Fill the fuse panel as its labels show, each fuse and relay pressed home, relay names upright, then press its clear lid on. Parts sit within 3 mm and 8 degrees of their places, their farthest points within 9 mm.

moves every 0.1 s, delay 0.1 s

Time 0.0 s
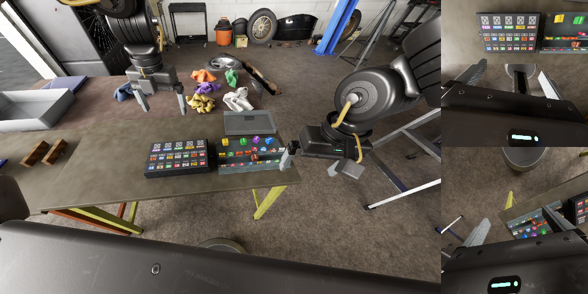C552 R556582298500600500401500511110e618506296 L458572344500600500599500489110e404497315 E507551

hold
B500500503
B500500510
B499500521
B499500532
L498500499 B498500542
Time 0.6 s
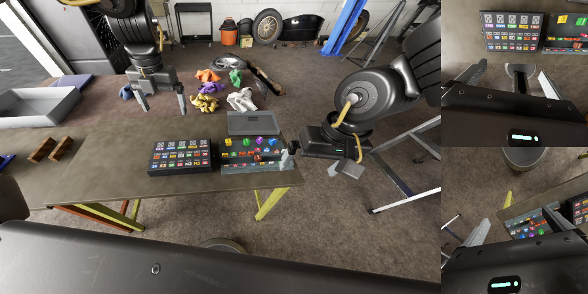C552 R556582298500600500401500511110e617506296 L458572344500600500599500489110e403497314 E507551

L497500499 B498500550
R498500500 B498500558
B498500566
L499500500 B497500571
B497500576
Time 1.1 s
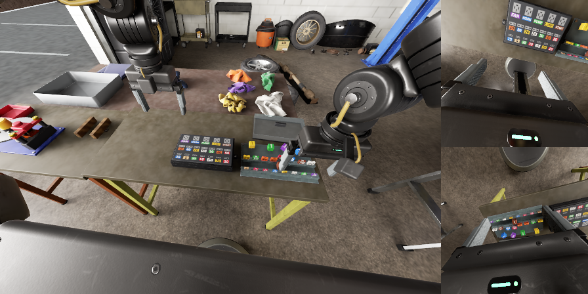C552 R556582298500600500401500511110e617506296 L458572344500600500599500489110e403497314 E507551

B497500579
R499499500 B497500582
B496500582
B497500583
B497500581
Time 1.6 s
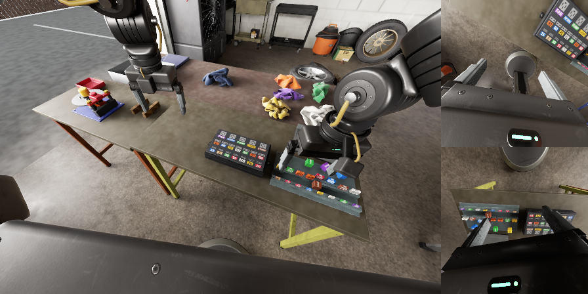C552 R556582298500600500401500511110e620506293 L458572344500600500599500489110e407497317 E507551

R500500499 B497500576
B497500571
B497500567
B498500559
B498500551
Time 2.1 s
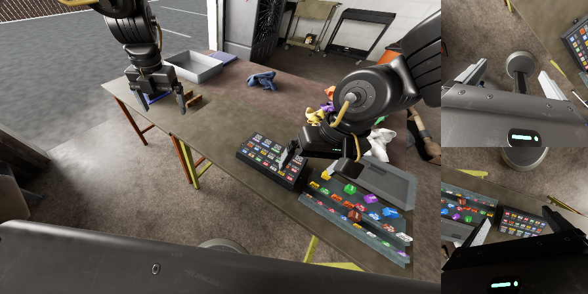C552 R556582298500600500401500511110e617506297 L458572344500600500599500489110e404497314 E507551

B498500542
R502500500 L502500500 B499500532
R502500499 B499500521
B500500510
R502500499 L502500500
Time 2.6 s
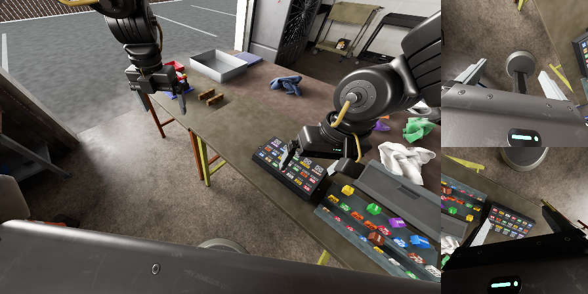C552 R556582298500600500401500511110e618506296 L458572344500600500599500489110e404497315 E507551

hold
hold
hold
hold
hold
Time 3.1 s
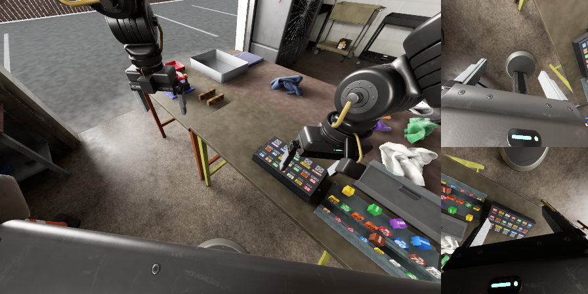C552 R556582298500600500401500511110e618506296 L458572344500600500599500489110e404497315 E507551

R500496500e500496500 L500496500e500496500
R500489500e500489500 L500489500e500489500
R500481500e500482500 L500481500e500481500
R500476499e500477499 L500475499e500477499
R500472499e501475498 L500472499e501475499
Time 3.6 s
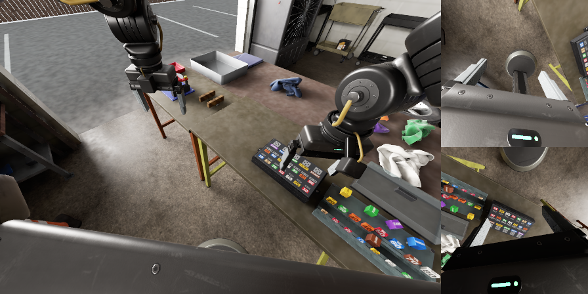C552 R556582298500600500401500511110e618507296 L458572344500600500599500489110e404498314 E507551

R500473500e500475498 L500473500e501475499
R500476500e500477499 L500476500e500477500
R500479500e500478500 L500479500e500478500
R500479500e500478500 L500479500e500479500
R500479500e500479500 L500479500e500479500
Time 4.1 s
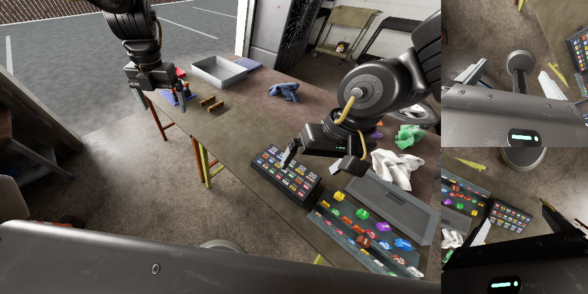C552 R556580298500600500401500511110e618505295 L458570344500600500599500489110e404496314 E507551

R500480500e500480501 L500480500e500480501
R500479500e500479500 L500479500e500479500
R500480500e500479500 L500479500e500479500
R500480500e500479500 L500479500e500479500
R500483499e500482502 L500483500e499481502
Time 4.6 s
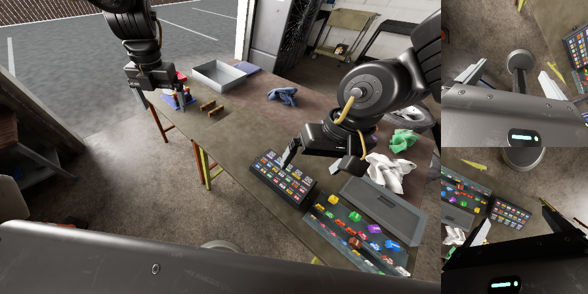C552 R556581298500600500401500511110e618505295 L458570344500600500599500489110e404496314 E507551

R500488500e500487503 L500489500e499486502
R500495500
hold
hold
hold
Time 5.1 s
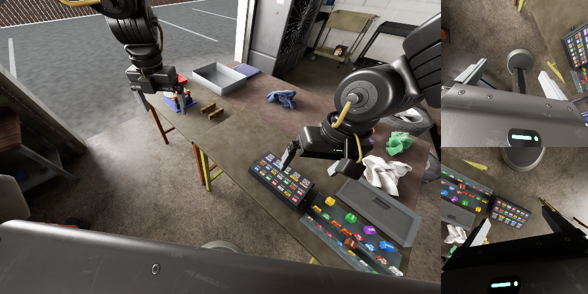C552 R556582298500600500401500511110e618506296 L458572344500600500599500489110e404497314 E507551

hold
E499500
E486497
E459492
E427486
E405482
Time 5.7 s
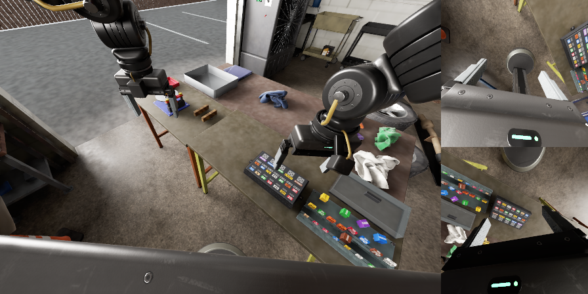C551 R550582302500600500400500502110e612506306 L448572339500600500600500497110e397497305 E502550

E404482
E424486
hold
hold
hold
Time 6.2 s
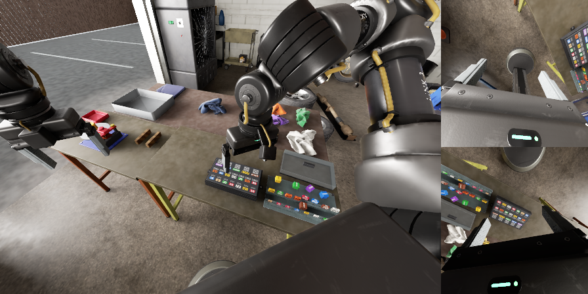C546 R519584314500600500407500463110e573508342 L410574308500600500593500537110e376499257 E479546

hold
hold
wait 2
R502500501500501500500
R505500503500504500460e508495496
R513500507500510500460e519492492
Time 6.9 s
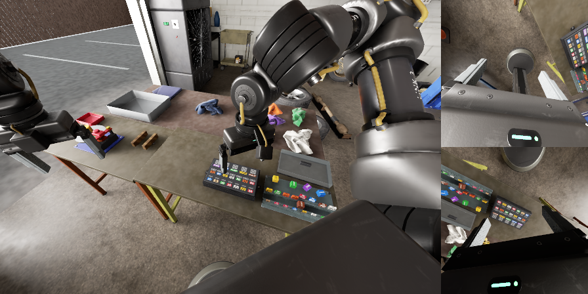C546 R518584315500600500407500464110e574507342 L409574307500600500592500538110e376499255 E478546

R521500511500517500460e530486486
R530501515500524500460e541479477
R537502519500529500460e545480472
R540508519500531500467e543484472
R540516520500532500500e538492476
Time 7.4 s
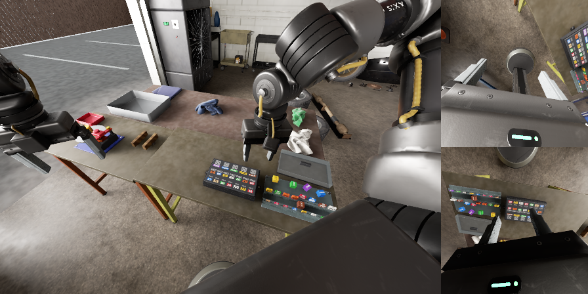C546 R531585322500600500400500499054e588501334 L409574307500600500592500538110e376499256 E478546

R540526519500532500500e532501483 L500500500
R540534519500533500500e533523496
R540540518500533499500e535541506
R540542517500532499500e534547506
R541543517500532499500e534544500
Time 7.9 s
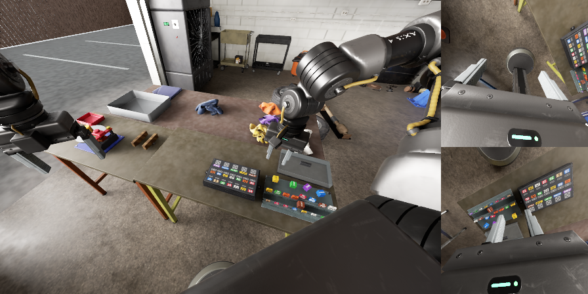C546 R551601332500600500416500554043e607507329 L409574307500600500592500538110e376499256 E478546

R541543515501532500500e534540493
R540543514501532500500e532542490
R539543513501533499500e531547489
R539543513500533499500e529546486
R539542513500532499500e527543483
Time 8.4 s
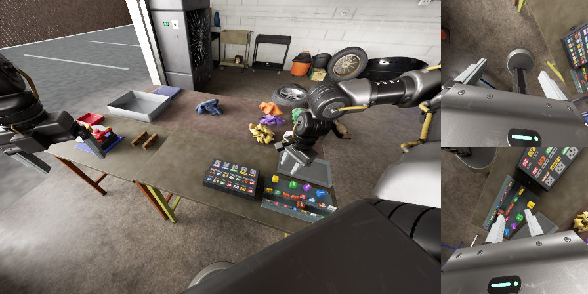C546 R571623340499600500459500591043e624530326 L409574307500600500592500538110e376499256 E478546

R540543512500532499500e526541480
R540543511501532499500e521536480
R539542510501532500500e518529480
R539541510501532500500e514524482 Le500500501
R539542509501533500500e510519485
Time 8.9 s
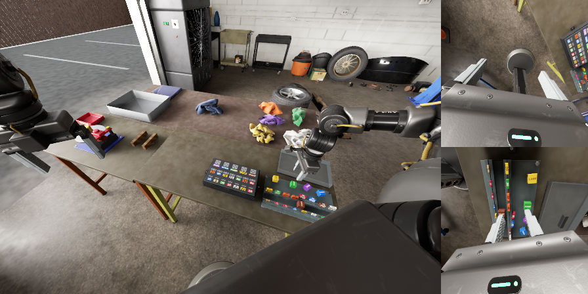C546 R593646346499600499520501598043e637551315 L409574307500600500592500538110e376499256 E478546

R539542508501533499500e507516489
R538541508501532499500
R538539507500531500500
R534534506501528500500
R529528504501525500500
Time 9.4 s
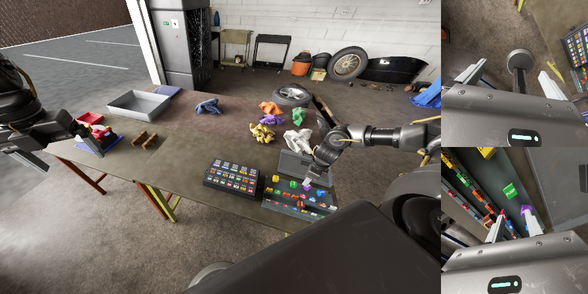C546 R610664350500600499565501576043e639556312 L409573307500600500592500538110e376499255 E478546

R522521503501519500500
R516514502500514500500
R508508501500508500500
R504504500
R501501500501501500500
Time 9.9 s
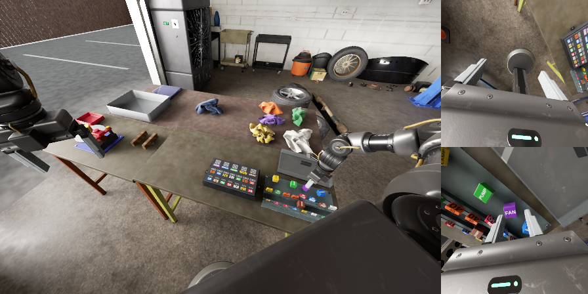C546 R619673351500600500583500556043e638558313 L409573307500600500592500538110e376499255 E478546

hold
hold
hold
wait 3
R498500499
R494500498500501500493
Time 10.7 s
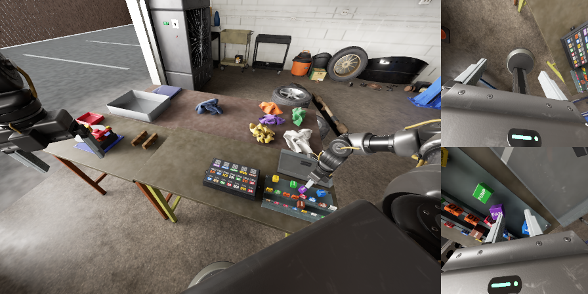C546 R619673351500600500583500556043e638558313 L409573307500600500592500538110e376499255 E478546

R488500495500502500500
R483499492500503500500
R482499492500503500500
R484500493500503500500
R488500495
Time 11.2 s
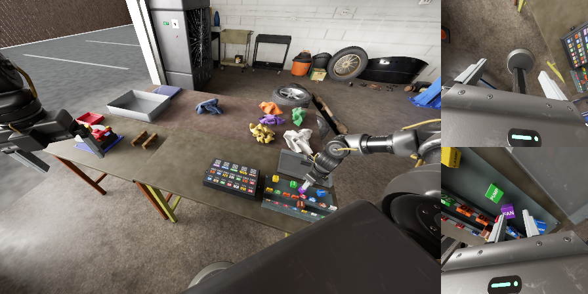C546 R613673348500600500585500552036e638559313 L409573307500600500592500538110e376499255 E478546

R493500497
hold
hold
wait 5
R500506500
R500512500
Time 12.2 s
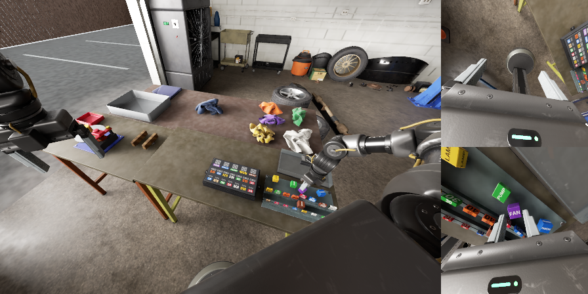C546 R610673347500600500586500551036e638559314 L409573307500600500592500538110e376499255 E478546

R500516500
R500516500
R500512500
R500507499
hold
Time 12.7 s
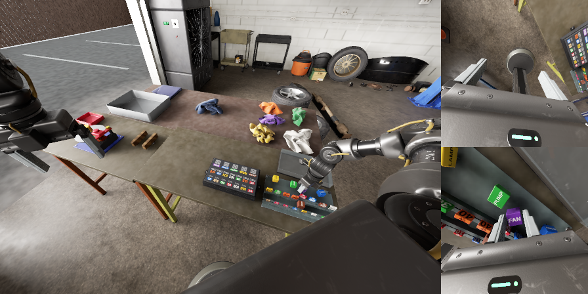C546 R610680347500600500586500551036e635562317 L409573307500600500592500538110e376499255 E478546

hold
R500500500
R500500500500500500465
hold
R500500500
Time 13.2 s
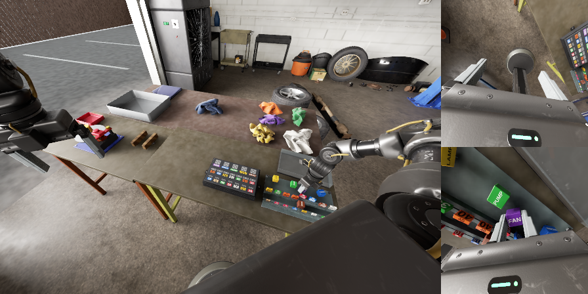C546 R610681347500600500586500551027e635562317 L409573307500600500592500538110e376499255 E478546

hold
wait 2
R498492501
R495481502
R488468504500502500500
R481459506500504500500
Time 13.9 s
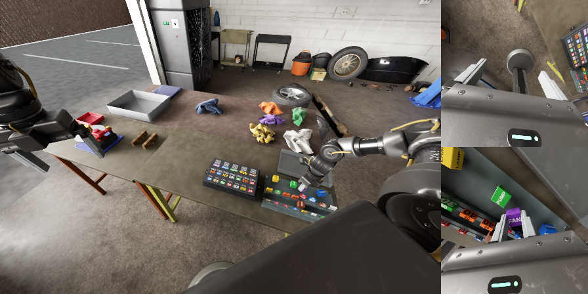C546 R609676347500600500586500551026e636561316 L409573307500600500592500538110e376499255 E478546

R472454510499506500500
R466456513499508500500
R462467514499508500500
R462479515500508499500
R462490515500508499500
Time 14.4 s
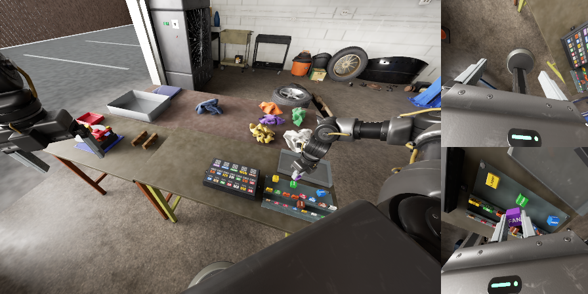C546 R594656353500600500591500541026e635555318 L409573307500600500592500538110e376499256 E478546

R462497514500508500500
R462500513500508501500
R462500513500508501500
R463500514500508500500
R463500514500508500500
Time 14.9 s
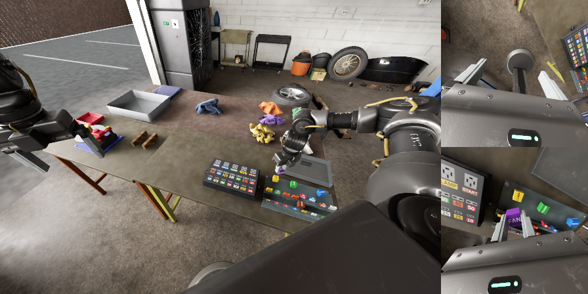C546 R573655361500600500597500526026e618556334 L409573307500600500592500538110e376499255 E478546

R462500514500508500500
R462500514500508500500
R463500513500508500500
R462499514500508500500
R463499514501508500500
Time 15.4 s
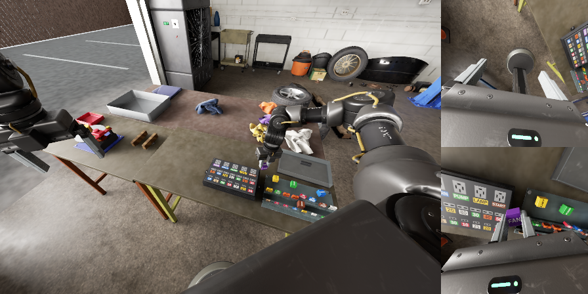C546 R555655367500600500599500513026e605557343 L409573307500600500592500538110e376499255 E478546

R463500514501508500500
R463500514500508500500
R463500514500508500500
R463499513500508500500
R463499513501508500500
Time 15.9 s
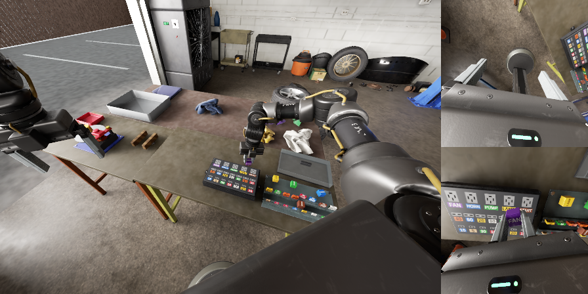C546 R534655374500600500600500497026e584559351 L409573307500600500592500538110e376499255 E478546

R462500514501508500500
R462500514500508500500
R462499514500508501500
R463499514500508500500
R464501514501508500500
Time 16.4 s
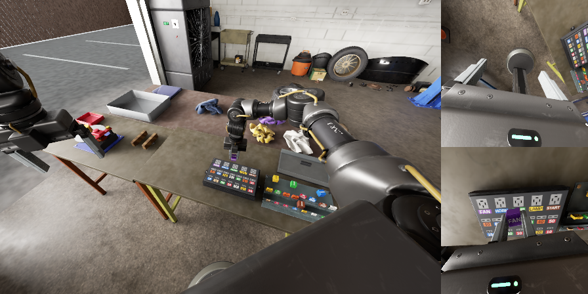C546 R517655381500600500599500484026e568561354 L409573307500600500592500538110e376498255 E478546

R465503513501507500500
R468510511501507500500
R471518510500506500500
R478525508500505500500
R484525507501503500500
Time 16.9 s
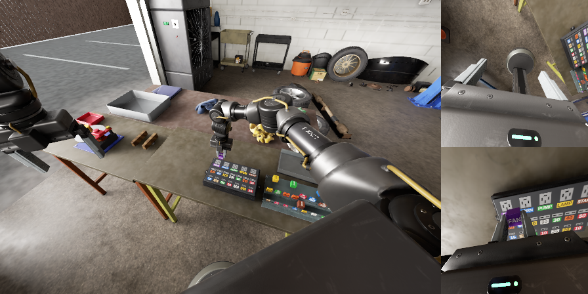C546 R501660386500600500596500472026e546565352 L409573307500600500592500538110e376499255 E478546

R491519504501502500500
R496510502
R499503501
hold
R500500499
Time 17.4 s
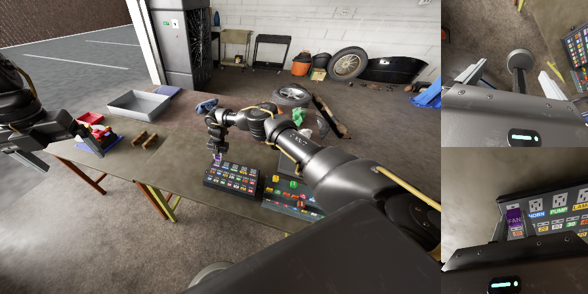C546 R497667388500600500595500470026e536571349 L409573307500600500592500538110e376499255 E478546

hold
hold
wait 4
R499503501
R499506501500501500500
R499507500
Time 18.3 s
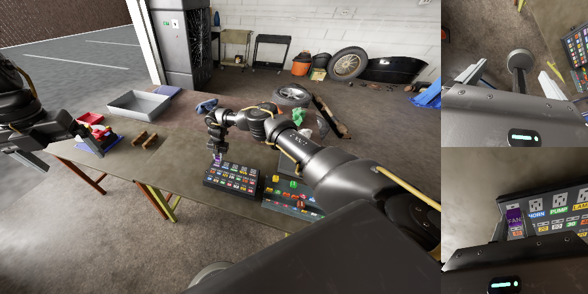C546 R497667388500600500595500470026e536572349 L409573307500600500592500538110e376499255 E478546

R499504500
R499503500
R500503500
R500506500
R500509500
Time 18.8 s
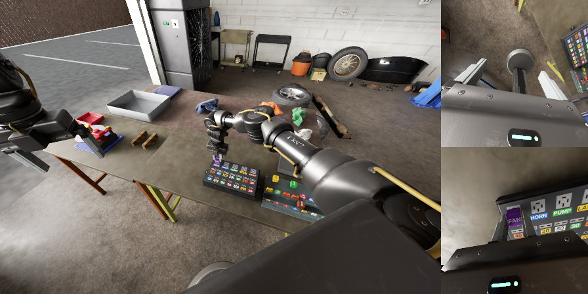C546 R496669388500600500595500469026e534574348 L409573307500600500592500538110e376499255 E478546

R500516500
R500522500
R500522500
R500519500
R501510500
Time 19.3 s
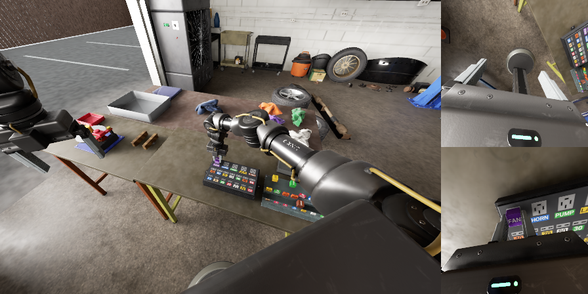C546 R496672390500600501595500469026e530577348 L409573307500600501592500538110e376499258 E478546

R501503500
R501502500
hold
hold
R500501500
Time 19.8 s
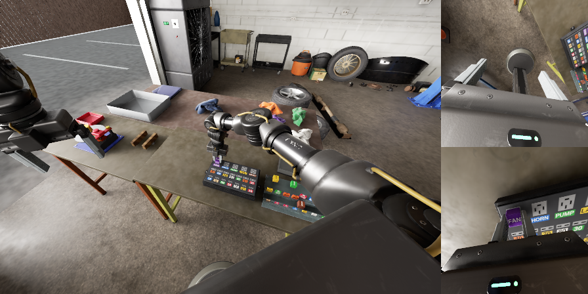C546 R496672388500600500595500469026e533575347 L409573307500600500592500538110e376498255 E478546

hold
R500501500500500500510
hold
hold
hold
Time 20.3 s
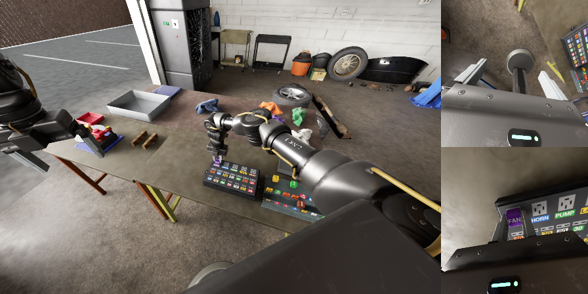C546 R496672388500600500595500469028e533576347 L409573307500600500592500538110e376498255 E478546

hold
hold
R500495499
R500487499
R502481500
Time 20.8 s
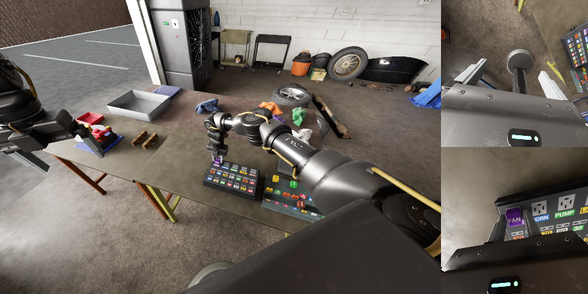C546 R496671388500600500595500469036e533575347 L409573307500600500592500538110e376499255 E478546

R505479499500501500500
R512482496500503500506e523484508
R523491492500506500500
R536498487499509500500
R547501483499512500500
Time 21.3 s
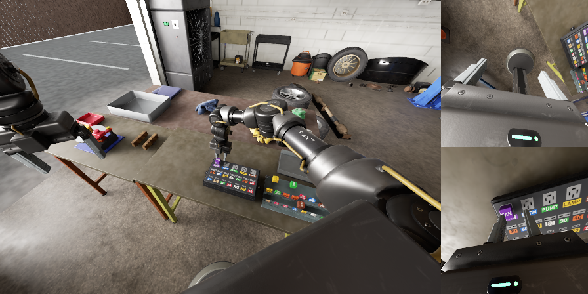C546 R503664386500600501593500464042e544569351 L409574307500600500592500538110e376499256 E478546

R554500482500513501500
R557500480500514501500
R558500479499514500500
R557499479499515500500
R556500480499515500500
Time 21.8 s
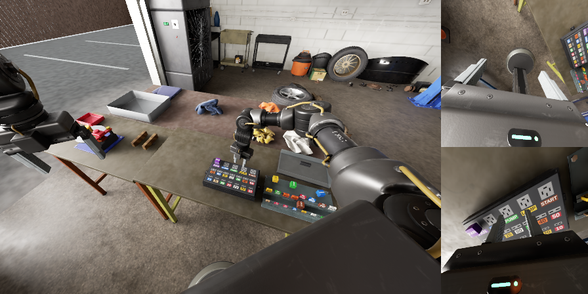C546 R530664377500600500582500443042e576570351 L409574307500600500592500538110e375499256 E478546

R556500480500514500500e555494483
R557500480500514500500
R557500480500514500500
R557500480499515500500
R556500480499514500500
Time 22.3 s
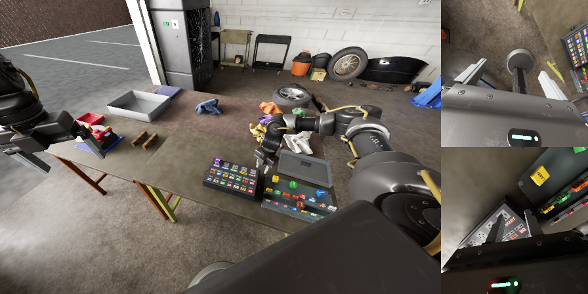C546 R559664367500600501565501424042e604568342 L409574307500600500592500538110e376499255 E478546

R557500480499514499500
R556500480500514499500
R556500480500515500500
R556500480500515500500
R556499481500514500500
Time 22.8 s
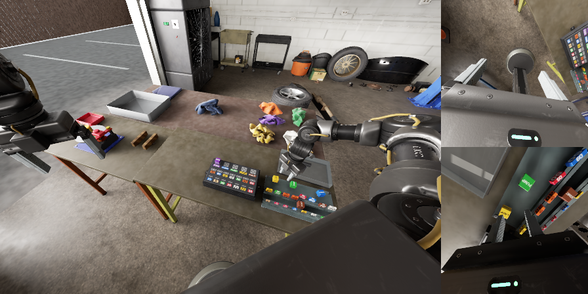C546 R591664356500600500541500409042e631564322 L409574307500600500592500538110e376499256 E478546

R557500480500514500500
R556500480500514500500
R556500480500514500500
R552502482500513500500
R547508484500512500500
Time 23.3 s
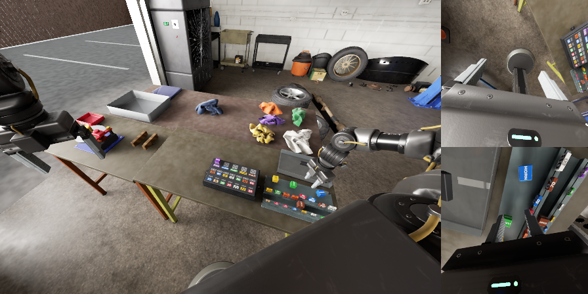C546 R617664348500600500519500402042e642559307 L409574307500600500592500538110e376499256 E478546

R539515486500510500500
R529521490500507499500
R518520494500505499500
R509514497
R504507498500501500500
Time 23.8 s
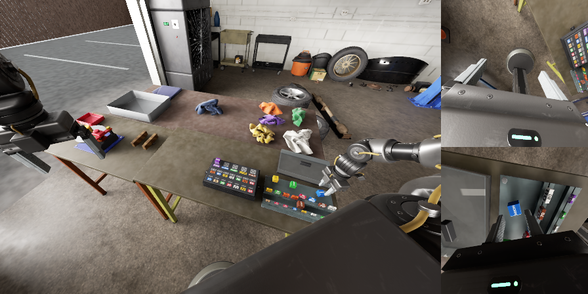C546 R633673342500600500505500400042e645558302 L409574307500600500592500538110e376499256 E478546

hold
hold
hold
hold
hold
hold
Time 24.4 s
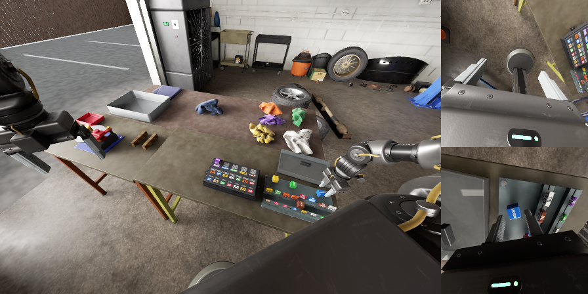C546 R633674342500600500505500400042e645558302 L409574307500600500592500538110e376499256 E478546

hold
R500506501500499500500
R500512501500498500500
R500516501
R499516501
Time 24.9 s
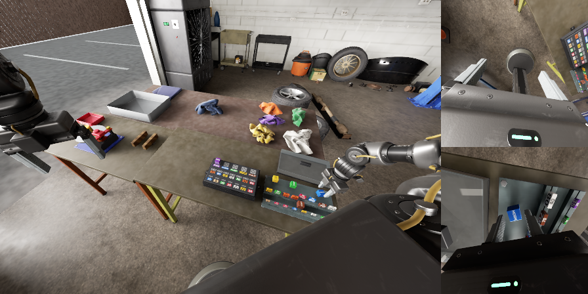C546 R633677342500600500507500400042e644560304 L409574307500600500592500538110e376499256 E478546

R500512500
R499507499
R500502499
hold
hold
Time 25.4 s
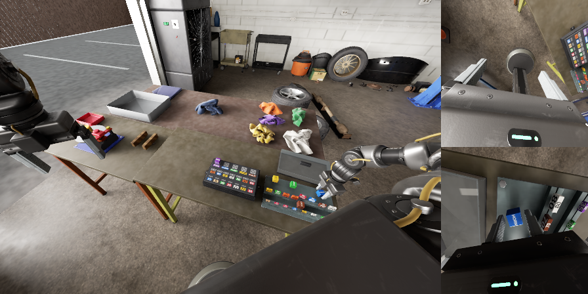C546 R633681342500600500507500400042e642562306 L409574307500600500592500538110e376499256 E478546

R500500500500500500460
R500501500500500500460
R500501500500500500460
R500500500
hold
R500499500500500500460
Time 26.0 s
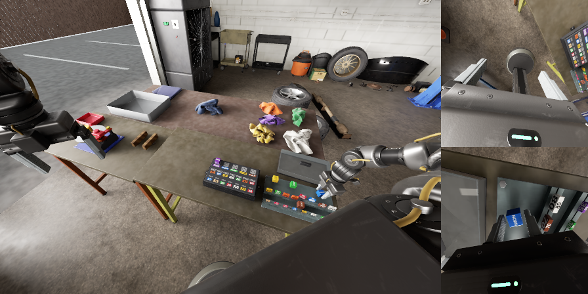C546 R633682342500600500507500400032e642562306 L409574307500600500592500538110e376499256 E478546

R500500500
hold
hold
hold
R497491500500498500500
R493481502500495500500
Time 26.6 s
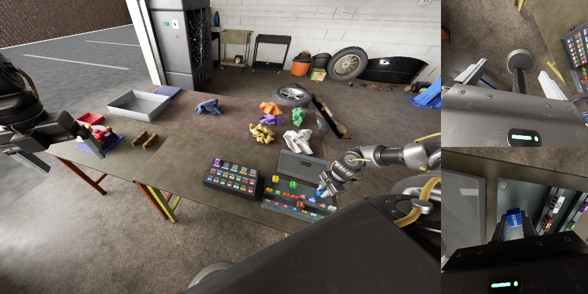C546 R633681342500600500508500400026e643562305 L409574307500600500592500538110e376499255 E478546

R483469506500489500500
R470463510500482500500
R458469514500474500500
R449482518500468500500
R444493521499465500500e481507532
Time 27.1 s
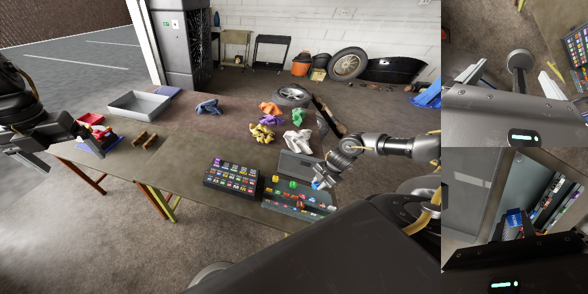C546 R620667347500600500536500407026e644558305 L409574307500600500592500538110e376499256 E478546

R444498521499464500500
R444499521500464500500
R443501518500464501500
R444500518500465501500
R443500519500464500500
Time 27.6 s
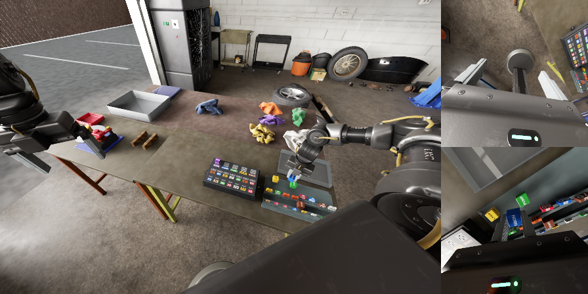C546 R588666358500600500588500452026e628564325 L409574307500600500592500538110e376499256 E478546

R444500520500464500500
R443500520500464500500
R444500519500465500500e455502532
R444499519501465500500
R445499519500464500500
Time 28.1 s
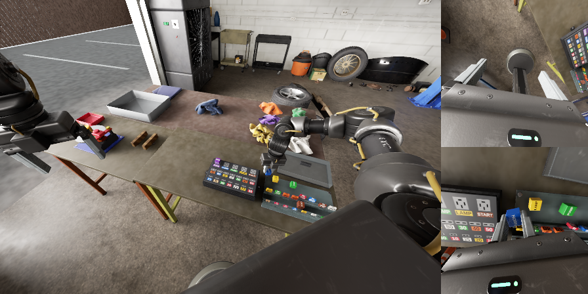C546 R562666366500600500600500507026e610567338 L409574307500600500592500538110e376499255 E478546

R443500519500464500500
R444500519500465500500
R444500520500464501500
R445500519500464501500
R446499519501465500500
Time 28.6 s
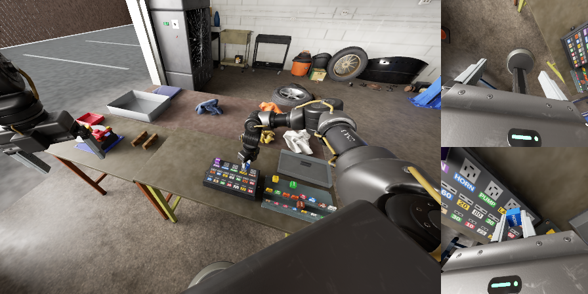C546 R531666377500600499572501570026e578567351 L409574307500600500592500538110e376499255 E478546

R450499517501468500500
R457500514501473500500
R468502511500479500500
R477504508500485500500
R487506505500491500500
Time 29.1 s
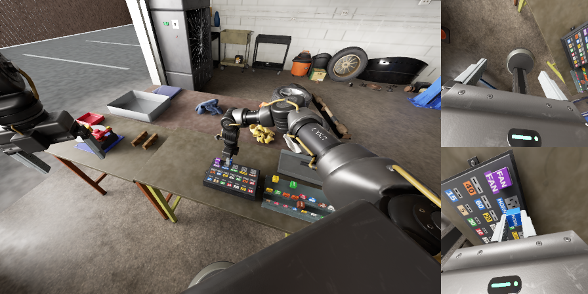C546 R512666383500600500537500593026e557567353 L409574307500600500592500538110e376499256 E478546

R494507502501495501500
R498505501
hold
hold
hold
R500502499
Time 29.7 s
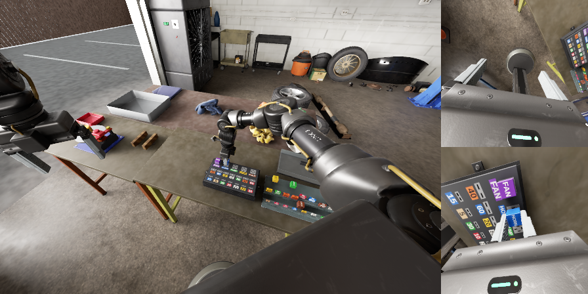C546 R509669384499600501531500595026e552569352 L409574307500600500592500538110e376499256 E478546

R501503499499499499500
R501504500
R500504500
R500506500
R501510499
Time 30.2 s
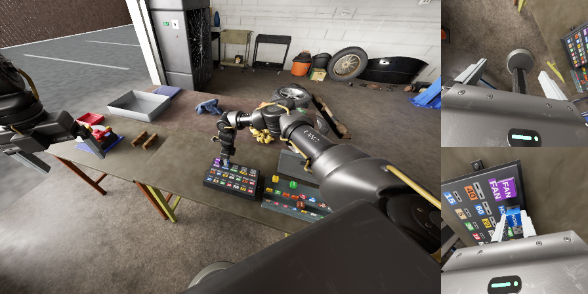C546 R509670384500600500530500595026e551570352 L409574307500600500592500538110e376499256 E478546

R501516499
R501522499500500500500
R501522500
R501520500
R501512500
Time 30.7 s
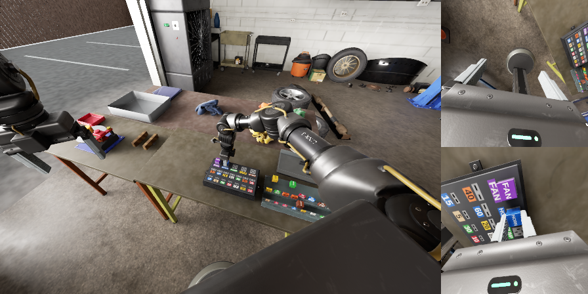C546 R509673386500600501530499595026e549572354 L409574307500600501592500538110e376499258 E478546

R501505500
R501503500
hold
hold
hold
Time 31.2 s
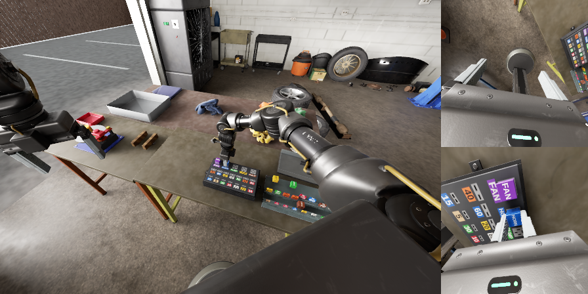C546 R509672384500600500530500595026e550571352 L409574307500600500592500538110e376499256 E478546

hold
R501509500
R500516500
R500520500
R500523500
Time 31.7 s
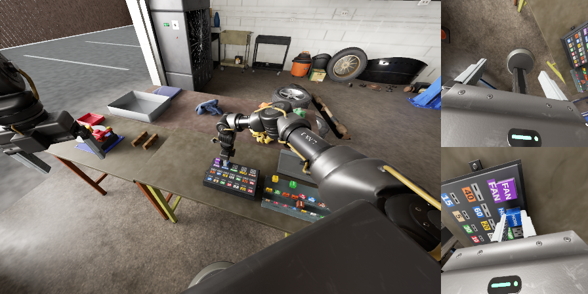C546 R509673386500600501530499595026e548572353 L409574307500600501592500538110e376499258 E478546

hold
R501521500
R500513500 L499502507
R500504500
R500502500
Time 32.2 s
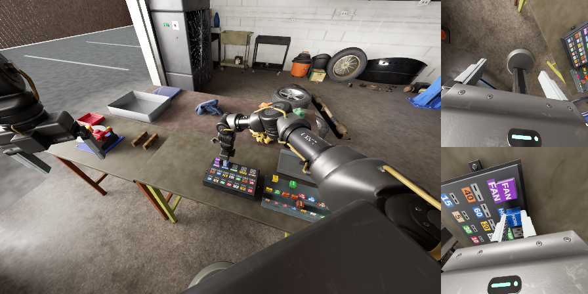C546 R509673385500600501530499595026e549572353 L409574307500600500592500538110e376499257 E478546

hold
hold
R500502500
hold
R500502500500500500511
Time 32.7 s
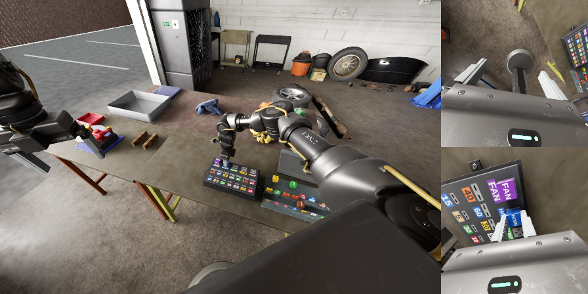C546 R509673384500600500530500595026e550571352 L409574307500600500592500538110e376499256 E478546

hold
hold
hold
hold
hold
R501498499
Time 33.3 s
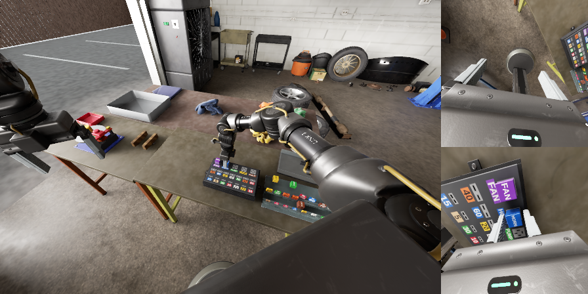C546 R509673384500600500530500595037e550572352 L409574307500600500592500538110e376499255 E478546

R504497498
R512496496500500500505
R524497493
R537498489e541491502
R548499484
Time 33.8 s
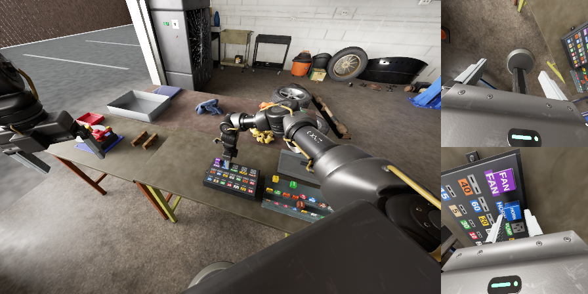C546 R514672383500600500530500595042e556570352 L409574307500600500592500538110e376499255 E478546

R555499481
R558500480
R558500481
R557500481499501500500
R557500481 L500500500
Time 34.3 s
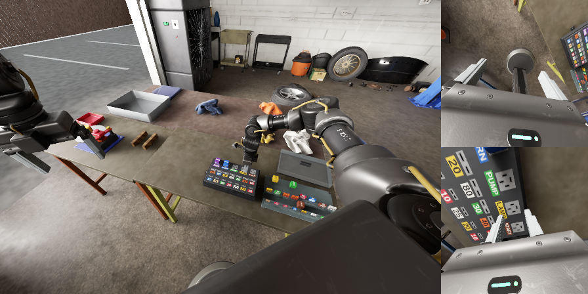C546 R540672374500600501530500595042e584566350 L409574307500600500592500538110e376499255 E478546

R558500480
R558500480
R558500481
R557500481
R556500481e541491471
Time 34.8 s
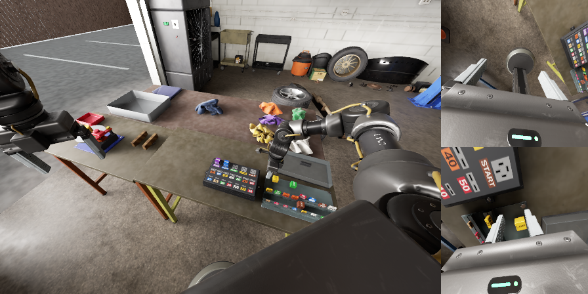C546 R573671364500600500531500595042e615563336 L409574307500600500592500538110e376499256 E478546

R552500482
R547500484500501500500
R539500487
R530502490
R519504494
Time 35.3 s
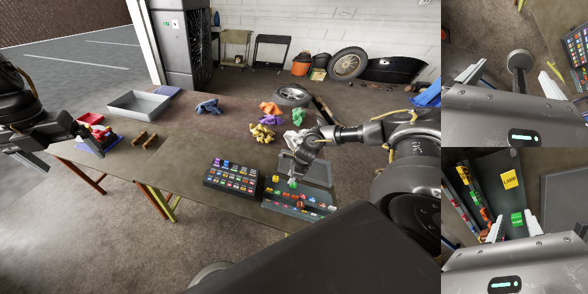C546 R595671357500600500532500595042e628560325 L409573307500600500592500538110e376499256 E478546

R510506497
R504506499
hold
hold
hold
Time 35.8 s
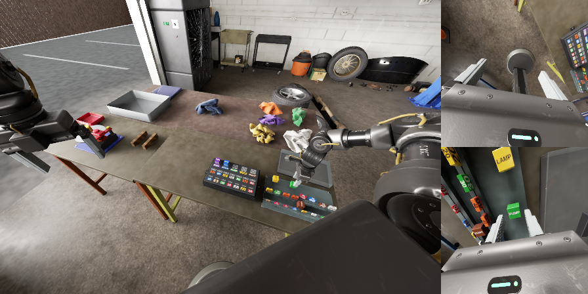C546 R601674355500600500532500595042e631561322 L409574307500600500592500538110e376499255 E478546

hold
hold
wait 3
R500506500
R500512499
R500516499
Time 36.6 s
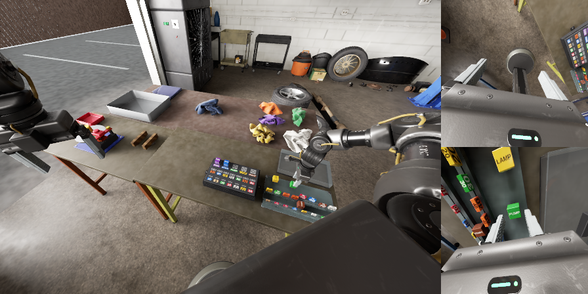C546 R601675355500600500532500595042e630562323 L409574307500600500592500538110e376499256 E478546

R500516500
R500512501
R500507500
hold
hold
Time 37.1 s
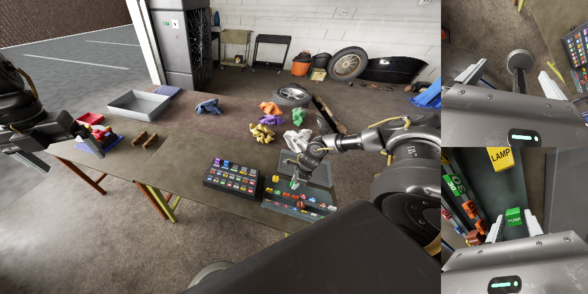C546 R601681355500600500532500595042e628565325 L409574307500600500592500538110e376499255 E478546

R500500500
R500500500500500500460
R500501500500500500460
R500501500500500500460
R500500500500500500463
hold
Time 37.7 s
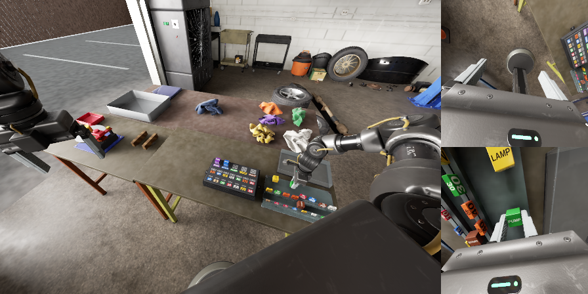C546 R601681355500600500532500595027e628565325 L409574307500600500592500538110e376499255 E478546

hold
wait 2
R498491500500502500500
R493481502500504500500
R482469506500510500500
R470464509500516500500
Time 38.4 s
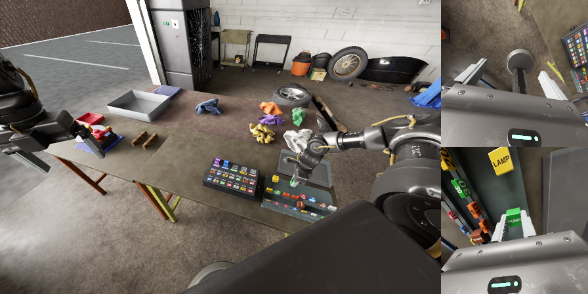C546 R599676355500600500536500593026e629563324 L409574307500600500592500538110e376499255 E478546

R457469514500524500500e482491519
R449481517500529500500e470495529
R444492519500531499500e462502533
R444499519500532499500e458508532
R442500519500532500500e457509529
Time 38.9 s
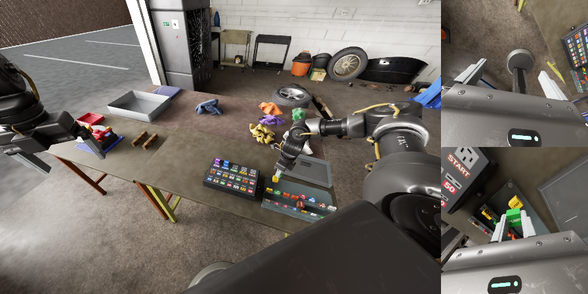C546 R576666363500600500573500568026e619560333 L409574307500600500592500538110e376499256 E478546

R443500518500533501500e455507527
R443500518500533501500e453510524
R443499519500532500500e450509522
R444500518500532500500
R445500518501531500500
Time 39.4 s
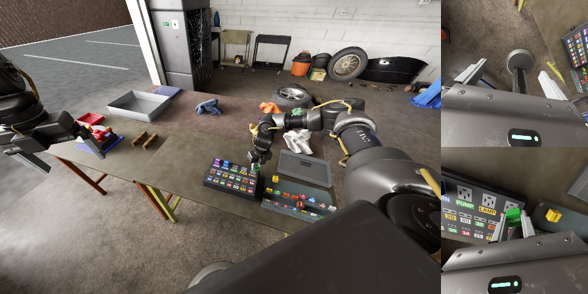C546 R547666372500600499598500518026e595565347 L409574307500600500592500538110e376499256 E478546

R450500516501529500500
R456500514501525500500
R467502510500519500500
R477505507500514500500
R487507505500508500500
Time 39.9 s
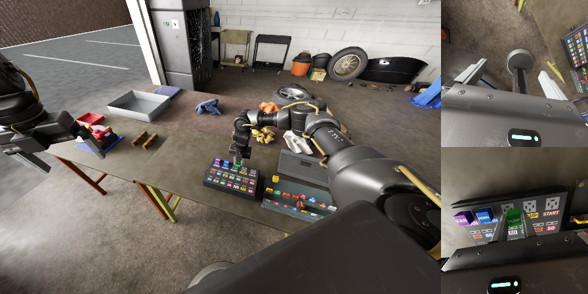C546 R525667379500600500597500475026e573570352 L409574307500600500592500538110e376499256 E478546

R494507503500504500500
R498504501
hold
hold
R501502500
R501503500
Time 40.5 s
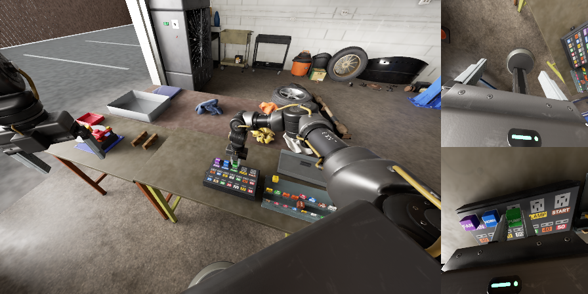C546 R522669380500600500595500470026e568572352 L409574307500600500592500538110e376499256 E478546

R500504500
R500504500
R500506500
R500509500
R500517499
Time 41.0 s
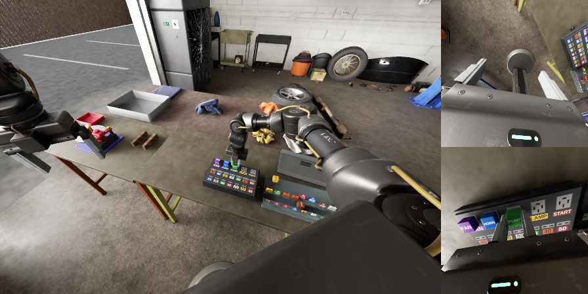C546 R522671380500600500595500470026e567574352 L409574307500600500592500538110e376499256 E478546

R501524499
R501523499500499500500
R501518499
R501511499
R501503499
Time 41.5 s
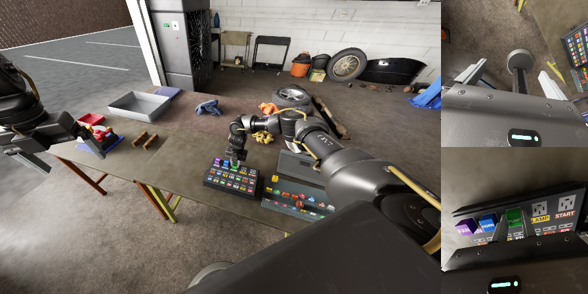C546 R522673382500600500595500470026e566575353 L409574307500600500592500538110e376499257 E478546

R501501499
hold
hold
hold
hold
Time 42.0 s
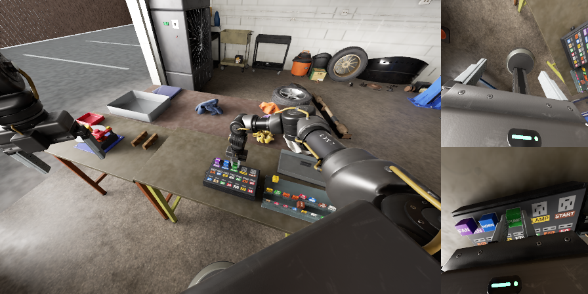C546 R522673380500600500595500470026e567574352 L409574307500600500592500538110e376499256 E478546

R500501499500500500510
hold
hold
hold
R500495500
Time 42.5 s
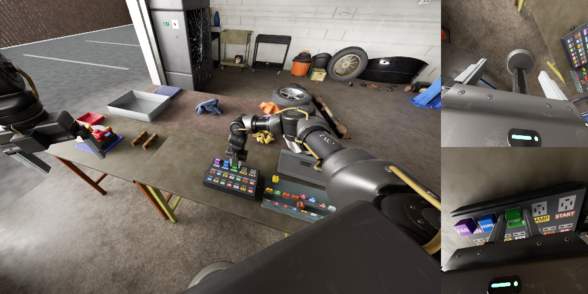C546 R522673380500600500595500470036e567575351 L409574307500600500592500538110e376499256 E478546

R500487500
R502482500500499500500
R504482499500497500500
R512487496500490500506
R524493493500480500500
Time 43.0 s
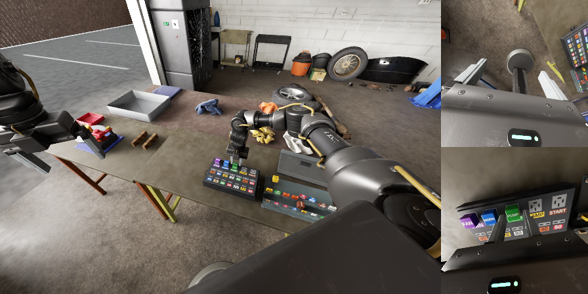C546 R523667380500600500596500473036e570571352 L409574307500600500592500538110e376499256 E478546

R537498489500468500500e534486497
R549500486499459500500e543485493
R555500484499454500500
R558500482500451500500
R557500482500450500500
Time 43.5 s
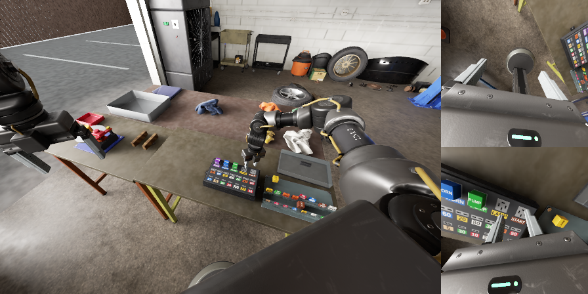C546 R548666373500600500590500544042e593564348 L409574307500600500592500538110e376499255 E478546

R558500482500450500500
R554501484499454500500
R549504485499458500500
R540511487500465500500
R530518491500473500500e516502489
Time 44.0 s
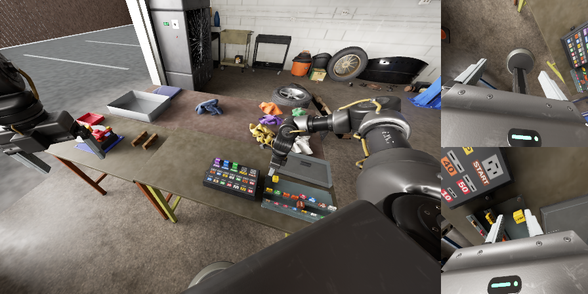C546 R574668365500600500534500594042e613560338 L409574307500600500592500538110e376499256 E478546

R519519495500483500500
R510514498500491500500
R504507499500496500500
hold
hold
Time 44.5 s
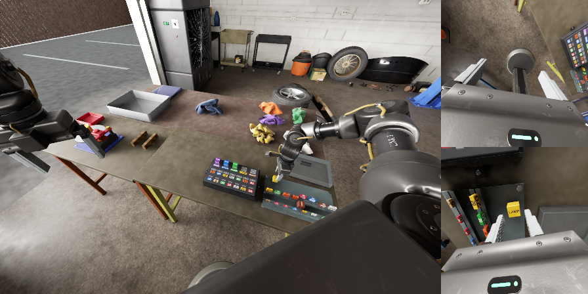C546 R580673363500600500517500599042e615561336 L409573307500600500592500538110e376499255 E478546

hold
hold
hold
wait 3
R498506500500503500500
R497513500500506500500
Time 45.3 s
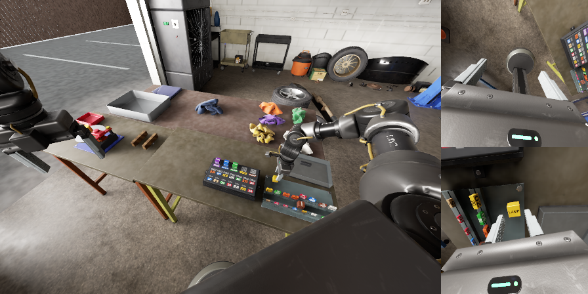C546 R579673364500600500517500599042e615562336 L409573307500600500592500538110e376499255 E478546

R497517500500505500500
R499516500500503500500
R500512500
R500507500
R500503500
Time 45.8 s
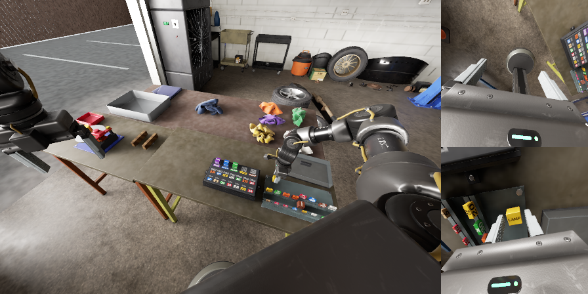C546 R579680364500600500523500597042e613566337 L409573307500600500592500538110e376499255 E478546

hold
hold
R500500500500500500460
R500500500500500500460
R500500500500500500460
hold
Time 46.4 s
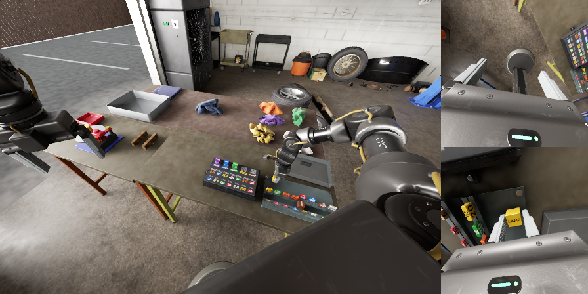C546 R579681364500600500523500597027e612566338 L409573307500600500592500538110e376499255 E478546

hold
hold
R498491500500502500500
R494481501500506500500
R486469504500515500500
R477463507500525500500
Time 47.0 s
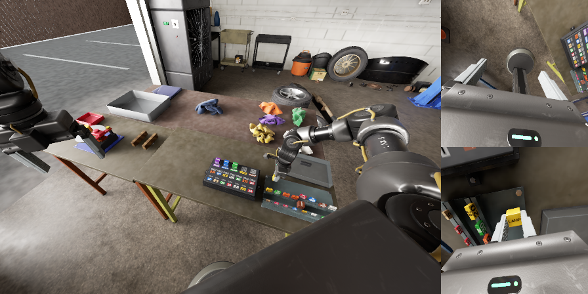C546 R577676364500600500529500596026e613563337 L409573307500600500592500538110e376499255 E478546

R467470509500535499500
R460482511499542499500
R455493513500547500500
R455498513500548500500
R456500512500548500500
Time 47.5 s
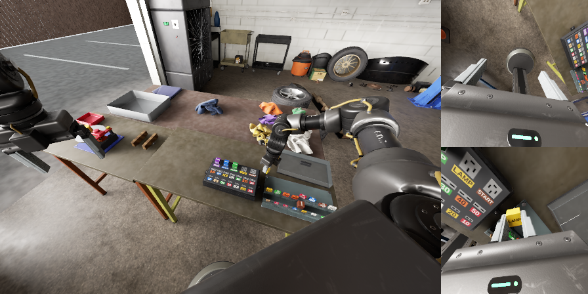C546 R559665369500600500583500556026e601563344 L409573307500600500592500538110e376499255 E478546

R458500512500547500500
R461500511501543500500
R465500509501537500500
R473502507500529500500
R481505505500521500500
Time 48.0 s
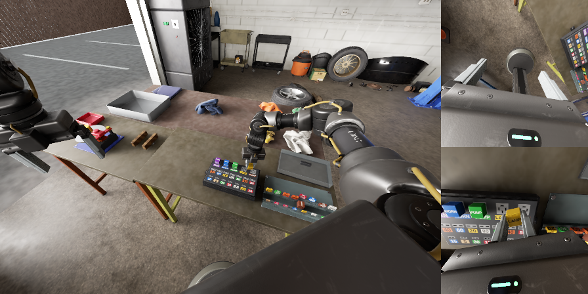C546 R539666375500600500599500486026e585569349 L409573307500600500592500538110e376499255 E478546

R490507503500512500500
R495507502500506500500
R499505501
R500502500500501500500
hold
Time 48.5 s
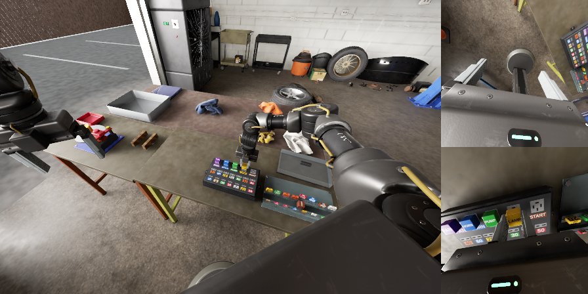C546 R535668376500600500595500470026e581571350 L409573307500600500592500538110e376499255 E478546

hold
R500501500
R500502500
R500503500e499497500
R500503500
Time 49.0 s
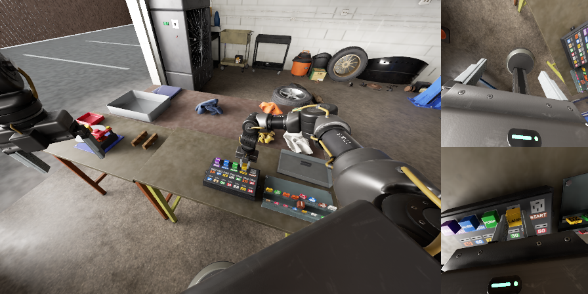C546 R535669376500600500595500469026e581572350 L409573307500600500592500538110e376499255 E478546

R500505500
R500510499
R500517500
R500524500
R500524499
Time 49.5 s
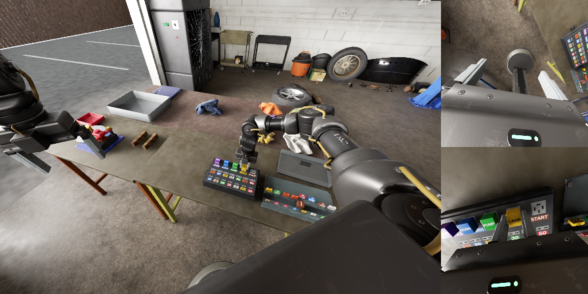C546 R535672377501600500595500469026e580573351 L409574307500600500592500538110e376499257 E478546

R501521500
R501511499
R500503500 L500501506
R500501499
hold
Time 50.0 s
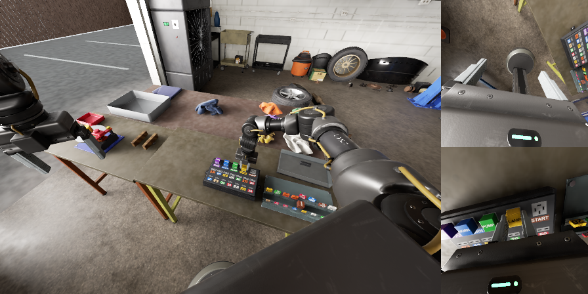C546 R535673376500600500595500469026e580573350 L409574307500600500592500538110e376499256 E478546

hold
hold
hold
R500501500500499500510
hold
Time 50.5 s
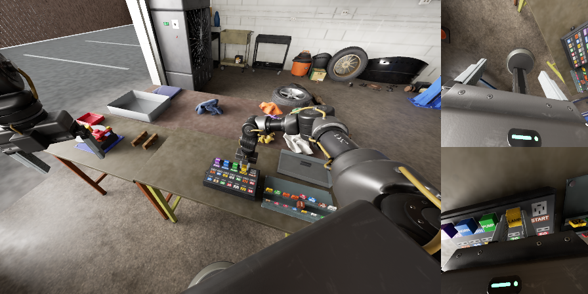C546 R535673376500600500595500469026e580573350 L409574307500600500592500538110e376499255 E478546

hold
hold
R500495500
R500487499
R501482499
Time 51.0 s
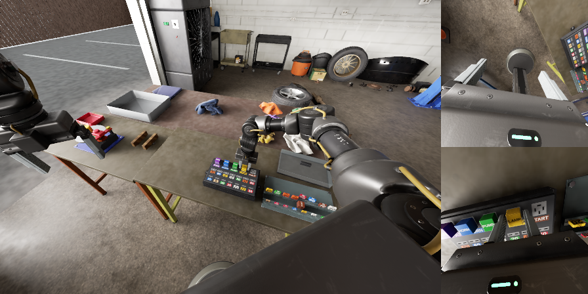C546 R535672376500600500595500470036e580573350 L409574307500600500592500538110e376499255 E478546

R504482497
R510487492500500500506
R519494485
R530498477
R540500470
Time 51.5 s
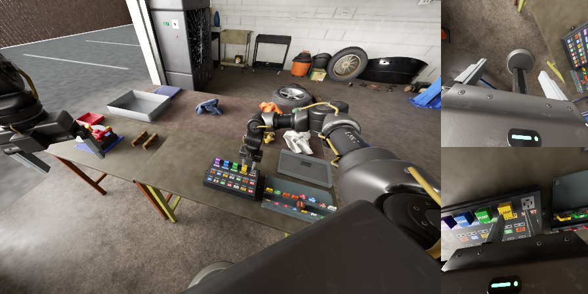C546 R540665372500600500595500470042e587569349 L409574307500600500592500538110e376499255 E478546

R545500466
R548500463
R548500463e548493473
R547500464e545492471
R547500464e545492467
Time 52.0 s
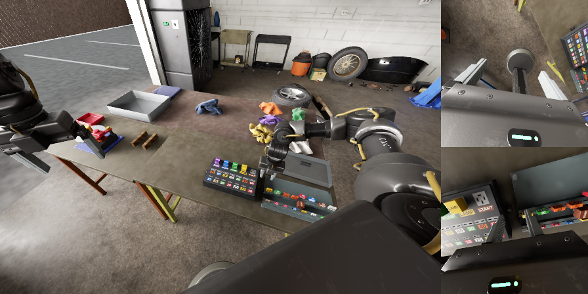C546 R566666353500600500595500470042e615566335 L409574307500600500592500538110e376499256 E478546

R548500463e546493462
R548500463e541491461
R547500464
R545502466
R539505470
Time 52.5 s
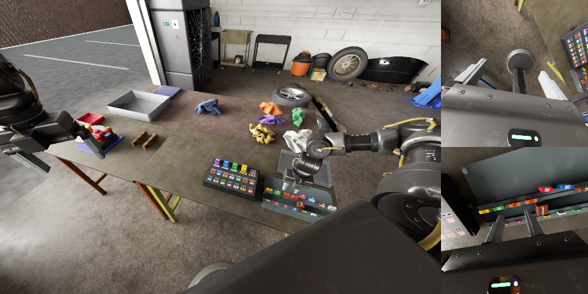C546 R590666335500600500595500470042e636562315 L409574307500600500592500538110e375499256 E478546

R532511475
R524518482
R516519489
R508514494
R503507498
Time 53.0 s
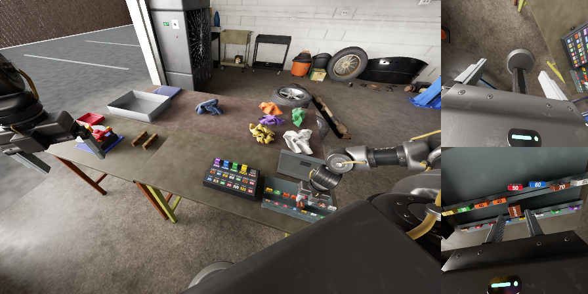C546 R601673327500600500595500470042e642561307 L409574307500600500592500538110e376499256 E478546

R501502499
hold
hold
hold
hold
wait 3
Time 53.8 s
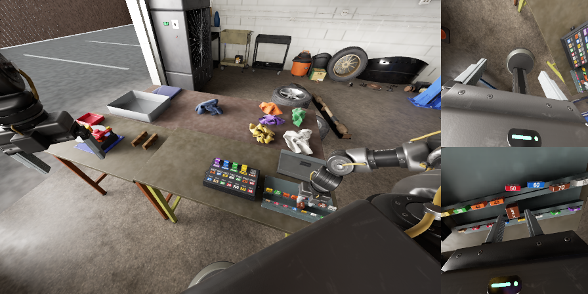C546 R601674326500600500595500470042e642561307 L409574307500600500592500538110e376499255 E478546

R499506501
R498513501
R498517501
R499516501
R500512501
R500507500
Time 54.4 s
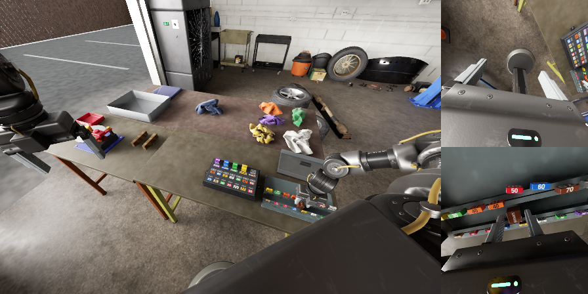C546 R601680327500600500595500470042e640564310 L409574307500600500592500538110e376499255 E478546

hold
hold
hold
R499500500500499500460
R499500500500499500460
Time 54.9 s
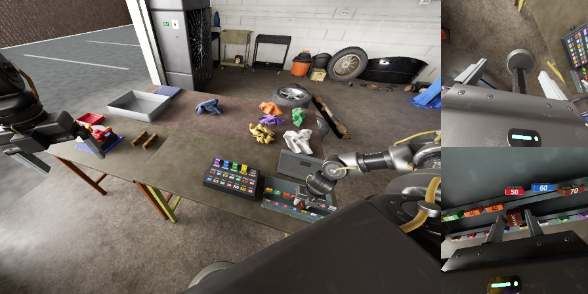C546 R601681327500600500595500470042e639565311 L409574307500600500592500538110e376499256 E478546

R500500500500500500460
R500500500500500500469
hold
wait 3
R500492500
R500481500
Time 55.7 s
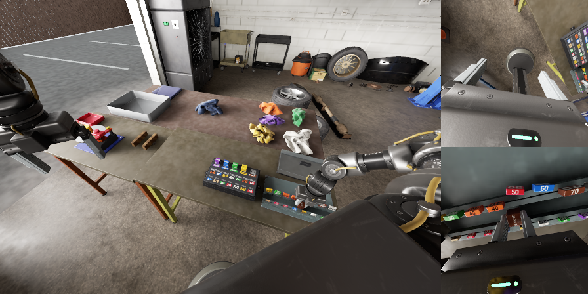C546 R601682327500600500596500471026e639565311 L409574307500600500592500538110e376499256 E478546

R498469501500502500500
R494463503500505500500
R486470511500512500500
R477482520500520500500
R467493529499528500500
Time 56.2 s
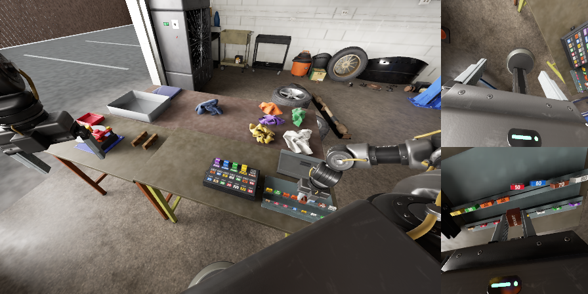C546 R597667330500600501592500460026e640561310 L409574307500600500592500538110e376499256 E478546

R459498536499534500500e469510542
R456500538500537500500e463510544
R455500538501538500500e463509540
R455500538501539500500e461510537
R455499538500539500500e457509536
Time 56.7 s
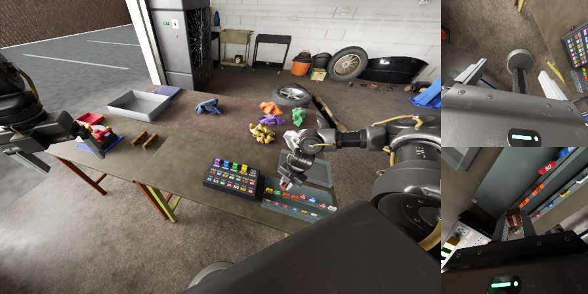C546 R576666347500600500552500415026e623566329 L409574307500600500592500538110e376499255 E478546

R456499537500538500500
R456500537500537500500
R461500534500534500500
R465500530500530500500
R473502522501523500500
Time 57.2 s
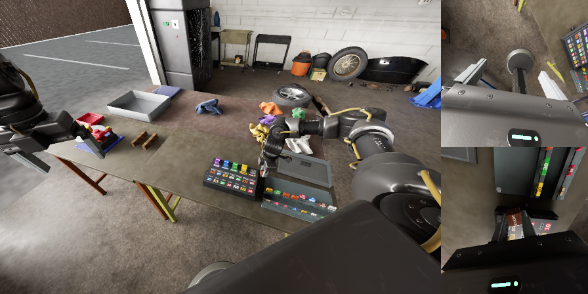C546 R555666365500600499491499400026e602570343 L409574307500600500592500538110e376499255 E478546

R481505515501517500500
R490507509501510500500
R496507505500505500500
R499505502
R500502500
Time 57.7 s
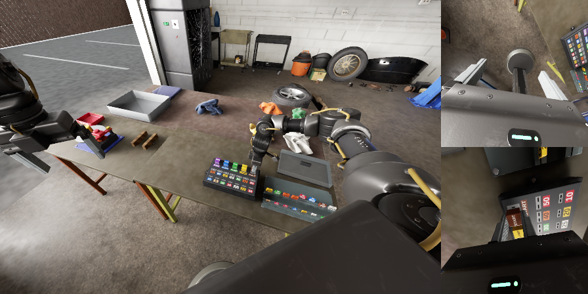C546 R548668372500600500470500405026e595573345 L409574307500600500592500538110e376499255 E478546

hold
hold
hold
R500501500
R500502500
R500503500
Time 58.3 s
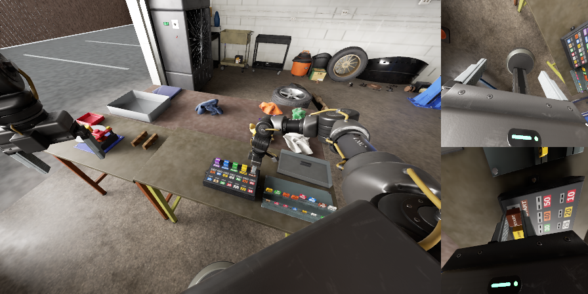C546 R547669372500600500469500405026e595573345 L409574307500600500592500538110e376499255 E478546

R500504500
R500506500
R500509500
R500517500
R500524500
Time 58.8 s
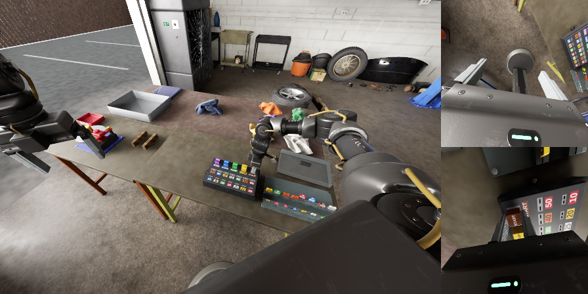C546 R548672373500600500469500405026e594575346 L409574307500600500592500538110e376499256 E478546

R500524500
R500519500
R499511500
R499503500e500497501
R499502500
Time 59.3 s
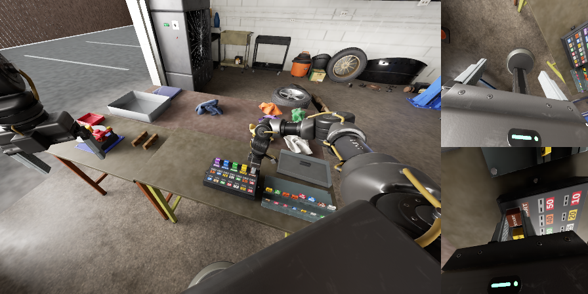C546 R548673372500600500469500405026e594575346 L409574307500600500592500538110e376499256 E478546

R500501500
hold
hold
hold
R499501500500500500510
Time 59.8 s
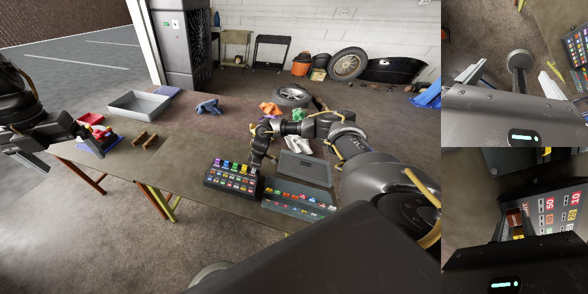C546 R548673372500600500469500405026e594574345 L409574307500600500592500538110e376499256 E478546

hold
hold
hold
hold
hold
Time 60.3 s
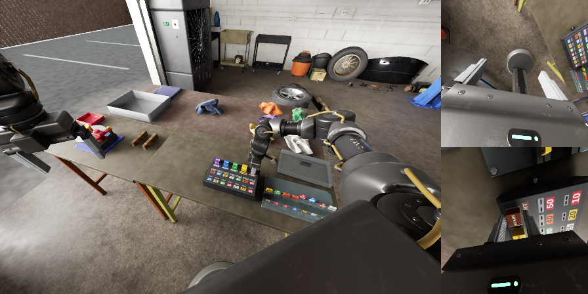C546 R547673372500600500469500405036e594575345 L409574307500600500592500538110e376499255 E478546

R501496500
R501488500
R500482499500499500500
R501481498500497500500
R505487496500490500488
R509494493500479500500
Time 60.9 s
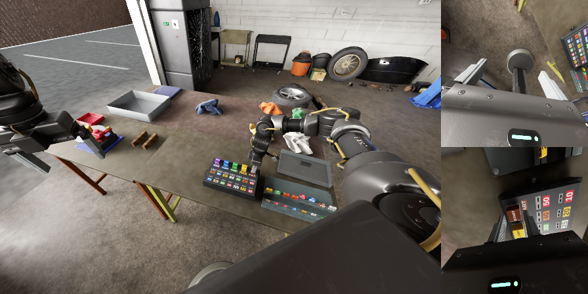C546 R548666371500600500472500404036e596571345 L409574307500600500592500538110e376499255 E478546

R514498489500468500500
R519500485500459500500
R521500483500453500500
R522500481500451500500e520491491
R522500481500449500500e521489490
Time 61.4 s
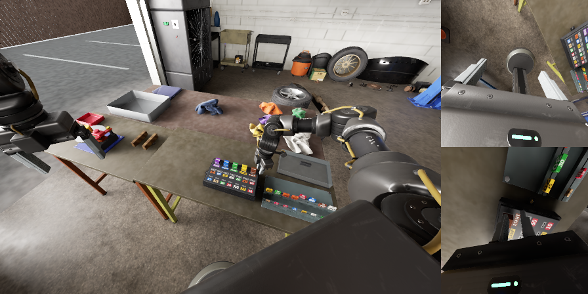C546 R556666365500600500536500407024e606567341 L409574307500600500592500538110e376499255 E478546

R521500482500449500500
R521500482500450500500 L500500500
R522500482500449500500
R522500482499449500500
R522500482499450500500
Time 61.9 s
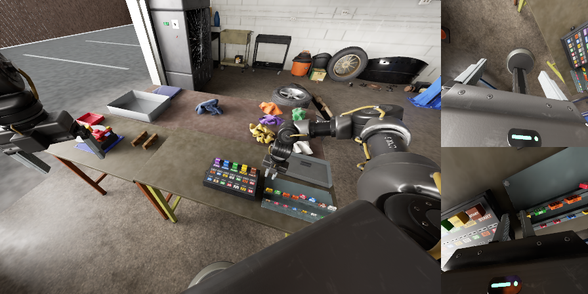C546 R566665356500600501592500462024e615564336 L409574307500600500592500538110e376499255 E478546

R522500482500450500500
R522500481500449500500e519492485
R521500482500449500500
R521500482500450500500
R520502483500453500500
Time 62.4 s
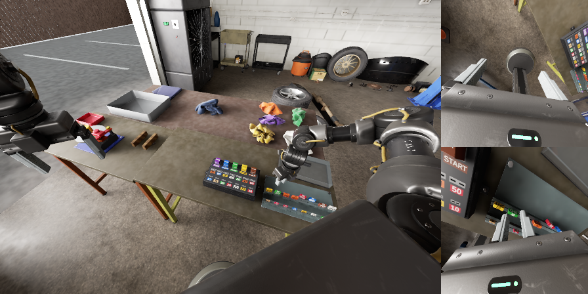C546 R577666347500600500588500547024e624562329 L409574307500600500592500538110e376499256 E478546

R519505485500457500500
R515510487500465500500
R511517491500474500500
R507519494500483500500
R504514497500491500500
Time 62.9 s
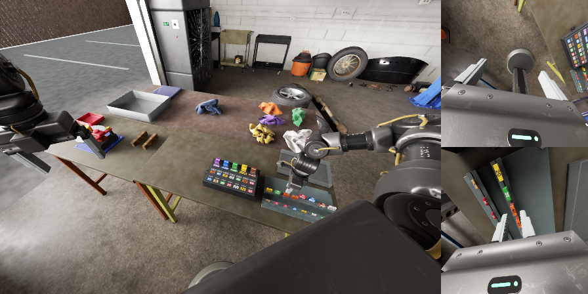C546 R586670341500600500538500592024e631562322 L409574307500600500592500538110e376499256 E478546

R501507499500496500500
R500503500
hold
hold
hold
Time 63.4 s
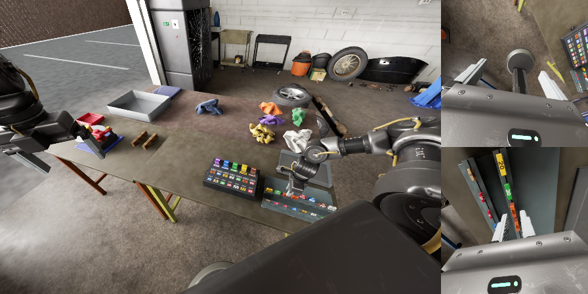C546 R587674340500600500530500595024e630564322 L409574307500600500592500538110e376499256 E478546

hold
R499505499
R498511499
R498516499
R499516500
R500512500
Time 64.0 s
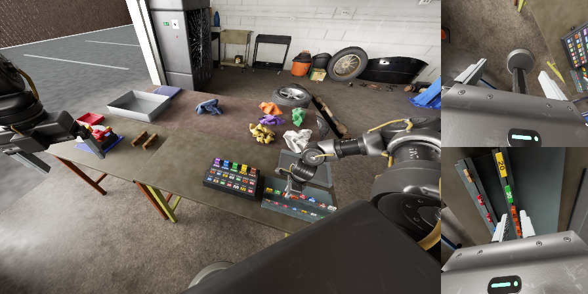C546 R586679339500600500530500595024e628567324 L409574307500600500592500538110e376499256 E478546

R500506500
R500502500
hold
hold
R500500500500500500476
hold
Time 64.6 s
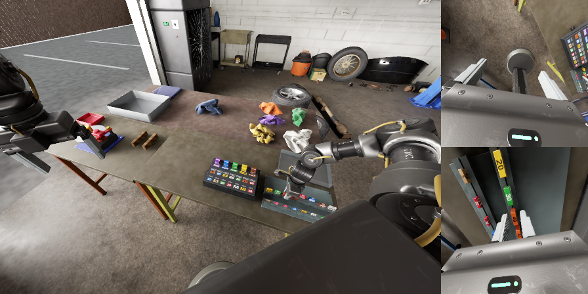C546 R586681339500600500530500595024e628568324 L409574307500600500592500538110e376499256 E478546

hold
hold
hold
hold
R500492500
R500481500e504488498
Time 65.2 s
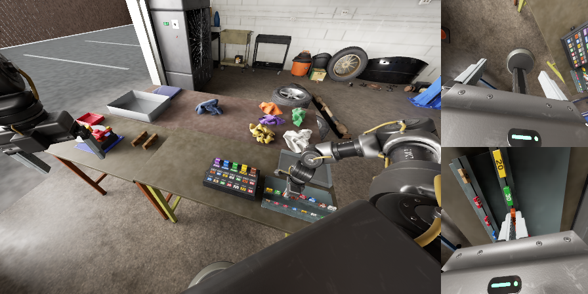C546 R586680339500600500530500595008e628567324 L409574307500600500592500538110e376499255 E478546

R498470501
R493465502
R483471506
R472484510
R460494515
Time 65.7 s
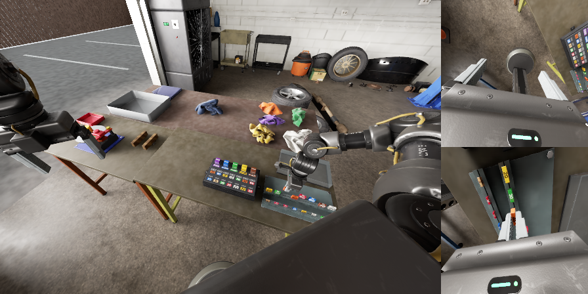C546 R582667341500600501530499595008e630561324 L409574307500600500592500538110e375499256 E478546

R452499519
R447500521
R446500521
R446499519e449503531
R446499519
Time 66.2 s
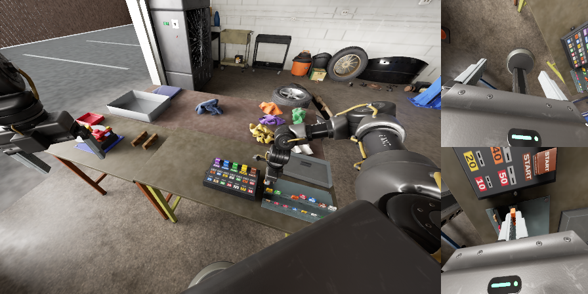C546 R554666351500600500530500595008e605564342 L409574307500600500592500538110e376499255 E478546

R447500520
R447500521
R447500520
R446500520
R446500520
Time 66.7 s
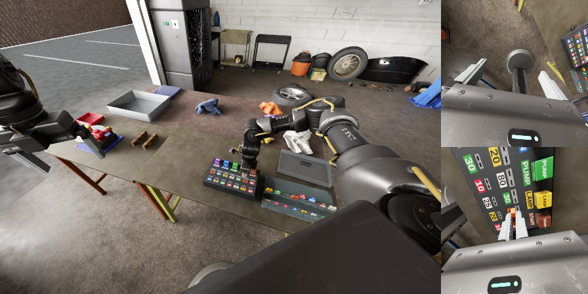C546 R530666360500600500530500595008e584565350 L409574307500600500592500538110e376499255 E478546

R446500520
R448499520
R449499520
R454500518
R459500516
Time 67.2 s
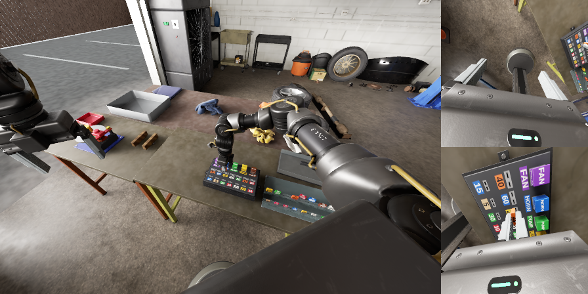C546 R503666370500600500530500595008e556567353 L409574307500600500592500538110e376499255 E478546

R469502512
R478504508
R488507504
R494508503
hold
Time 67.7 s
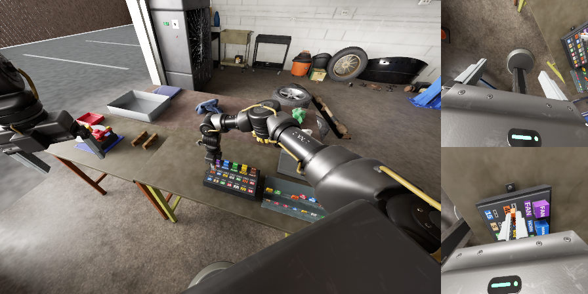C546 R491669375500600500530500595008e538570350 L409574307500600500592500538110e376499256 E478546

hold
hold
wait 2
R500502500
R501504499
R501504499
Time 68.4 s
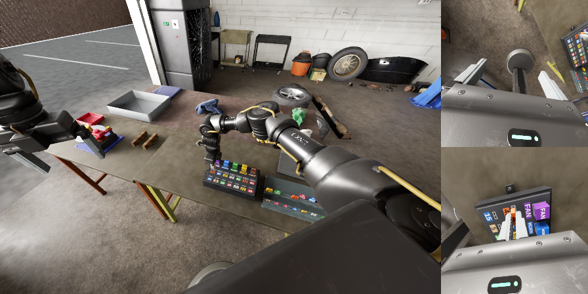C546 R490669375500600500530500595008e538571350 L409574307500600500592500538110e376499256 E478546

R500504500
R500506500
R500509499
R500514500
R500517500
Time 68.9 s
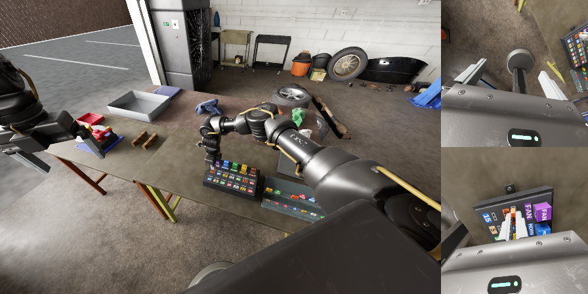C546 R490671376500600501530499595008e536573350 L409574307500600500592500538110e376499256 E478546

R500516500
R500515500
R500511500
R500507500
R500505500
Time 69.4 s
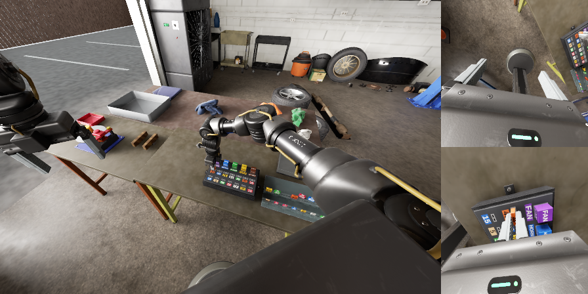C546 R490672376500600501530499595008e536573350 L409574307500600500592500538110e375499257 E478546

hold
hold
R500509500
R500513500
R500517500
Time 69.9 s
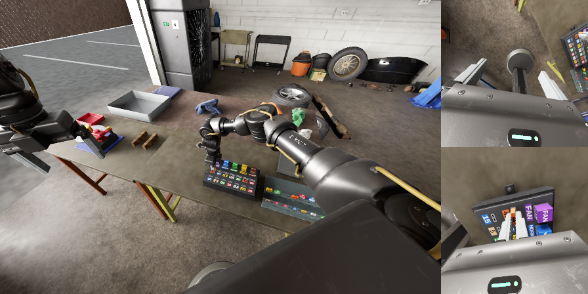C546 R490672376500600501530499595008e536573350 L409574307500600500592500538110e376499256 E478546

R500520500
hold
R500518500
R500510500
R500503500
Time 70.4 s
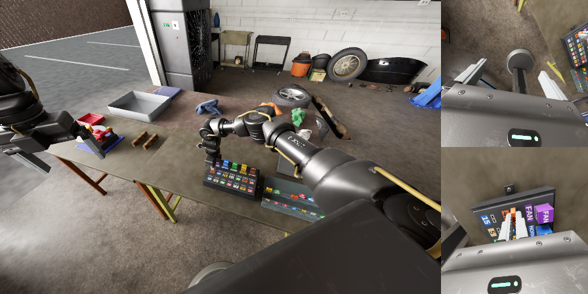C546 R490673376500600501531499595008e535574350 L409574307500600500592500538110e375499257 E478546

R500502500
hold
hold
hold
hold
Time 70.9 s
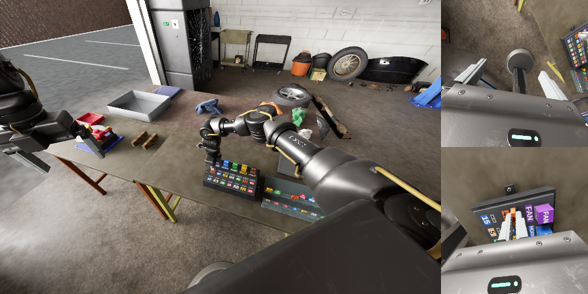C546 R491673375500600500530500595008e536573349 L409574307500600500592500538110e376499256 E478546

R500502500500500500513
hold
hold
hold
R501497499
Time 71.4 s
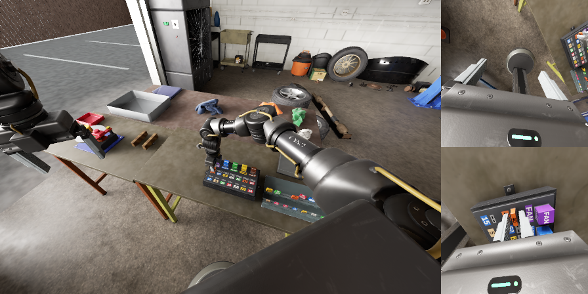C546 R491674375500600500530500595021e537574349 L409574307500600500592500538110e376499255 E478546

R504494498
R512492496500501500503
R524493493
R537495488499502500500
R548498484499502500500e555493506
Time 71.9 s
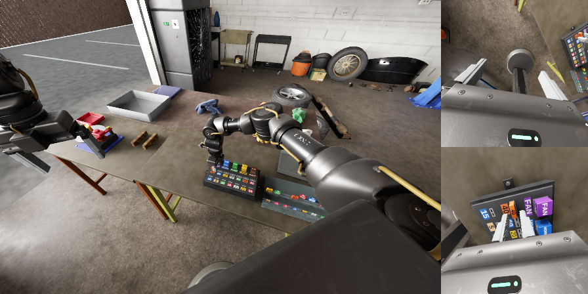C546 R497671373500600501531499595024e548571352 L409574307500600500592500538110e376499256 E478546

R555500481500503500500e558492504
R558500480500503500500e559495500
R558500480499503500500
R558500480499502500500
R557500480500502500500
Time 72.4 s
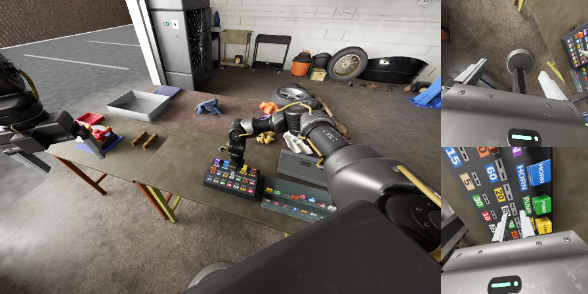C546 R522671365500600500535500593024e572569352 L409574307500600500592500538110e376499256 E478546

R558500480500503500500
R558501480499503500500
R557501481499503500500
R557500481500502500500
R557499481500502500500
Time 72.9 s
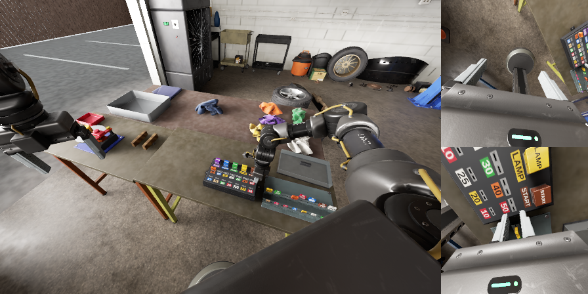C546 R551671355500600500540500592024e601567344 L409574307500600500592500538110e376499256 E478546

R557500480500503500500
R557500480500503500500e545491466
R558500480500502500500e542489464
R558500481500502500500
R557500481500503500500
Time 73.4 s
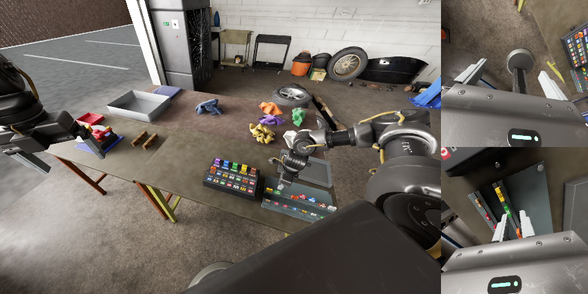C546 R584670345500600500544500590024e630562323 L409574307500600500592500538110e376499255 E478546

R556500481500503500500
R553500482500502500500
R548500484500502499500
R539501487500502499500
R529503490
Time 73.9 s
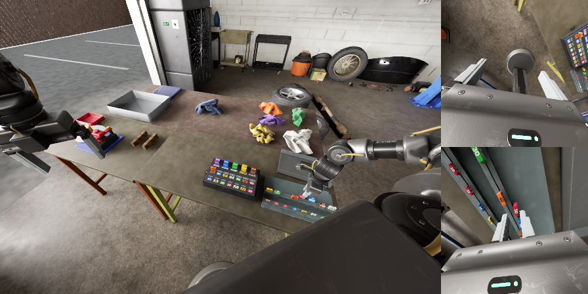C546 R610671336500600500548500588024e643558304 L409574307500600500592500538110e376499256 E478546

R519506493500501500500
R509507497
R504506499
hold
R500501500
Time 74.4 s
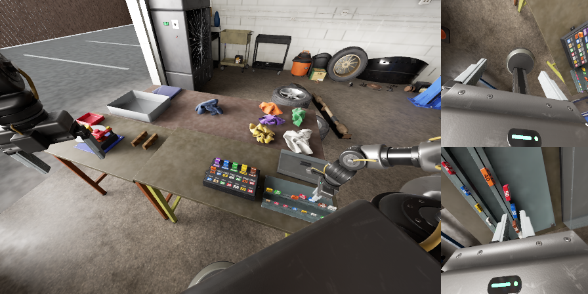C546 R618673334500600500549500587024e645558302 L409574307500600500592500538110e376499256 E478546

hold
R500500500
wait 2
R500506499
R499512499
R499515499
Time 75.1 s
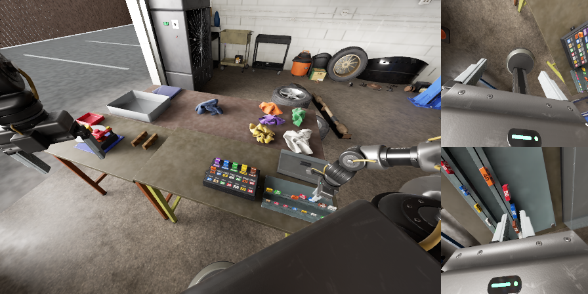C546 R618674334500600500549500587024e645558302 L409574307500600500592500538110e376499256 E478546

R499515500
R500512500
R500507500
hold
hold
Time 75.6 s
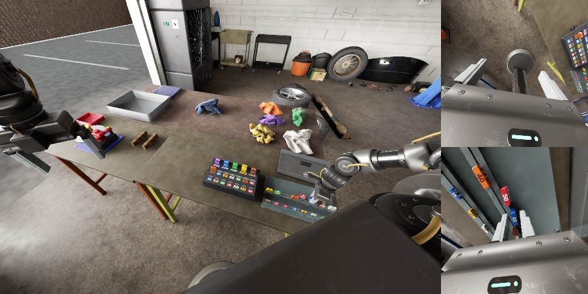C546 R617681333500600500549500587024e642561306 L409574307500600500592500538110e376499255 E478546

R500500500500500500477
hold
R500501500
hold
hold
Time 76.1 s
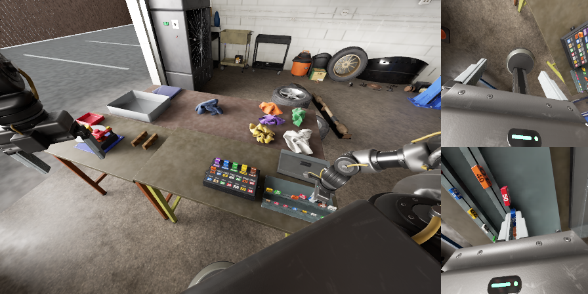C546 R618681333500600500549500587008e642561306 L409574307500600500592500538110e376499256 E478546

hold
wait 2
R500491500
R500481500
R498470500
R493465501
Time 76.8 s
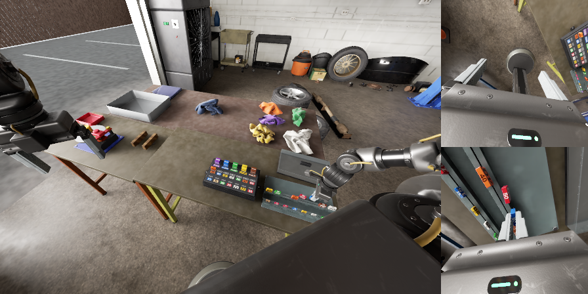C546 R617676333500600500549500587008e644559304 L409574307500600500592500538110e376499255 E478546

R483472505499499500500
R472484510
R460494515499498500500
R452499518500498500500
R447500518500497500500e472507543
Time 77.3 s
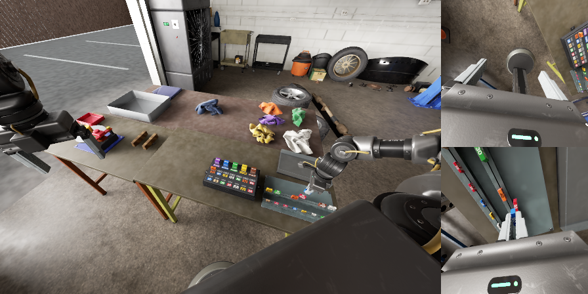C546 R605666338500600500547500588008e643558306 L409574307500600500592500538110e376499256 E478546

R445500518500497500500e467506545
R447499518500497500500e465504543
R447500517500498500500
R446500518500498500500
R446500519500497500500
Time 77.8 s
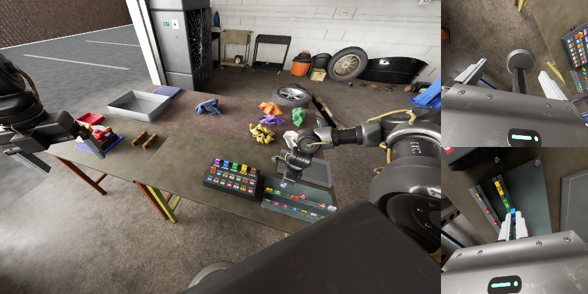C546 R577666347500600500543500590008e626561327 L409574307500600500592500538110e376499256 E478546

R447500518500497500500
R446500518501497500500
R446500517
R447500517500498501500
R447499518500497501500
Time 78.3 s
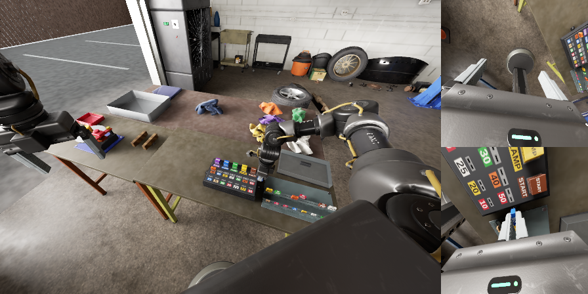C546 R550667355500600500539500592008e603565343 L409574307500600500592500538110e376499256 E478546

R446500519500497500500
R446500519501497500500e444500517
R447500518500497500500e445500513
R447499518
R449499517500498500500
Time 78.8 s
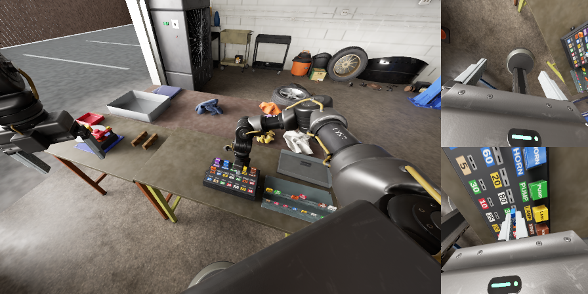C546 R523666365500600499534500594008e576566352 L409574307500600500592500538110e376499255 E478546

R454500515501498500500
R459500514501498500500
R469502511500498500500
R478504508
R488507504
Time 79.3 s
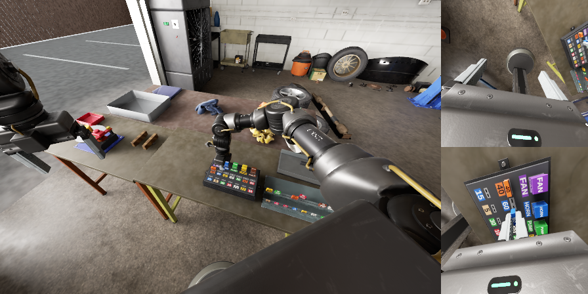C546 R502667372501600499531501595008e553568353 L409574307500600500592500538110e376499256 E478546

R494508502
hold
R500502500501500501500
hold
hold
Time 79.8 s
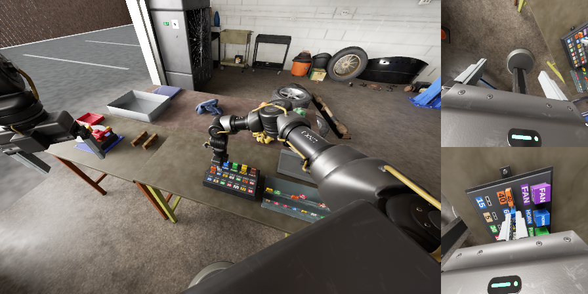C546 R499670372500600500531500595008e548570352 L409574307500600500592500538110e376499256 E478546

R500499500
hold
hold
R500499500
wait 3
R500502500
R500503499
R500504499
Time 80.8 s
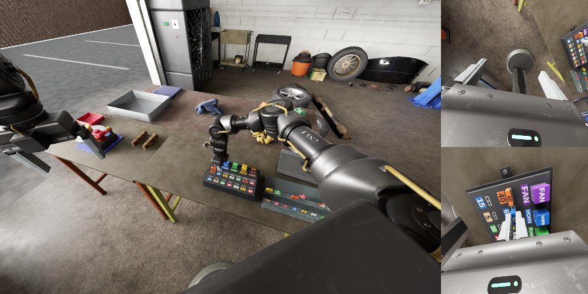C546 R499669372500600500531500595008e548570352 L409574307500600500592500538110e376499256 E478546

R500504500
R500506500
R500510500
R500517500
R500523500
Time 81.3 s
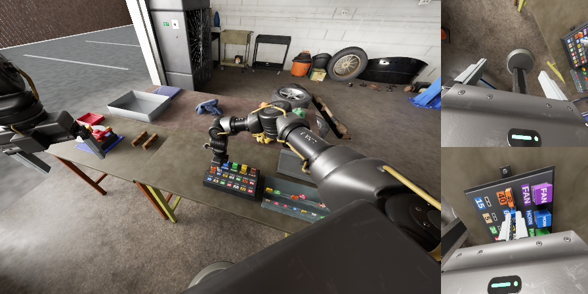C546 R499671373500600500531500595008e547571352 L409574307500600500592500538110e376499256 E478546

R500521500
R500519500499500500500
R500512500
R500505500
R500504500
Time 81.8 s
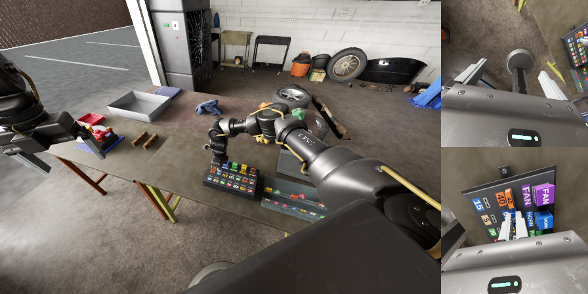C546 R499673373500600500531499595008e547573352 L409574307500600500592500538110e376499257 E478546

R500503500
hold
hold
hold
R499510500
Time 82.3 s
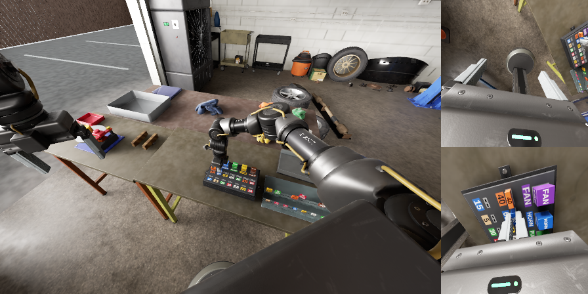C546 R499673372500600500531500595008e547572351 L409574307500600500592500538110e376499256 E478546

R499516500
R500520500
R500523500
hold
R499504505499500500500
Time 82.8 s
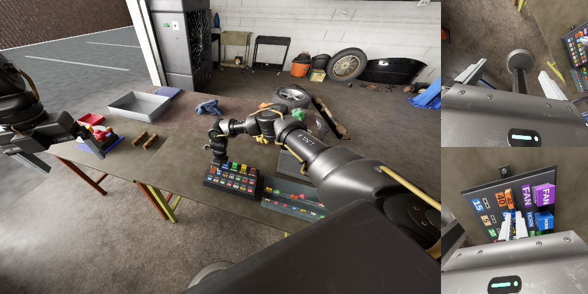C546 R499674374500600501531499595008e546573352 L409574307500600500592500538110e376499257 E478546

hold
hold
hold
hold
R499503504
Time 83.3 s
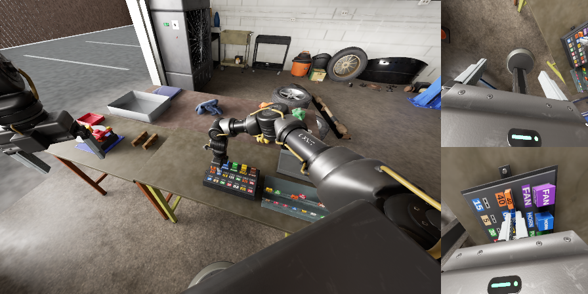C546 R499673373500600499531501595008e546573352 L409574307500600500592500538110e376499257 E478546

hold
R500502503
R500501502
R500501502501500500513
hold
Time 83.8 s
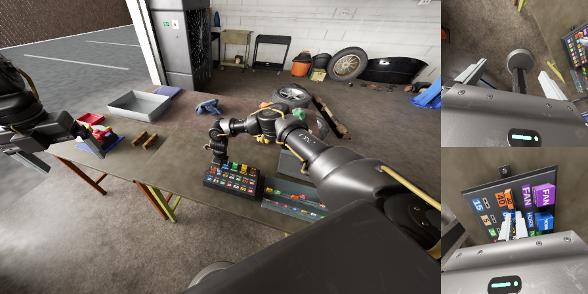C546 R499673372500600500531500595008e547573351 L409574307500600500592500538110e376499256 E478546

hold
hold
R500500500501500500500
R502499498
R505497498501500500503
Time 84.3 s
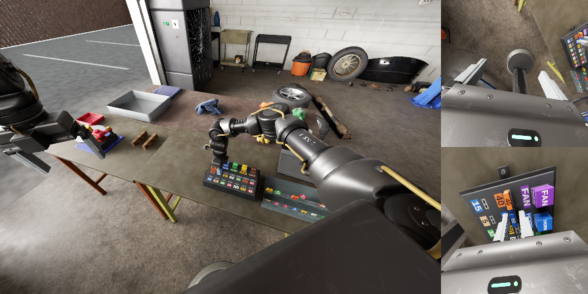C546 R500674372500600500531500595021e547573351 L409574307500600500592500538110e376499255 E478546

R514496494
R525496490
R538498484
R548499481
R555500478
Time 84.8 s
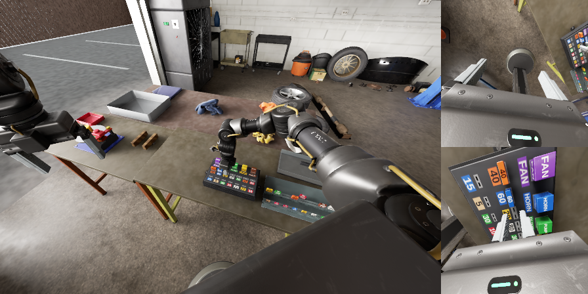C546 R511672368500600501531499595024e559571352 L409574307500600500592500538110e376499255 E478546

R557500477
R556501476
R555501477
R555500477
R555500477
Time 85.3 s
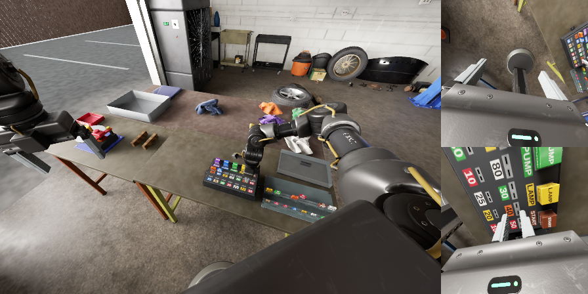C546 R542672356500600502531498595024e593569347 L409574307500600500592500538110e376499256 E478546

R552500478
R546501481e540493480
R536501486500499500500
R526502489
R515503493
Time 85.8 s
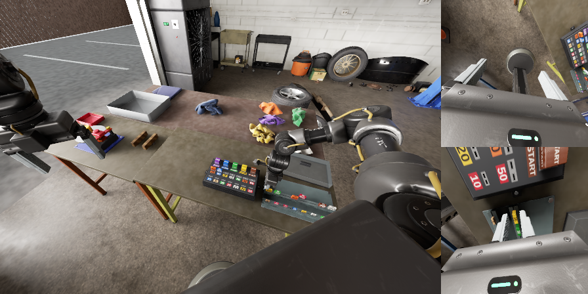C546 R562672348500600502530498595024e610567339 L409574307500600500592500538110e375499256 E478546

R508505497
R504505499
hold
hold
hold
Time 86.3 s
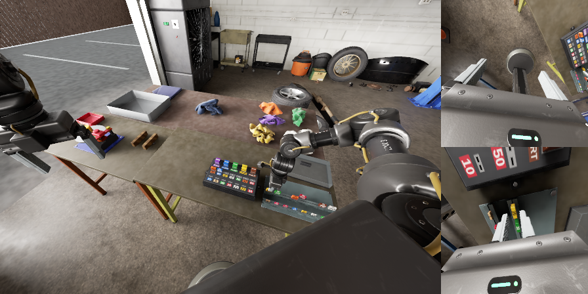C546 R566674346500600501530499595024e614567336 L409574307500600500592500538110e376499255 E478546

hold
R499505500499500500500
R499511500
R500515500499500500500
R500515500
R499511500
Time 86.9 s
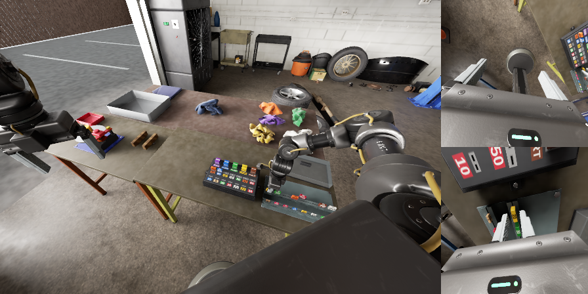C546 R566679346500600500530500595024e612570336 L409574307500600500592500538110e376499255 E478546

R500506499
R500502500
hold
R500500500
R500500500500500500477
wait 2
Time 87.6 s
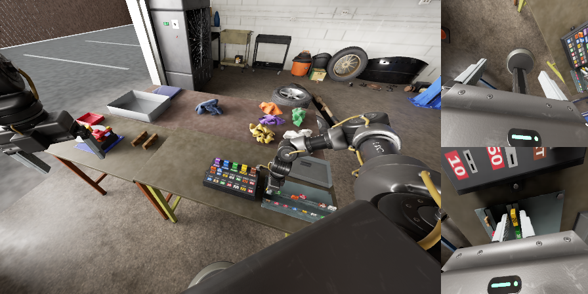C546 R566681346500600500530500595024e612571337 L409574307500600500592500538110e376499256 E478546

hold
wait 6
R500501499
hold
hold
R501492499
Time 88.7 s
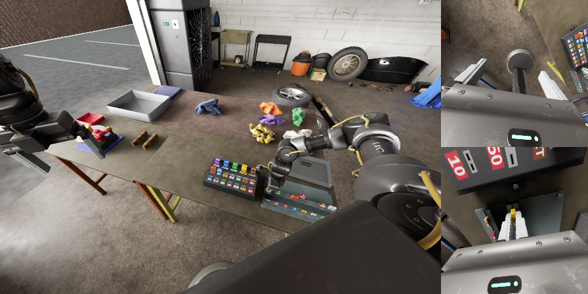C546 R566681346500600500530500595008e612571337 L409574307500600500592500538110e376499256 E478546

R500482499
R497470501
R494465502
R485471506
R475484510
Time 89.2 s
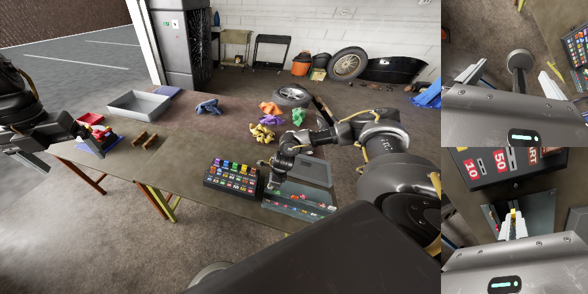C546 R565671347500600500530500595008e614566336 L409574307500600500592500538110e376499256 E478546

R463494516
R456499519e457500524
R452500520
R451500520
R451500519
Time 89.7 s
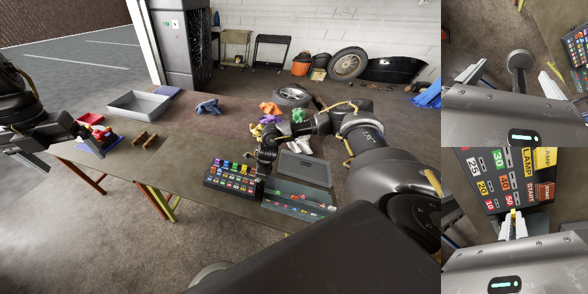C546 R544667355500600500530500595008e593565347 L409574307500600500592500538110e376499255 E478546

R452500519
R453500519
R454500519
R457500518500501500500
R463500516
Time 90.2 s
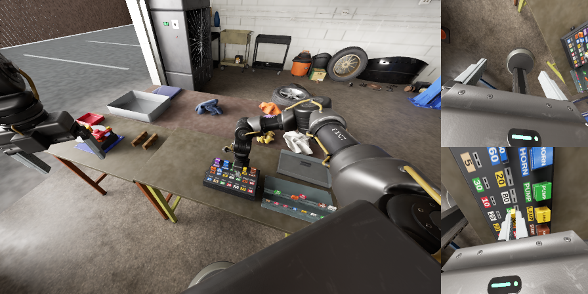C546 R522667364500600500530500595008e573567352 L409574307500600500592500538110e376499256 E478546

R471502512
R480505508
R489507504
R495507502
R499505501
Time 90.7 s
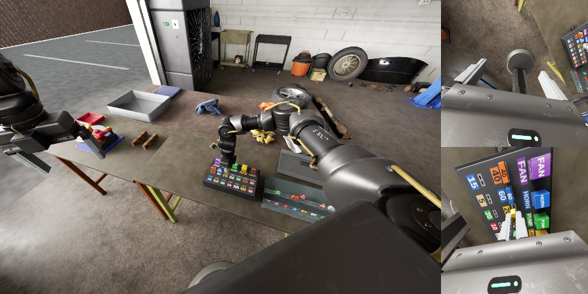C546 R509669369500600500531500595008e558570353 L409574307500600500592500538110e376499256 E478546

hold
R500500500
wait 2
R500500499
R500501499
R500503499
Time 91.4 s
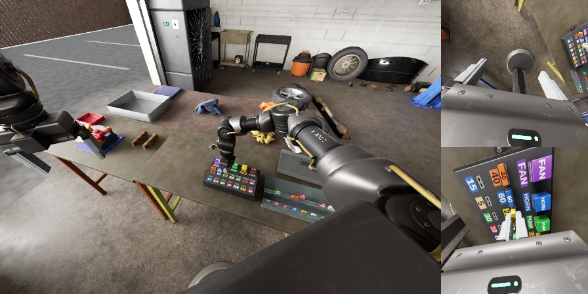C546 R508670369500600500531500595008e558570353 L409574307500600500592500538110e376499256 E478546

R500504500
R500506500
R500509499
R500518499
R500526500
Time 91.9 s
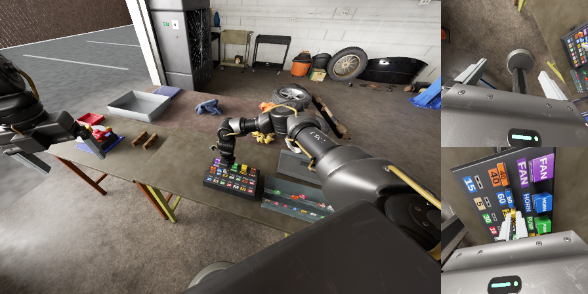C546 R508672370500600500531500595008e557571353 L409574307500600500592500538110e376499256 E478546

R500524500
R500521500
R500511500
R500503500
R500501500
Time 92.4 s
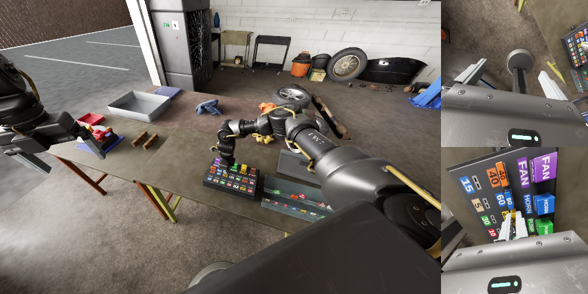C546 R508674370500600500531500595008e557573353 L409574307500600500592500538110e375499257 E478546

R500501499500500500500
hold
hold
hold
R499501500499500500513
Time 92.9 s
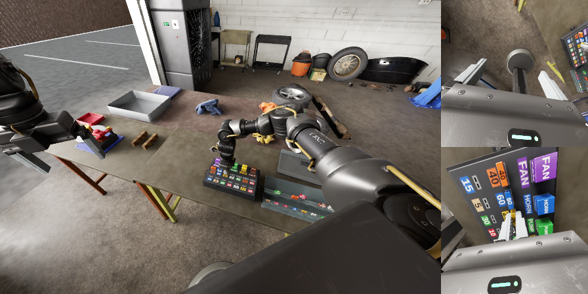C546 R508673369500600501531499595008e557573352 L409574307500600500592500538110e376499256 E478546

hold
hold
hold
hold
hold
hold
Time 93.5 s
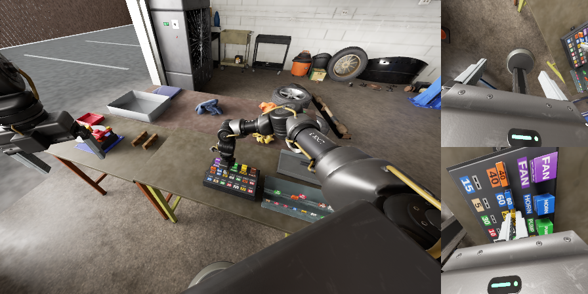C546 R508674369500600500531500595019e557573352 L409574307500600500592500538110e376499256 E478546

hold
R502499499
R504497498
R512496496500500500503
R522496492
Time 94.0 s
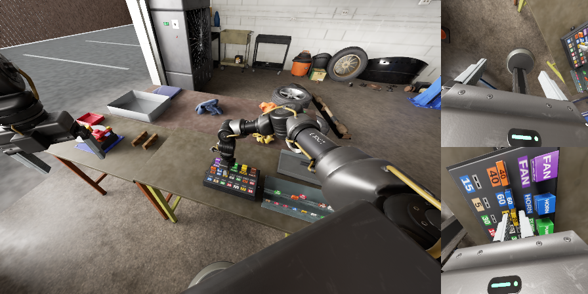C546 R509673369500600500531500595021e559572352 L409574307500600500592500538110e376499256 E478546

R534497488
R544499484
R551500481e550493494
R554500479
R553499480
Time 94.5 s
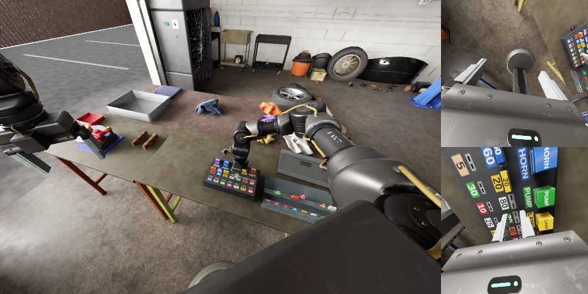C546 R527672363500600500531500595024e577570351 L409574307500600500592500538110e376499255 E478546

R554500480
R553500480
R554500480
R553500480
R554500480
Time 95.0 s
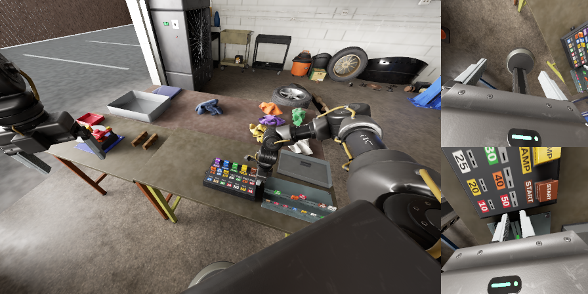C546 R557672352500600500530500595024e608567340 L409574307500600500592500538110e376499256 E478546

R553500480
R553500480
R553500480
R554500480
R554500480
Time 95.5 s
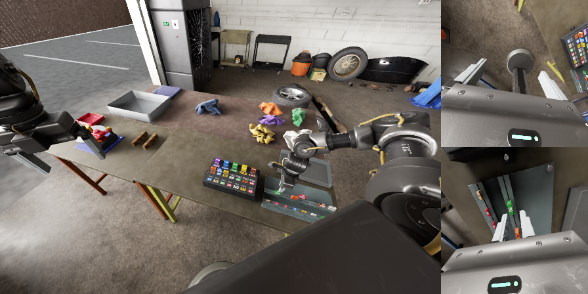C546 R584672342500600500530500595024e630564322 L409574307500600500592500538110e376499256 E478546

R554500480
R553500481
R553500480
R553499481
R553499481
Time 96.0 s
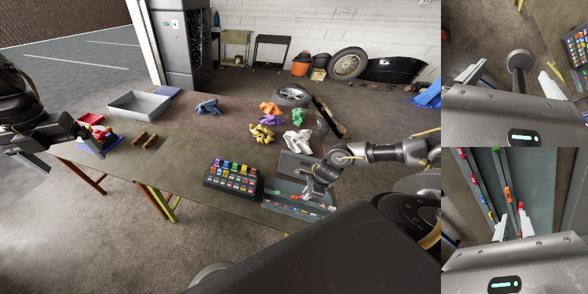C546 R611672332500600500530500595024e645558302 L409574307500600500592500538110e376499256 E478546

R549500482
R544500483e511492470
R537500486e508495476
R527501490e506496483
R518502494e502498492
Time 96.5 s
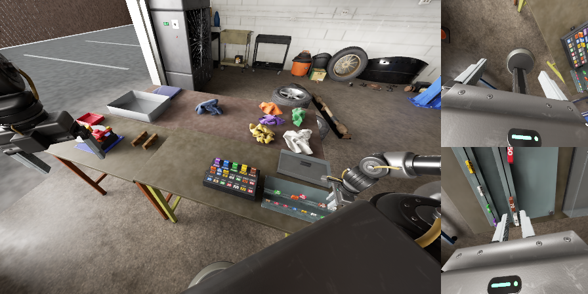C546 R632672325500600500530500595024e650554290 L409574307500600500592500538110e376499256 E478546

R509504497
R504503499
hold
hold
R500500500
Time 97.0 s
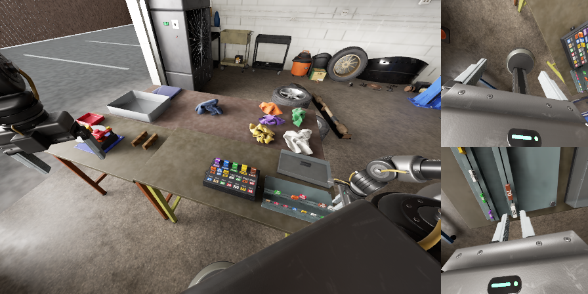C546 R638674323500600500531500595024e651554288 L409574307500600500592500538110e376499256 E478546

hold
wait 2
R499506500
R499512500
R500516500
R500516500
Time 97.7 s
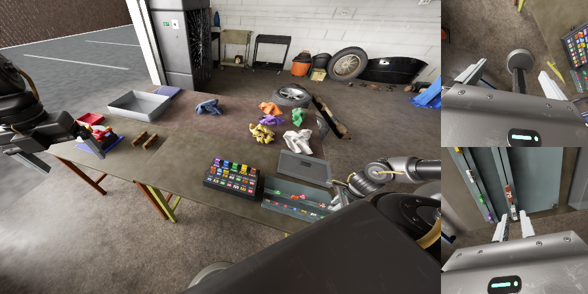C546 R637677323500600500531500595024e650555291 L409574307500600500592500538110e376499256 E478546

R499512500
R500507500
hold
hold
hold
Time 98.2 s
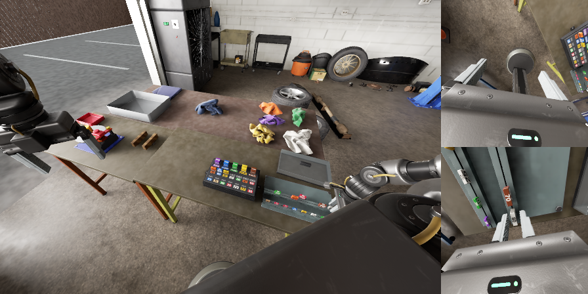C546 R637681323500600500531500595024e648557295 L409574307500600500592500538110e376499256 E478546

R500500500501500500477
hold
hold
R499500500
hold
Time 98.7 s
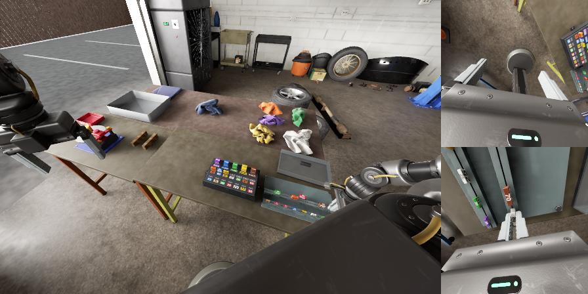C546 R638681323500600500531500595008e648557295 L409574307500600500592500538110e376499256 E478546

hold
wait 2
R500491500
R500481500
R498470501
R493465502500500500500
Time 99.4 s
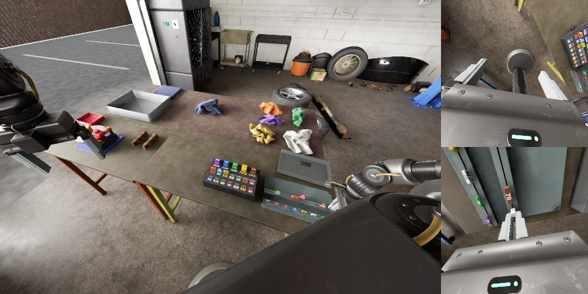C546 R637676323500600500531500595008e650554289 L409574307500600500592500538110e376499255 E478546

R483472506
R472484510
R460494515
R451499519
R447501521
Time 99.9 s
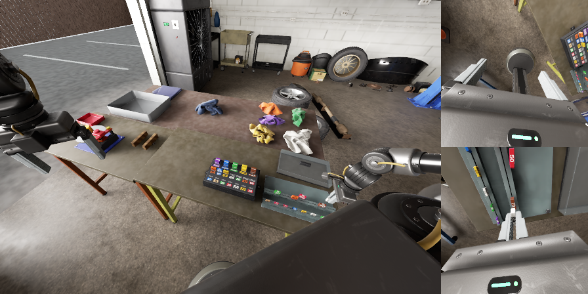C546 R627666327500600501530499595008e650553290 L409574307500600500592500538110e376499256 E478546

R445500520
R445500519
R445500519
R445500520
R445500521
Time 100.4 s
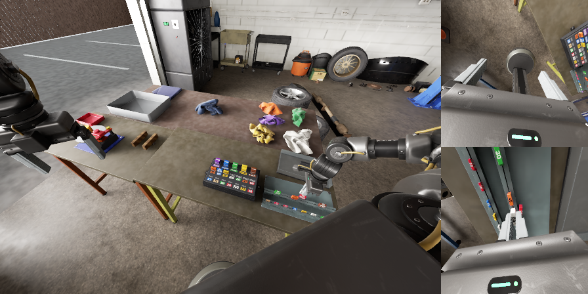C546 R596667338500600500530500595008e637561315 L409574307500600500592500538110e376499256 E478546

R446500521
R445500520
R446500519
R446499519e455505537
R445499521e451505535
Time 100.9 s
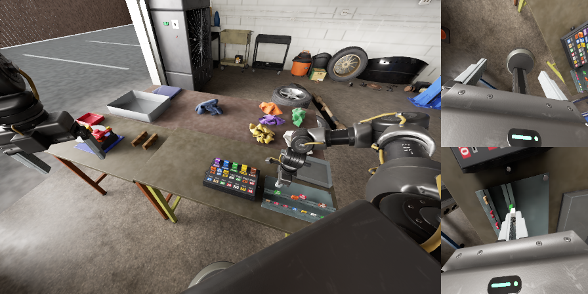C546 R569667348500600500531500595008e616566334 L409574307500600500592500538110e376499256 E478546

R445499521
R446500519e450505527
R446500519e449502524
R446500519e447502521
R447500520e448502517
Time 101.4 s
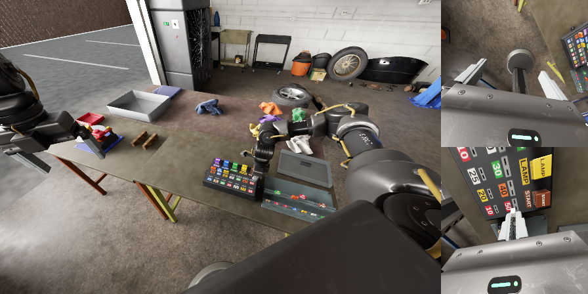C546 R544667356500600500531500595008e596568346 L409574307500600500592500538110e376499255 E478546

R452499518
R459500515
R468502512
R477505508
R487507505
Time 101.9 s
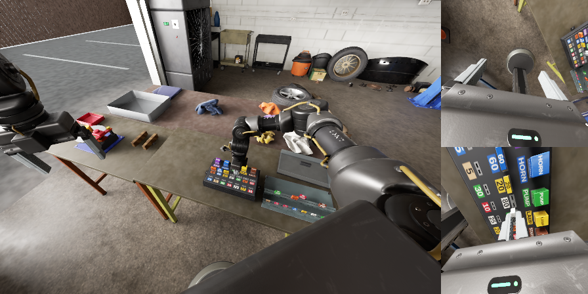C546 R521667365500600500531500595008e573569352 L409574307500600500592500538110e376499256 E478546

R495507502
R499505501
hold
R500500500
hold
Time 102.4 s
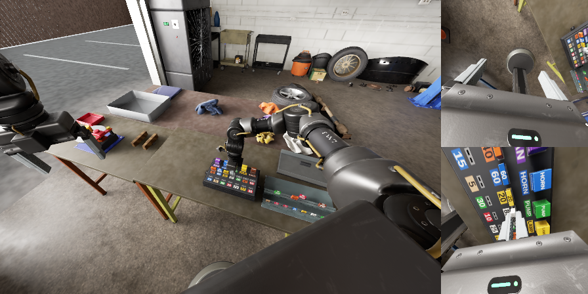C546 R517670366500600500530500595008e568571352 L409574307500600500592500538110e376499256 E478546

hold
R501501500
R501503500
R501504500
R500504499
R500506499
R500510500
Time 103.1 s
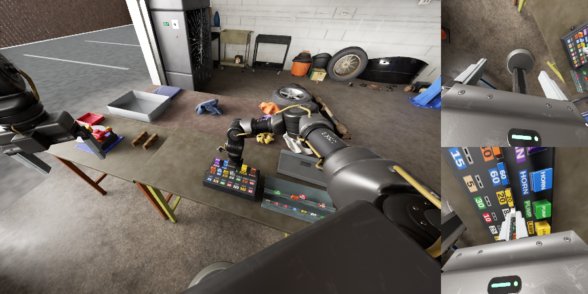C546 R517671366500600500531500595008e568572352 L409574307500600500592500538110e376499256 E478546

R500518500
R500525500
R500524500
R500521500
R500503504499500500500
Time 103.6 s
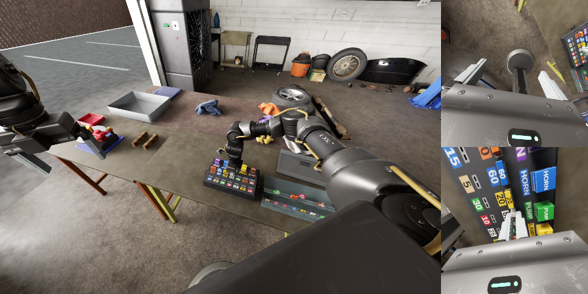C546 R517674368500600501531499595008e567574353 L409574307500600500592500538110e376499257 E478546

hold
hold
hold
hold
R500502503
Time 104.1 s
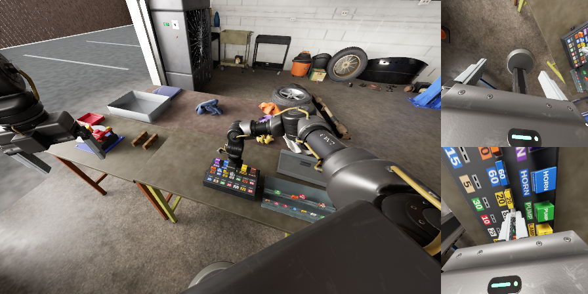C546 R518674367500600500531500595008e568574352 L409574307500600500592500538110e376499256 E478546

hold
R500501502
R500500501
R500500501501500500513
hold
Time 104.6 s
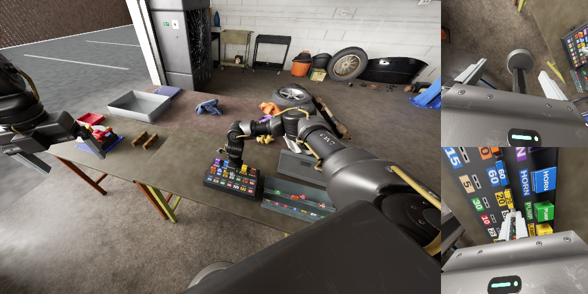C546 R518674366500600500531500595008e568574352 L409574307500600500592500538110e376499256 E478546

hold
hold
hold
R501498499
R504497497500500500503
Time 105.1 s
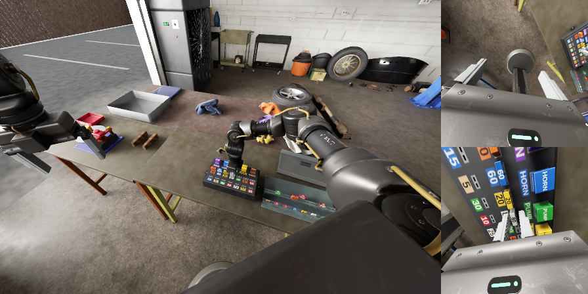C546 R518673366500600501530499595021e568574351 L409574307500600500592500538110e376499256 E478546

R512496494
R522496491
R534497487
R543499483
R548501480
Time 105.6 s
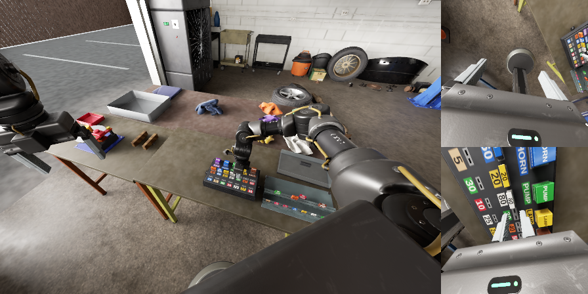C546 R531672361500600501531499595024e582572349 L409574307500600500592500538110e376499256 E478546

R549500479
R550500479
R550500478
R549501479
R548500480
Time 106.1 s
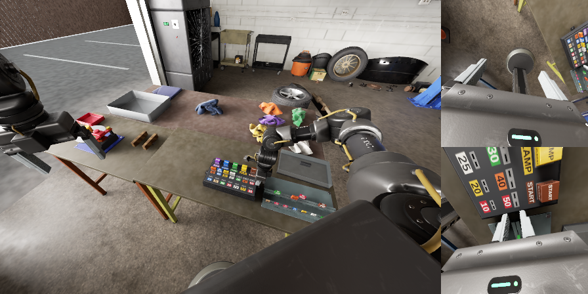C546 R553672352500600501531499595024e602571343 L409574307500600500592500538110e376499256 E478546

R544500482
R540500483
R532501486
R523501491
R514503494
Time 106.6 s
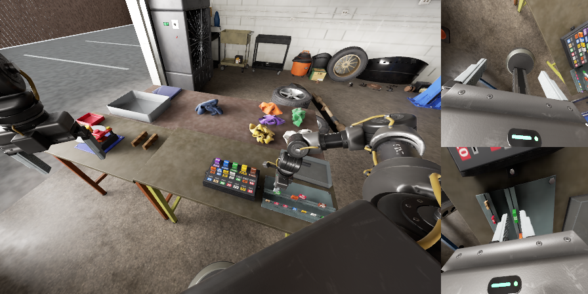C546 R574672344500600501531499595024e622568330 L409574307500600500592500538110e375499256 E478546

R508506497e502498498
R503505499e499499501
hold
hold
R500500500
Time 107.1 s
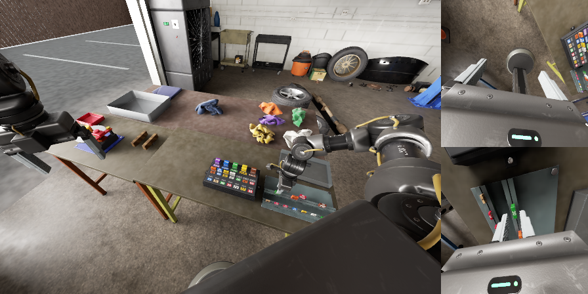C546 R576674343500600501530499595024e623567329 L409574307500600500592500538110e376499255 E478546

hold
hold
hold
R500505500
R500511499
R500515499
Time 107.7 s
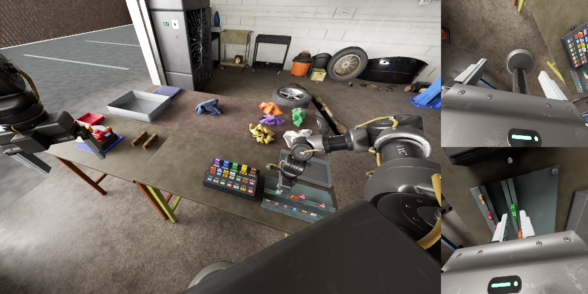C546 R576676343500600501530499595024e623568329 L409574307500600500592500538110e376499256 E478546

R499516500
R499512500
R500507500
hold
hold
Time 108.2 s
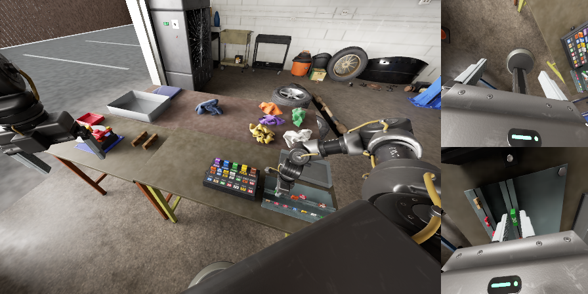C546 R576681343500600501530499595024e621571330 L409574307500600500592500538110e376499255 E478546

hold
R500500500500500500477
hold
hold
hold
hold
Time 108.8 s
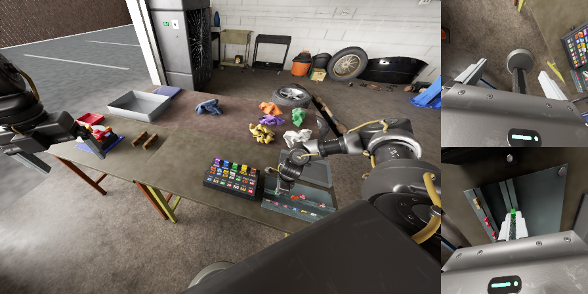C546 R576681343500600501530499595008e621571330 L409574307500600500592500538110e376499256 E478546

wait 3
R500492499
R500482500
R498470501
R493464502
R484471506
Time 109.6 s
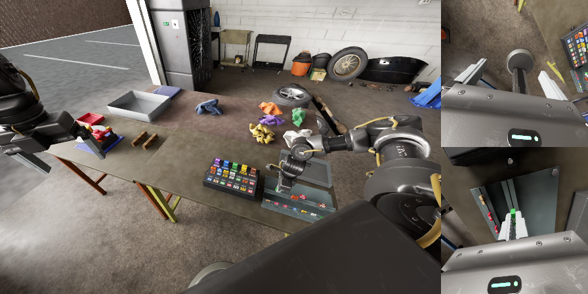C546 R575673343500600501530499595008e623568329 L409574307500600500592500538110e376499256 E478546

R474483511
R462494516
R454499520
R449500522e452503531
R449500522
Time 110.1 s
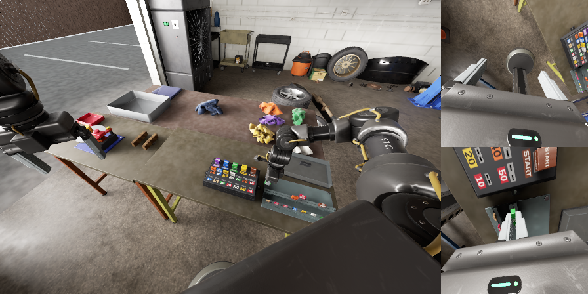C546 R559667350500600500530500595008e613567337 L409574307500600500592500538110e376499256 E478546

R449499521
R451500520
R456500518
R462500516
R470502513
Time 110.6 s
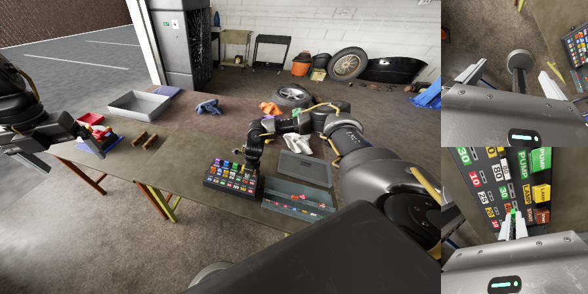C546 R534667360500600500530500595008e589568349 L409574307500600500592500538110e376499256 E478546

R479505509
R488507505
R494507503
R498505501
hold
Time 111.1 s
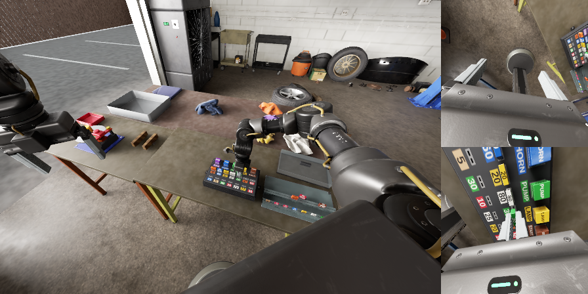C546 R526669364500600500531500595008e578571351 L409574307500600500592500538110e376499256 E478546

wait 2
R501501499
R501503499
R501504500
R500504500
R500505500
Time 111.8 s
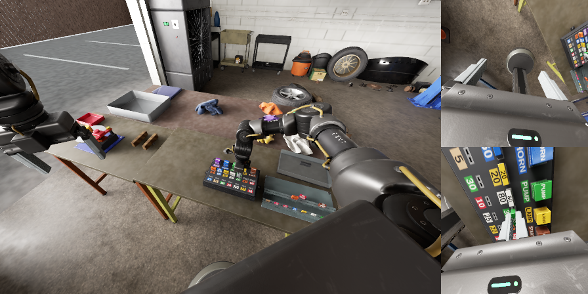C546 R526671363500600501530499595008e578572351 L409574307500600500592500538110e376499256 E478546

R500509500
R500518500
R500525500
R500524500
R501521500
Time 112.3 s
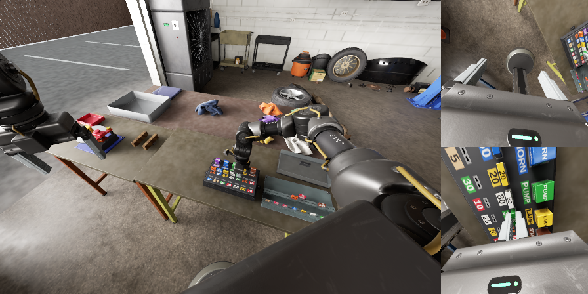C546 R526674365500600502531498595008e576574352 L409574307500600501592500538110e376500258 E478546

R501511500
R501503500
R500502500499500500500
R500501500
hold
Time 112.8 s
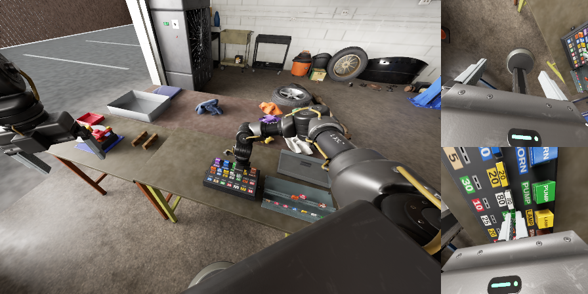C546 R526673363500600500530500595008e577573350 L409574307500600500592500538110e376499255 E478546

hold
hold
R500501500499500500513
hold
hold
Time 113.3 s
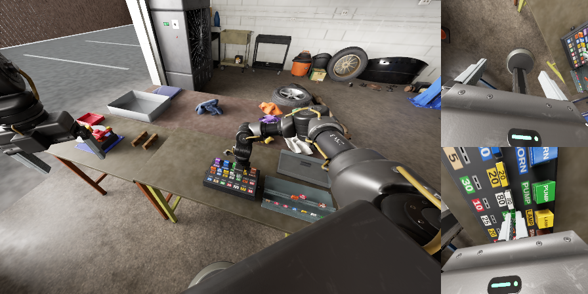C546 R526674364500600500531500595015e577574350 L409574307500600500592500538110e376499256 E478546

hold
R501499499
R503497498
R511496496501500500503
R521496492
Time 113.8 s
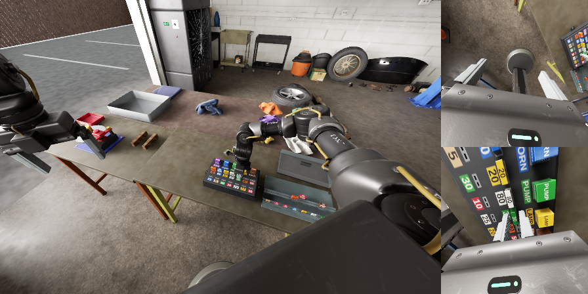C546 R527673363500600500530500595023e578574350 L409574307500600500592500538110e376499256 E478546

R532498487500500500500
R542499483
R548500481
R551500480
R550500479e545491480
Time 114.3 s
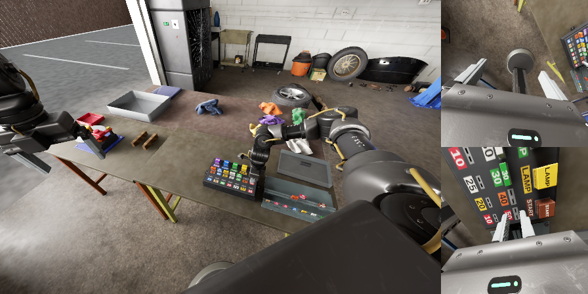C546 R549672355500600500531500595024e599571344 L409574307500600500592500538110e376499256 E478546

R550500480
R550499480
R550500480
R550500480
R550500479
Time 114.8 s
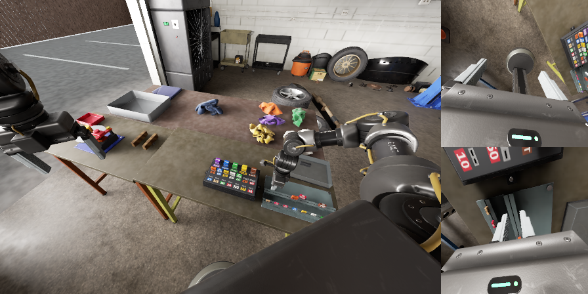C546 R572672346500600500530500595024e618568333 L409574307500600500592500538110e376499256 E478546

R547500480
R542500483
R535500487
R525501490
R516502494
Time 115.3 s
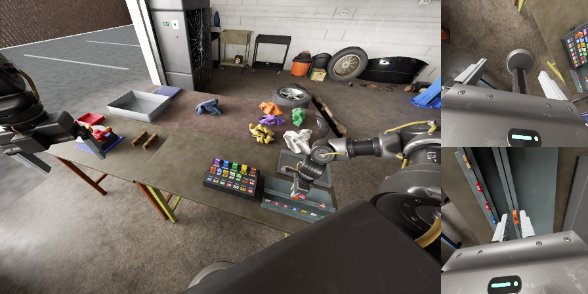C546 R593672338500600500530500595024e634563317 L409574307500600500592500538110e375499256 E478546

R509504497
R504504498
hold
hold
hold
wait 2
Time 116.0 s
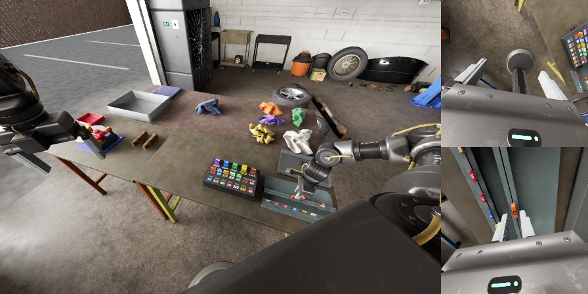C546 R597674336500600500531500595024e637563314 L409574307500600500592500538110e376499256 E478546

R500506501
R500512501
R500516500
R500516500
R500512499
R500507499
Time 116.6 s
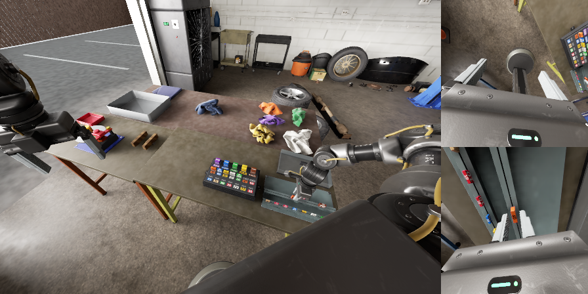C546 R597679336500600500531500595024e635566316 L409574307500600500592500538110e376499256 E478546

hold
hold
R500500500
R500500500500500500477
hold
R500500500
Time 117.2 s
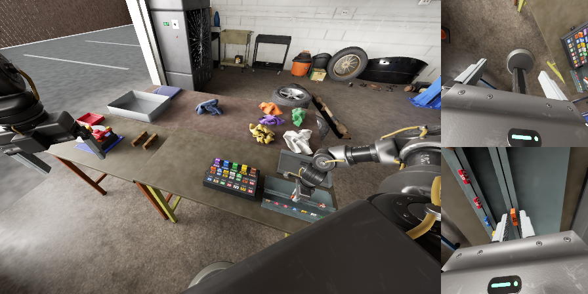C546 R597681336500600500530500595022e634566317 L409574307500600500592500538110e376499256 E478546

hold
hold
hold
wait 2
R500492500
R499482500
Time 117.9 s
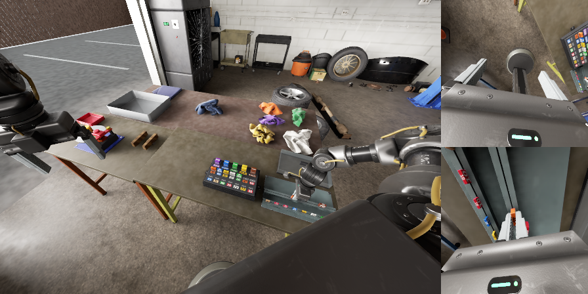C546 R597680336500600500530500595008e635566316 L409574307500600500592500538110e376499256 E478546

R497470501
R494464502
R484471506
R473483511e485497520
R461494516
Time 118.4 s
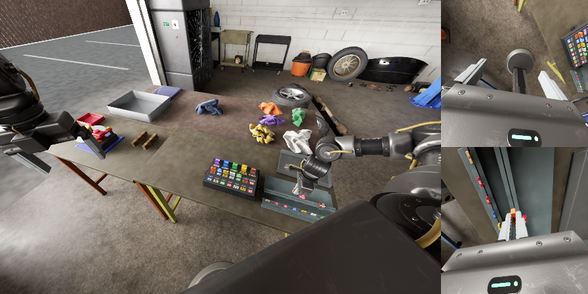C546 R592667338500600501531499595008e637562315 L409574307500600500592500538110e375499256 E478546

R454499520
R449501521
R447500521
R449499520
R449499521
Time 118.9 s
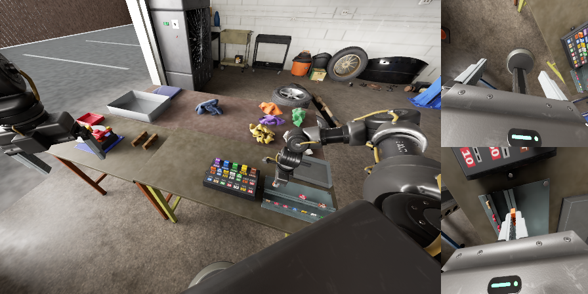C546 R568667347500600500530500595008e620565332 L409574307500600500592500538110e376499255 E478546

R449500521
R449500520
R454500518
R461500516
R470502512
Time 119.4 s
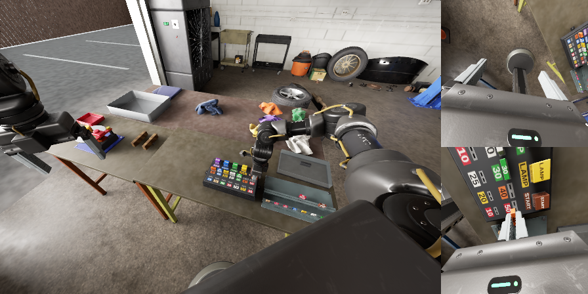C546 R544667357500600500530500595008e597568345 L409574307500600500592500538110e376499255 E478546

R479505508
R488507505
R494508503
hold
R500502500
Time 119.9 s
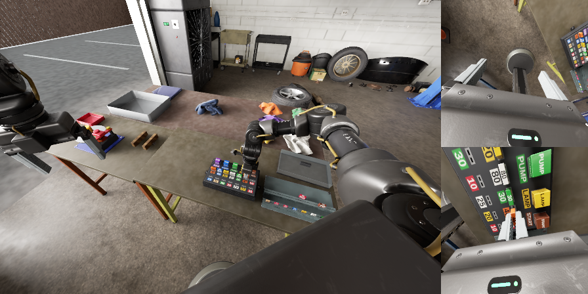C546 R535670361500600500530500595008e587571348 L409574307500600500592500538110e376499256 E478546

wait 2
R501501499
R501502500
R501503500
R500504500
R500507499
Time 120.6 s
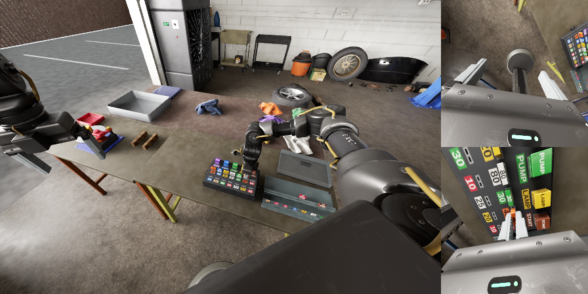C546 R535671361500600500531500595008e587572348 L409574307500600500592500538110e376499256 E478546

R500510499
R500518500e495507500
R500525500
R500524500
R501521500
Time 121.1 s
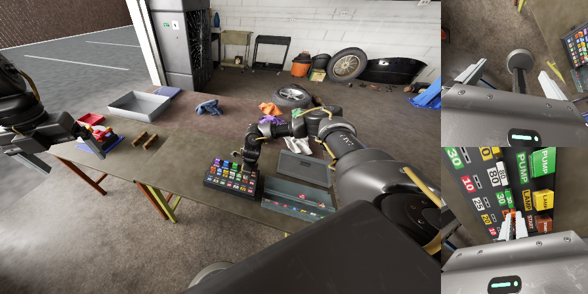C546 R535673362500600501531499595008e585573350 L409574307500600500592500538110e376499257 E478546

R500503504499500500500
hold
R500503504
hold
hold
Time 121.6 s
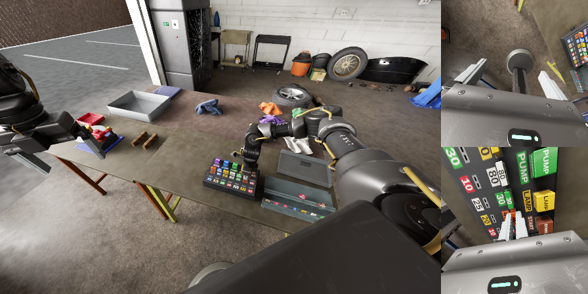C546 R535674361500600500530500595008e585573349 L409574307500600500592500538110e376499256 E478546

hold
R500502503
R500501502
hold
R500500501
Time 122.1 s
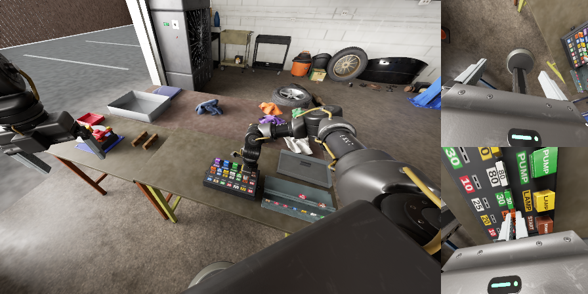C546 R535674361500600500531500595008e586573349 L409574307500600500592500538110e376499256 E478546

R500500501501500500513
hold
hold
hold
R501499499
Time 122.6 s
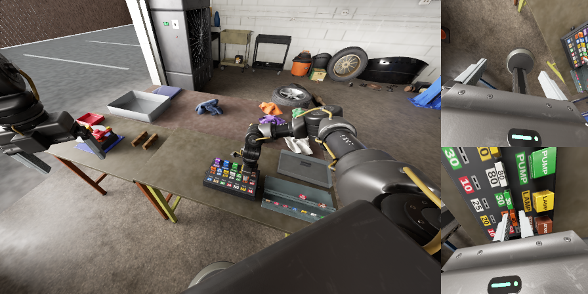C546 R535674361500600501531499595021e586573348 L409574307500600500592500538110e376499256 E478546

R504498498
R511496496500501500503
R521496493500502500500
R532497489500503500500
R543499486500504500500
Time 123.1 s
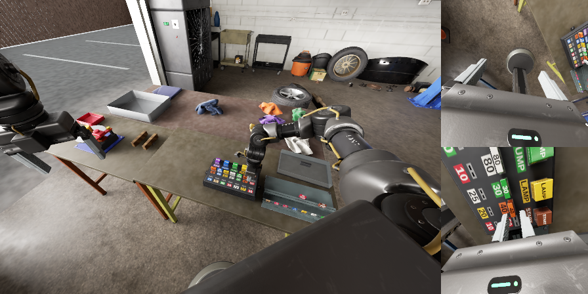C546 R542672359500600501532499595024e591571347 L409574307500600500592500538110e376499256 E478546

R549500483500504500500
R552501482500504500500
R552500483500504500500
R551500483500504500500
R551500483500504500500
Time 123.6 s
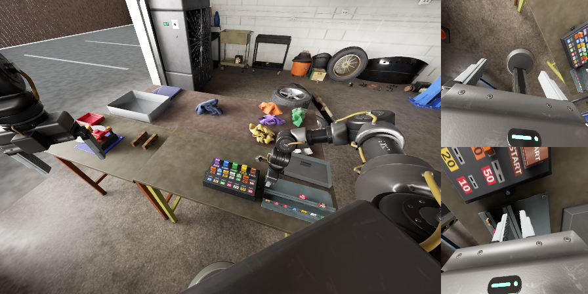C546 R569672350500600501540499592024e617568334 L409574307500600500592500538110e376499256 E478546

R551500483500504500500
R552500483500505500500
R551500483500505500500
R548500484500504500500
R543499485500503500500
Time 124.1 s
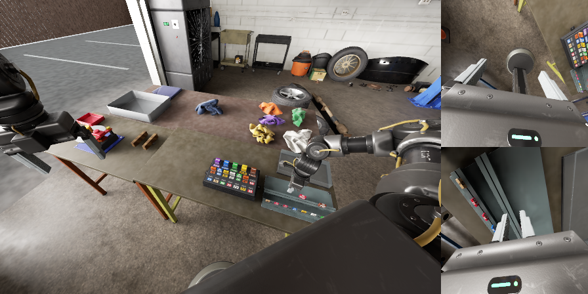C546 R593672343500600501546499589024e632565320 L409574307500600500592500538110e376499256 E478546

R534501488500503500500
R526503492
R517505495500501500500
R509507497
R504506498500501500500
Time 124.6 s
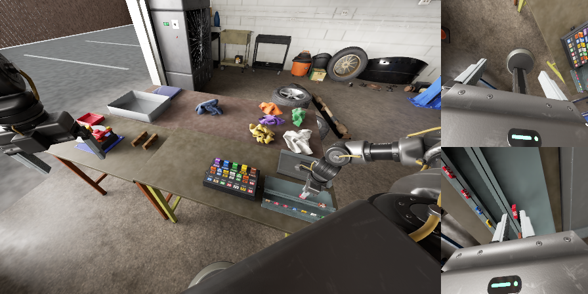C546 R607674338500600501549499587024e641561309 L409574307500600500592500538110e376499256 E478546

hold
R500501500
hold
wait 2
R499505500499500500500
R499511500
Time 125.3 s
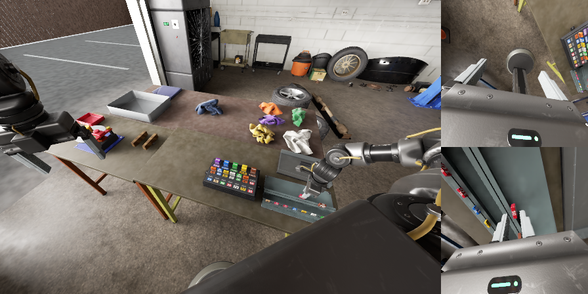C546 R607675338500600501550499587024e641561309 L409574307500600500592500538110e376499256 E478546

R499515500
R500515500
R500511499e495503507
R500506500
R500502501
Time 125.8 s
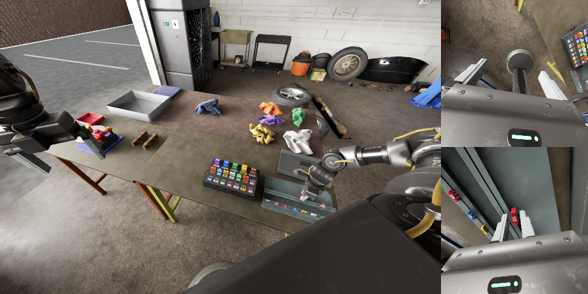C546 R607682338500600500550500587024e638564313 L409574307500600500592500538110e376499256 E478546

hold
R500500499
R500500500500499500477
R500500500
R500500500500500500500
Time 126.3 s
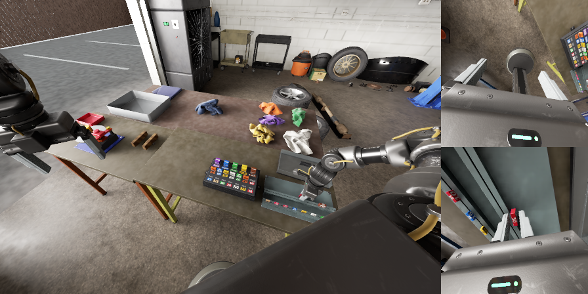C546 R607682338500600500549500587013e638564313 L409574307500600500592500538110e376499256 E478546

hold
hold
hold
R500491500
R499481500
R497469500
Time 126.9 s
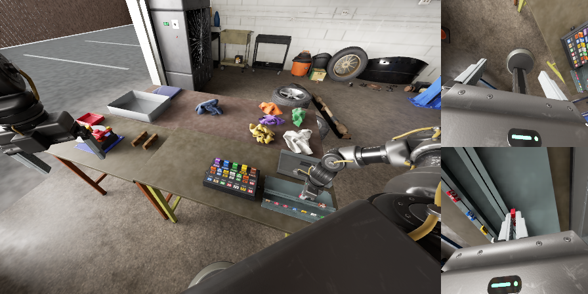C546 R607681338500600500549500587008e638564312 L409574307500600500592500538110e376499256 E478546

R493464501
R484470505500498500500
R473482509499497500500
R460492514499496500500
R452498517499496500500
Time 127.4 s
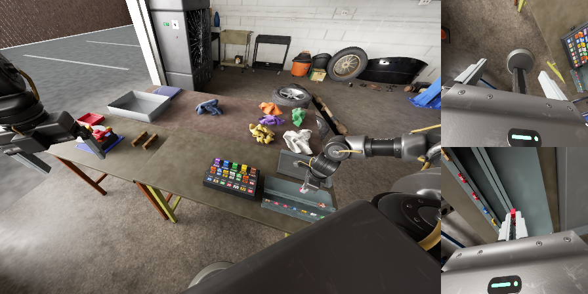C546 R599667341500600500547500588008e638560314 L409574307500600500592500538110e375499256 E478546

R448500517500495500500
R447500517500495500500
R446500517500495500500e460508539
R446500517500495500500e457505538
R447500517500495500500
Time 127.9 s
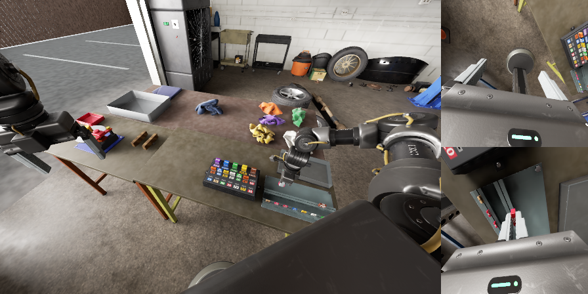C546 R575667348500600500540500592008e623565329 L409574307500600500592500538110e376499256 E478546

R449500517500495500500
R453500516500495500500
R460500513500496500500
R468502509501497500500
R478504506501498500500
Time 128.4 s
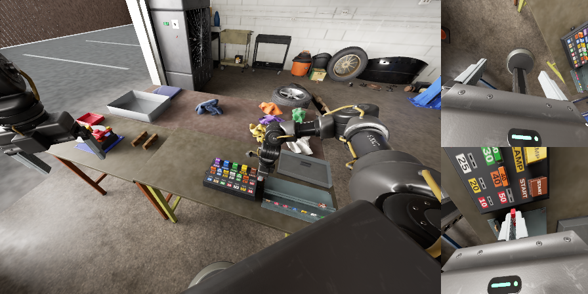C546 R549667356500600500532500595008e599568344 L409574307500600500592500538110e376499255 E478546

R488507504
R494507502
R498505501
hold
hold
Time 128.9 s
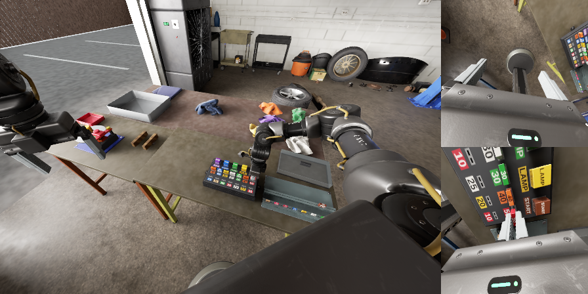C546 R544670358500600500531500595008e595570346 L409574307500600500592500538110e376499256 E478546

hold
R500501499
R500503499
R500504500
R500504500
R500506500
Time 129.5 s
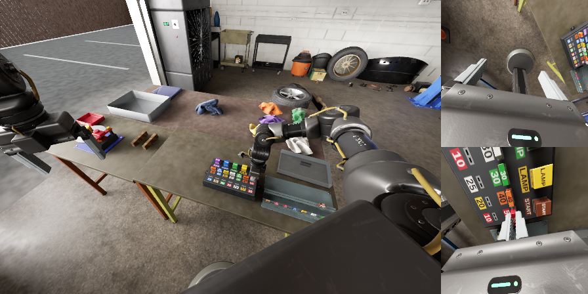C546 R544671358500600500531500595008e595571346 L409574307500600500592500538110e376499256 E478546

R500510500
R500518500
R500525500
R500524500
R500521500
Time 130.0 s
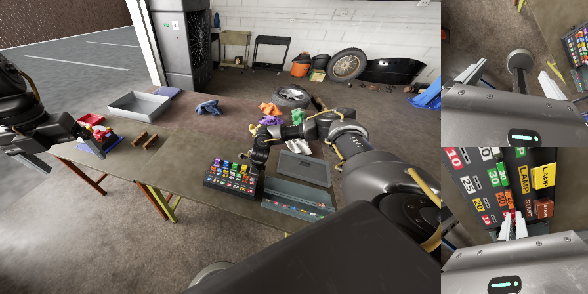C546 R544674359501600502531498595008e594573347 L409574307500600501592500538110e376500258 E478546

R500503504499500500500
hold
hold
hold
hold
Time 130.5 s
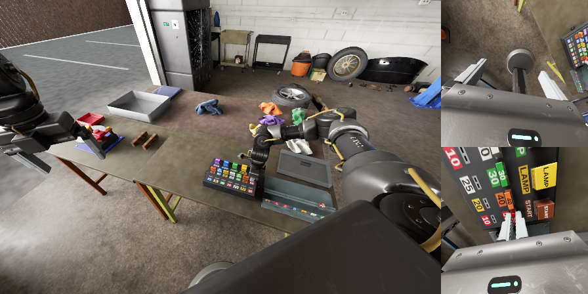C546 R544674358501600500531500595008e594573346 L409574307500600500592500538110e376499256 E478546

R500502503
hold
R500501502
R500500501
R501500501501500500513
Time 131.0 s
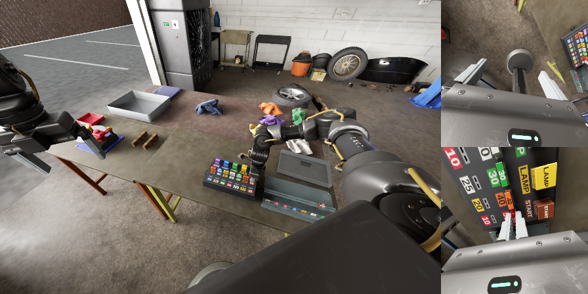C546 R544674358501600500531500595008e594573346 L409574307500600500592500538110e376499256 E478546

R500500501501500500500
hold
hold
hold
R501494499
R503486497
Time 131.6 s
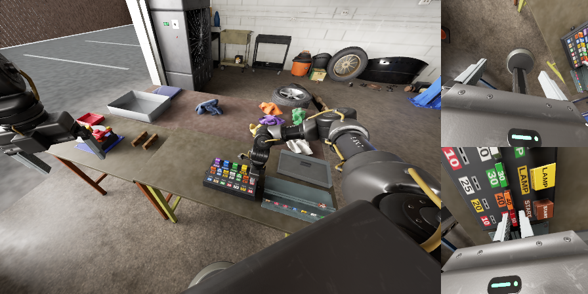C546 R544674358501600501531499595021e594573346 L409574307500600500592500538110e376499256 E478546

R509482493
R518483487
R527488479
R534494474
R539499470
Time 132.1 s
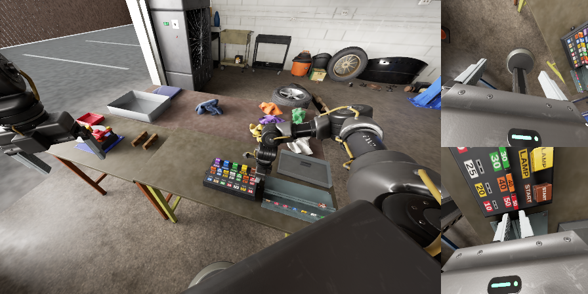C546 R553666352501600501531499595021e607568341 L409574307500600500592500538110e376499256 E478546

R540501470
R540501469
R540500469
R540500469
R541501469
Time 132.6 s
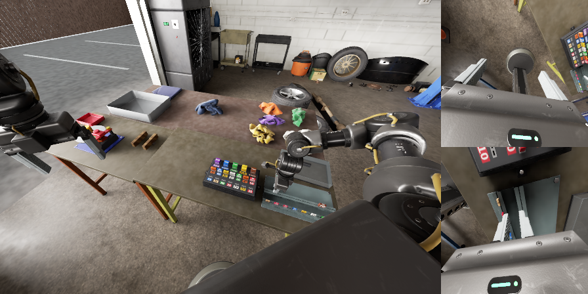C546 R571666338501600501531499595021e623566329 L409574307500600500592500538110e376499256 E478546

R538505471
R533511475
R526518480
R519522486
R512520491
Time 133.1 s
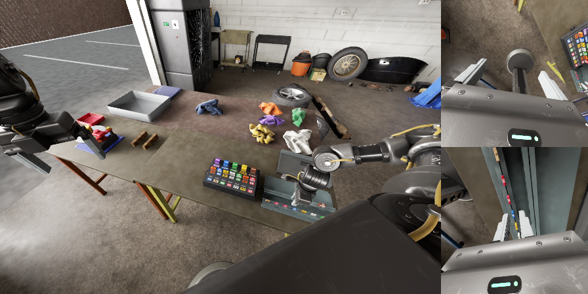C546 R589672324501600501531499595021e637564313 L409574307500600500592500538110e375499256 E478546

R507514495
R503507498
hold
hold
hold
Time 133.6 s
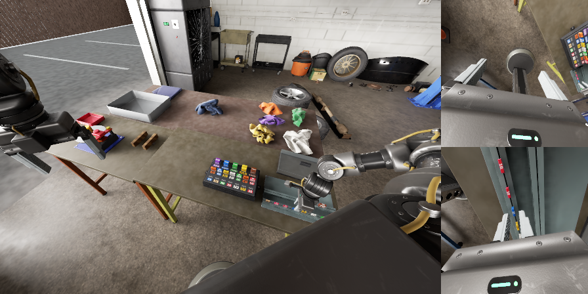C546 R592677322501600501531499595021e638566312 L409574307500600500592500538110e376499256 E478546

hold
R500504500500500501500
R499509499499500501500e497501505
R500512499
R499511501
R500509500
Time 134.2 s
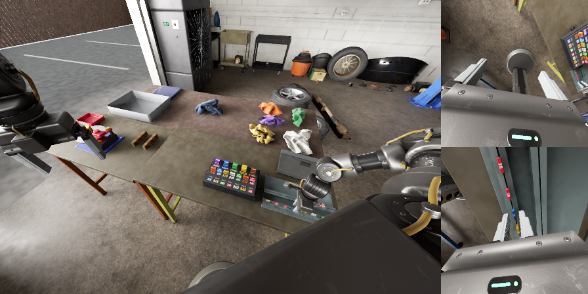C546 R592680322500600500531500595021e637566314 L409574307500600500592500538110e376499256 E478546

R500505500
hold
hold
R500500499500500500480
hold
hold
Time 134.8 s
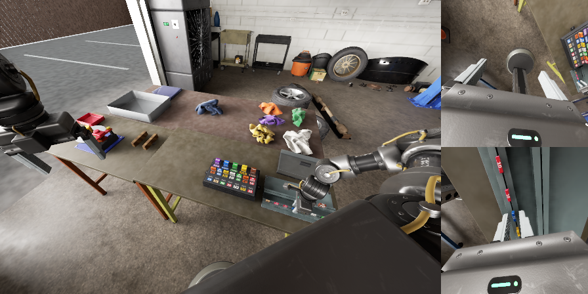C546 R592682322500600500531500595021e636568315 L409574307500600500592500538110e376499256 E478546

hold
R500500500
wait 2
R500492500
R499482500
R497471501
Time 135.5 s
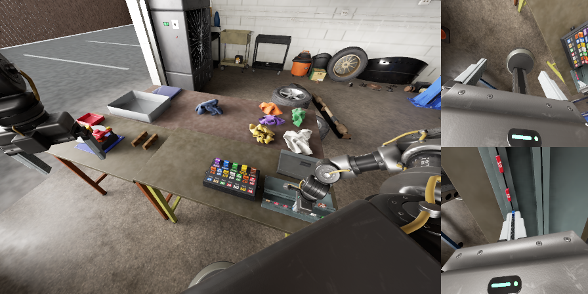C546 R592681322500600500531500595004e636567314 L409574307500600500592500538110e376499256 E478546

R494466502
R484474507
R473486511
R460496516
R453499520
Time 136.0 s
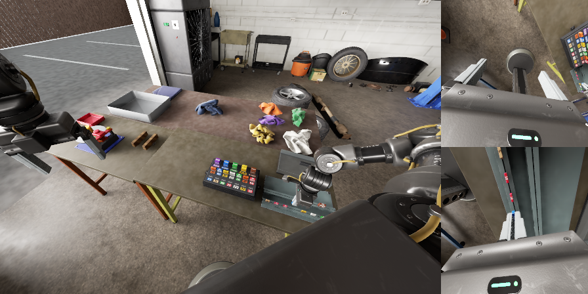C546 R586669325500600500531500595004e636564316 L409574307500600500592500538110e375499256 E478546

R449500522e457512543
R448500521e453508542
R447500520
R448500520
R447499521
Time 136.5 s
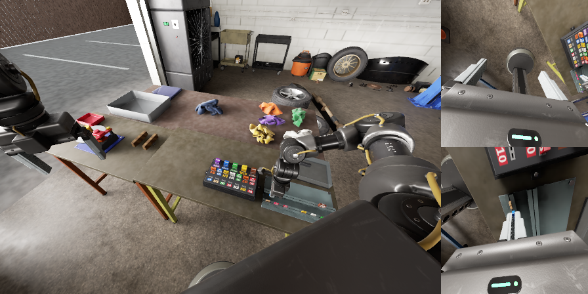C546 R561669334500600500531500595004e614569335 L409575307500600500592500538110e376499256 E478546

R447500521
R448500521
R447499522
R448499521
R447499521
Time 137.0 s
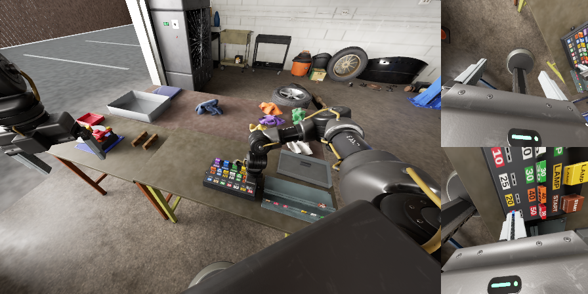C546 R531669346500600500531500595004e583573349 L409575307500600500592500538110e376499256 E478546

R447500521
R447499521
R449500521
R450499521501499501500
R454499519
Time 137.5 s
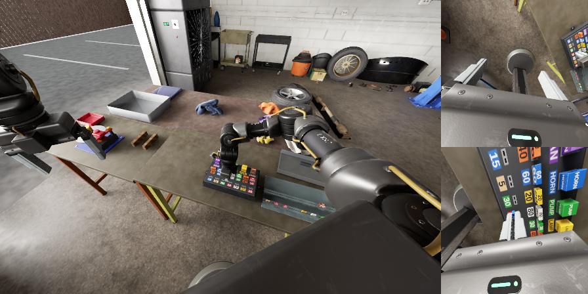C546 R507669355500600499531500595004e562574352 L409575307500600500592500538110e376499256 E478546

R460500516
R469502512
R478505509
R488507505
R495507502
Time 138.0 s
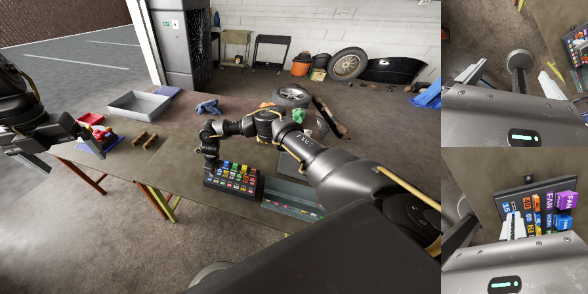C546 R488670363499600500530500595004e541575349 L409575307500600500592500538110e376499256 E478546

R499505501
hold
R500500500
hold
hold
R500502500
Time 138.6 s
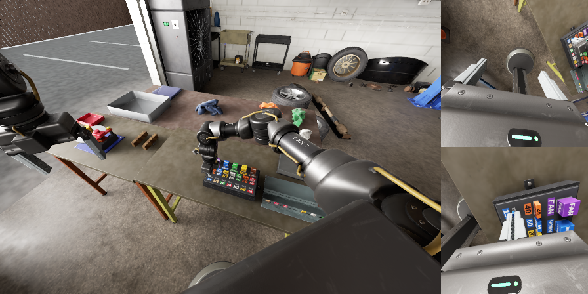C546 R487671363499600500530500595004e540576349 L409575307500600500592500538110e376499256 E478546

R501504500500501499500
R501505500
R500505500
R500506500
R500510500
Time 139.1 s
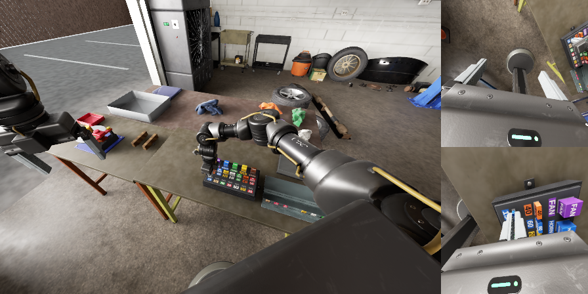C546 R487673364500600500531500595004e539577349 L409575307500600500592500538110e376499256 E478546

R500514500
R501517500
R501518500
R501517500
R500512500
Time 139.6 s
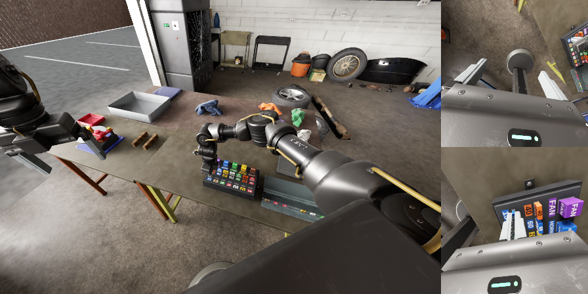C546 R487674365500600501531499595004e538578350 L409575307500600500592500538110e375500257 E478546

R500506500
R500505500
hold
hold
hold
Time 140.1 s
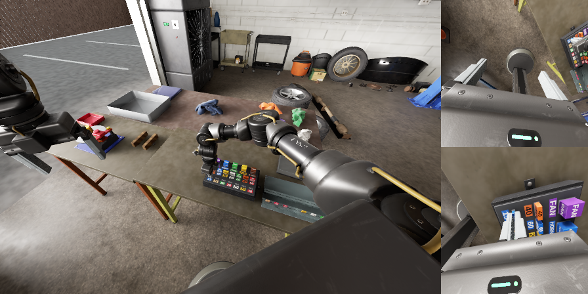C546 R487674364500600500531500595004e538577349 L409574307500600500592500538110e375499256 E478546

hold
R500509500
R500514500
R500518500
R500521500
hold
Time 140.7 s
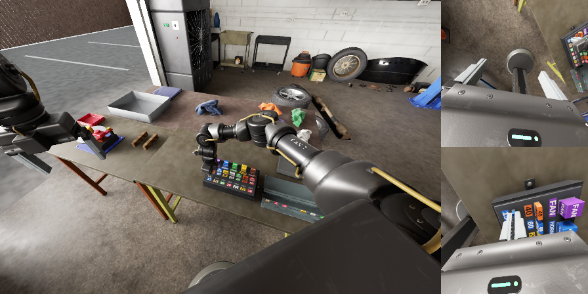C546 R487674365500600501531499595004e538578350 L409574307500600500592500538110e375500257 E478546

R500520500
R500510500
R500503500
R500502500
R500501500
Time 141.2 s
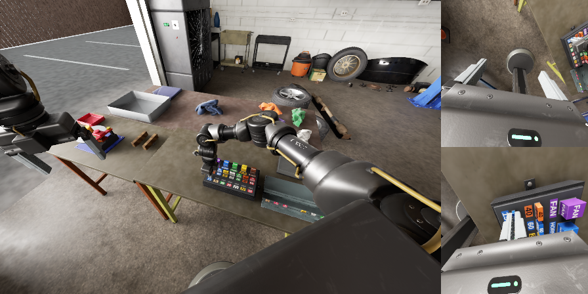C546 R487675364500600501531499595004e538578349 L409575307500600500592500538110e375499256 E478546

hold
hold
hold
R500501500500500500513
hold
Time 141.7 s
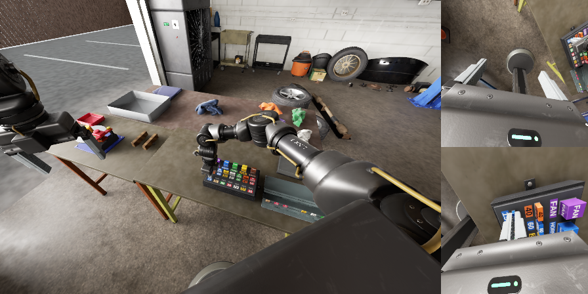C546 R487675363500600500531500595004e539578348 L409574307500600500592500538110e376499256 E478546

hold
hold
R501498499
R503495498
R511493495500500501503
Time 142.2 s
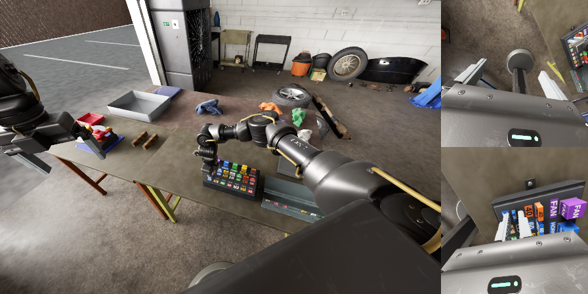C546 R488674363500600500531500595017e539577348 L409575307500600500592500538110e376499256 E478546

R522493491e528493507
R535495486e537493508
R545498481e546495506
R551500477e553501502
R553500476e553501499
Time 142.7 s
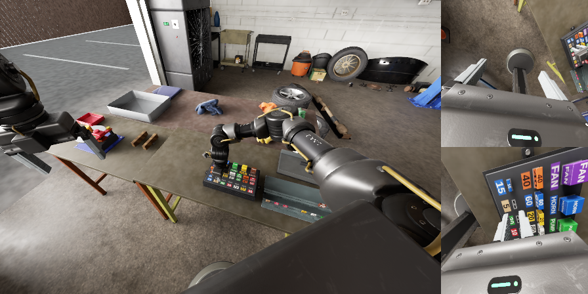C546 R505672355499600501531500595020e560575351 L409574307500600500592500538110e376499256 E478546

R553500477
R554500477
R554501476
R554501476
R553500477
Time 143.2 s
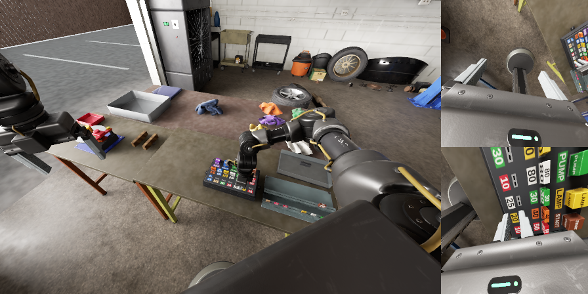C546 R530672345499600501531500595020e582575349 L409575307500600500592500538110e376499256 E478546

R552500477
R549500478
R544500480
R536503484
R527509488
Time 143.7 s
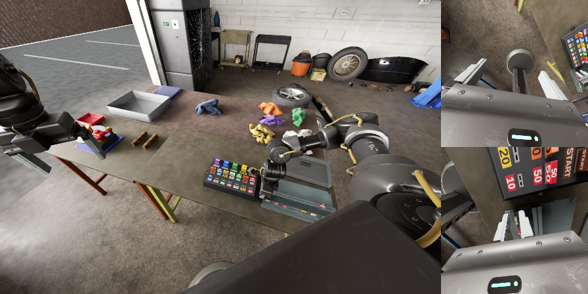C546 R555672335499600501531500595020e607573339 L409574307500600500592500538110e375499256 E478546

R518511493
R510511497
R504507499
hold
hold
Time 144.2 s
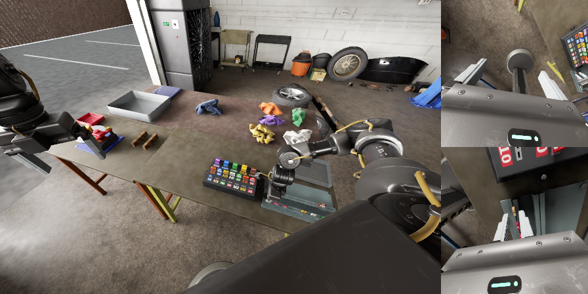C546 R562676332499600500531500595020e614574334 L409575307500600500592500538110e376499256 E478546

hold
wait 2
R500505500
R500510500
R500513499
R500512499
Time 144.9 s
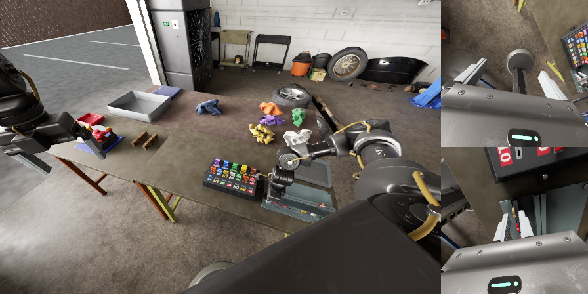C546 R562679332500600500531500595020e614575334 L409574307500600500592500538110e376499256 E478546

R500509500
R500506500
hold
hold
hold
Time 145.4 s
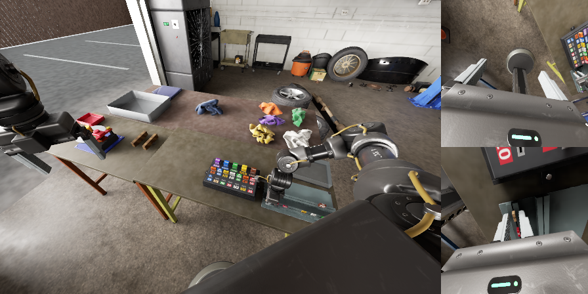C546 R562683332499600500531500595020e613578334 L409574307500600500592500538110e376499256 E478546

R500500500500500499480
hold
hold
hold
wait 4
R500491500e501492502
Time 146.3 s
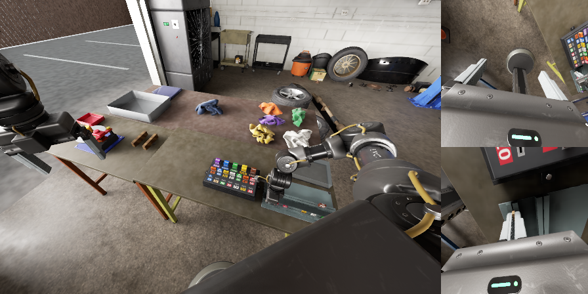C546 R562683332500600500531500595004e612578334 L409574307500600500592500538110e376499256 E478546

R499481500
R497471501
R493468502
R483475508
R471487513
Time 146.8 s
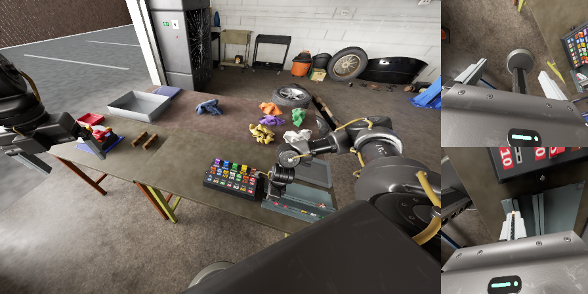C546 R560671333500600501531499595004e612571337 L409575307500600500592500538110e375500256 E478546

R459496519
R450499522
R446500524e448501524
R445500524
R444499525
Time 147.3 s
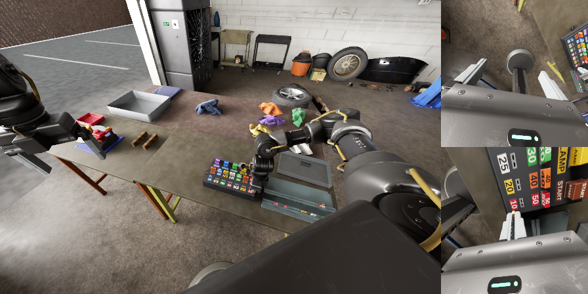C546 R540669341500600500531500595004e594573346 L409575307500600500592500538110e376499256 E478546

R445499524
R445500525500499501500
R447500524
R451500522
R457500519
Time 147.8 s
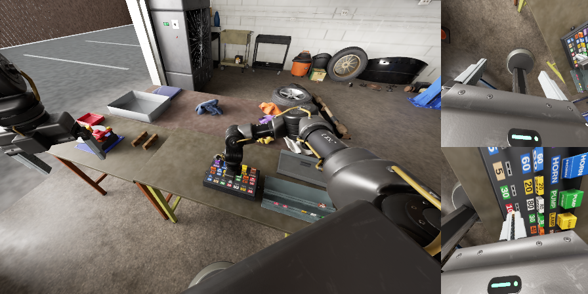C546 R512669353500600499530500595004e566574352 L409575307500600500592500538110e376499256 E478546

R468502514
R478504510
R487507506
R494508503
R498505501
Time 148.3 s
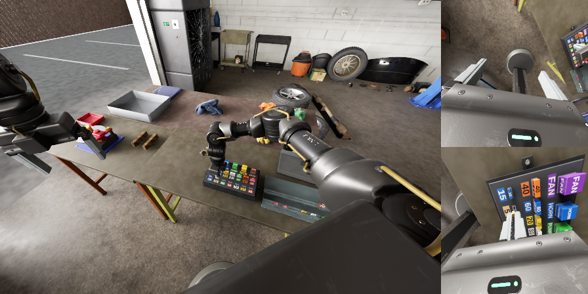C546 R497671360500600500530500595004e550575351 L409575307500600500592500538110e376499256 E478546

hold
hold
hold
R501501500
R501503500500501500500
R501504500
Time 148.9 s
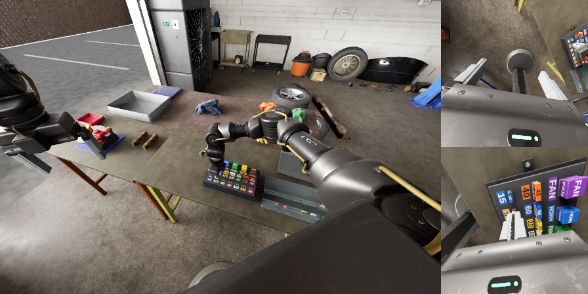C546 R496672360500600500530500595004e549576351 L409575307500600500592500538110e376499256 E478546

R500504500
R500506500
R500510500
R500516500
R500522500
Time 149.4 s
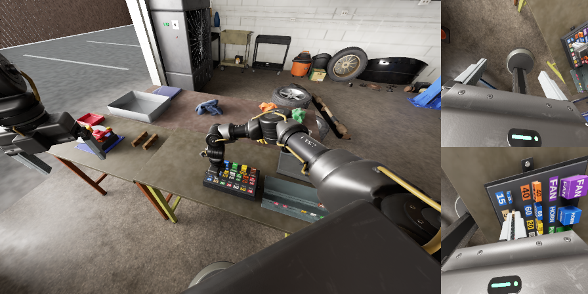C546 R496674361500600500531500595004e548577351 L409575307500600500592500538110e375500257 E478546

R500522500
R500519500
R500510500
R500503500
R500502500
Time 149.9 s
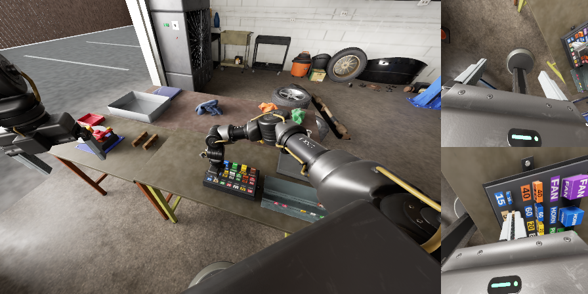C546 R496675361500600500531500595004e548578351 L409575307500600500592500538110e375500256 E478546

hold
hold
hold
hold
R500501500500500500513
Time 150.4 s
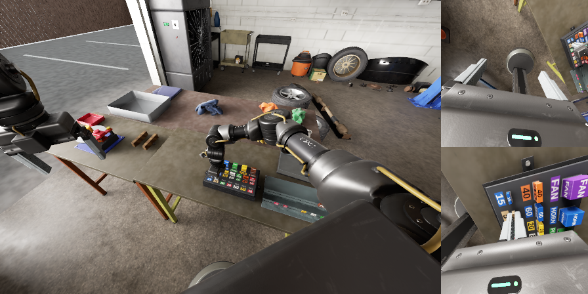C546 R496675361500600500531500595004e548577350 L409574307500600500592500538110e376499256 E478546

hold
hold
hold
R501498499
R503495498
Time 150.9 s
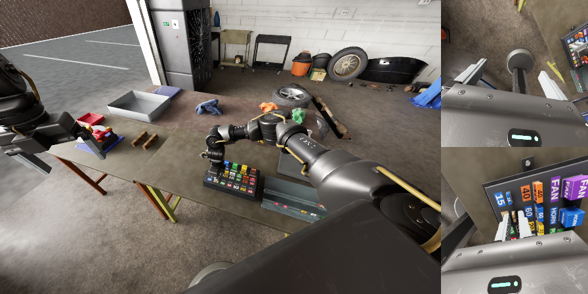C546 R496675360500600500531500595017e549578350 L409575307500600500592500538110e376499256 E478546

R511493496500500500503
R521493492
R534495487
R544497483
R550500480
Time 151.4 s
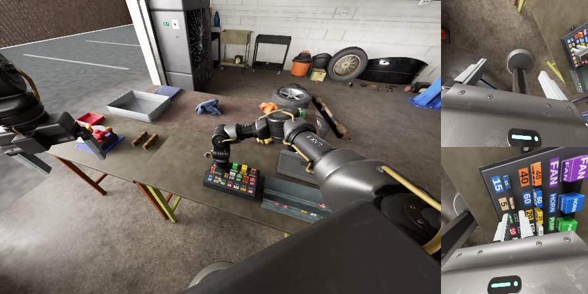C546 R506672357500600500531500595020e563576351 L409575307500600500592500538110e376499256 E478546

R553500479
R553500478e552495493
R553500479
R552500479
R552500479
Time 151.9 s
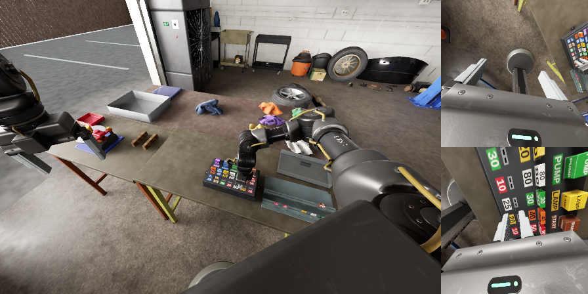C546 R533672346500600500531500595020e589574347 L409575307500600500592500538110e376499256 E478546

R553500479
R554501479
R553500479
R553500479
R552500479
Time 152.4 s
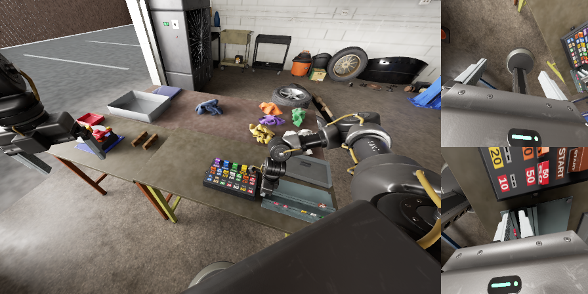C546 R560672336500600500531500595020e615571334 L409575307500600500592500538110e375499256 E478546

R552500479
R553500479
R553500479
R553500479
R553500479
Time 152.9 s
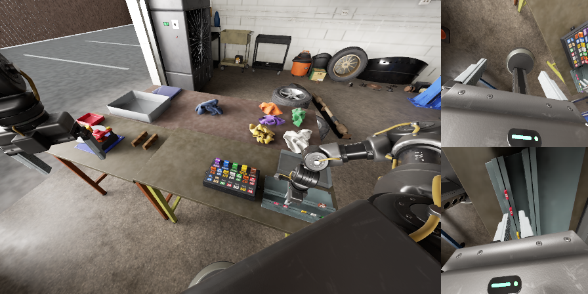C546 R586672326500600500531500595020e637564314 L409575307500600500592500538110e375499256 E478546

R553500479
R551500480
R548499481
R543499483
R536503486
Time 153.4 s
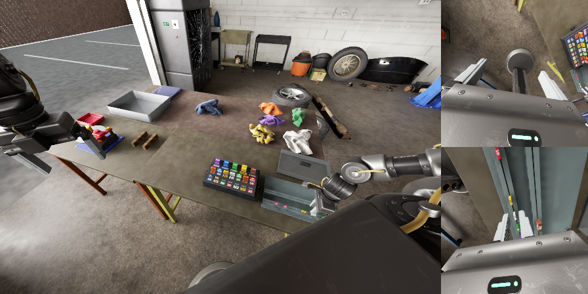C546 R610672317500600500531500595020e647556297 L409574307500600500592500538110e375499256 E478546

R527508489
R517511493
R509510497
R503507499
hold
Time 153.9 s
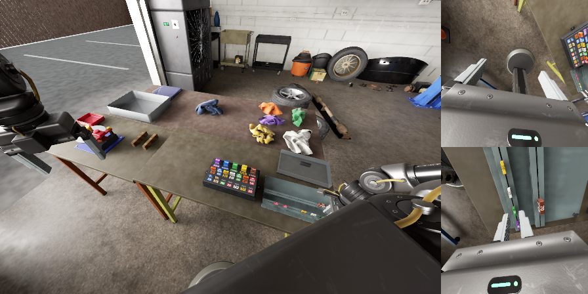C546 R623676312500600500531500595020e649553292 L409575307500600500592500538110e375499256 E478546

R500500499
hold
hold
hold
R500505500
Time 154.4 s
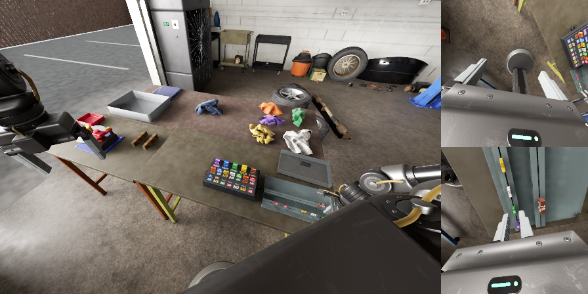C546 R623677312500600500531500595020e649553292 L409575307500600500592500538110e376499256 E478546

R500509500
R500513500
R500512500
R499509501
R500505500
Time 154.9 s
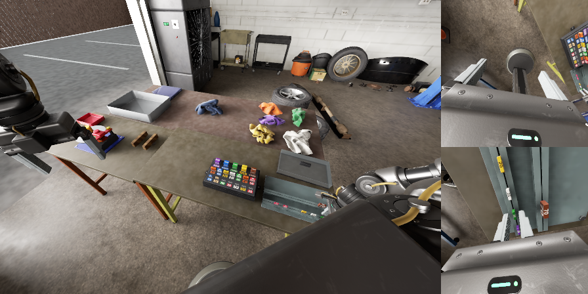C546 R623682312500600500531500595020e648556295 L409575307500600500592500538110e376499256 E478546

hold
R500501499
hold
R500500500500499500480
hold
R500500500500500500500
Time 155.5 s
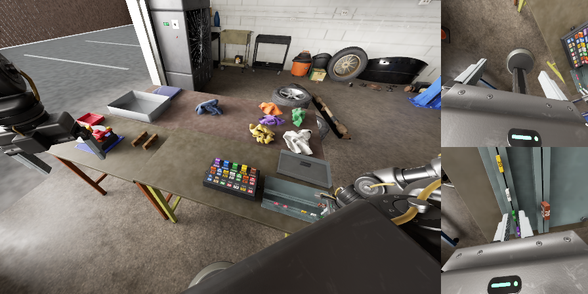C546 R623683312500600500530500595020e648557296 L409575307500600500592500538110e376499256 E478546

hold
hold
hold
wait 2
R500491500
R499482500
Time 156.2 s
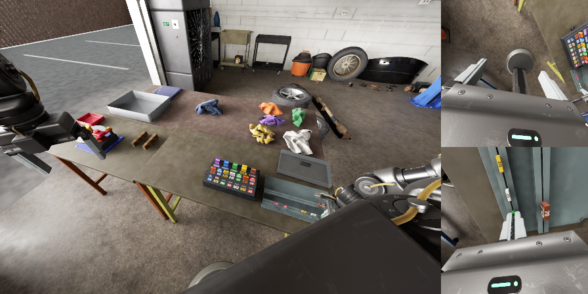C546 R623682312500600500530500595004e648556295 L409575307500600500592500538110e376499256 E478546

R497471501e509487478 Le500500500
R493467502
R483475506
R473487510
R460496517
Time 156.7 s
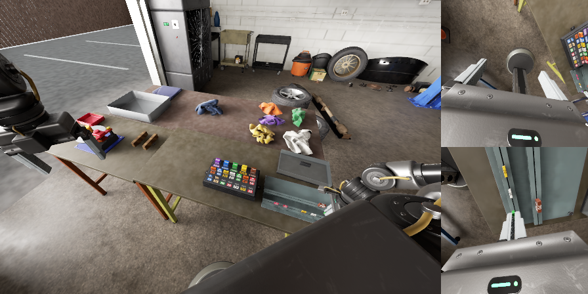C546 R620670313500600501531499595004e651552289 L409574307500600500592500538110e376499256 E478546

R452500521
R447501522
R447500521
R446499520
R446500520e465517549
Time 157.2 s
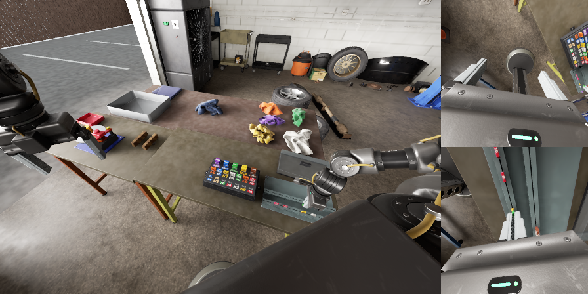C546 R594669323500600500530500595004e639563311 L409575307500600500592500538110e376499255 E478546

R447500521
R447500522
R446500522
R447500521
R446500521
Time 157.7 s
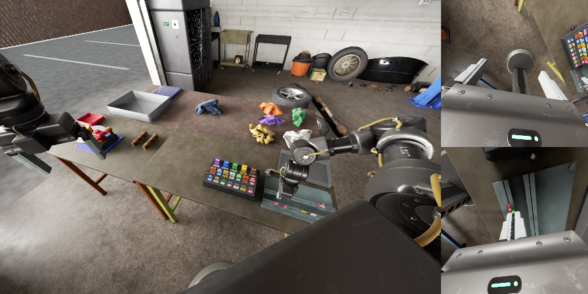C546 R567669334500600500530500595004e617570333 L409575307500600500592500538110e376499256 E478546

R446500521 L500500499
R446500521e448504529
R447499521
R447499521
R446500521
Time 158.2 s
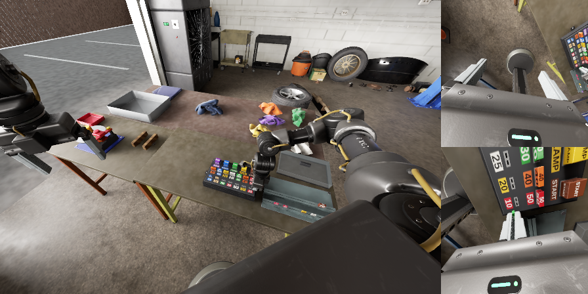C546 R539669344500600500531500595004e591573347 L409575307500600500592500538110e376499256 E478546

R447500521
R448500520
R453499518
R460500516
R469502513
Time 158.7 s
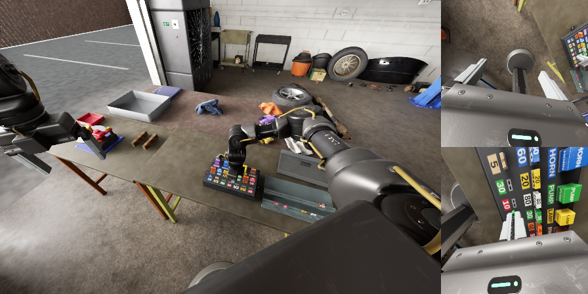C546 R516669353500600500530500595004e570574351 L409575307500600500592500538110e376499256 E478546

R478505509
R488507505
R494507502
R498505501
hold
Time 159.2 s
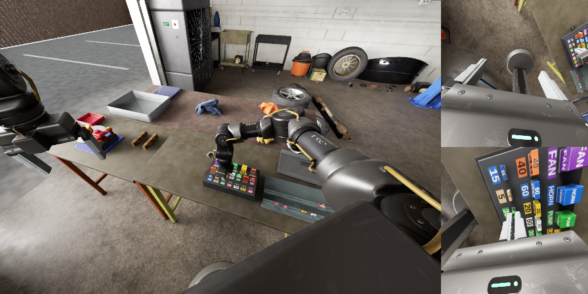C546 R505672357500600500531500595004e559576351 L409575307500600500592500538110e376499256 E478546

hold
hold
R501501500
R501502500
R501503499
R500504500
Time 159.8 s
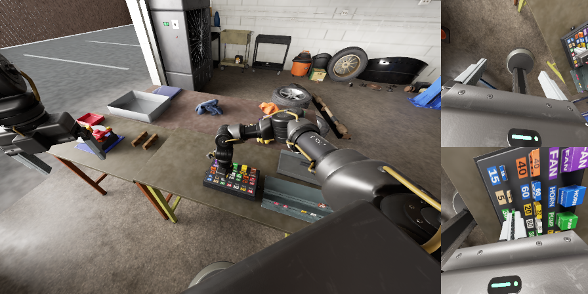C546 R505673358500600500530500595004e559576351 L409575307500600500592500538110e376499256 E478546

R500507500
R500510500
R501516500
R501522500
R501523500
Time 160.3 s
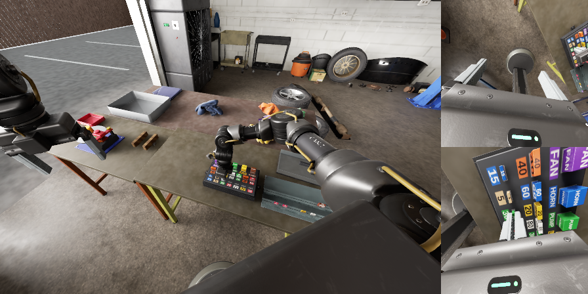C546 R505674359500600501531499595004e558577352 L409575307500600500592500538110e375500257 E478546

R501519500
R501511500
R501503500
R500502500
hold
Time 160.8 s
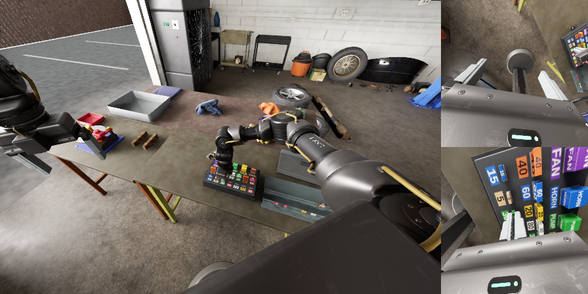C546 R505675358500600500530500595004e559578351 L409575307500600500592500538110e376499256 E478546

hold
R500502500
hold
R500502500500500500513
hold
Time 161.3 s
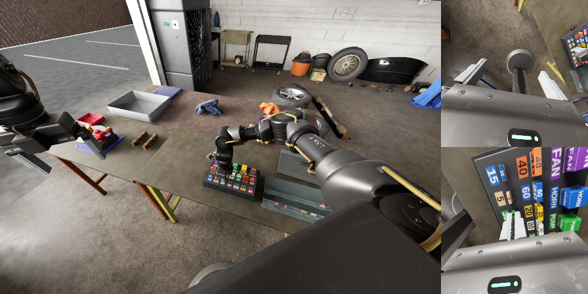C546 R505675358500600500531500595004e558578351 L409575307500600500592500538110e376499256 E478546

hold
hold
hold
hold
R502498499
R504495498
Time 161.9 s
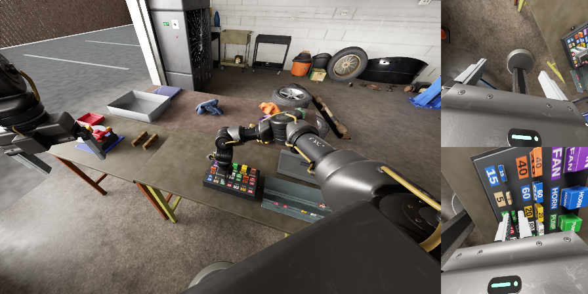C546 R505675358500600500531500595017e558578351 L409575307500600500592500538110e376499256 E478546

R510492495500500500503
R519493491
R530495487
R540497483
R546499480
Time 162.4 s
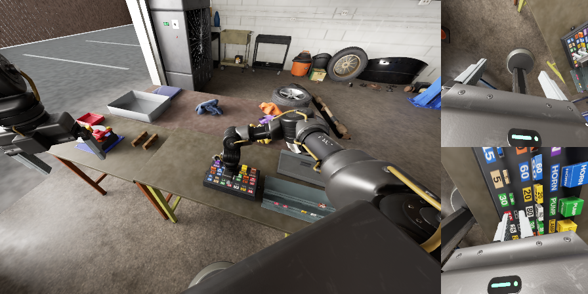C546 R515672353500600501531499595020e567576351 L409575307500600500592500538110e376499256 E478546

R548500478e548496492
R548501477e546495490
R547500478
R548500478
R548500479
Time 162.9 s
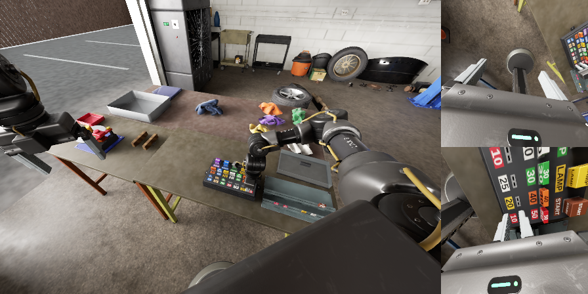C546 R539672343500600501531499595020e590575347 L409575307500600500592500538110e376499256 E478546

R548500479
R547500479
R545500479
R540500482
R532503486
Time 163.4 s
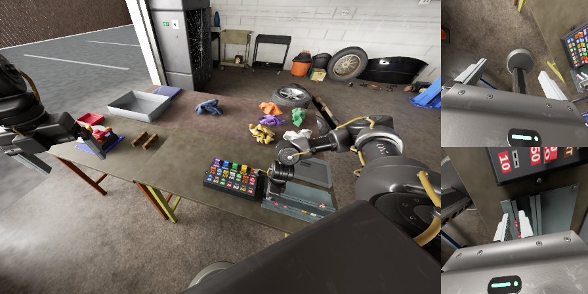C546 R564672332500600500531500595020e617572333 L409575307500600500592500538110e375499256 E478546

R524508489
R516511493
R509510497
R503507499
hold
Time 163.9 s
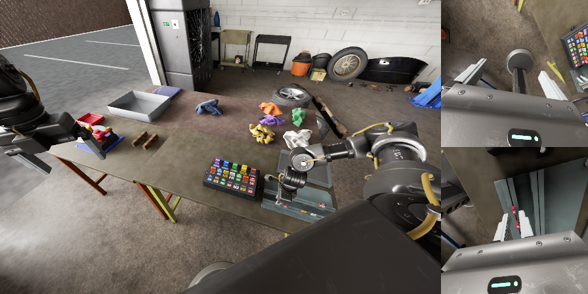C546 R572676329500600500531500595020e623572328 L409575307500600500592500538110e375499256 E478546

hold
R500500500
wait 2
R500505500
R500509499
R500512499
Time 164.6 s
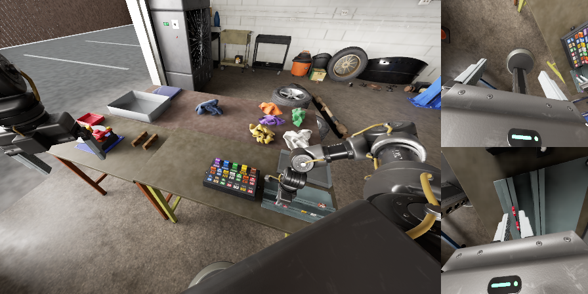C546 R572677329500600500531500595020e623573327 L409575307500600500592500538110e375499256 E478546

R500512499
R500510500
R500506500
hold
hold
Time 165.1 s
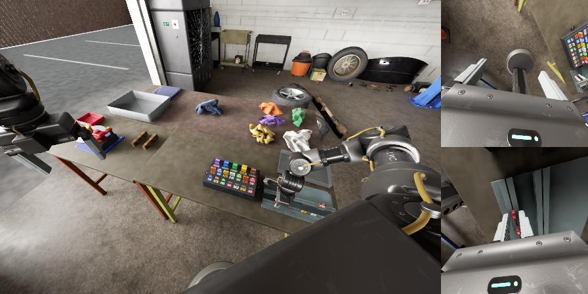C546 R572683328500600500531500595020e622576328 L409575307500600500592500538110e375499256 E478546

R500500500500500500480
hold
hold
hold
hold
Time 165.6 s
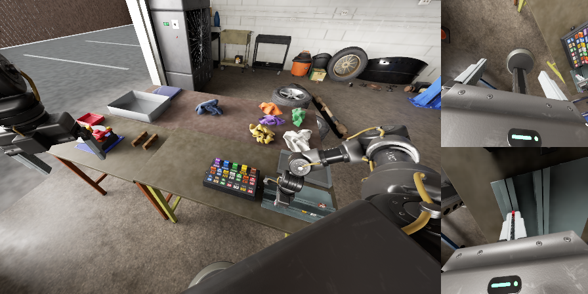C546 R572683329500600500531500595004e622576328 L409575307500600500592500538110e376499256 E478546

hold
R500491500
R500482500
R498471501e504483502
R494467502
R484474507
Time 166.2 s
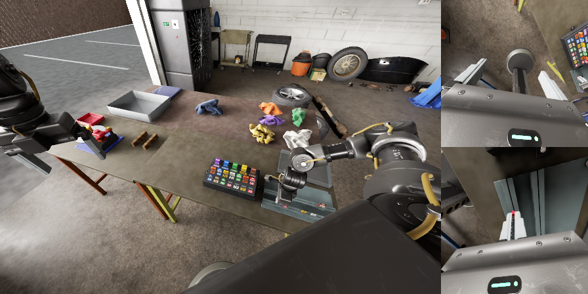C546 R571672329500600500530500595004e623570328 L409574307500600500592500538110e375499256 E478546

R475487511
R464496516
R456499521
R452500523
R451500523
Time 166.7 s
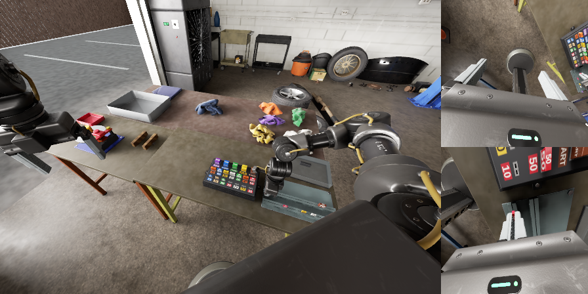C546 R555669336500600500531500595004e611571337 L409574307500600500592500538110e376499256 E478546

R451500522
R451500522e452502520
R453500522e453500517
R453499522e454499514
R457500519
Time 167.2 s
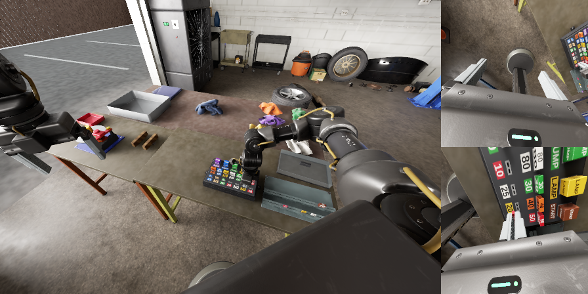C546 R528669348500600500531500595004e582573349 L409575307500600500592500538110e376499256 E478546

R463500517
R471502513
R480504509
R489507505
R495508503
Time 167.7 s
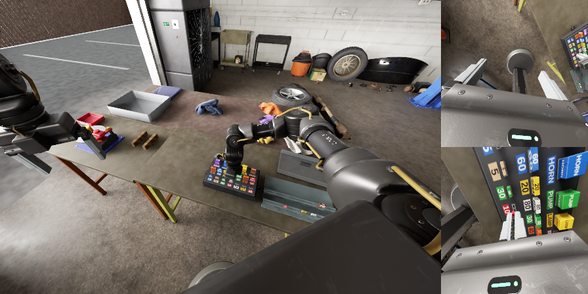C546 R515670354500600500531500595004e570574351 L409575307500600500592500538110e376499256 E478546

hold
hold
hold
R500501500
R499503500
R500504499
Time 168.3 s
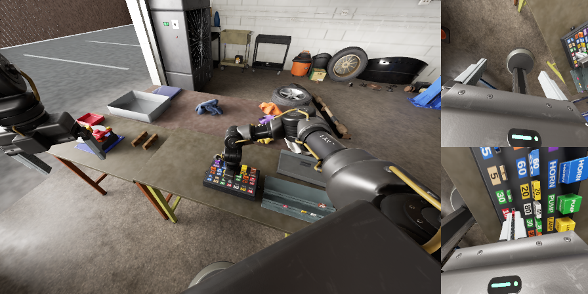C546 R514672355500600500531500595004e568576351 L409575307500600500592500538110e376499256 E478546

R500504500
R500506500
R500510500
R500516499
R500521500
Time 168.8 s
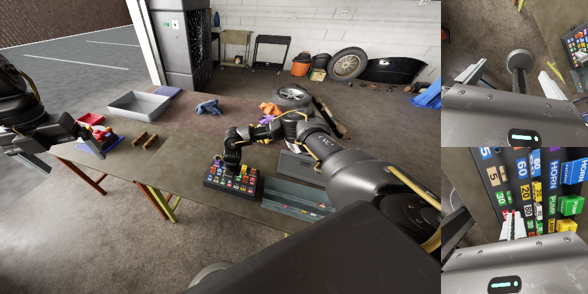C546 R514674356500600501531499595004e567577352 L409575307500600500592500538110e375500257 E478546

R500521500
hold
R499502503500500500500
hold
hold
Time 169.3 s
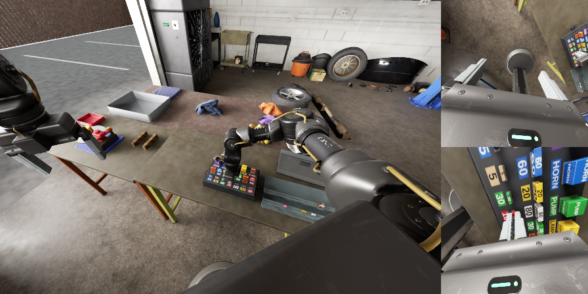C546 R514675355500600501530499595004e567577351 L409575307500600500592500538110e375500256 E478546

hold
hold
R500501502
hold
R500501501500500500513
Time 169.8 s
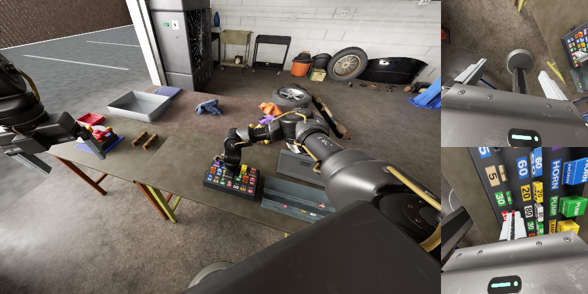C546 R514675355501600501530499595004e567577351 L409574307500600500592500538110e375499256 E478546

hold
hold
hold
R500499500
R503496499
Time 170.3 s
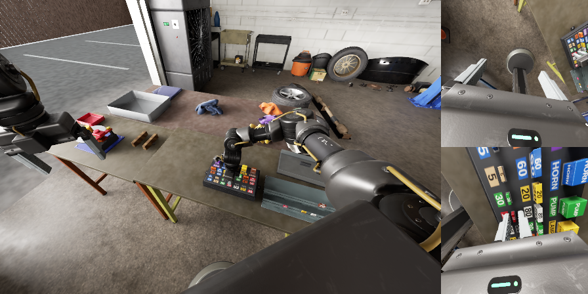C546 R514675355500600500530499595017e567577351 L409575307500600500592500538110e376499256 E478546

R507493497500500501503
R517493493
R528494488
R541496483
R549498480
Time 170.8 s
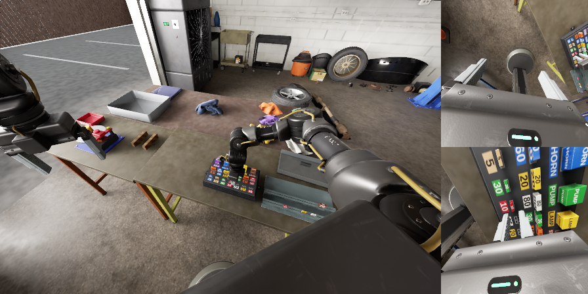C546 R522672352500600501530499595020e579575349 L409575307500600500592500538110e376499256 E478546

R554500478
R555501477
R555501477
R554500477
R555500477
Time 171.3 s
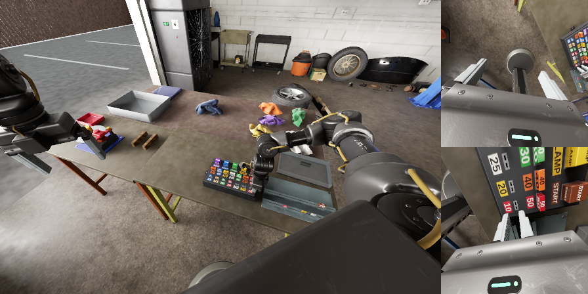C546 R547672342499600501530499595020e601574342 L409575307500600500592500538110e375499256 E478546

R555500477
R555500477
R555500477
R554500477
R554500477
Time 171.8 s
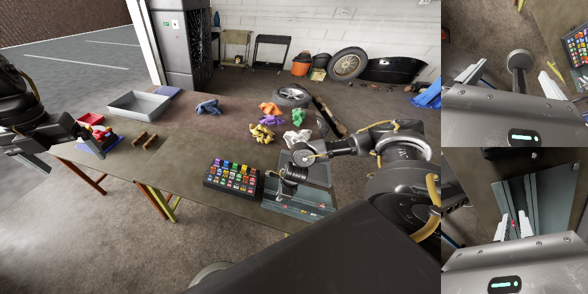C546 R577672330500600501530500595020e631568321 L409575307500600500592500538110e375499256 E478546

R554500477
R552500479
R549500480
R543501483
R533506487
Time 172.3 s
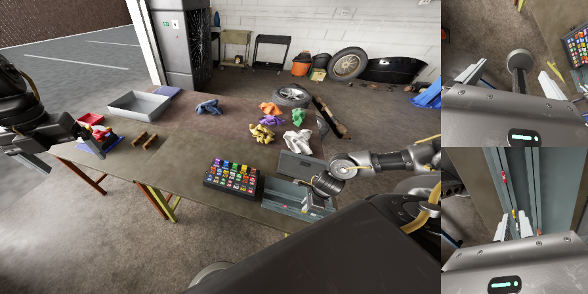C546 R601672320500600500530500595020e644560303 L409575307500600500592500538110e375499256 E478546

R523511491
R513512495
R506509497
R501505499
hold
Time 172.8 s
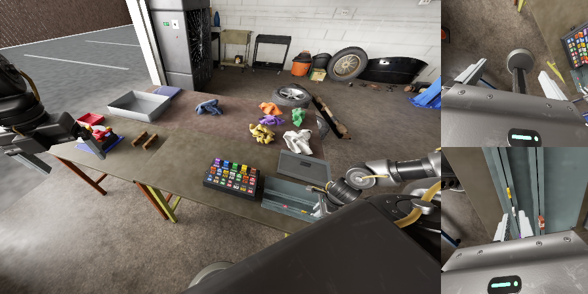C546 R613677315500600500530500595020e647557298 L409575307500600500592500538110e375499256 E478546

hold
hold
hold
R501504500
R501509499
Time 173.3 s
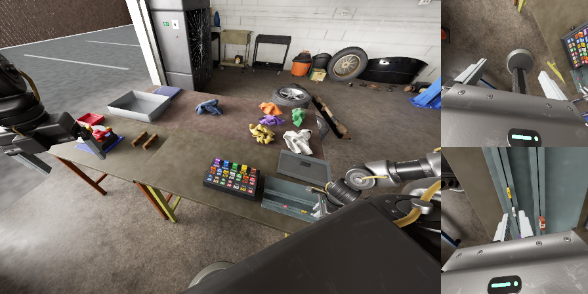C546 R613677316500600501530500595020e647557298 L409575307500600500592500538110e376499256 E478546

R501512499499500499500
R500511499
R500508500
R500505500
hold
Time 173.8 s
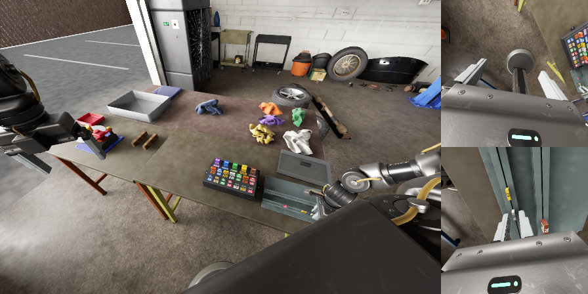C546 R613682315501600500530500595020e645560301 L409575307500600500592500538110e376499256 E478546

hold
hold
R500500500500500500480
hold
hold
hold
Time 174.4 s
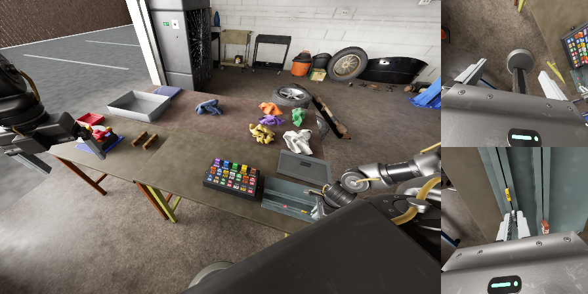C546 R613683315500600500530500595005e645561301 L409575307500600500592500538110e375499256 E478546

hold
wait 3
R499491500
R499482500
R497471501
R494467502
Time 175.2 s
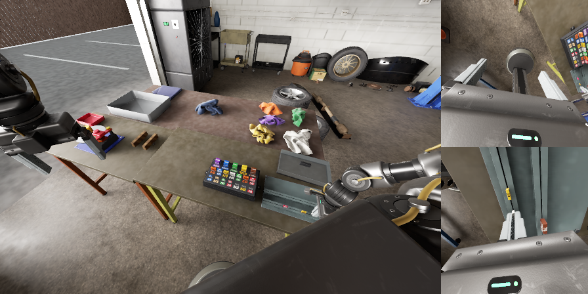C546 R613679315500600500530500595004e646559299 L409575307500600500592500538110e375499256 E478546

R483475507
R471487512
R458496518500500500500
R449499522e476520543
R445501523e469520549
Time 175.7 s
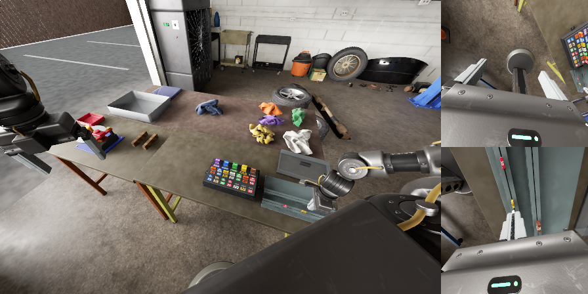C546 R602669320500600500530500595004e645559302 L409575307500600500592500538110e375499256 E478546

R444500525e462518552
R443500523
R443500523
R443500523
R444500523
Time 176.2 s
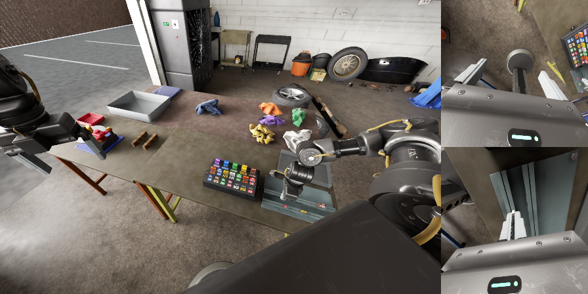C546 R573669331500600500530500595004e625568327 L409575307500600500592500538110e376500256 E478546

R444500524
R444500524
R445500523
R445500522e446503524
R450500520
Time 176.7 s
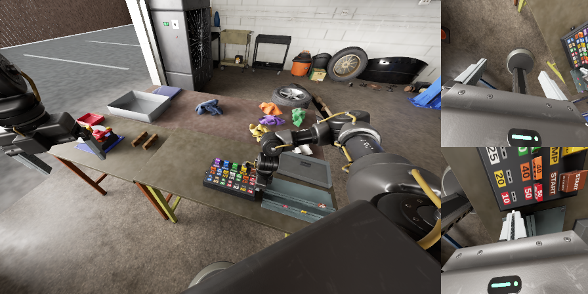C546 R545669343501600500530500595004e599573343 L409575307500600500592500538110e376500256 E478546

R457500518
R467502514
R477505510
R487507506
R494507503
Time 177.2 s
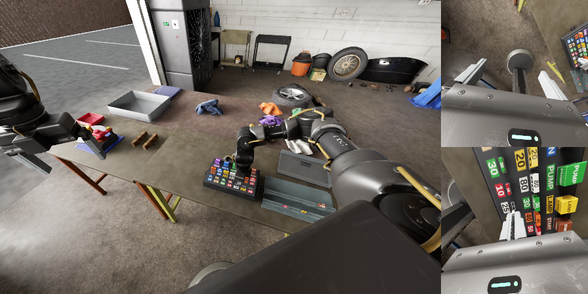C546 R524671351501600500530500595004e578575350 L409575307500600500592500538110e376499256 E478546

R498505501
hold
hold
hold
R501501499
R501502499
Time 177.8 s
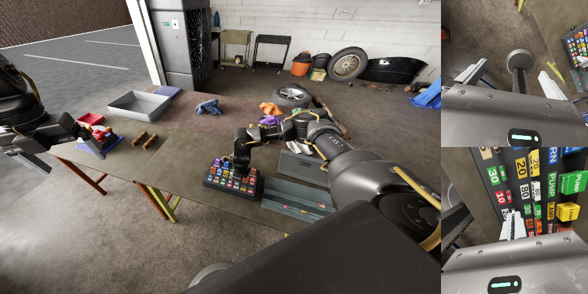C546 R523672352500600500530500595004e577576350 L409575307500600500592500538110e376500256 E478546

R500503499
R500503500
R500506500
R500511500
R500516500
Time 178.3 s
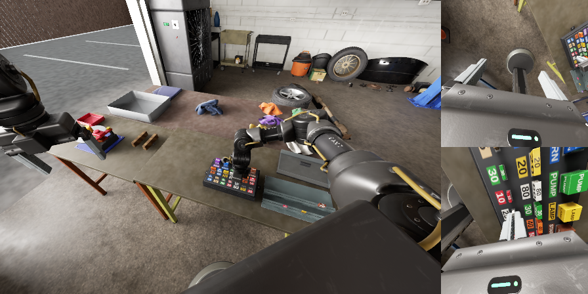C546 R523674352500600500530500595004e577577350 L409575307500600500592500538110e375500256 E478546

R500521500
R501522500
R501521500
R501511500
R501503500
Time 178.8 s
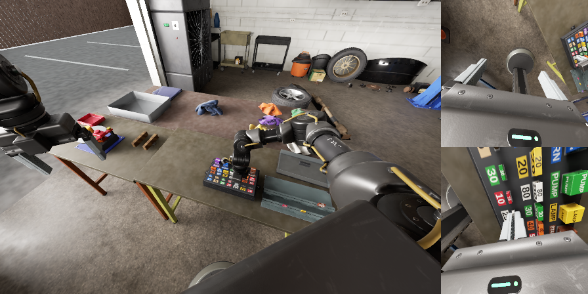C546 R523675353500600501530499595004e576578351 L409575307500600500592500538110e375500257 E478546

R501502500
hold
hold
hold
R500502500
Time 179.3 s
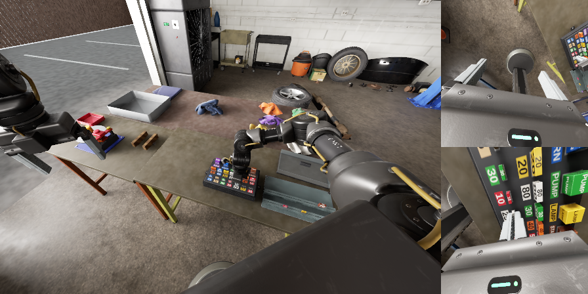C546 R523675352500600500530500595004e577578350 L409575307500600500592500538110e376499256 E478546

R500502500500500500513
hold
hold
hold
hold
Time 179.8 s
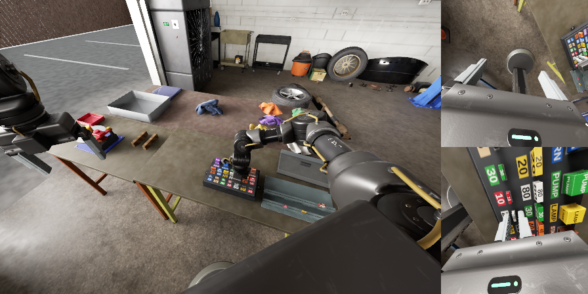C546 R523675352500600500530500595017e577578349 L409575307500600500592500538110e376499256 E478546

hold
R501498499
R504494498
R511492495500500500503
R520493491
R531495487
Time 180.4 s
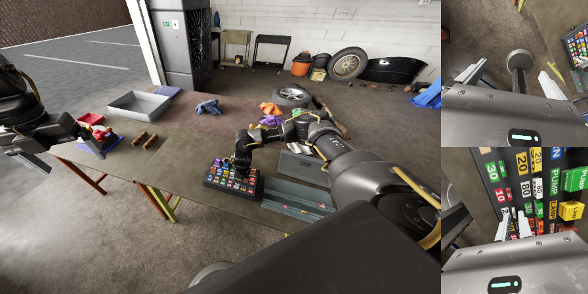C546 R525673351500600500530500595017e579577349 L409575307500600500592500538110e376499256 E478546

R541497483
R547499480
R550501478
R550501478
R549500478e547491476
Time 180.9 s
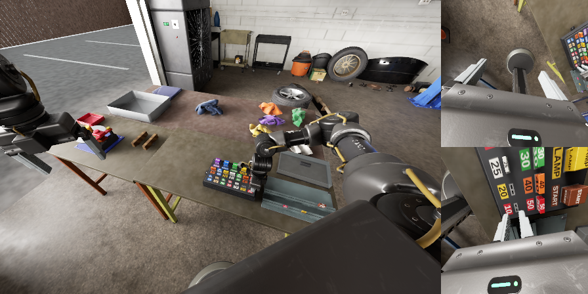C546 R548672341500600500530500595020e604574340 L409575307500600500592500538110e375500256 E478546

R549500479e546490473
R550500478e547489469
R550500478e544489466
R550500478
R549500479
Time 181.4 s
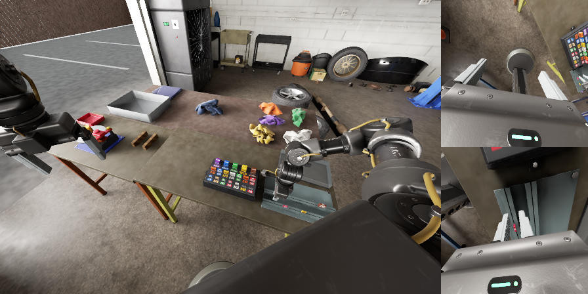C546 R573672331500600500530500595020e627569325 L409575307500600500592500538110e375500256 E478546

R549500479
R546500480
R541500482
R533502486
R525507489
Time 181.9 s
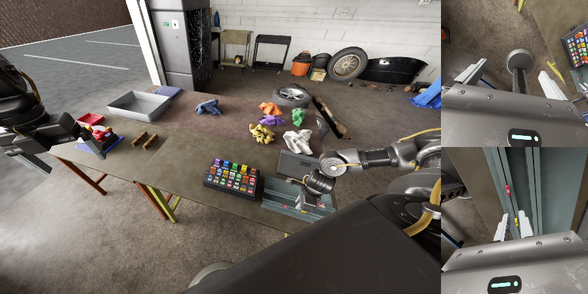C546 R596673321500600500530500595020e642562307 L409575307500600500592500538110e375500256 E478546

R516511493
R509511496
R504507499
hold
hold
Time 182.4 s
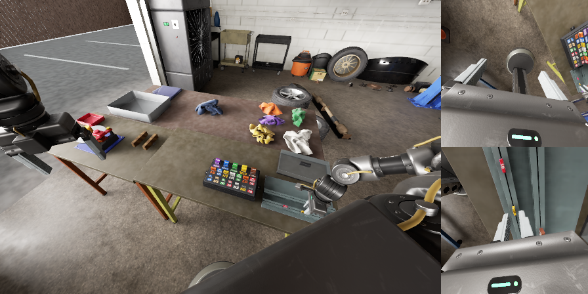C546 R603677318500600500530500595020e643561304 L409575307500600500592500538110e375500256 E478546

hold
hold
hold
R499505500
R499509500
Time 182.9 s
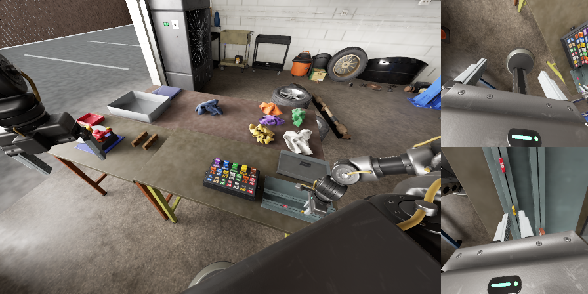C546 R603677319500600500530500595020e643561304 L409575307500600500592500538110e375500256 E478546

R500512500
R500512500
R499510500
R500506500
hold
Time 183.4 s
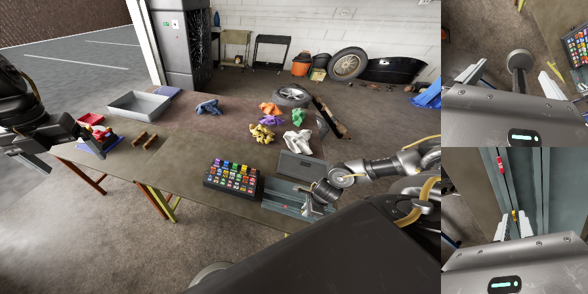C546 R602683319500600500530500595020e641565307 L409575307500600500592500538110e375500256 E478546

hold
hold
R500500500500500500480
hold
hold
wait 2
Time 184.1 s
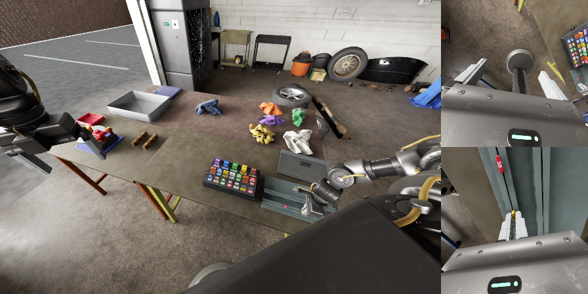C546 R602683319500600500530500595004e641565307 L409575307500600500592500538110e375500256 E478546

hold
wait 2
R500491500
R499482500
R497471501
R493467502
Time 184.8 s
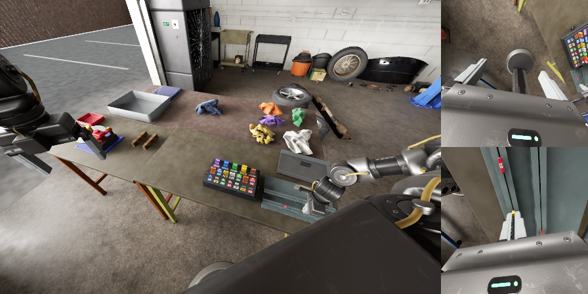C546 R602676319500600500530500595004e643561305 L409575307500600500592500538110e375500256 E478546

R485474506
R474487511
R462496517
R454500522e471515543
R450501523e466515546
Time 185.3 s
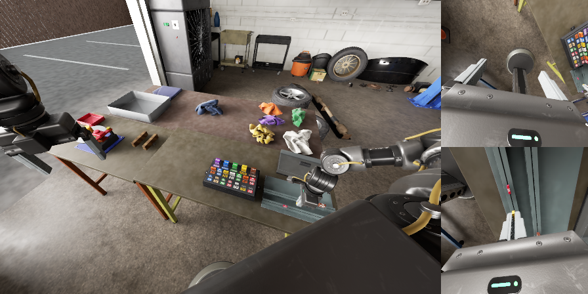C546 R590669324500600500530500595004e640562310 L409575307500600500592500538110e375500256 E478546

R449500523500500500500
R448500521
R449499522
R450499522
R449500523
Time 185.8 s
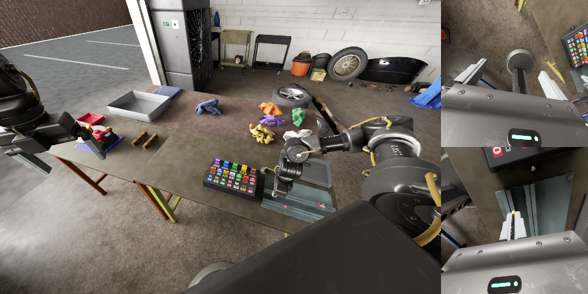C546 R564669335500600500530500595004e620570331 L409575307500600500592500538110e376499256 E478546

R449500522
R451500521
R456500519
R462500517e462501516 L500500499
R470502513
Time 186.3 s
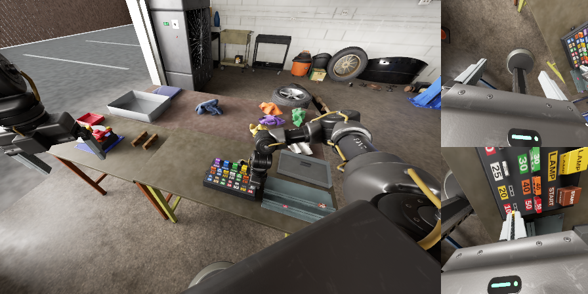C546 R538669346500600500531500595004e593574346 L409575307500600500592500538110e376499256 E478546

R479505509
R488507505
R494507503
R498505501
hold
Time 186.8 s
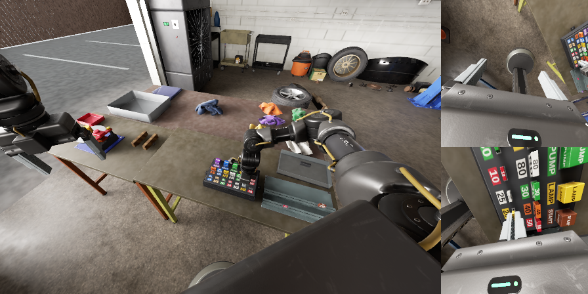C546 R532672349500600500531500595004e586575348 L409575307500600500592500538110e376500256 E478546

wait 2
R501501500
R501503500
R501504499
R500504499
R500506500
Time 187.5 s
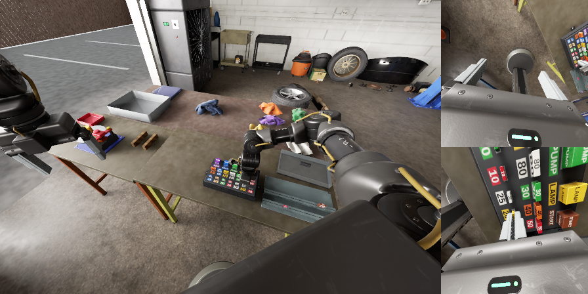C546 R532673349500600500530500595004e586576347 L409575307500600500592500538110e375500256 E478546

R500510500
R500516500
R501522500
R500522500
R500519500
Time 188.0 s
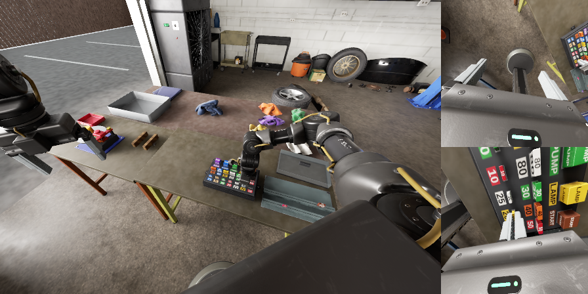C546 R532675351500600501531499595004e585578349 L409575307500600501592500538110e375500258 E478546

R500510500
R500503500
R500502500
hold
hold
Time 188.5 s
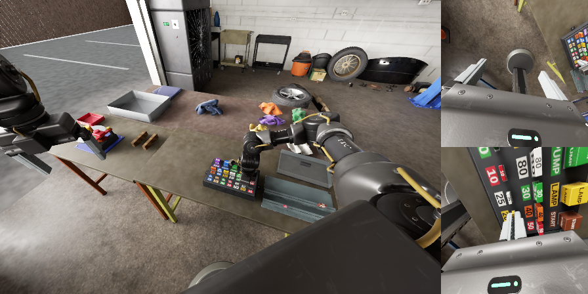C546 R532675349500600500530500595004e586577347 L409575307500600500592500538110e375499256 E478546

hold
hold
R500501500500500500513
hold
hold
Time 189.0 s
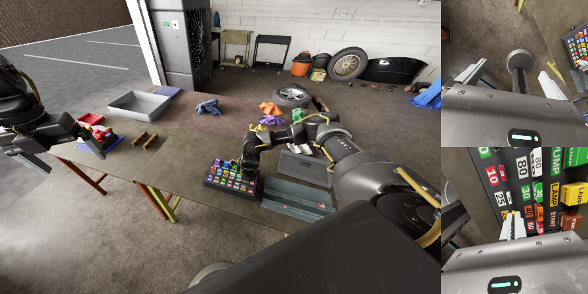C546 R532675349500600500531500595004e586577347 L409575307500600500592500538110e375500256 E478546

hold
R501498499
R503495498
R510493495500500501503
R521493490
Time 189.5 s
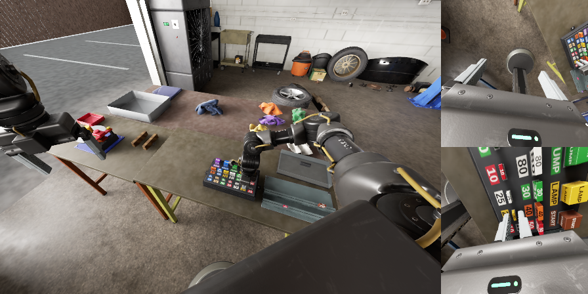C546 R533674349500600500531500595017e586577347 L409575307500600500592500538110e376500256 E478546

R533495484
R543498479
R549500476
R551500475
R550500475
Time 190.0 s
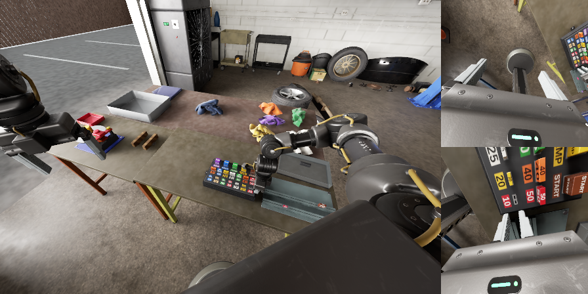C546 R550672341499600500531500595020e604575340 L409575307500600500592500538110e375500256 E478546

R550500475e543487471
R547500477e539487470
R542500480e536488470
R534503483e527494473
R526508487
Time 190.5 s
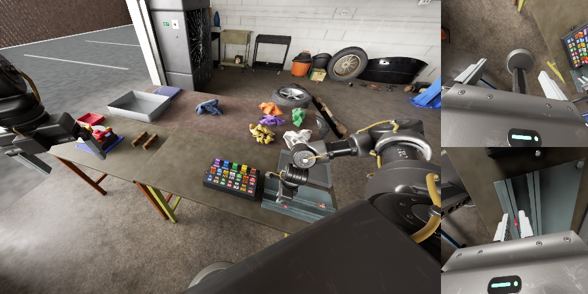C546 R576672328500600500531500595020e629569323 L409575307500600500592500538110e375500256 E478546

R517510492
R509510496
R503507498
hold
R500501500
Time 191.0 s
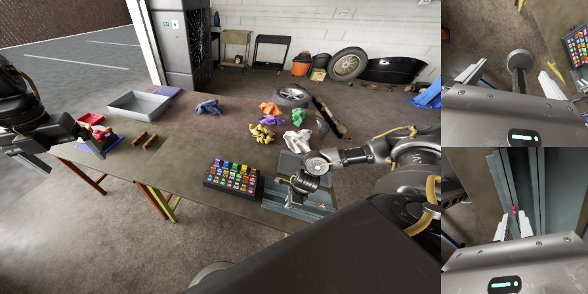C546 R582677325499600500531500595020e632569320 L409575307500600500592500538110e375500256 E478546

hold
hold
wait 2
R500504500
R500509500
R500512500
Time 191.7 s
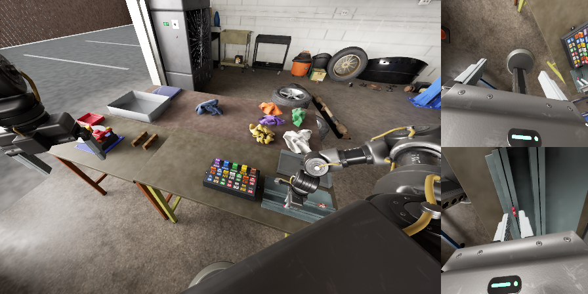C546 R582678325499600500531500595020e631569320 L409575307500600500592500538110e375500256 E478546

R500512500
R500509500
R500506500
hold
hold
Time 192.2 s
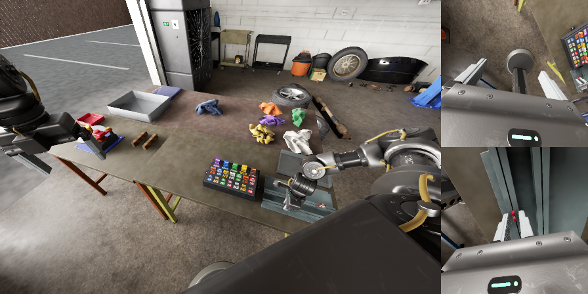C546 R582683325500600500531500595020e630572321 L409575307500600500592500538110e375500256 E478546

hold
R500500500500500500480
hold
hold
hold
hold
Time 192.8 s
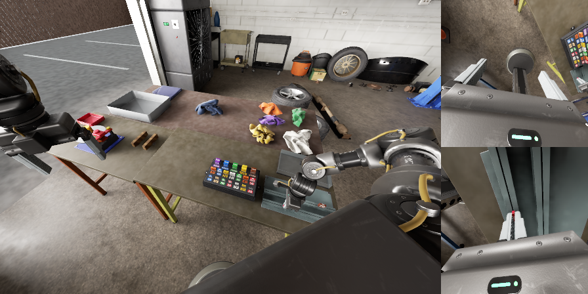C546 R582683325500600500531500595004e630572321 L409575307500600500592500538110e375500256 E478546

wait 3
R500491500
R500482500
R498471501
R494467502
R483475508
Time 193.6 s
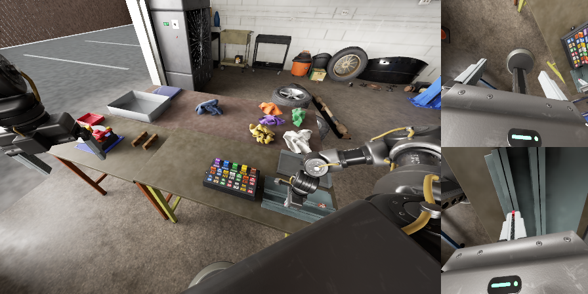C546 R582676325499600500531500595004e632569319 L409575307500600500592500538110e375500256 E478546

R473487514
R460496521
R452499526
R448500527e450508539
R449500526
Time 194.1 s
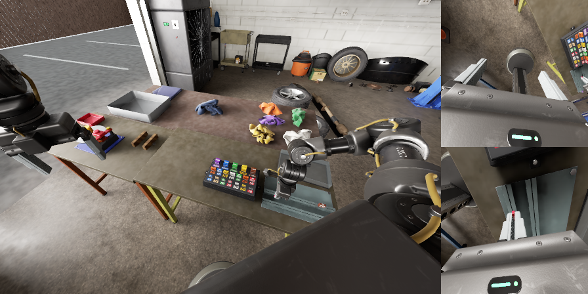C546 R564669334499600500531500595004e615571334 L409575307500600500592500538110e375500256 E478546

R453500523
R459500520
R468502516
R478505512
R488507507
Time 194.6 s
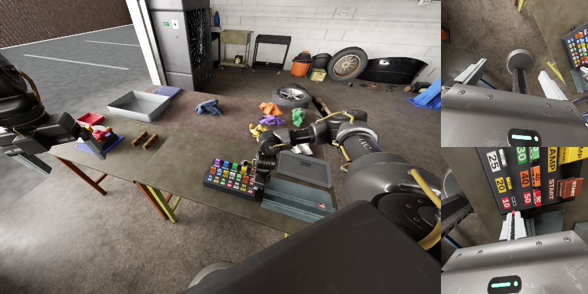C546 R544669344500600500531500595004e599573344 L409575307500600500592500538110e376500256 E478546

R495507503
R499505501
R500502500
hold
hold
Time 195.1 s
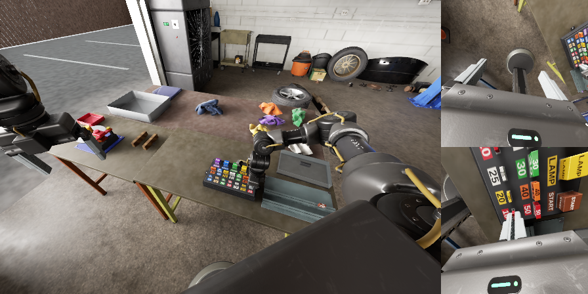C546 R541672346500600500531500595004e595575345 L409575307500600500592500538110e375500256 E478546

R500501499
R500503499
R500504499
R500504500
R500506500
R500510500
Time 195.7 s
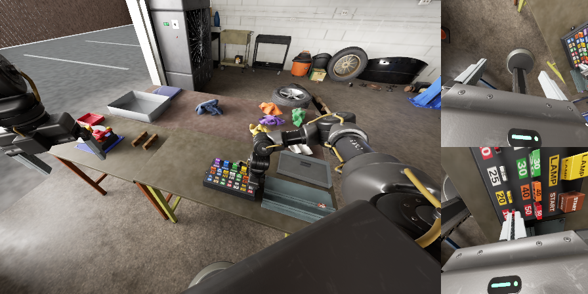C546 R541673346500600500531500595004e595576345 L409575307500600500592500538110e375500256 E478546

R500516500
R500521500
R500522500
R500518500
R500509500
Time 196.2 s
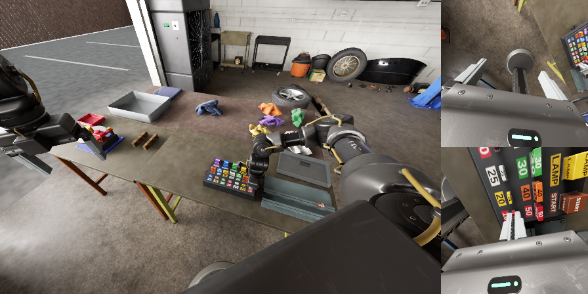C546 R541675348500600501531499595004e594577346 L409575307500600500592500538110e375500258 E478546

R500503500
R500501500
hold
hold
hold
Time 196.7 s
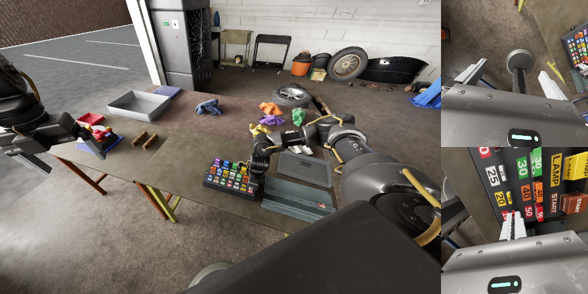C546 R541675346499600500531500595004e595577344 L409575307500600500592500538110e375500256 E478546

hold
R500501500500500500513
hold
hold
hold
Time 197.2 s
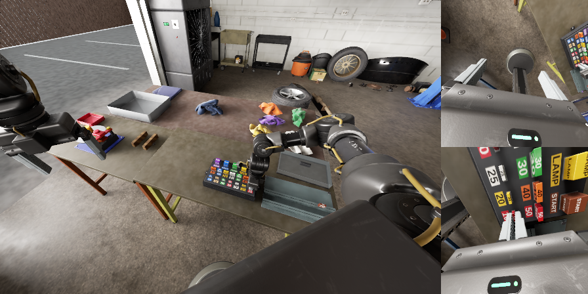C546 R541675346500600500531500595017e595577344 L409575307500600500592500538110e375500256 E478546

R501495500
R503487501
R511479505500500500527
R522474510
R535477516
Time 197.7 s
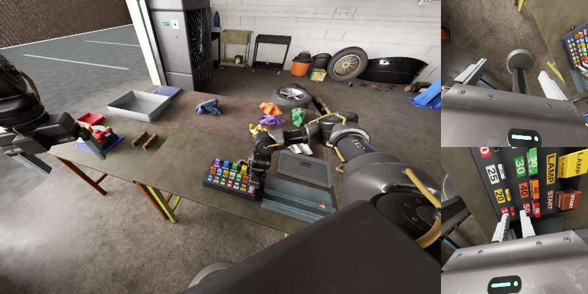C546 R544669347500600500531500595039e600572343 L409575307500600500592500538110e376500256 E478546

R545487520500501500500e534482485
R552497523e534487482
R555500525e532488481
R555500524e529490481
R555500524500501500500e525492482
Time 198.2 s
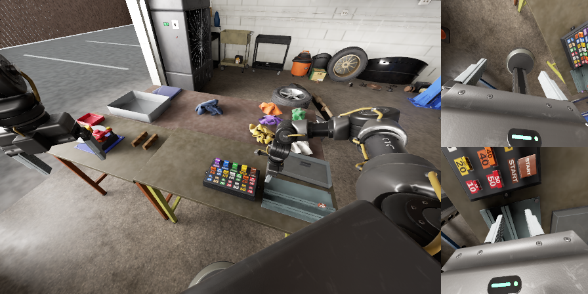C546 R568665358500600500532500595044e617565334 L409575307500600500592500538110e375500256 E478546

R555500524e521494484
R556500525e516495487
R554500525e512497489
R555500525
R555500524500501499500
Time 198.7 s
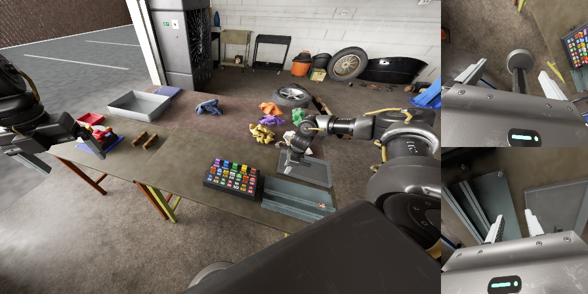C546 R593665370499600500532501595044e624563329 L409575307500600500592500538110e375500256 E478546

R554500524
R551499523
R545500520
R537503517
R528508513
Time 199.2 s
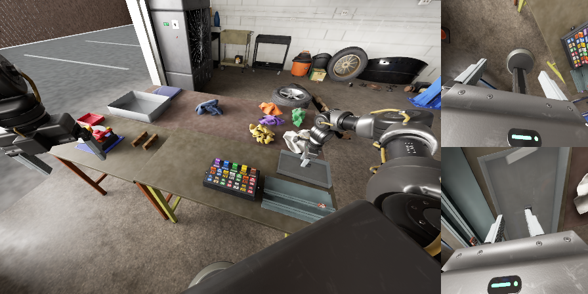C546 R619665382500600499533501594044e623564330 L409575307500600500592500538110e375500256 E478546

R518511508
R510510504
R504507502
R502503500
hold
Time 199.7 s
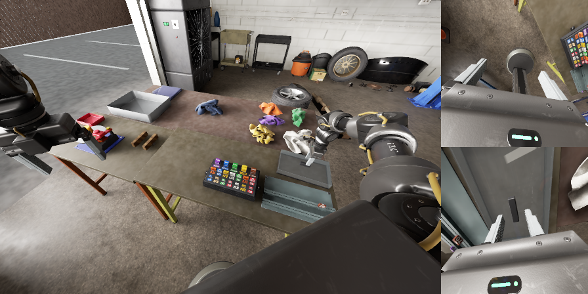C546 R628669386500600499533501594044e617569333 L409575307500600500592500538110e375500256 E478546

hold
hold
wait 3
R498505500500502500500
R496511500500503500500
R496516500
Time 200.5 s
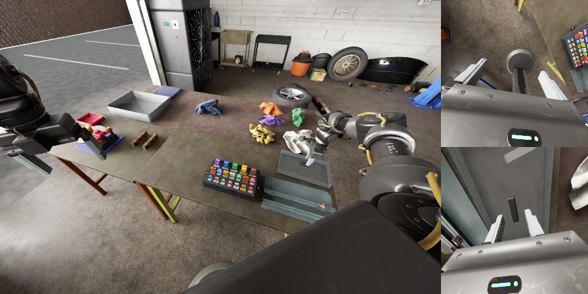C546 R627671386500600500535500594044e616570334 L409575307500600500592500538110e375500256 E478546

R499515500
R500511500
R500507500
R500503500501501500500
hold
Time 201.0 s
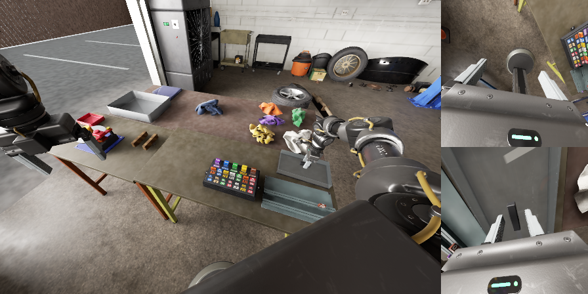C546 R627676386500600500536500593044e614574335 L409575307500600500592500538110e375500256 E478546

R501499499500500500500
R500499500500500500460
R500500500500500500460
R500501500500500500460
R500500499500500500460
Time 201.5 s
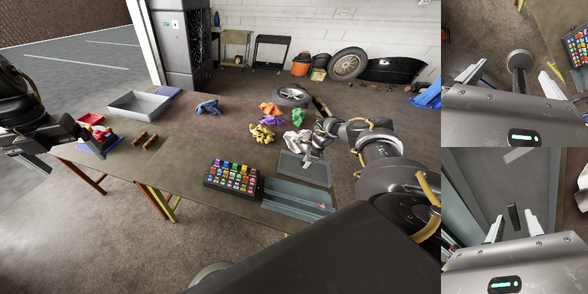C546 R627676386500600500536500593043e614574334 L409575307500600500592500538110e375500256 E478546

R500500500500500500472
hold
hold
hold
R498491499
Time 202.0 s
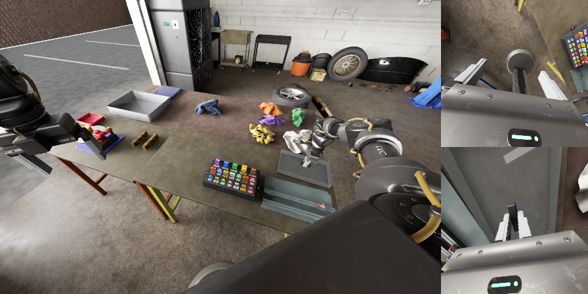C546 R627677386500600500536500593015e614574334 L409575307500600500592500538110e375500256 E478546

R494480499
R487466497
R477456496
R468453494500499500500
R461455493
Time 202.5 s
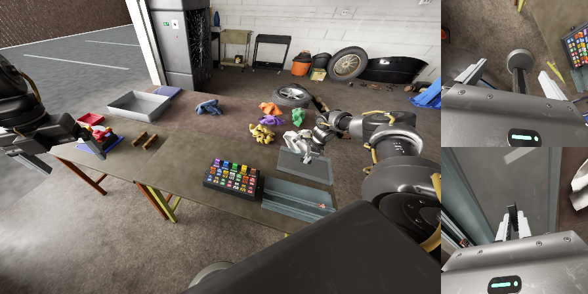C546 R622665385500600500536500593015e620565331 L409575307500600500592500538110e375500256 E478546

R458468492
R457480493500499501500
R457491493
R457496493
R457499492e488497512
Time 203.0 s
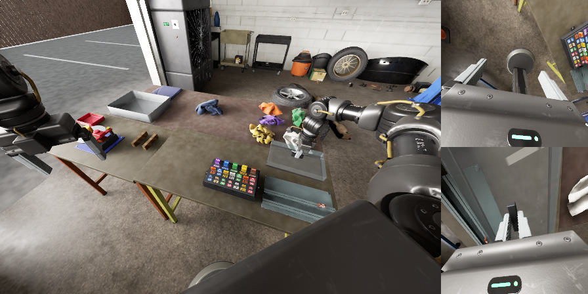C546 R602651382500600501535499594015e624558330 L409575307500600500592500538110e375500256 E478546

R457499492499499500500e486499512
R457499492e485502512
R458499492500499500500e484503513
R457499493e483501512
R458499492500499501500e481501514
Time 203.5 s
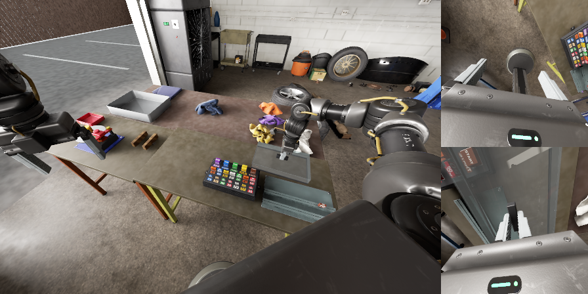C546 R578650377501600500534500594015e615558337 L409575307500600500592500538110e376499256 E478546

R458499492
R458499492500499500500
R457498493500499500500
R457499492e471495516
R458499492500499500500e469494516
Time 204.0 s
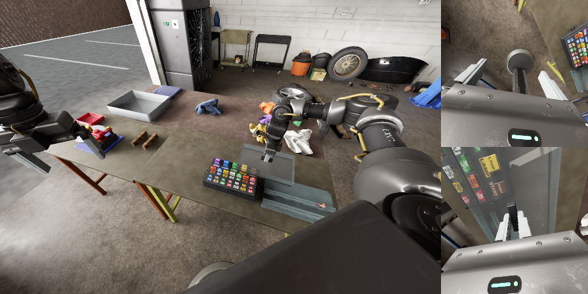C546 R557650373500600500533500594015e602558344 L409574307500600500592500538110e376499256 E478546

R458499492
R458499492500499501500
R457498493500499501500e466498513
R458499492e464492512
R459501493500499500500
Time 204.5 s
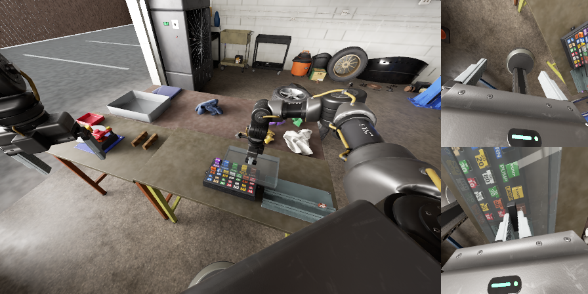C546 R538650369500600500532500595015e590558349 L409574307500600500592500538110e376499256 E478546

R463509493500499500500
R468519494500499500500
R476524495
R483524497
R491517498
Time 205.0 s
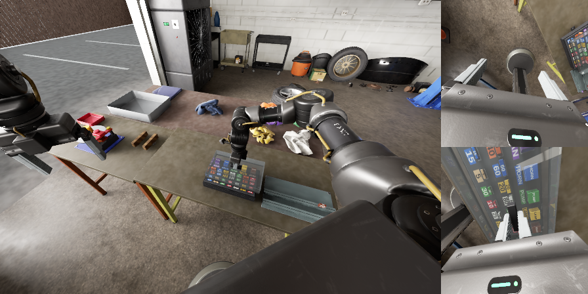C546 R519659366500600500531500595015e571564353 L409575307500600500592500538110e376500256 E478546

R495509499
R499503499
R500500499
hold
hold
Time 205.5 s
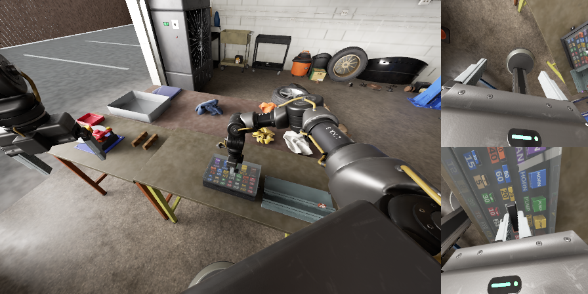C546 R517663366500600500530500595015e569566353 L409575307500600500592500538110e375500256 E478546

hold
R500500500
R500501500
R500503500
R500503500
R500505499
R500509499
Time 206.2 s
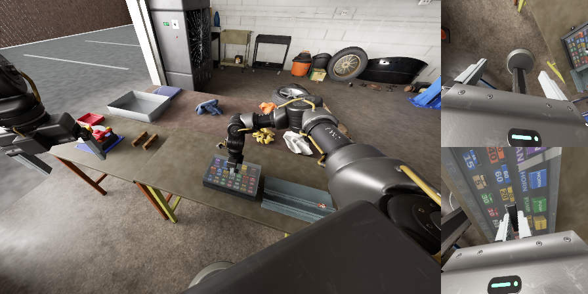C546 R517664366500600500530500595015e569567353 L409575307500600500592500538110e375500256 E478546

R500515499
R500520500
R501522500500500500500
R501521500
R500514500
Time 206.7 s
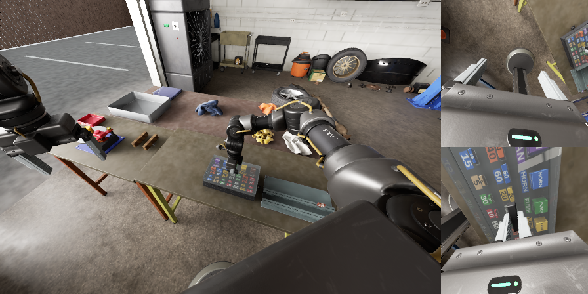C546 R517666368500600500530500595015e568569355 L409575307500600501592500538110e375500258 E478546

R500506500
R500501500
R500497500
R500496500
hold
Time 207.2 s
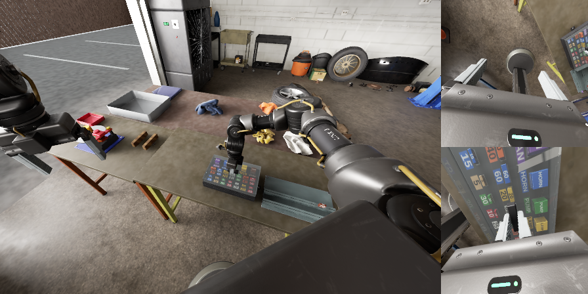C546 R517666366500600500531500595015e569568352 L409575307500600500592500538110e375500255 E478546

hold
hold
R500497500500500500523
hold
hold
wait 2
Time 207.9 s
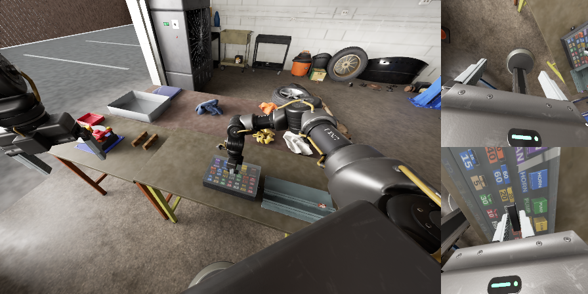C546 R517665366500600501531499595030e569567353 L409575307500600500592500538110e375500256 E478546

hold
R500500500
R500497500
R500492499500500500540
R500483499500500500540
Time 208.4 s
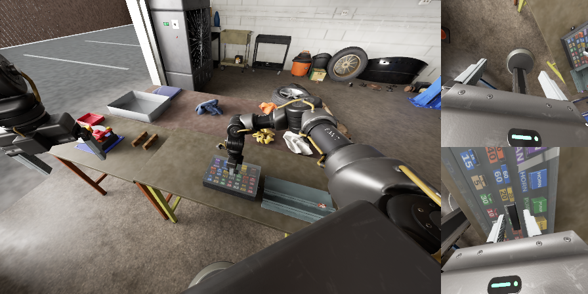C546 R517665366500600500531500595038e569567353 L409575307500600500592500538110e375500256 E478546

R500474499500499500540
R499468496500499500540
R499466490499500500533e504476502
R498465479e503469502
R498466469e501464501 Le500501499
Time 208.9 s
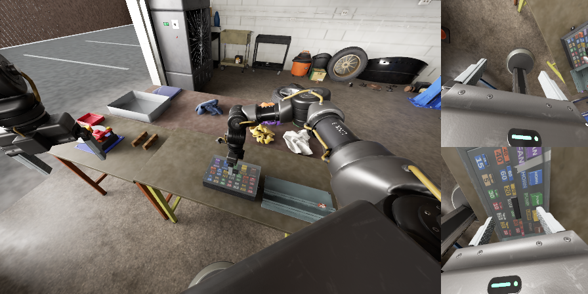C546 R517650363500600500530500595100e572555353 L409575307500600500592500538110e376500256 E478546

R497470465e498466500
R497475468e498474500
R498485478
R499493488
R500498496
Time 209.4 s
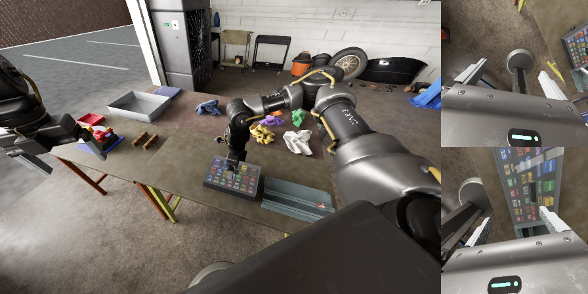C546 R516639349500600500530500595100e571546354 L409576307500600500592500538110e375500256 E478546

hold
hold
hold
hold
hold
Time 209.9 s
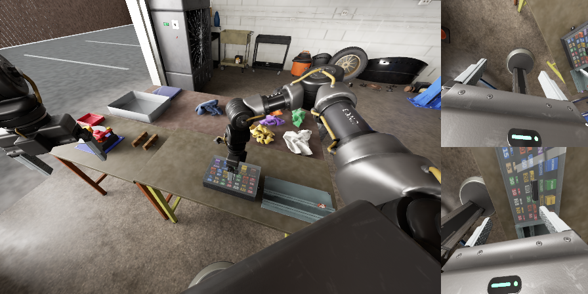C546 R516638348500600500530500595100e571545353 L409576307500600500592500538110e375500256 E478546

hold
hold
hold
hold
hold
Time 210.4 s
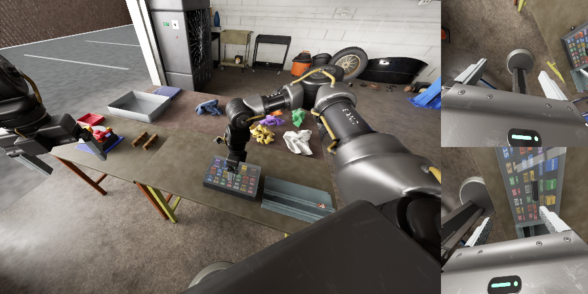C546 R516638348500600500530500595100e571545353 L409576307500600500592500538110e375500256 E478546

hold
hold
hold
hold
hold
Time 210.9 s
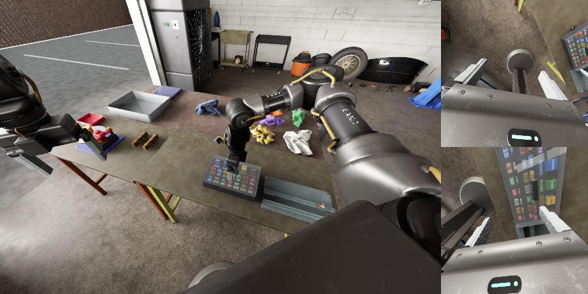C546 R516638348500600500530500595100e571545353 L409576307500600500592500538110e375500256 E478546

done
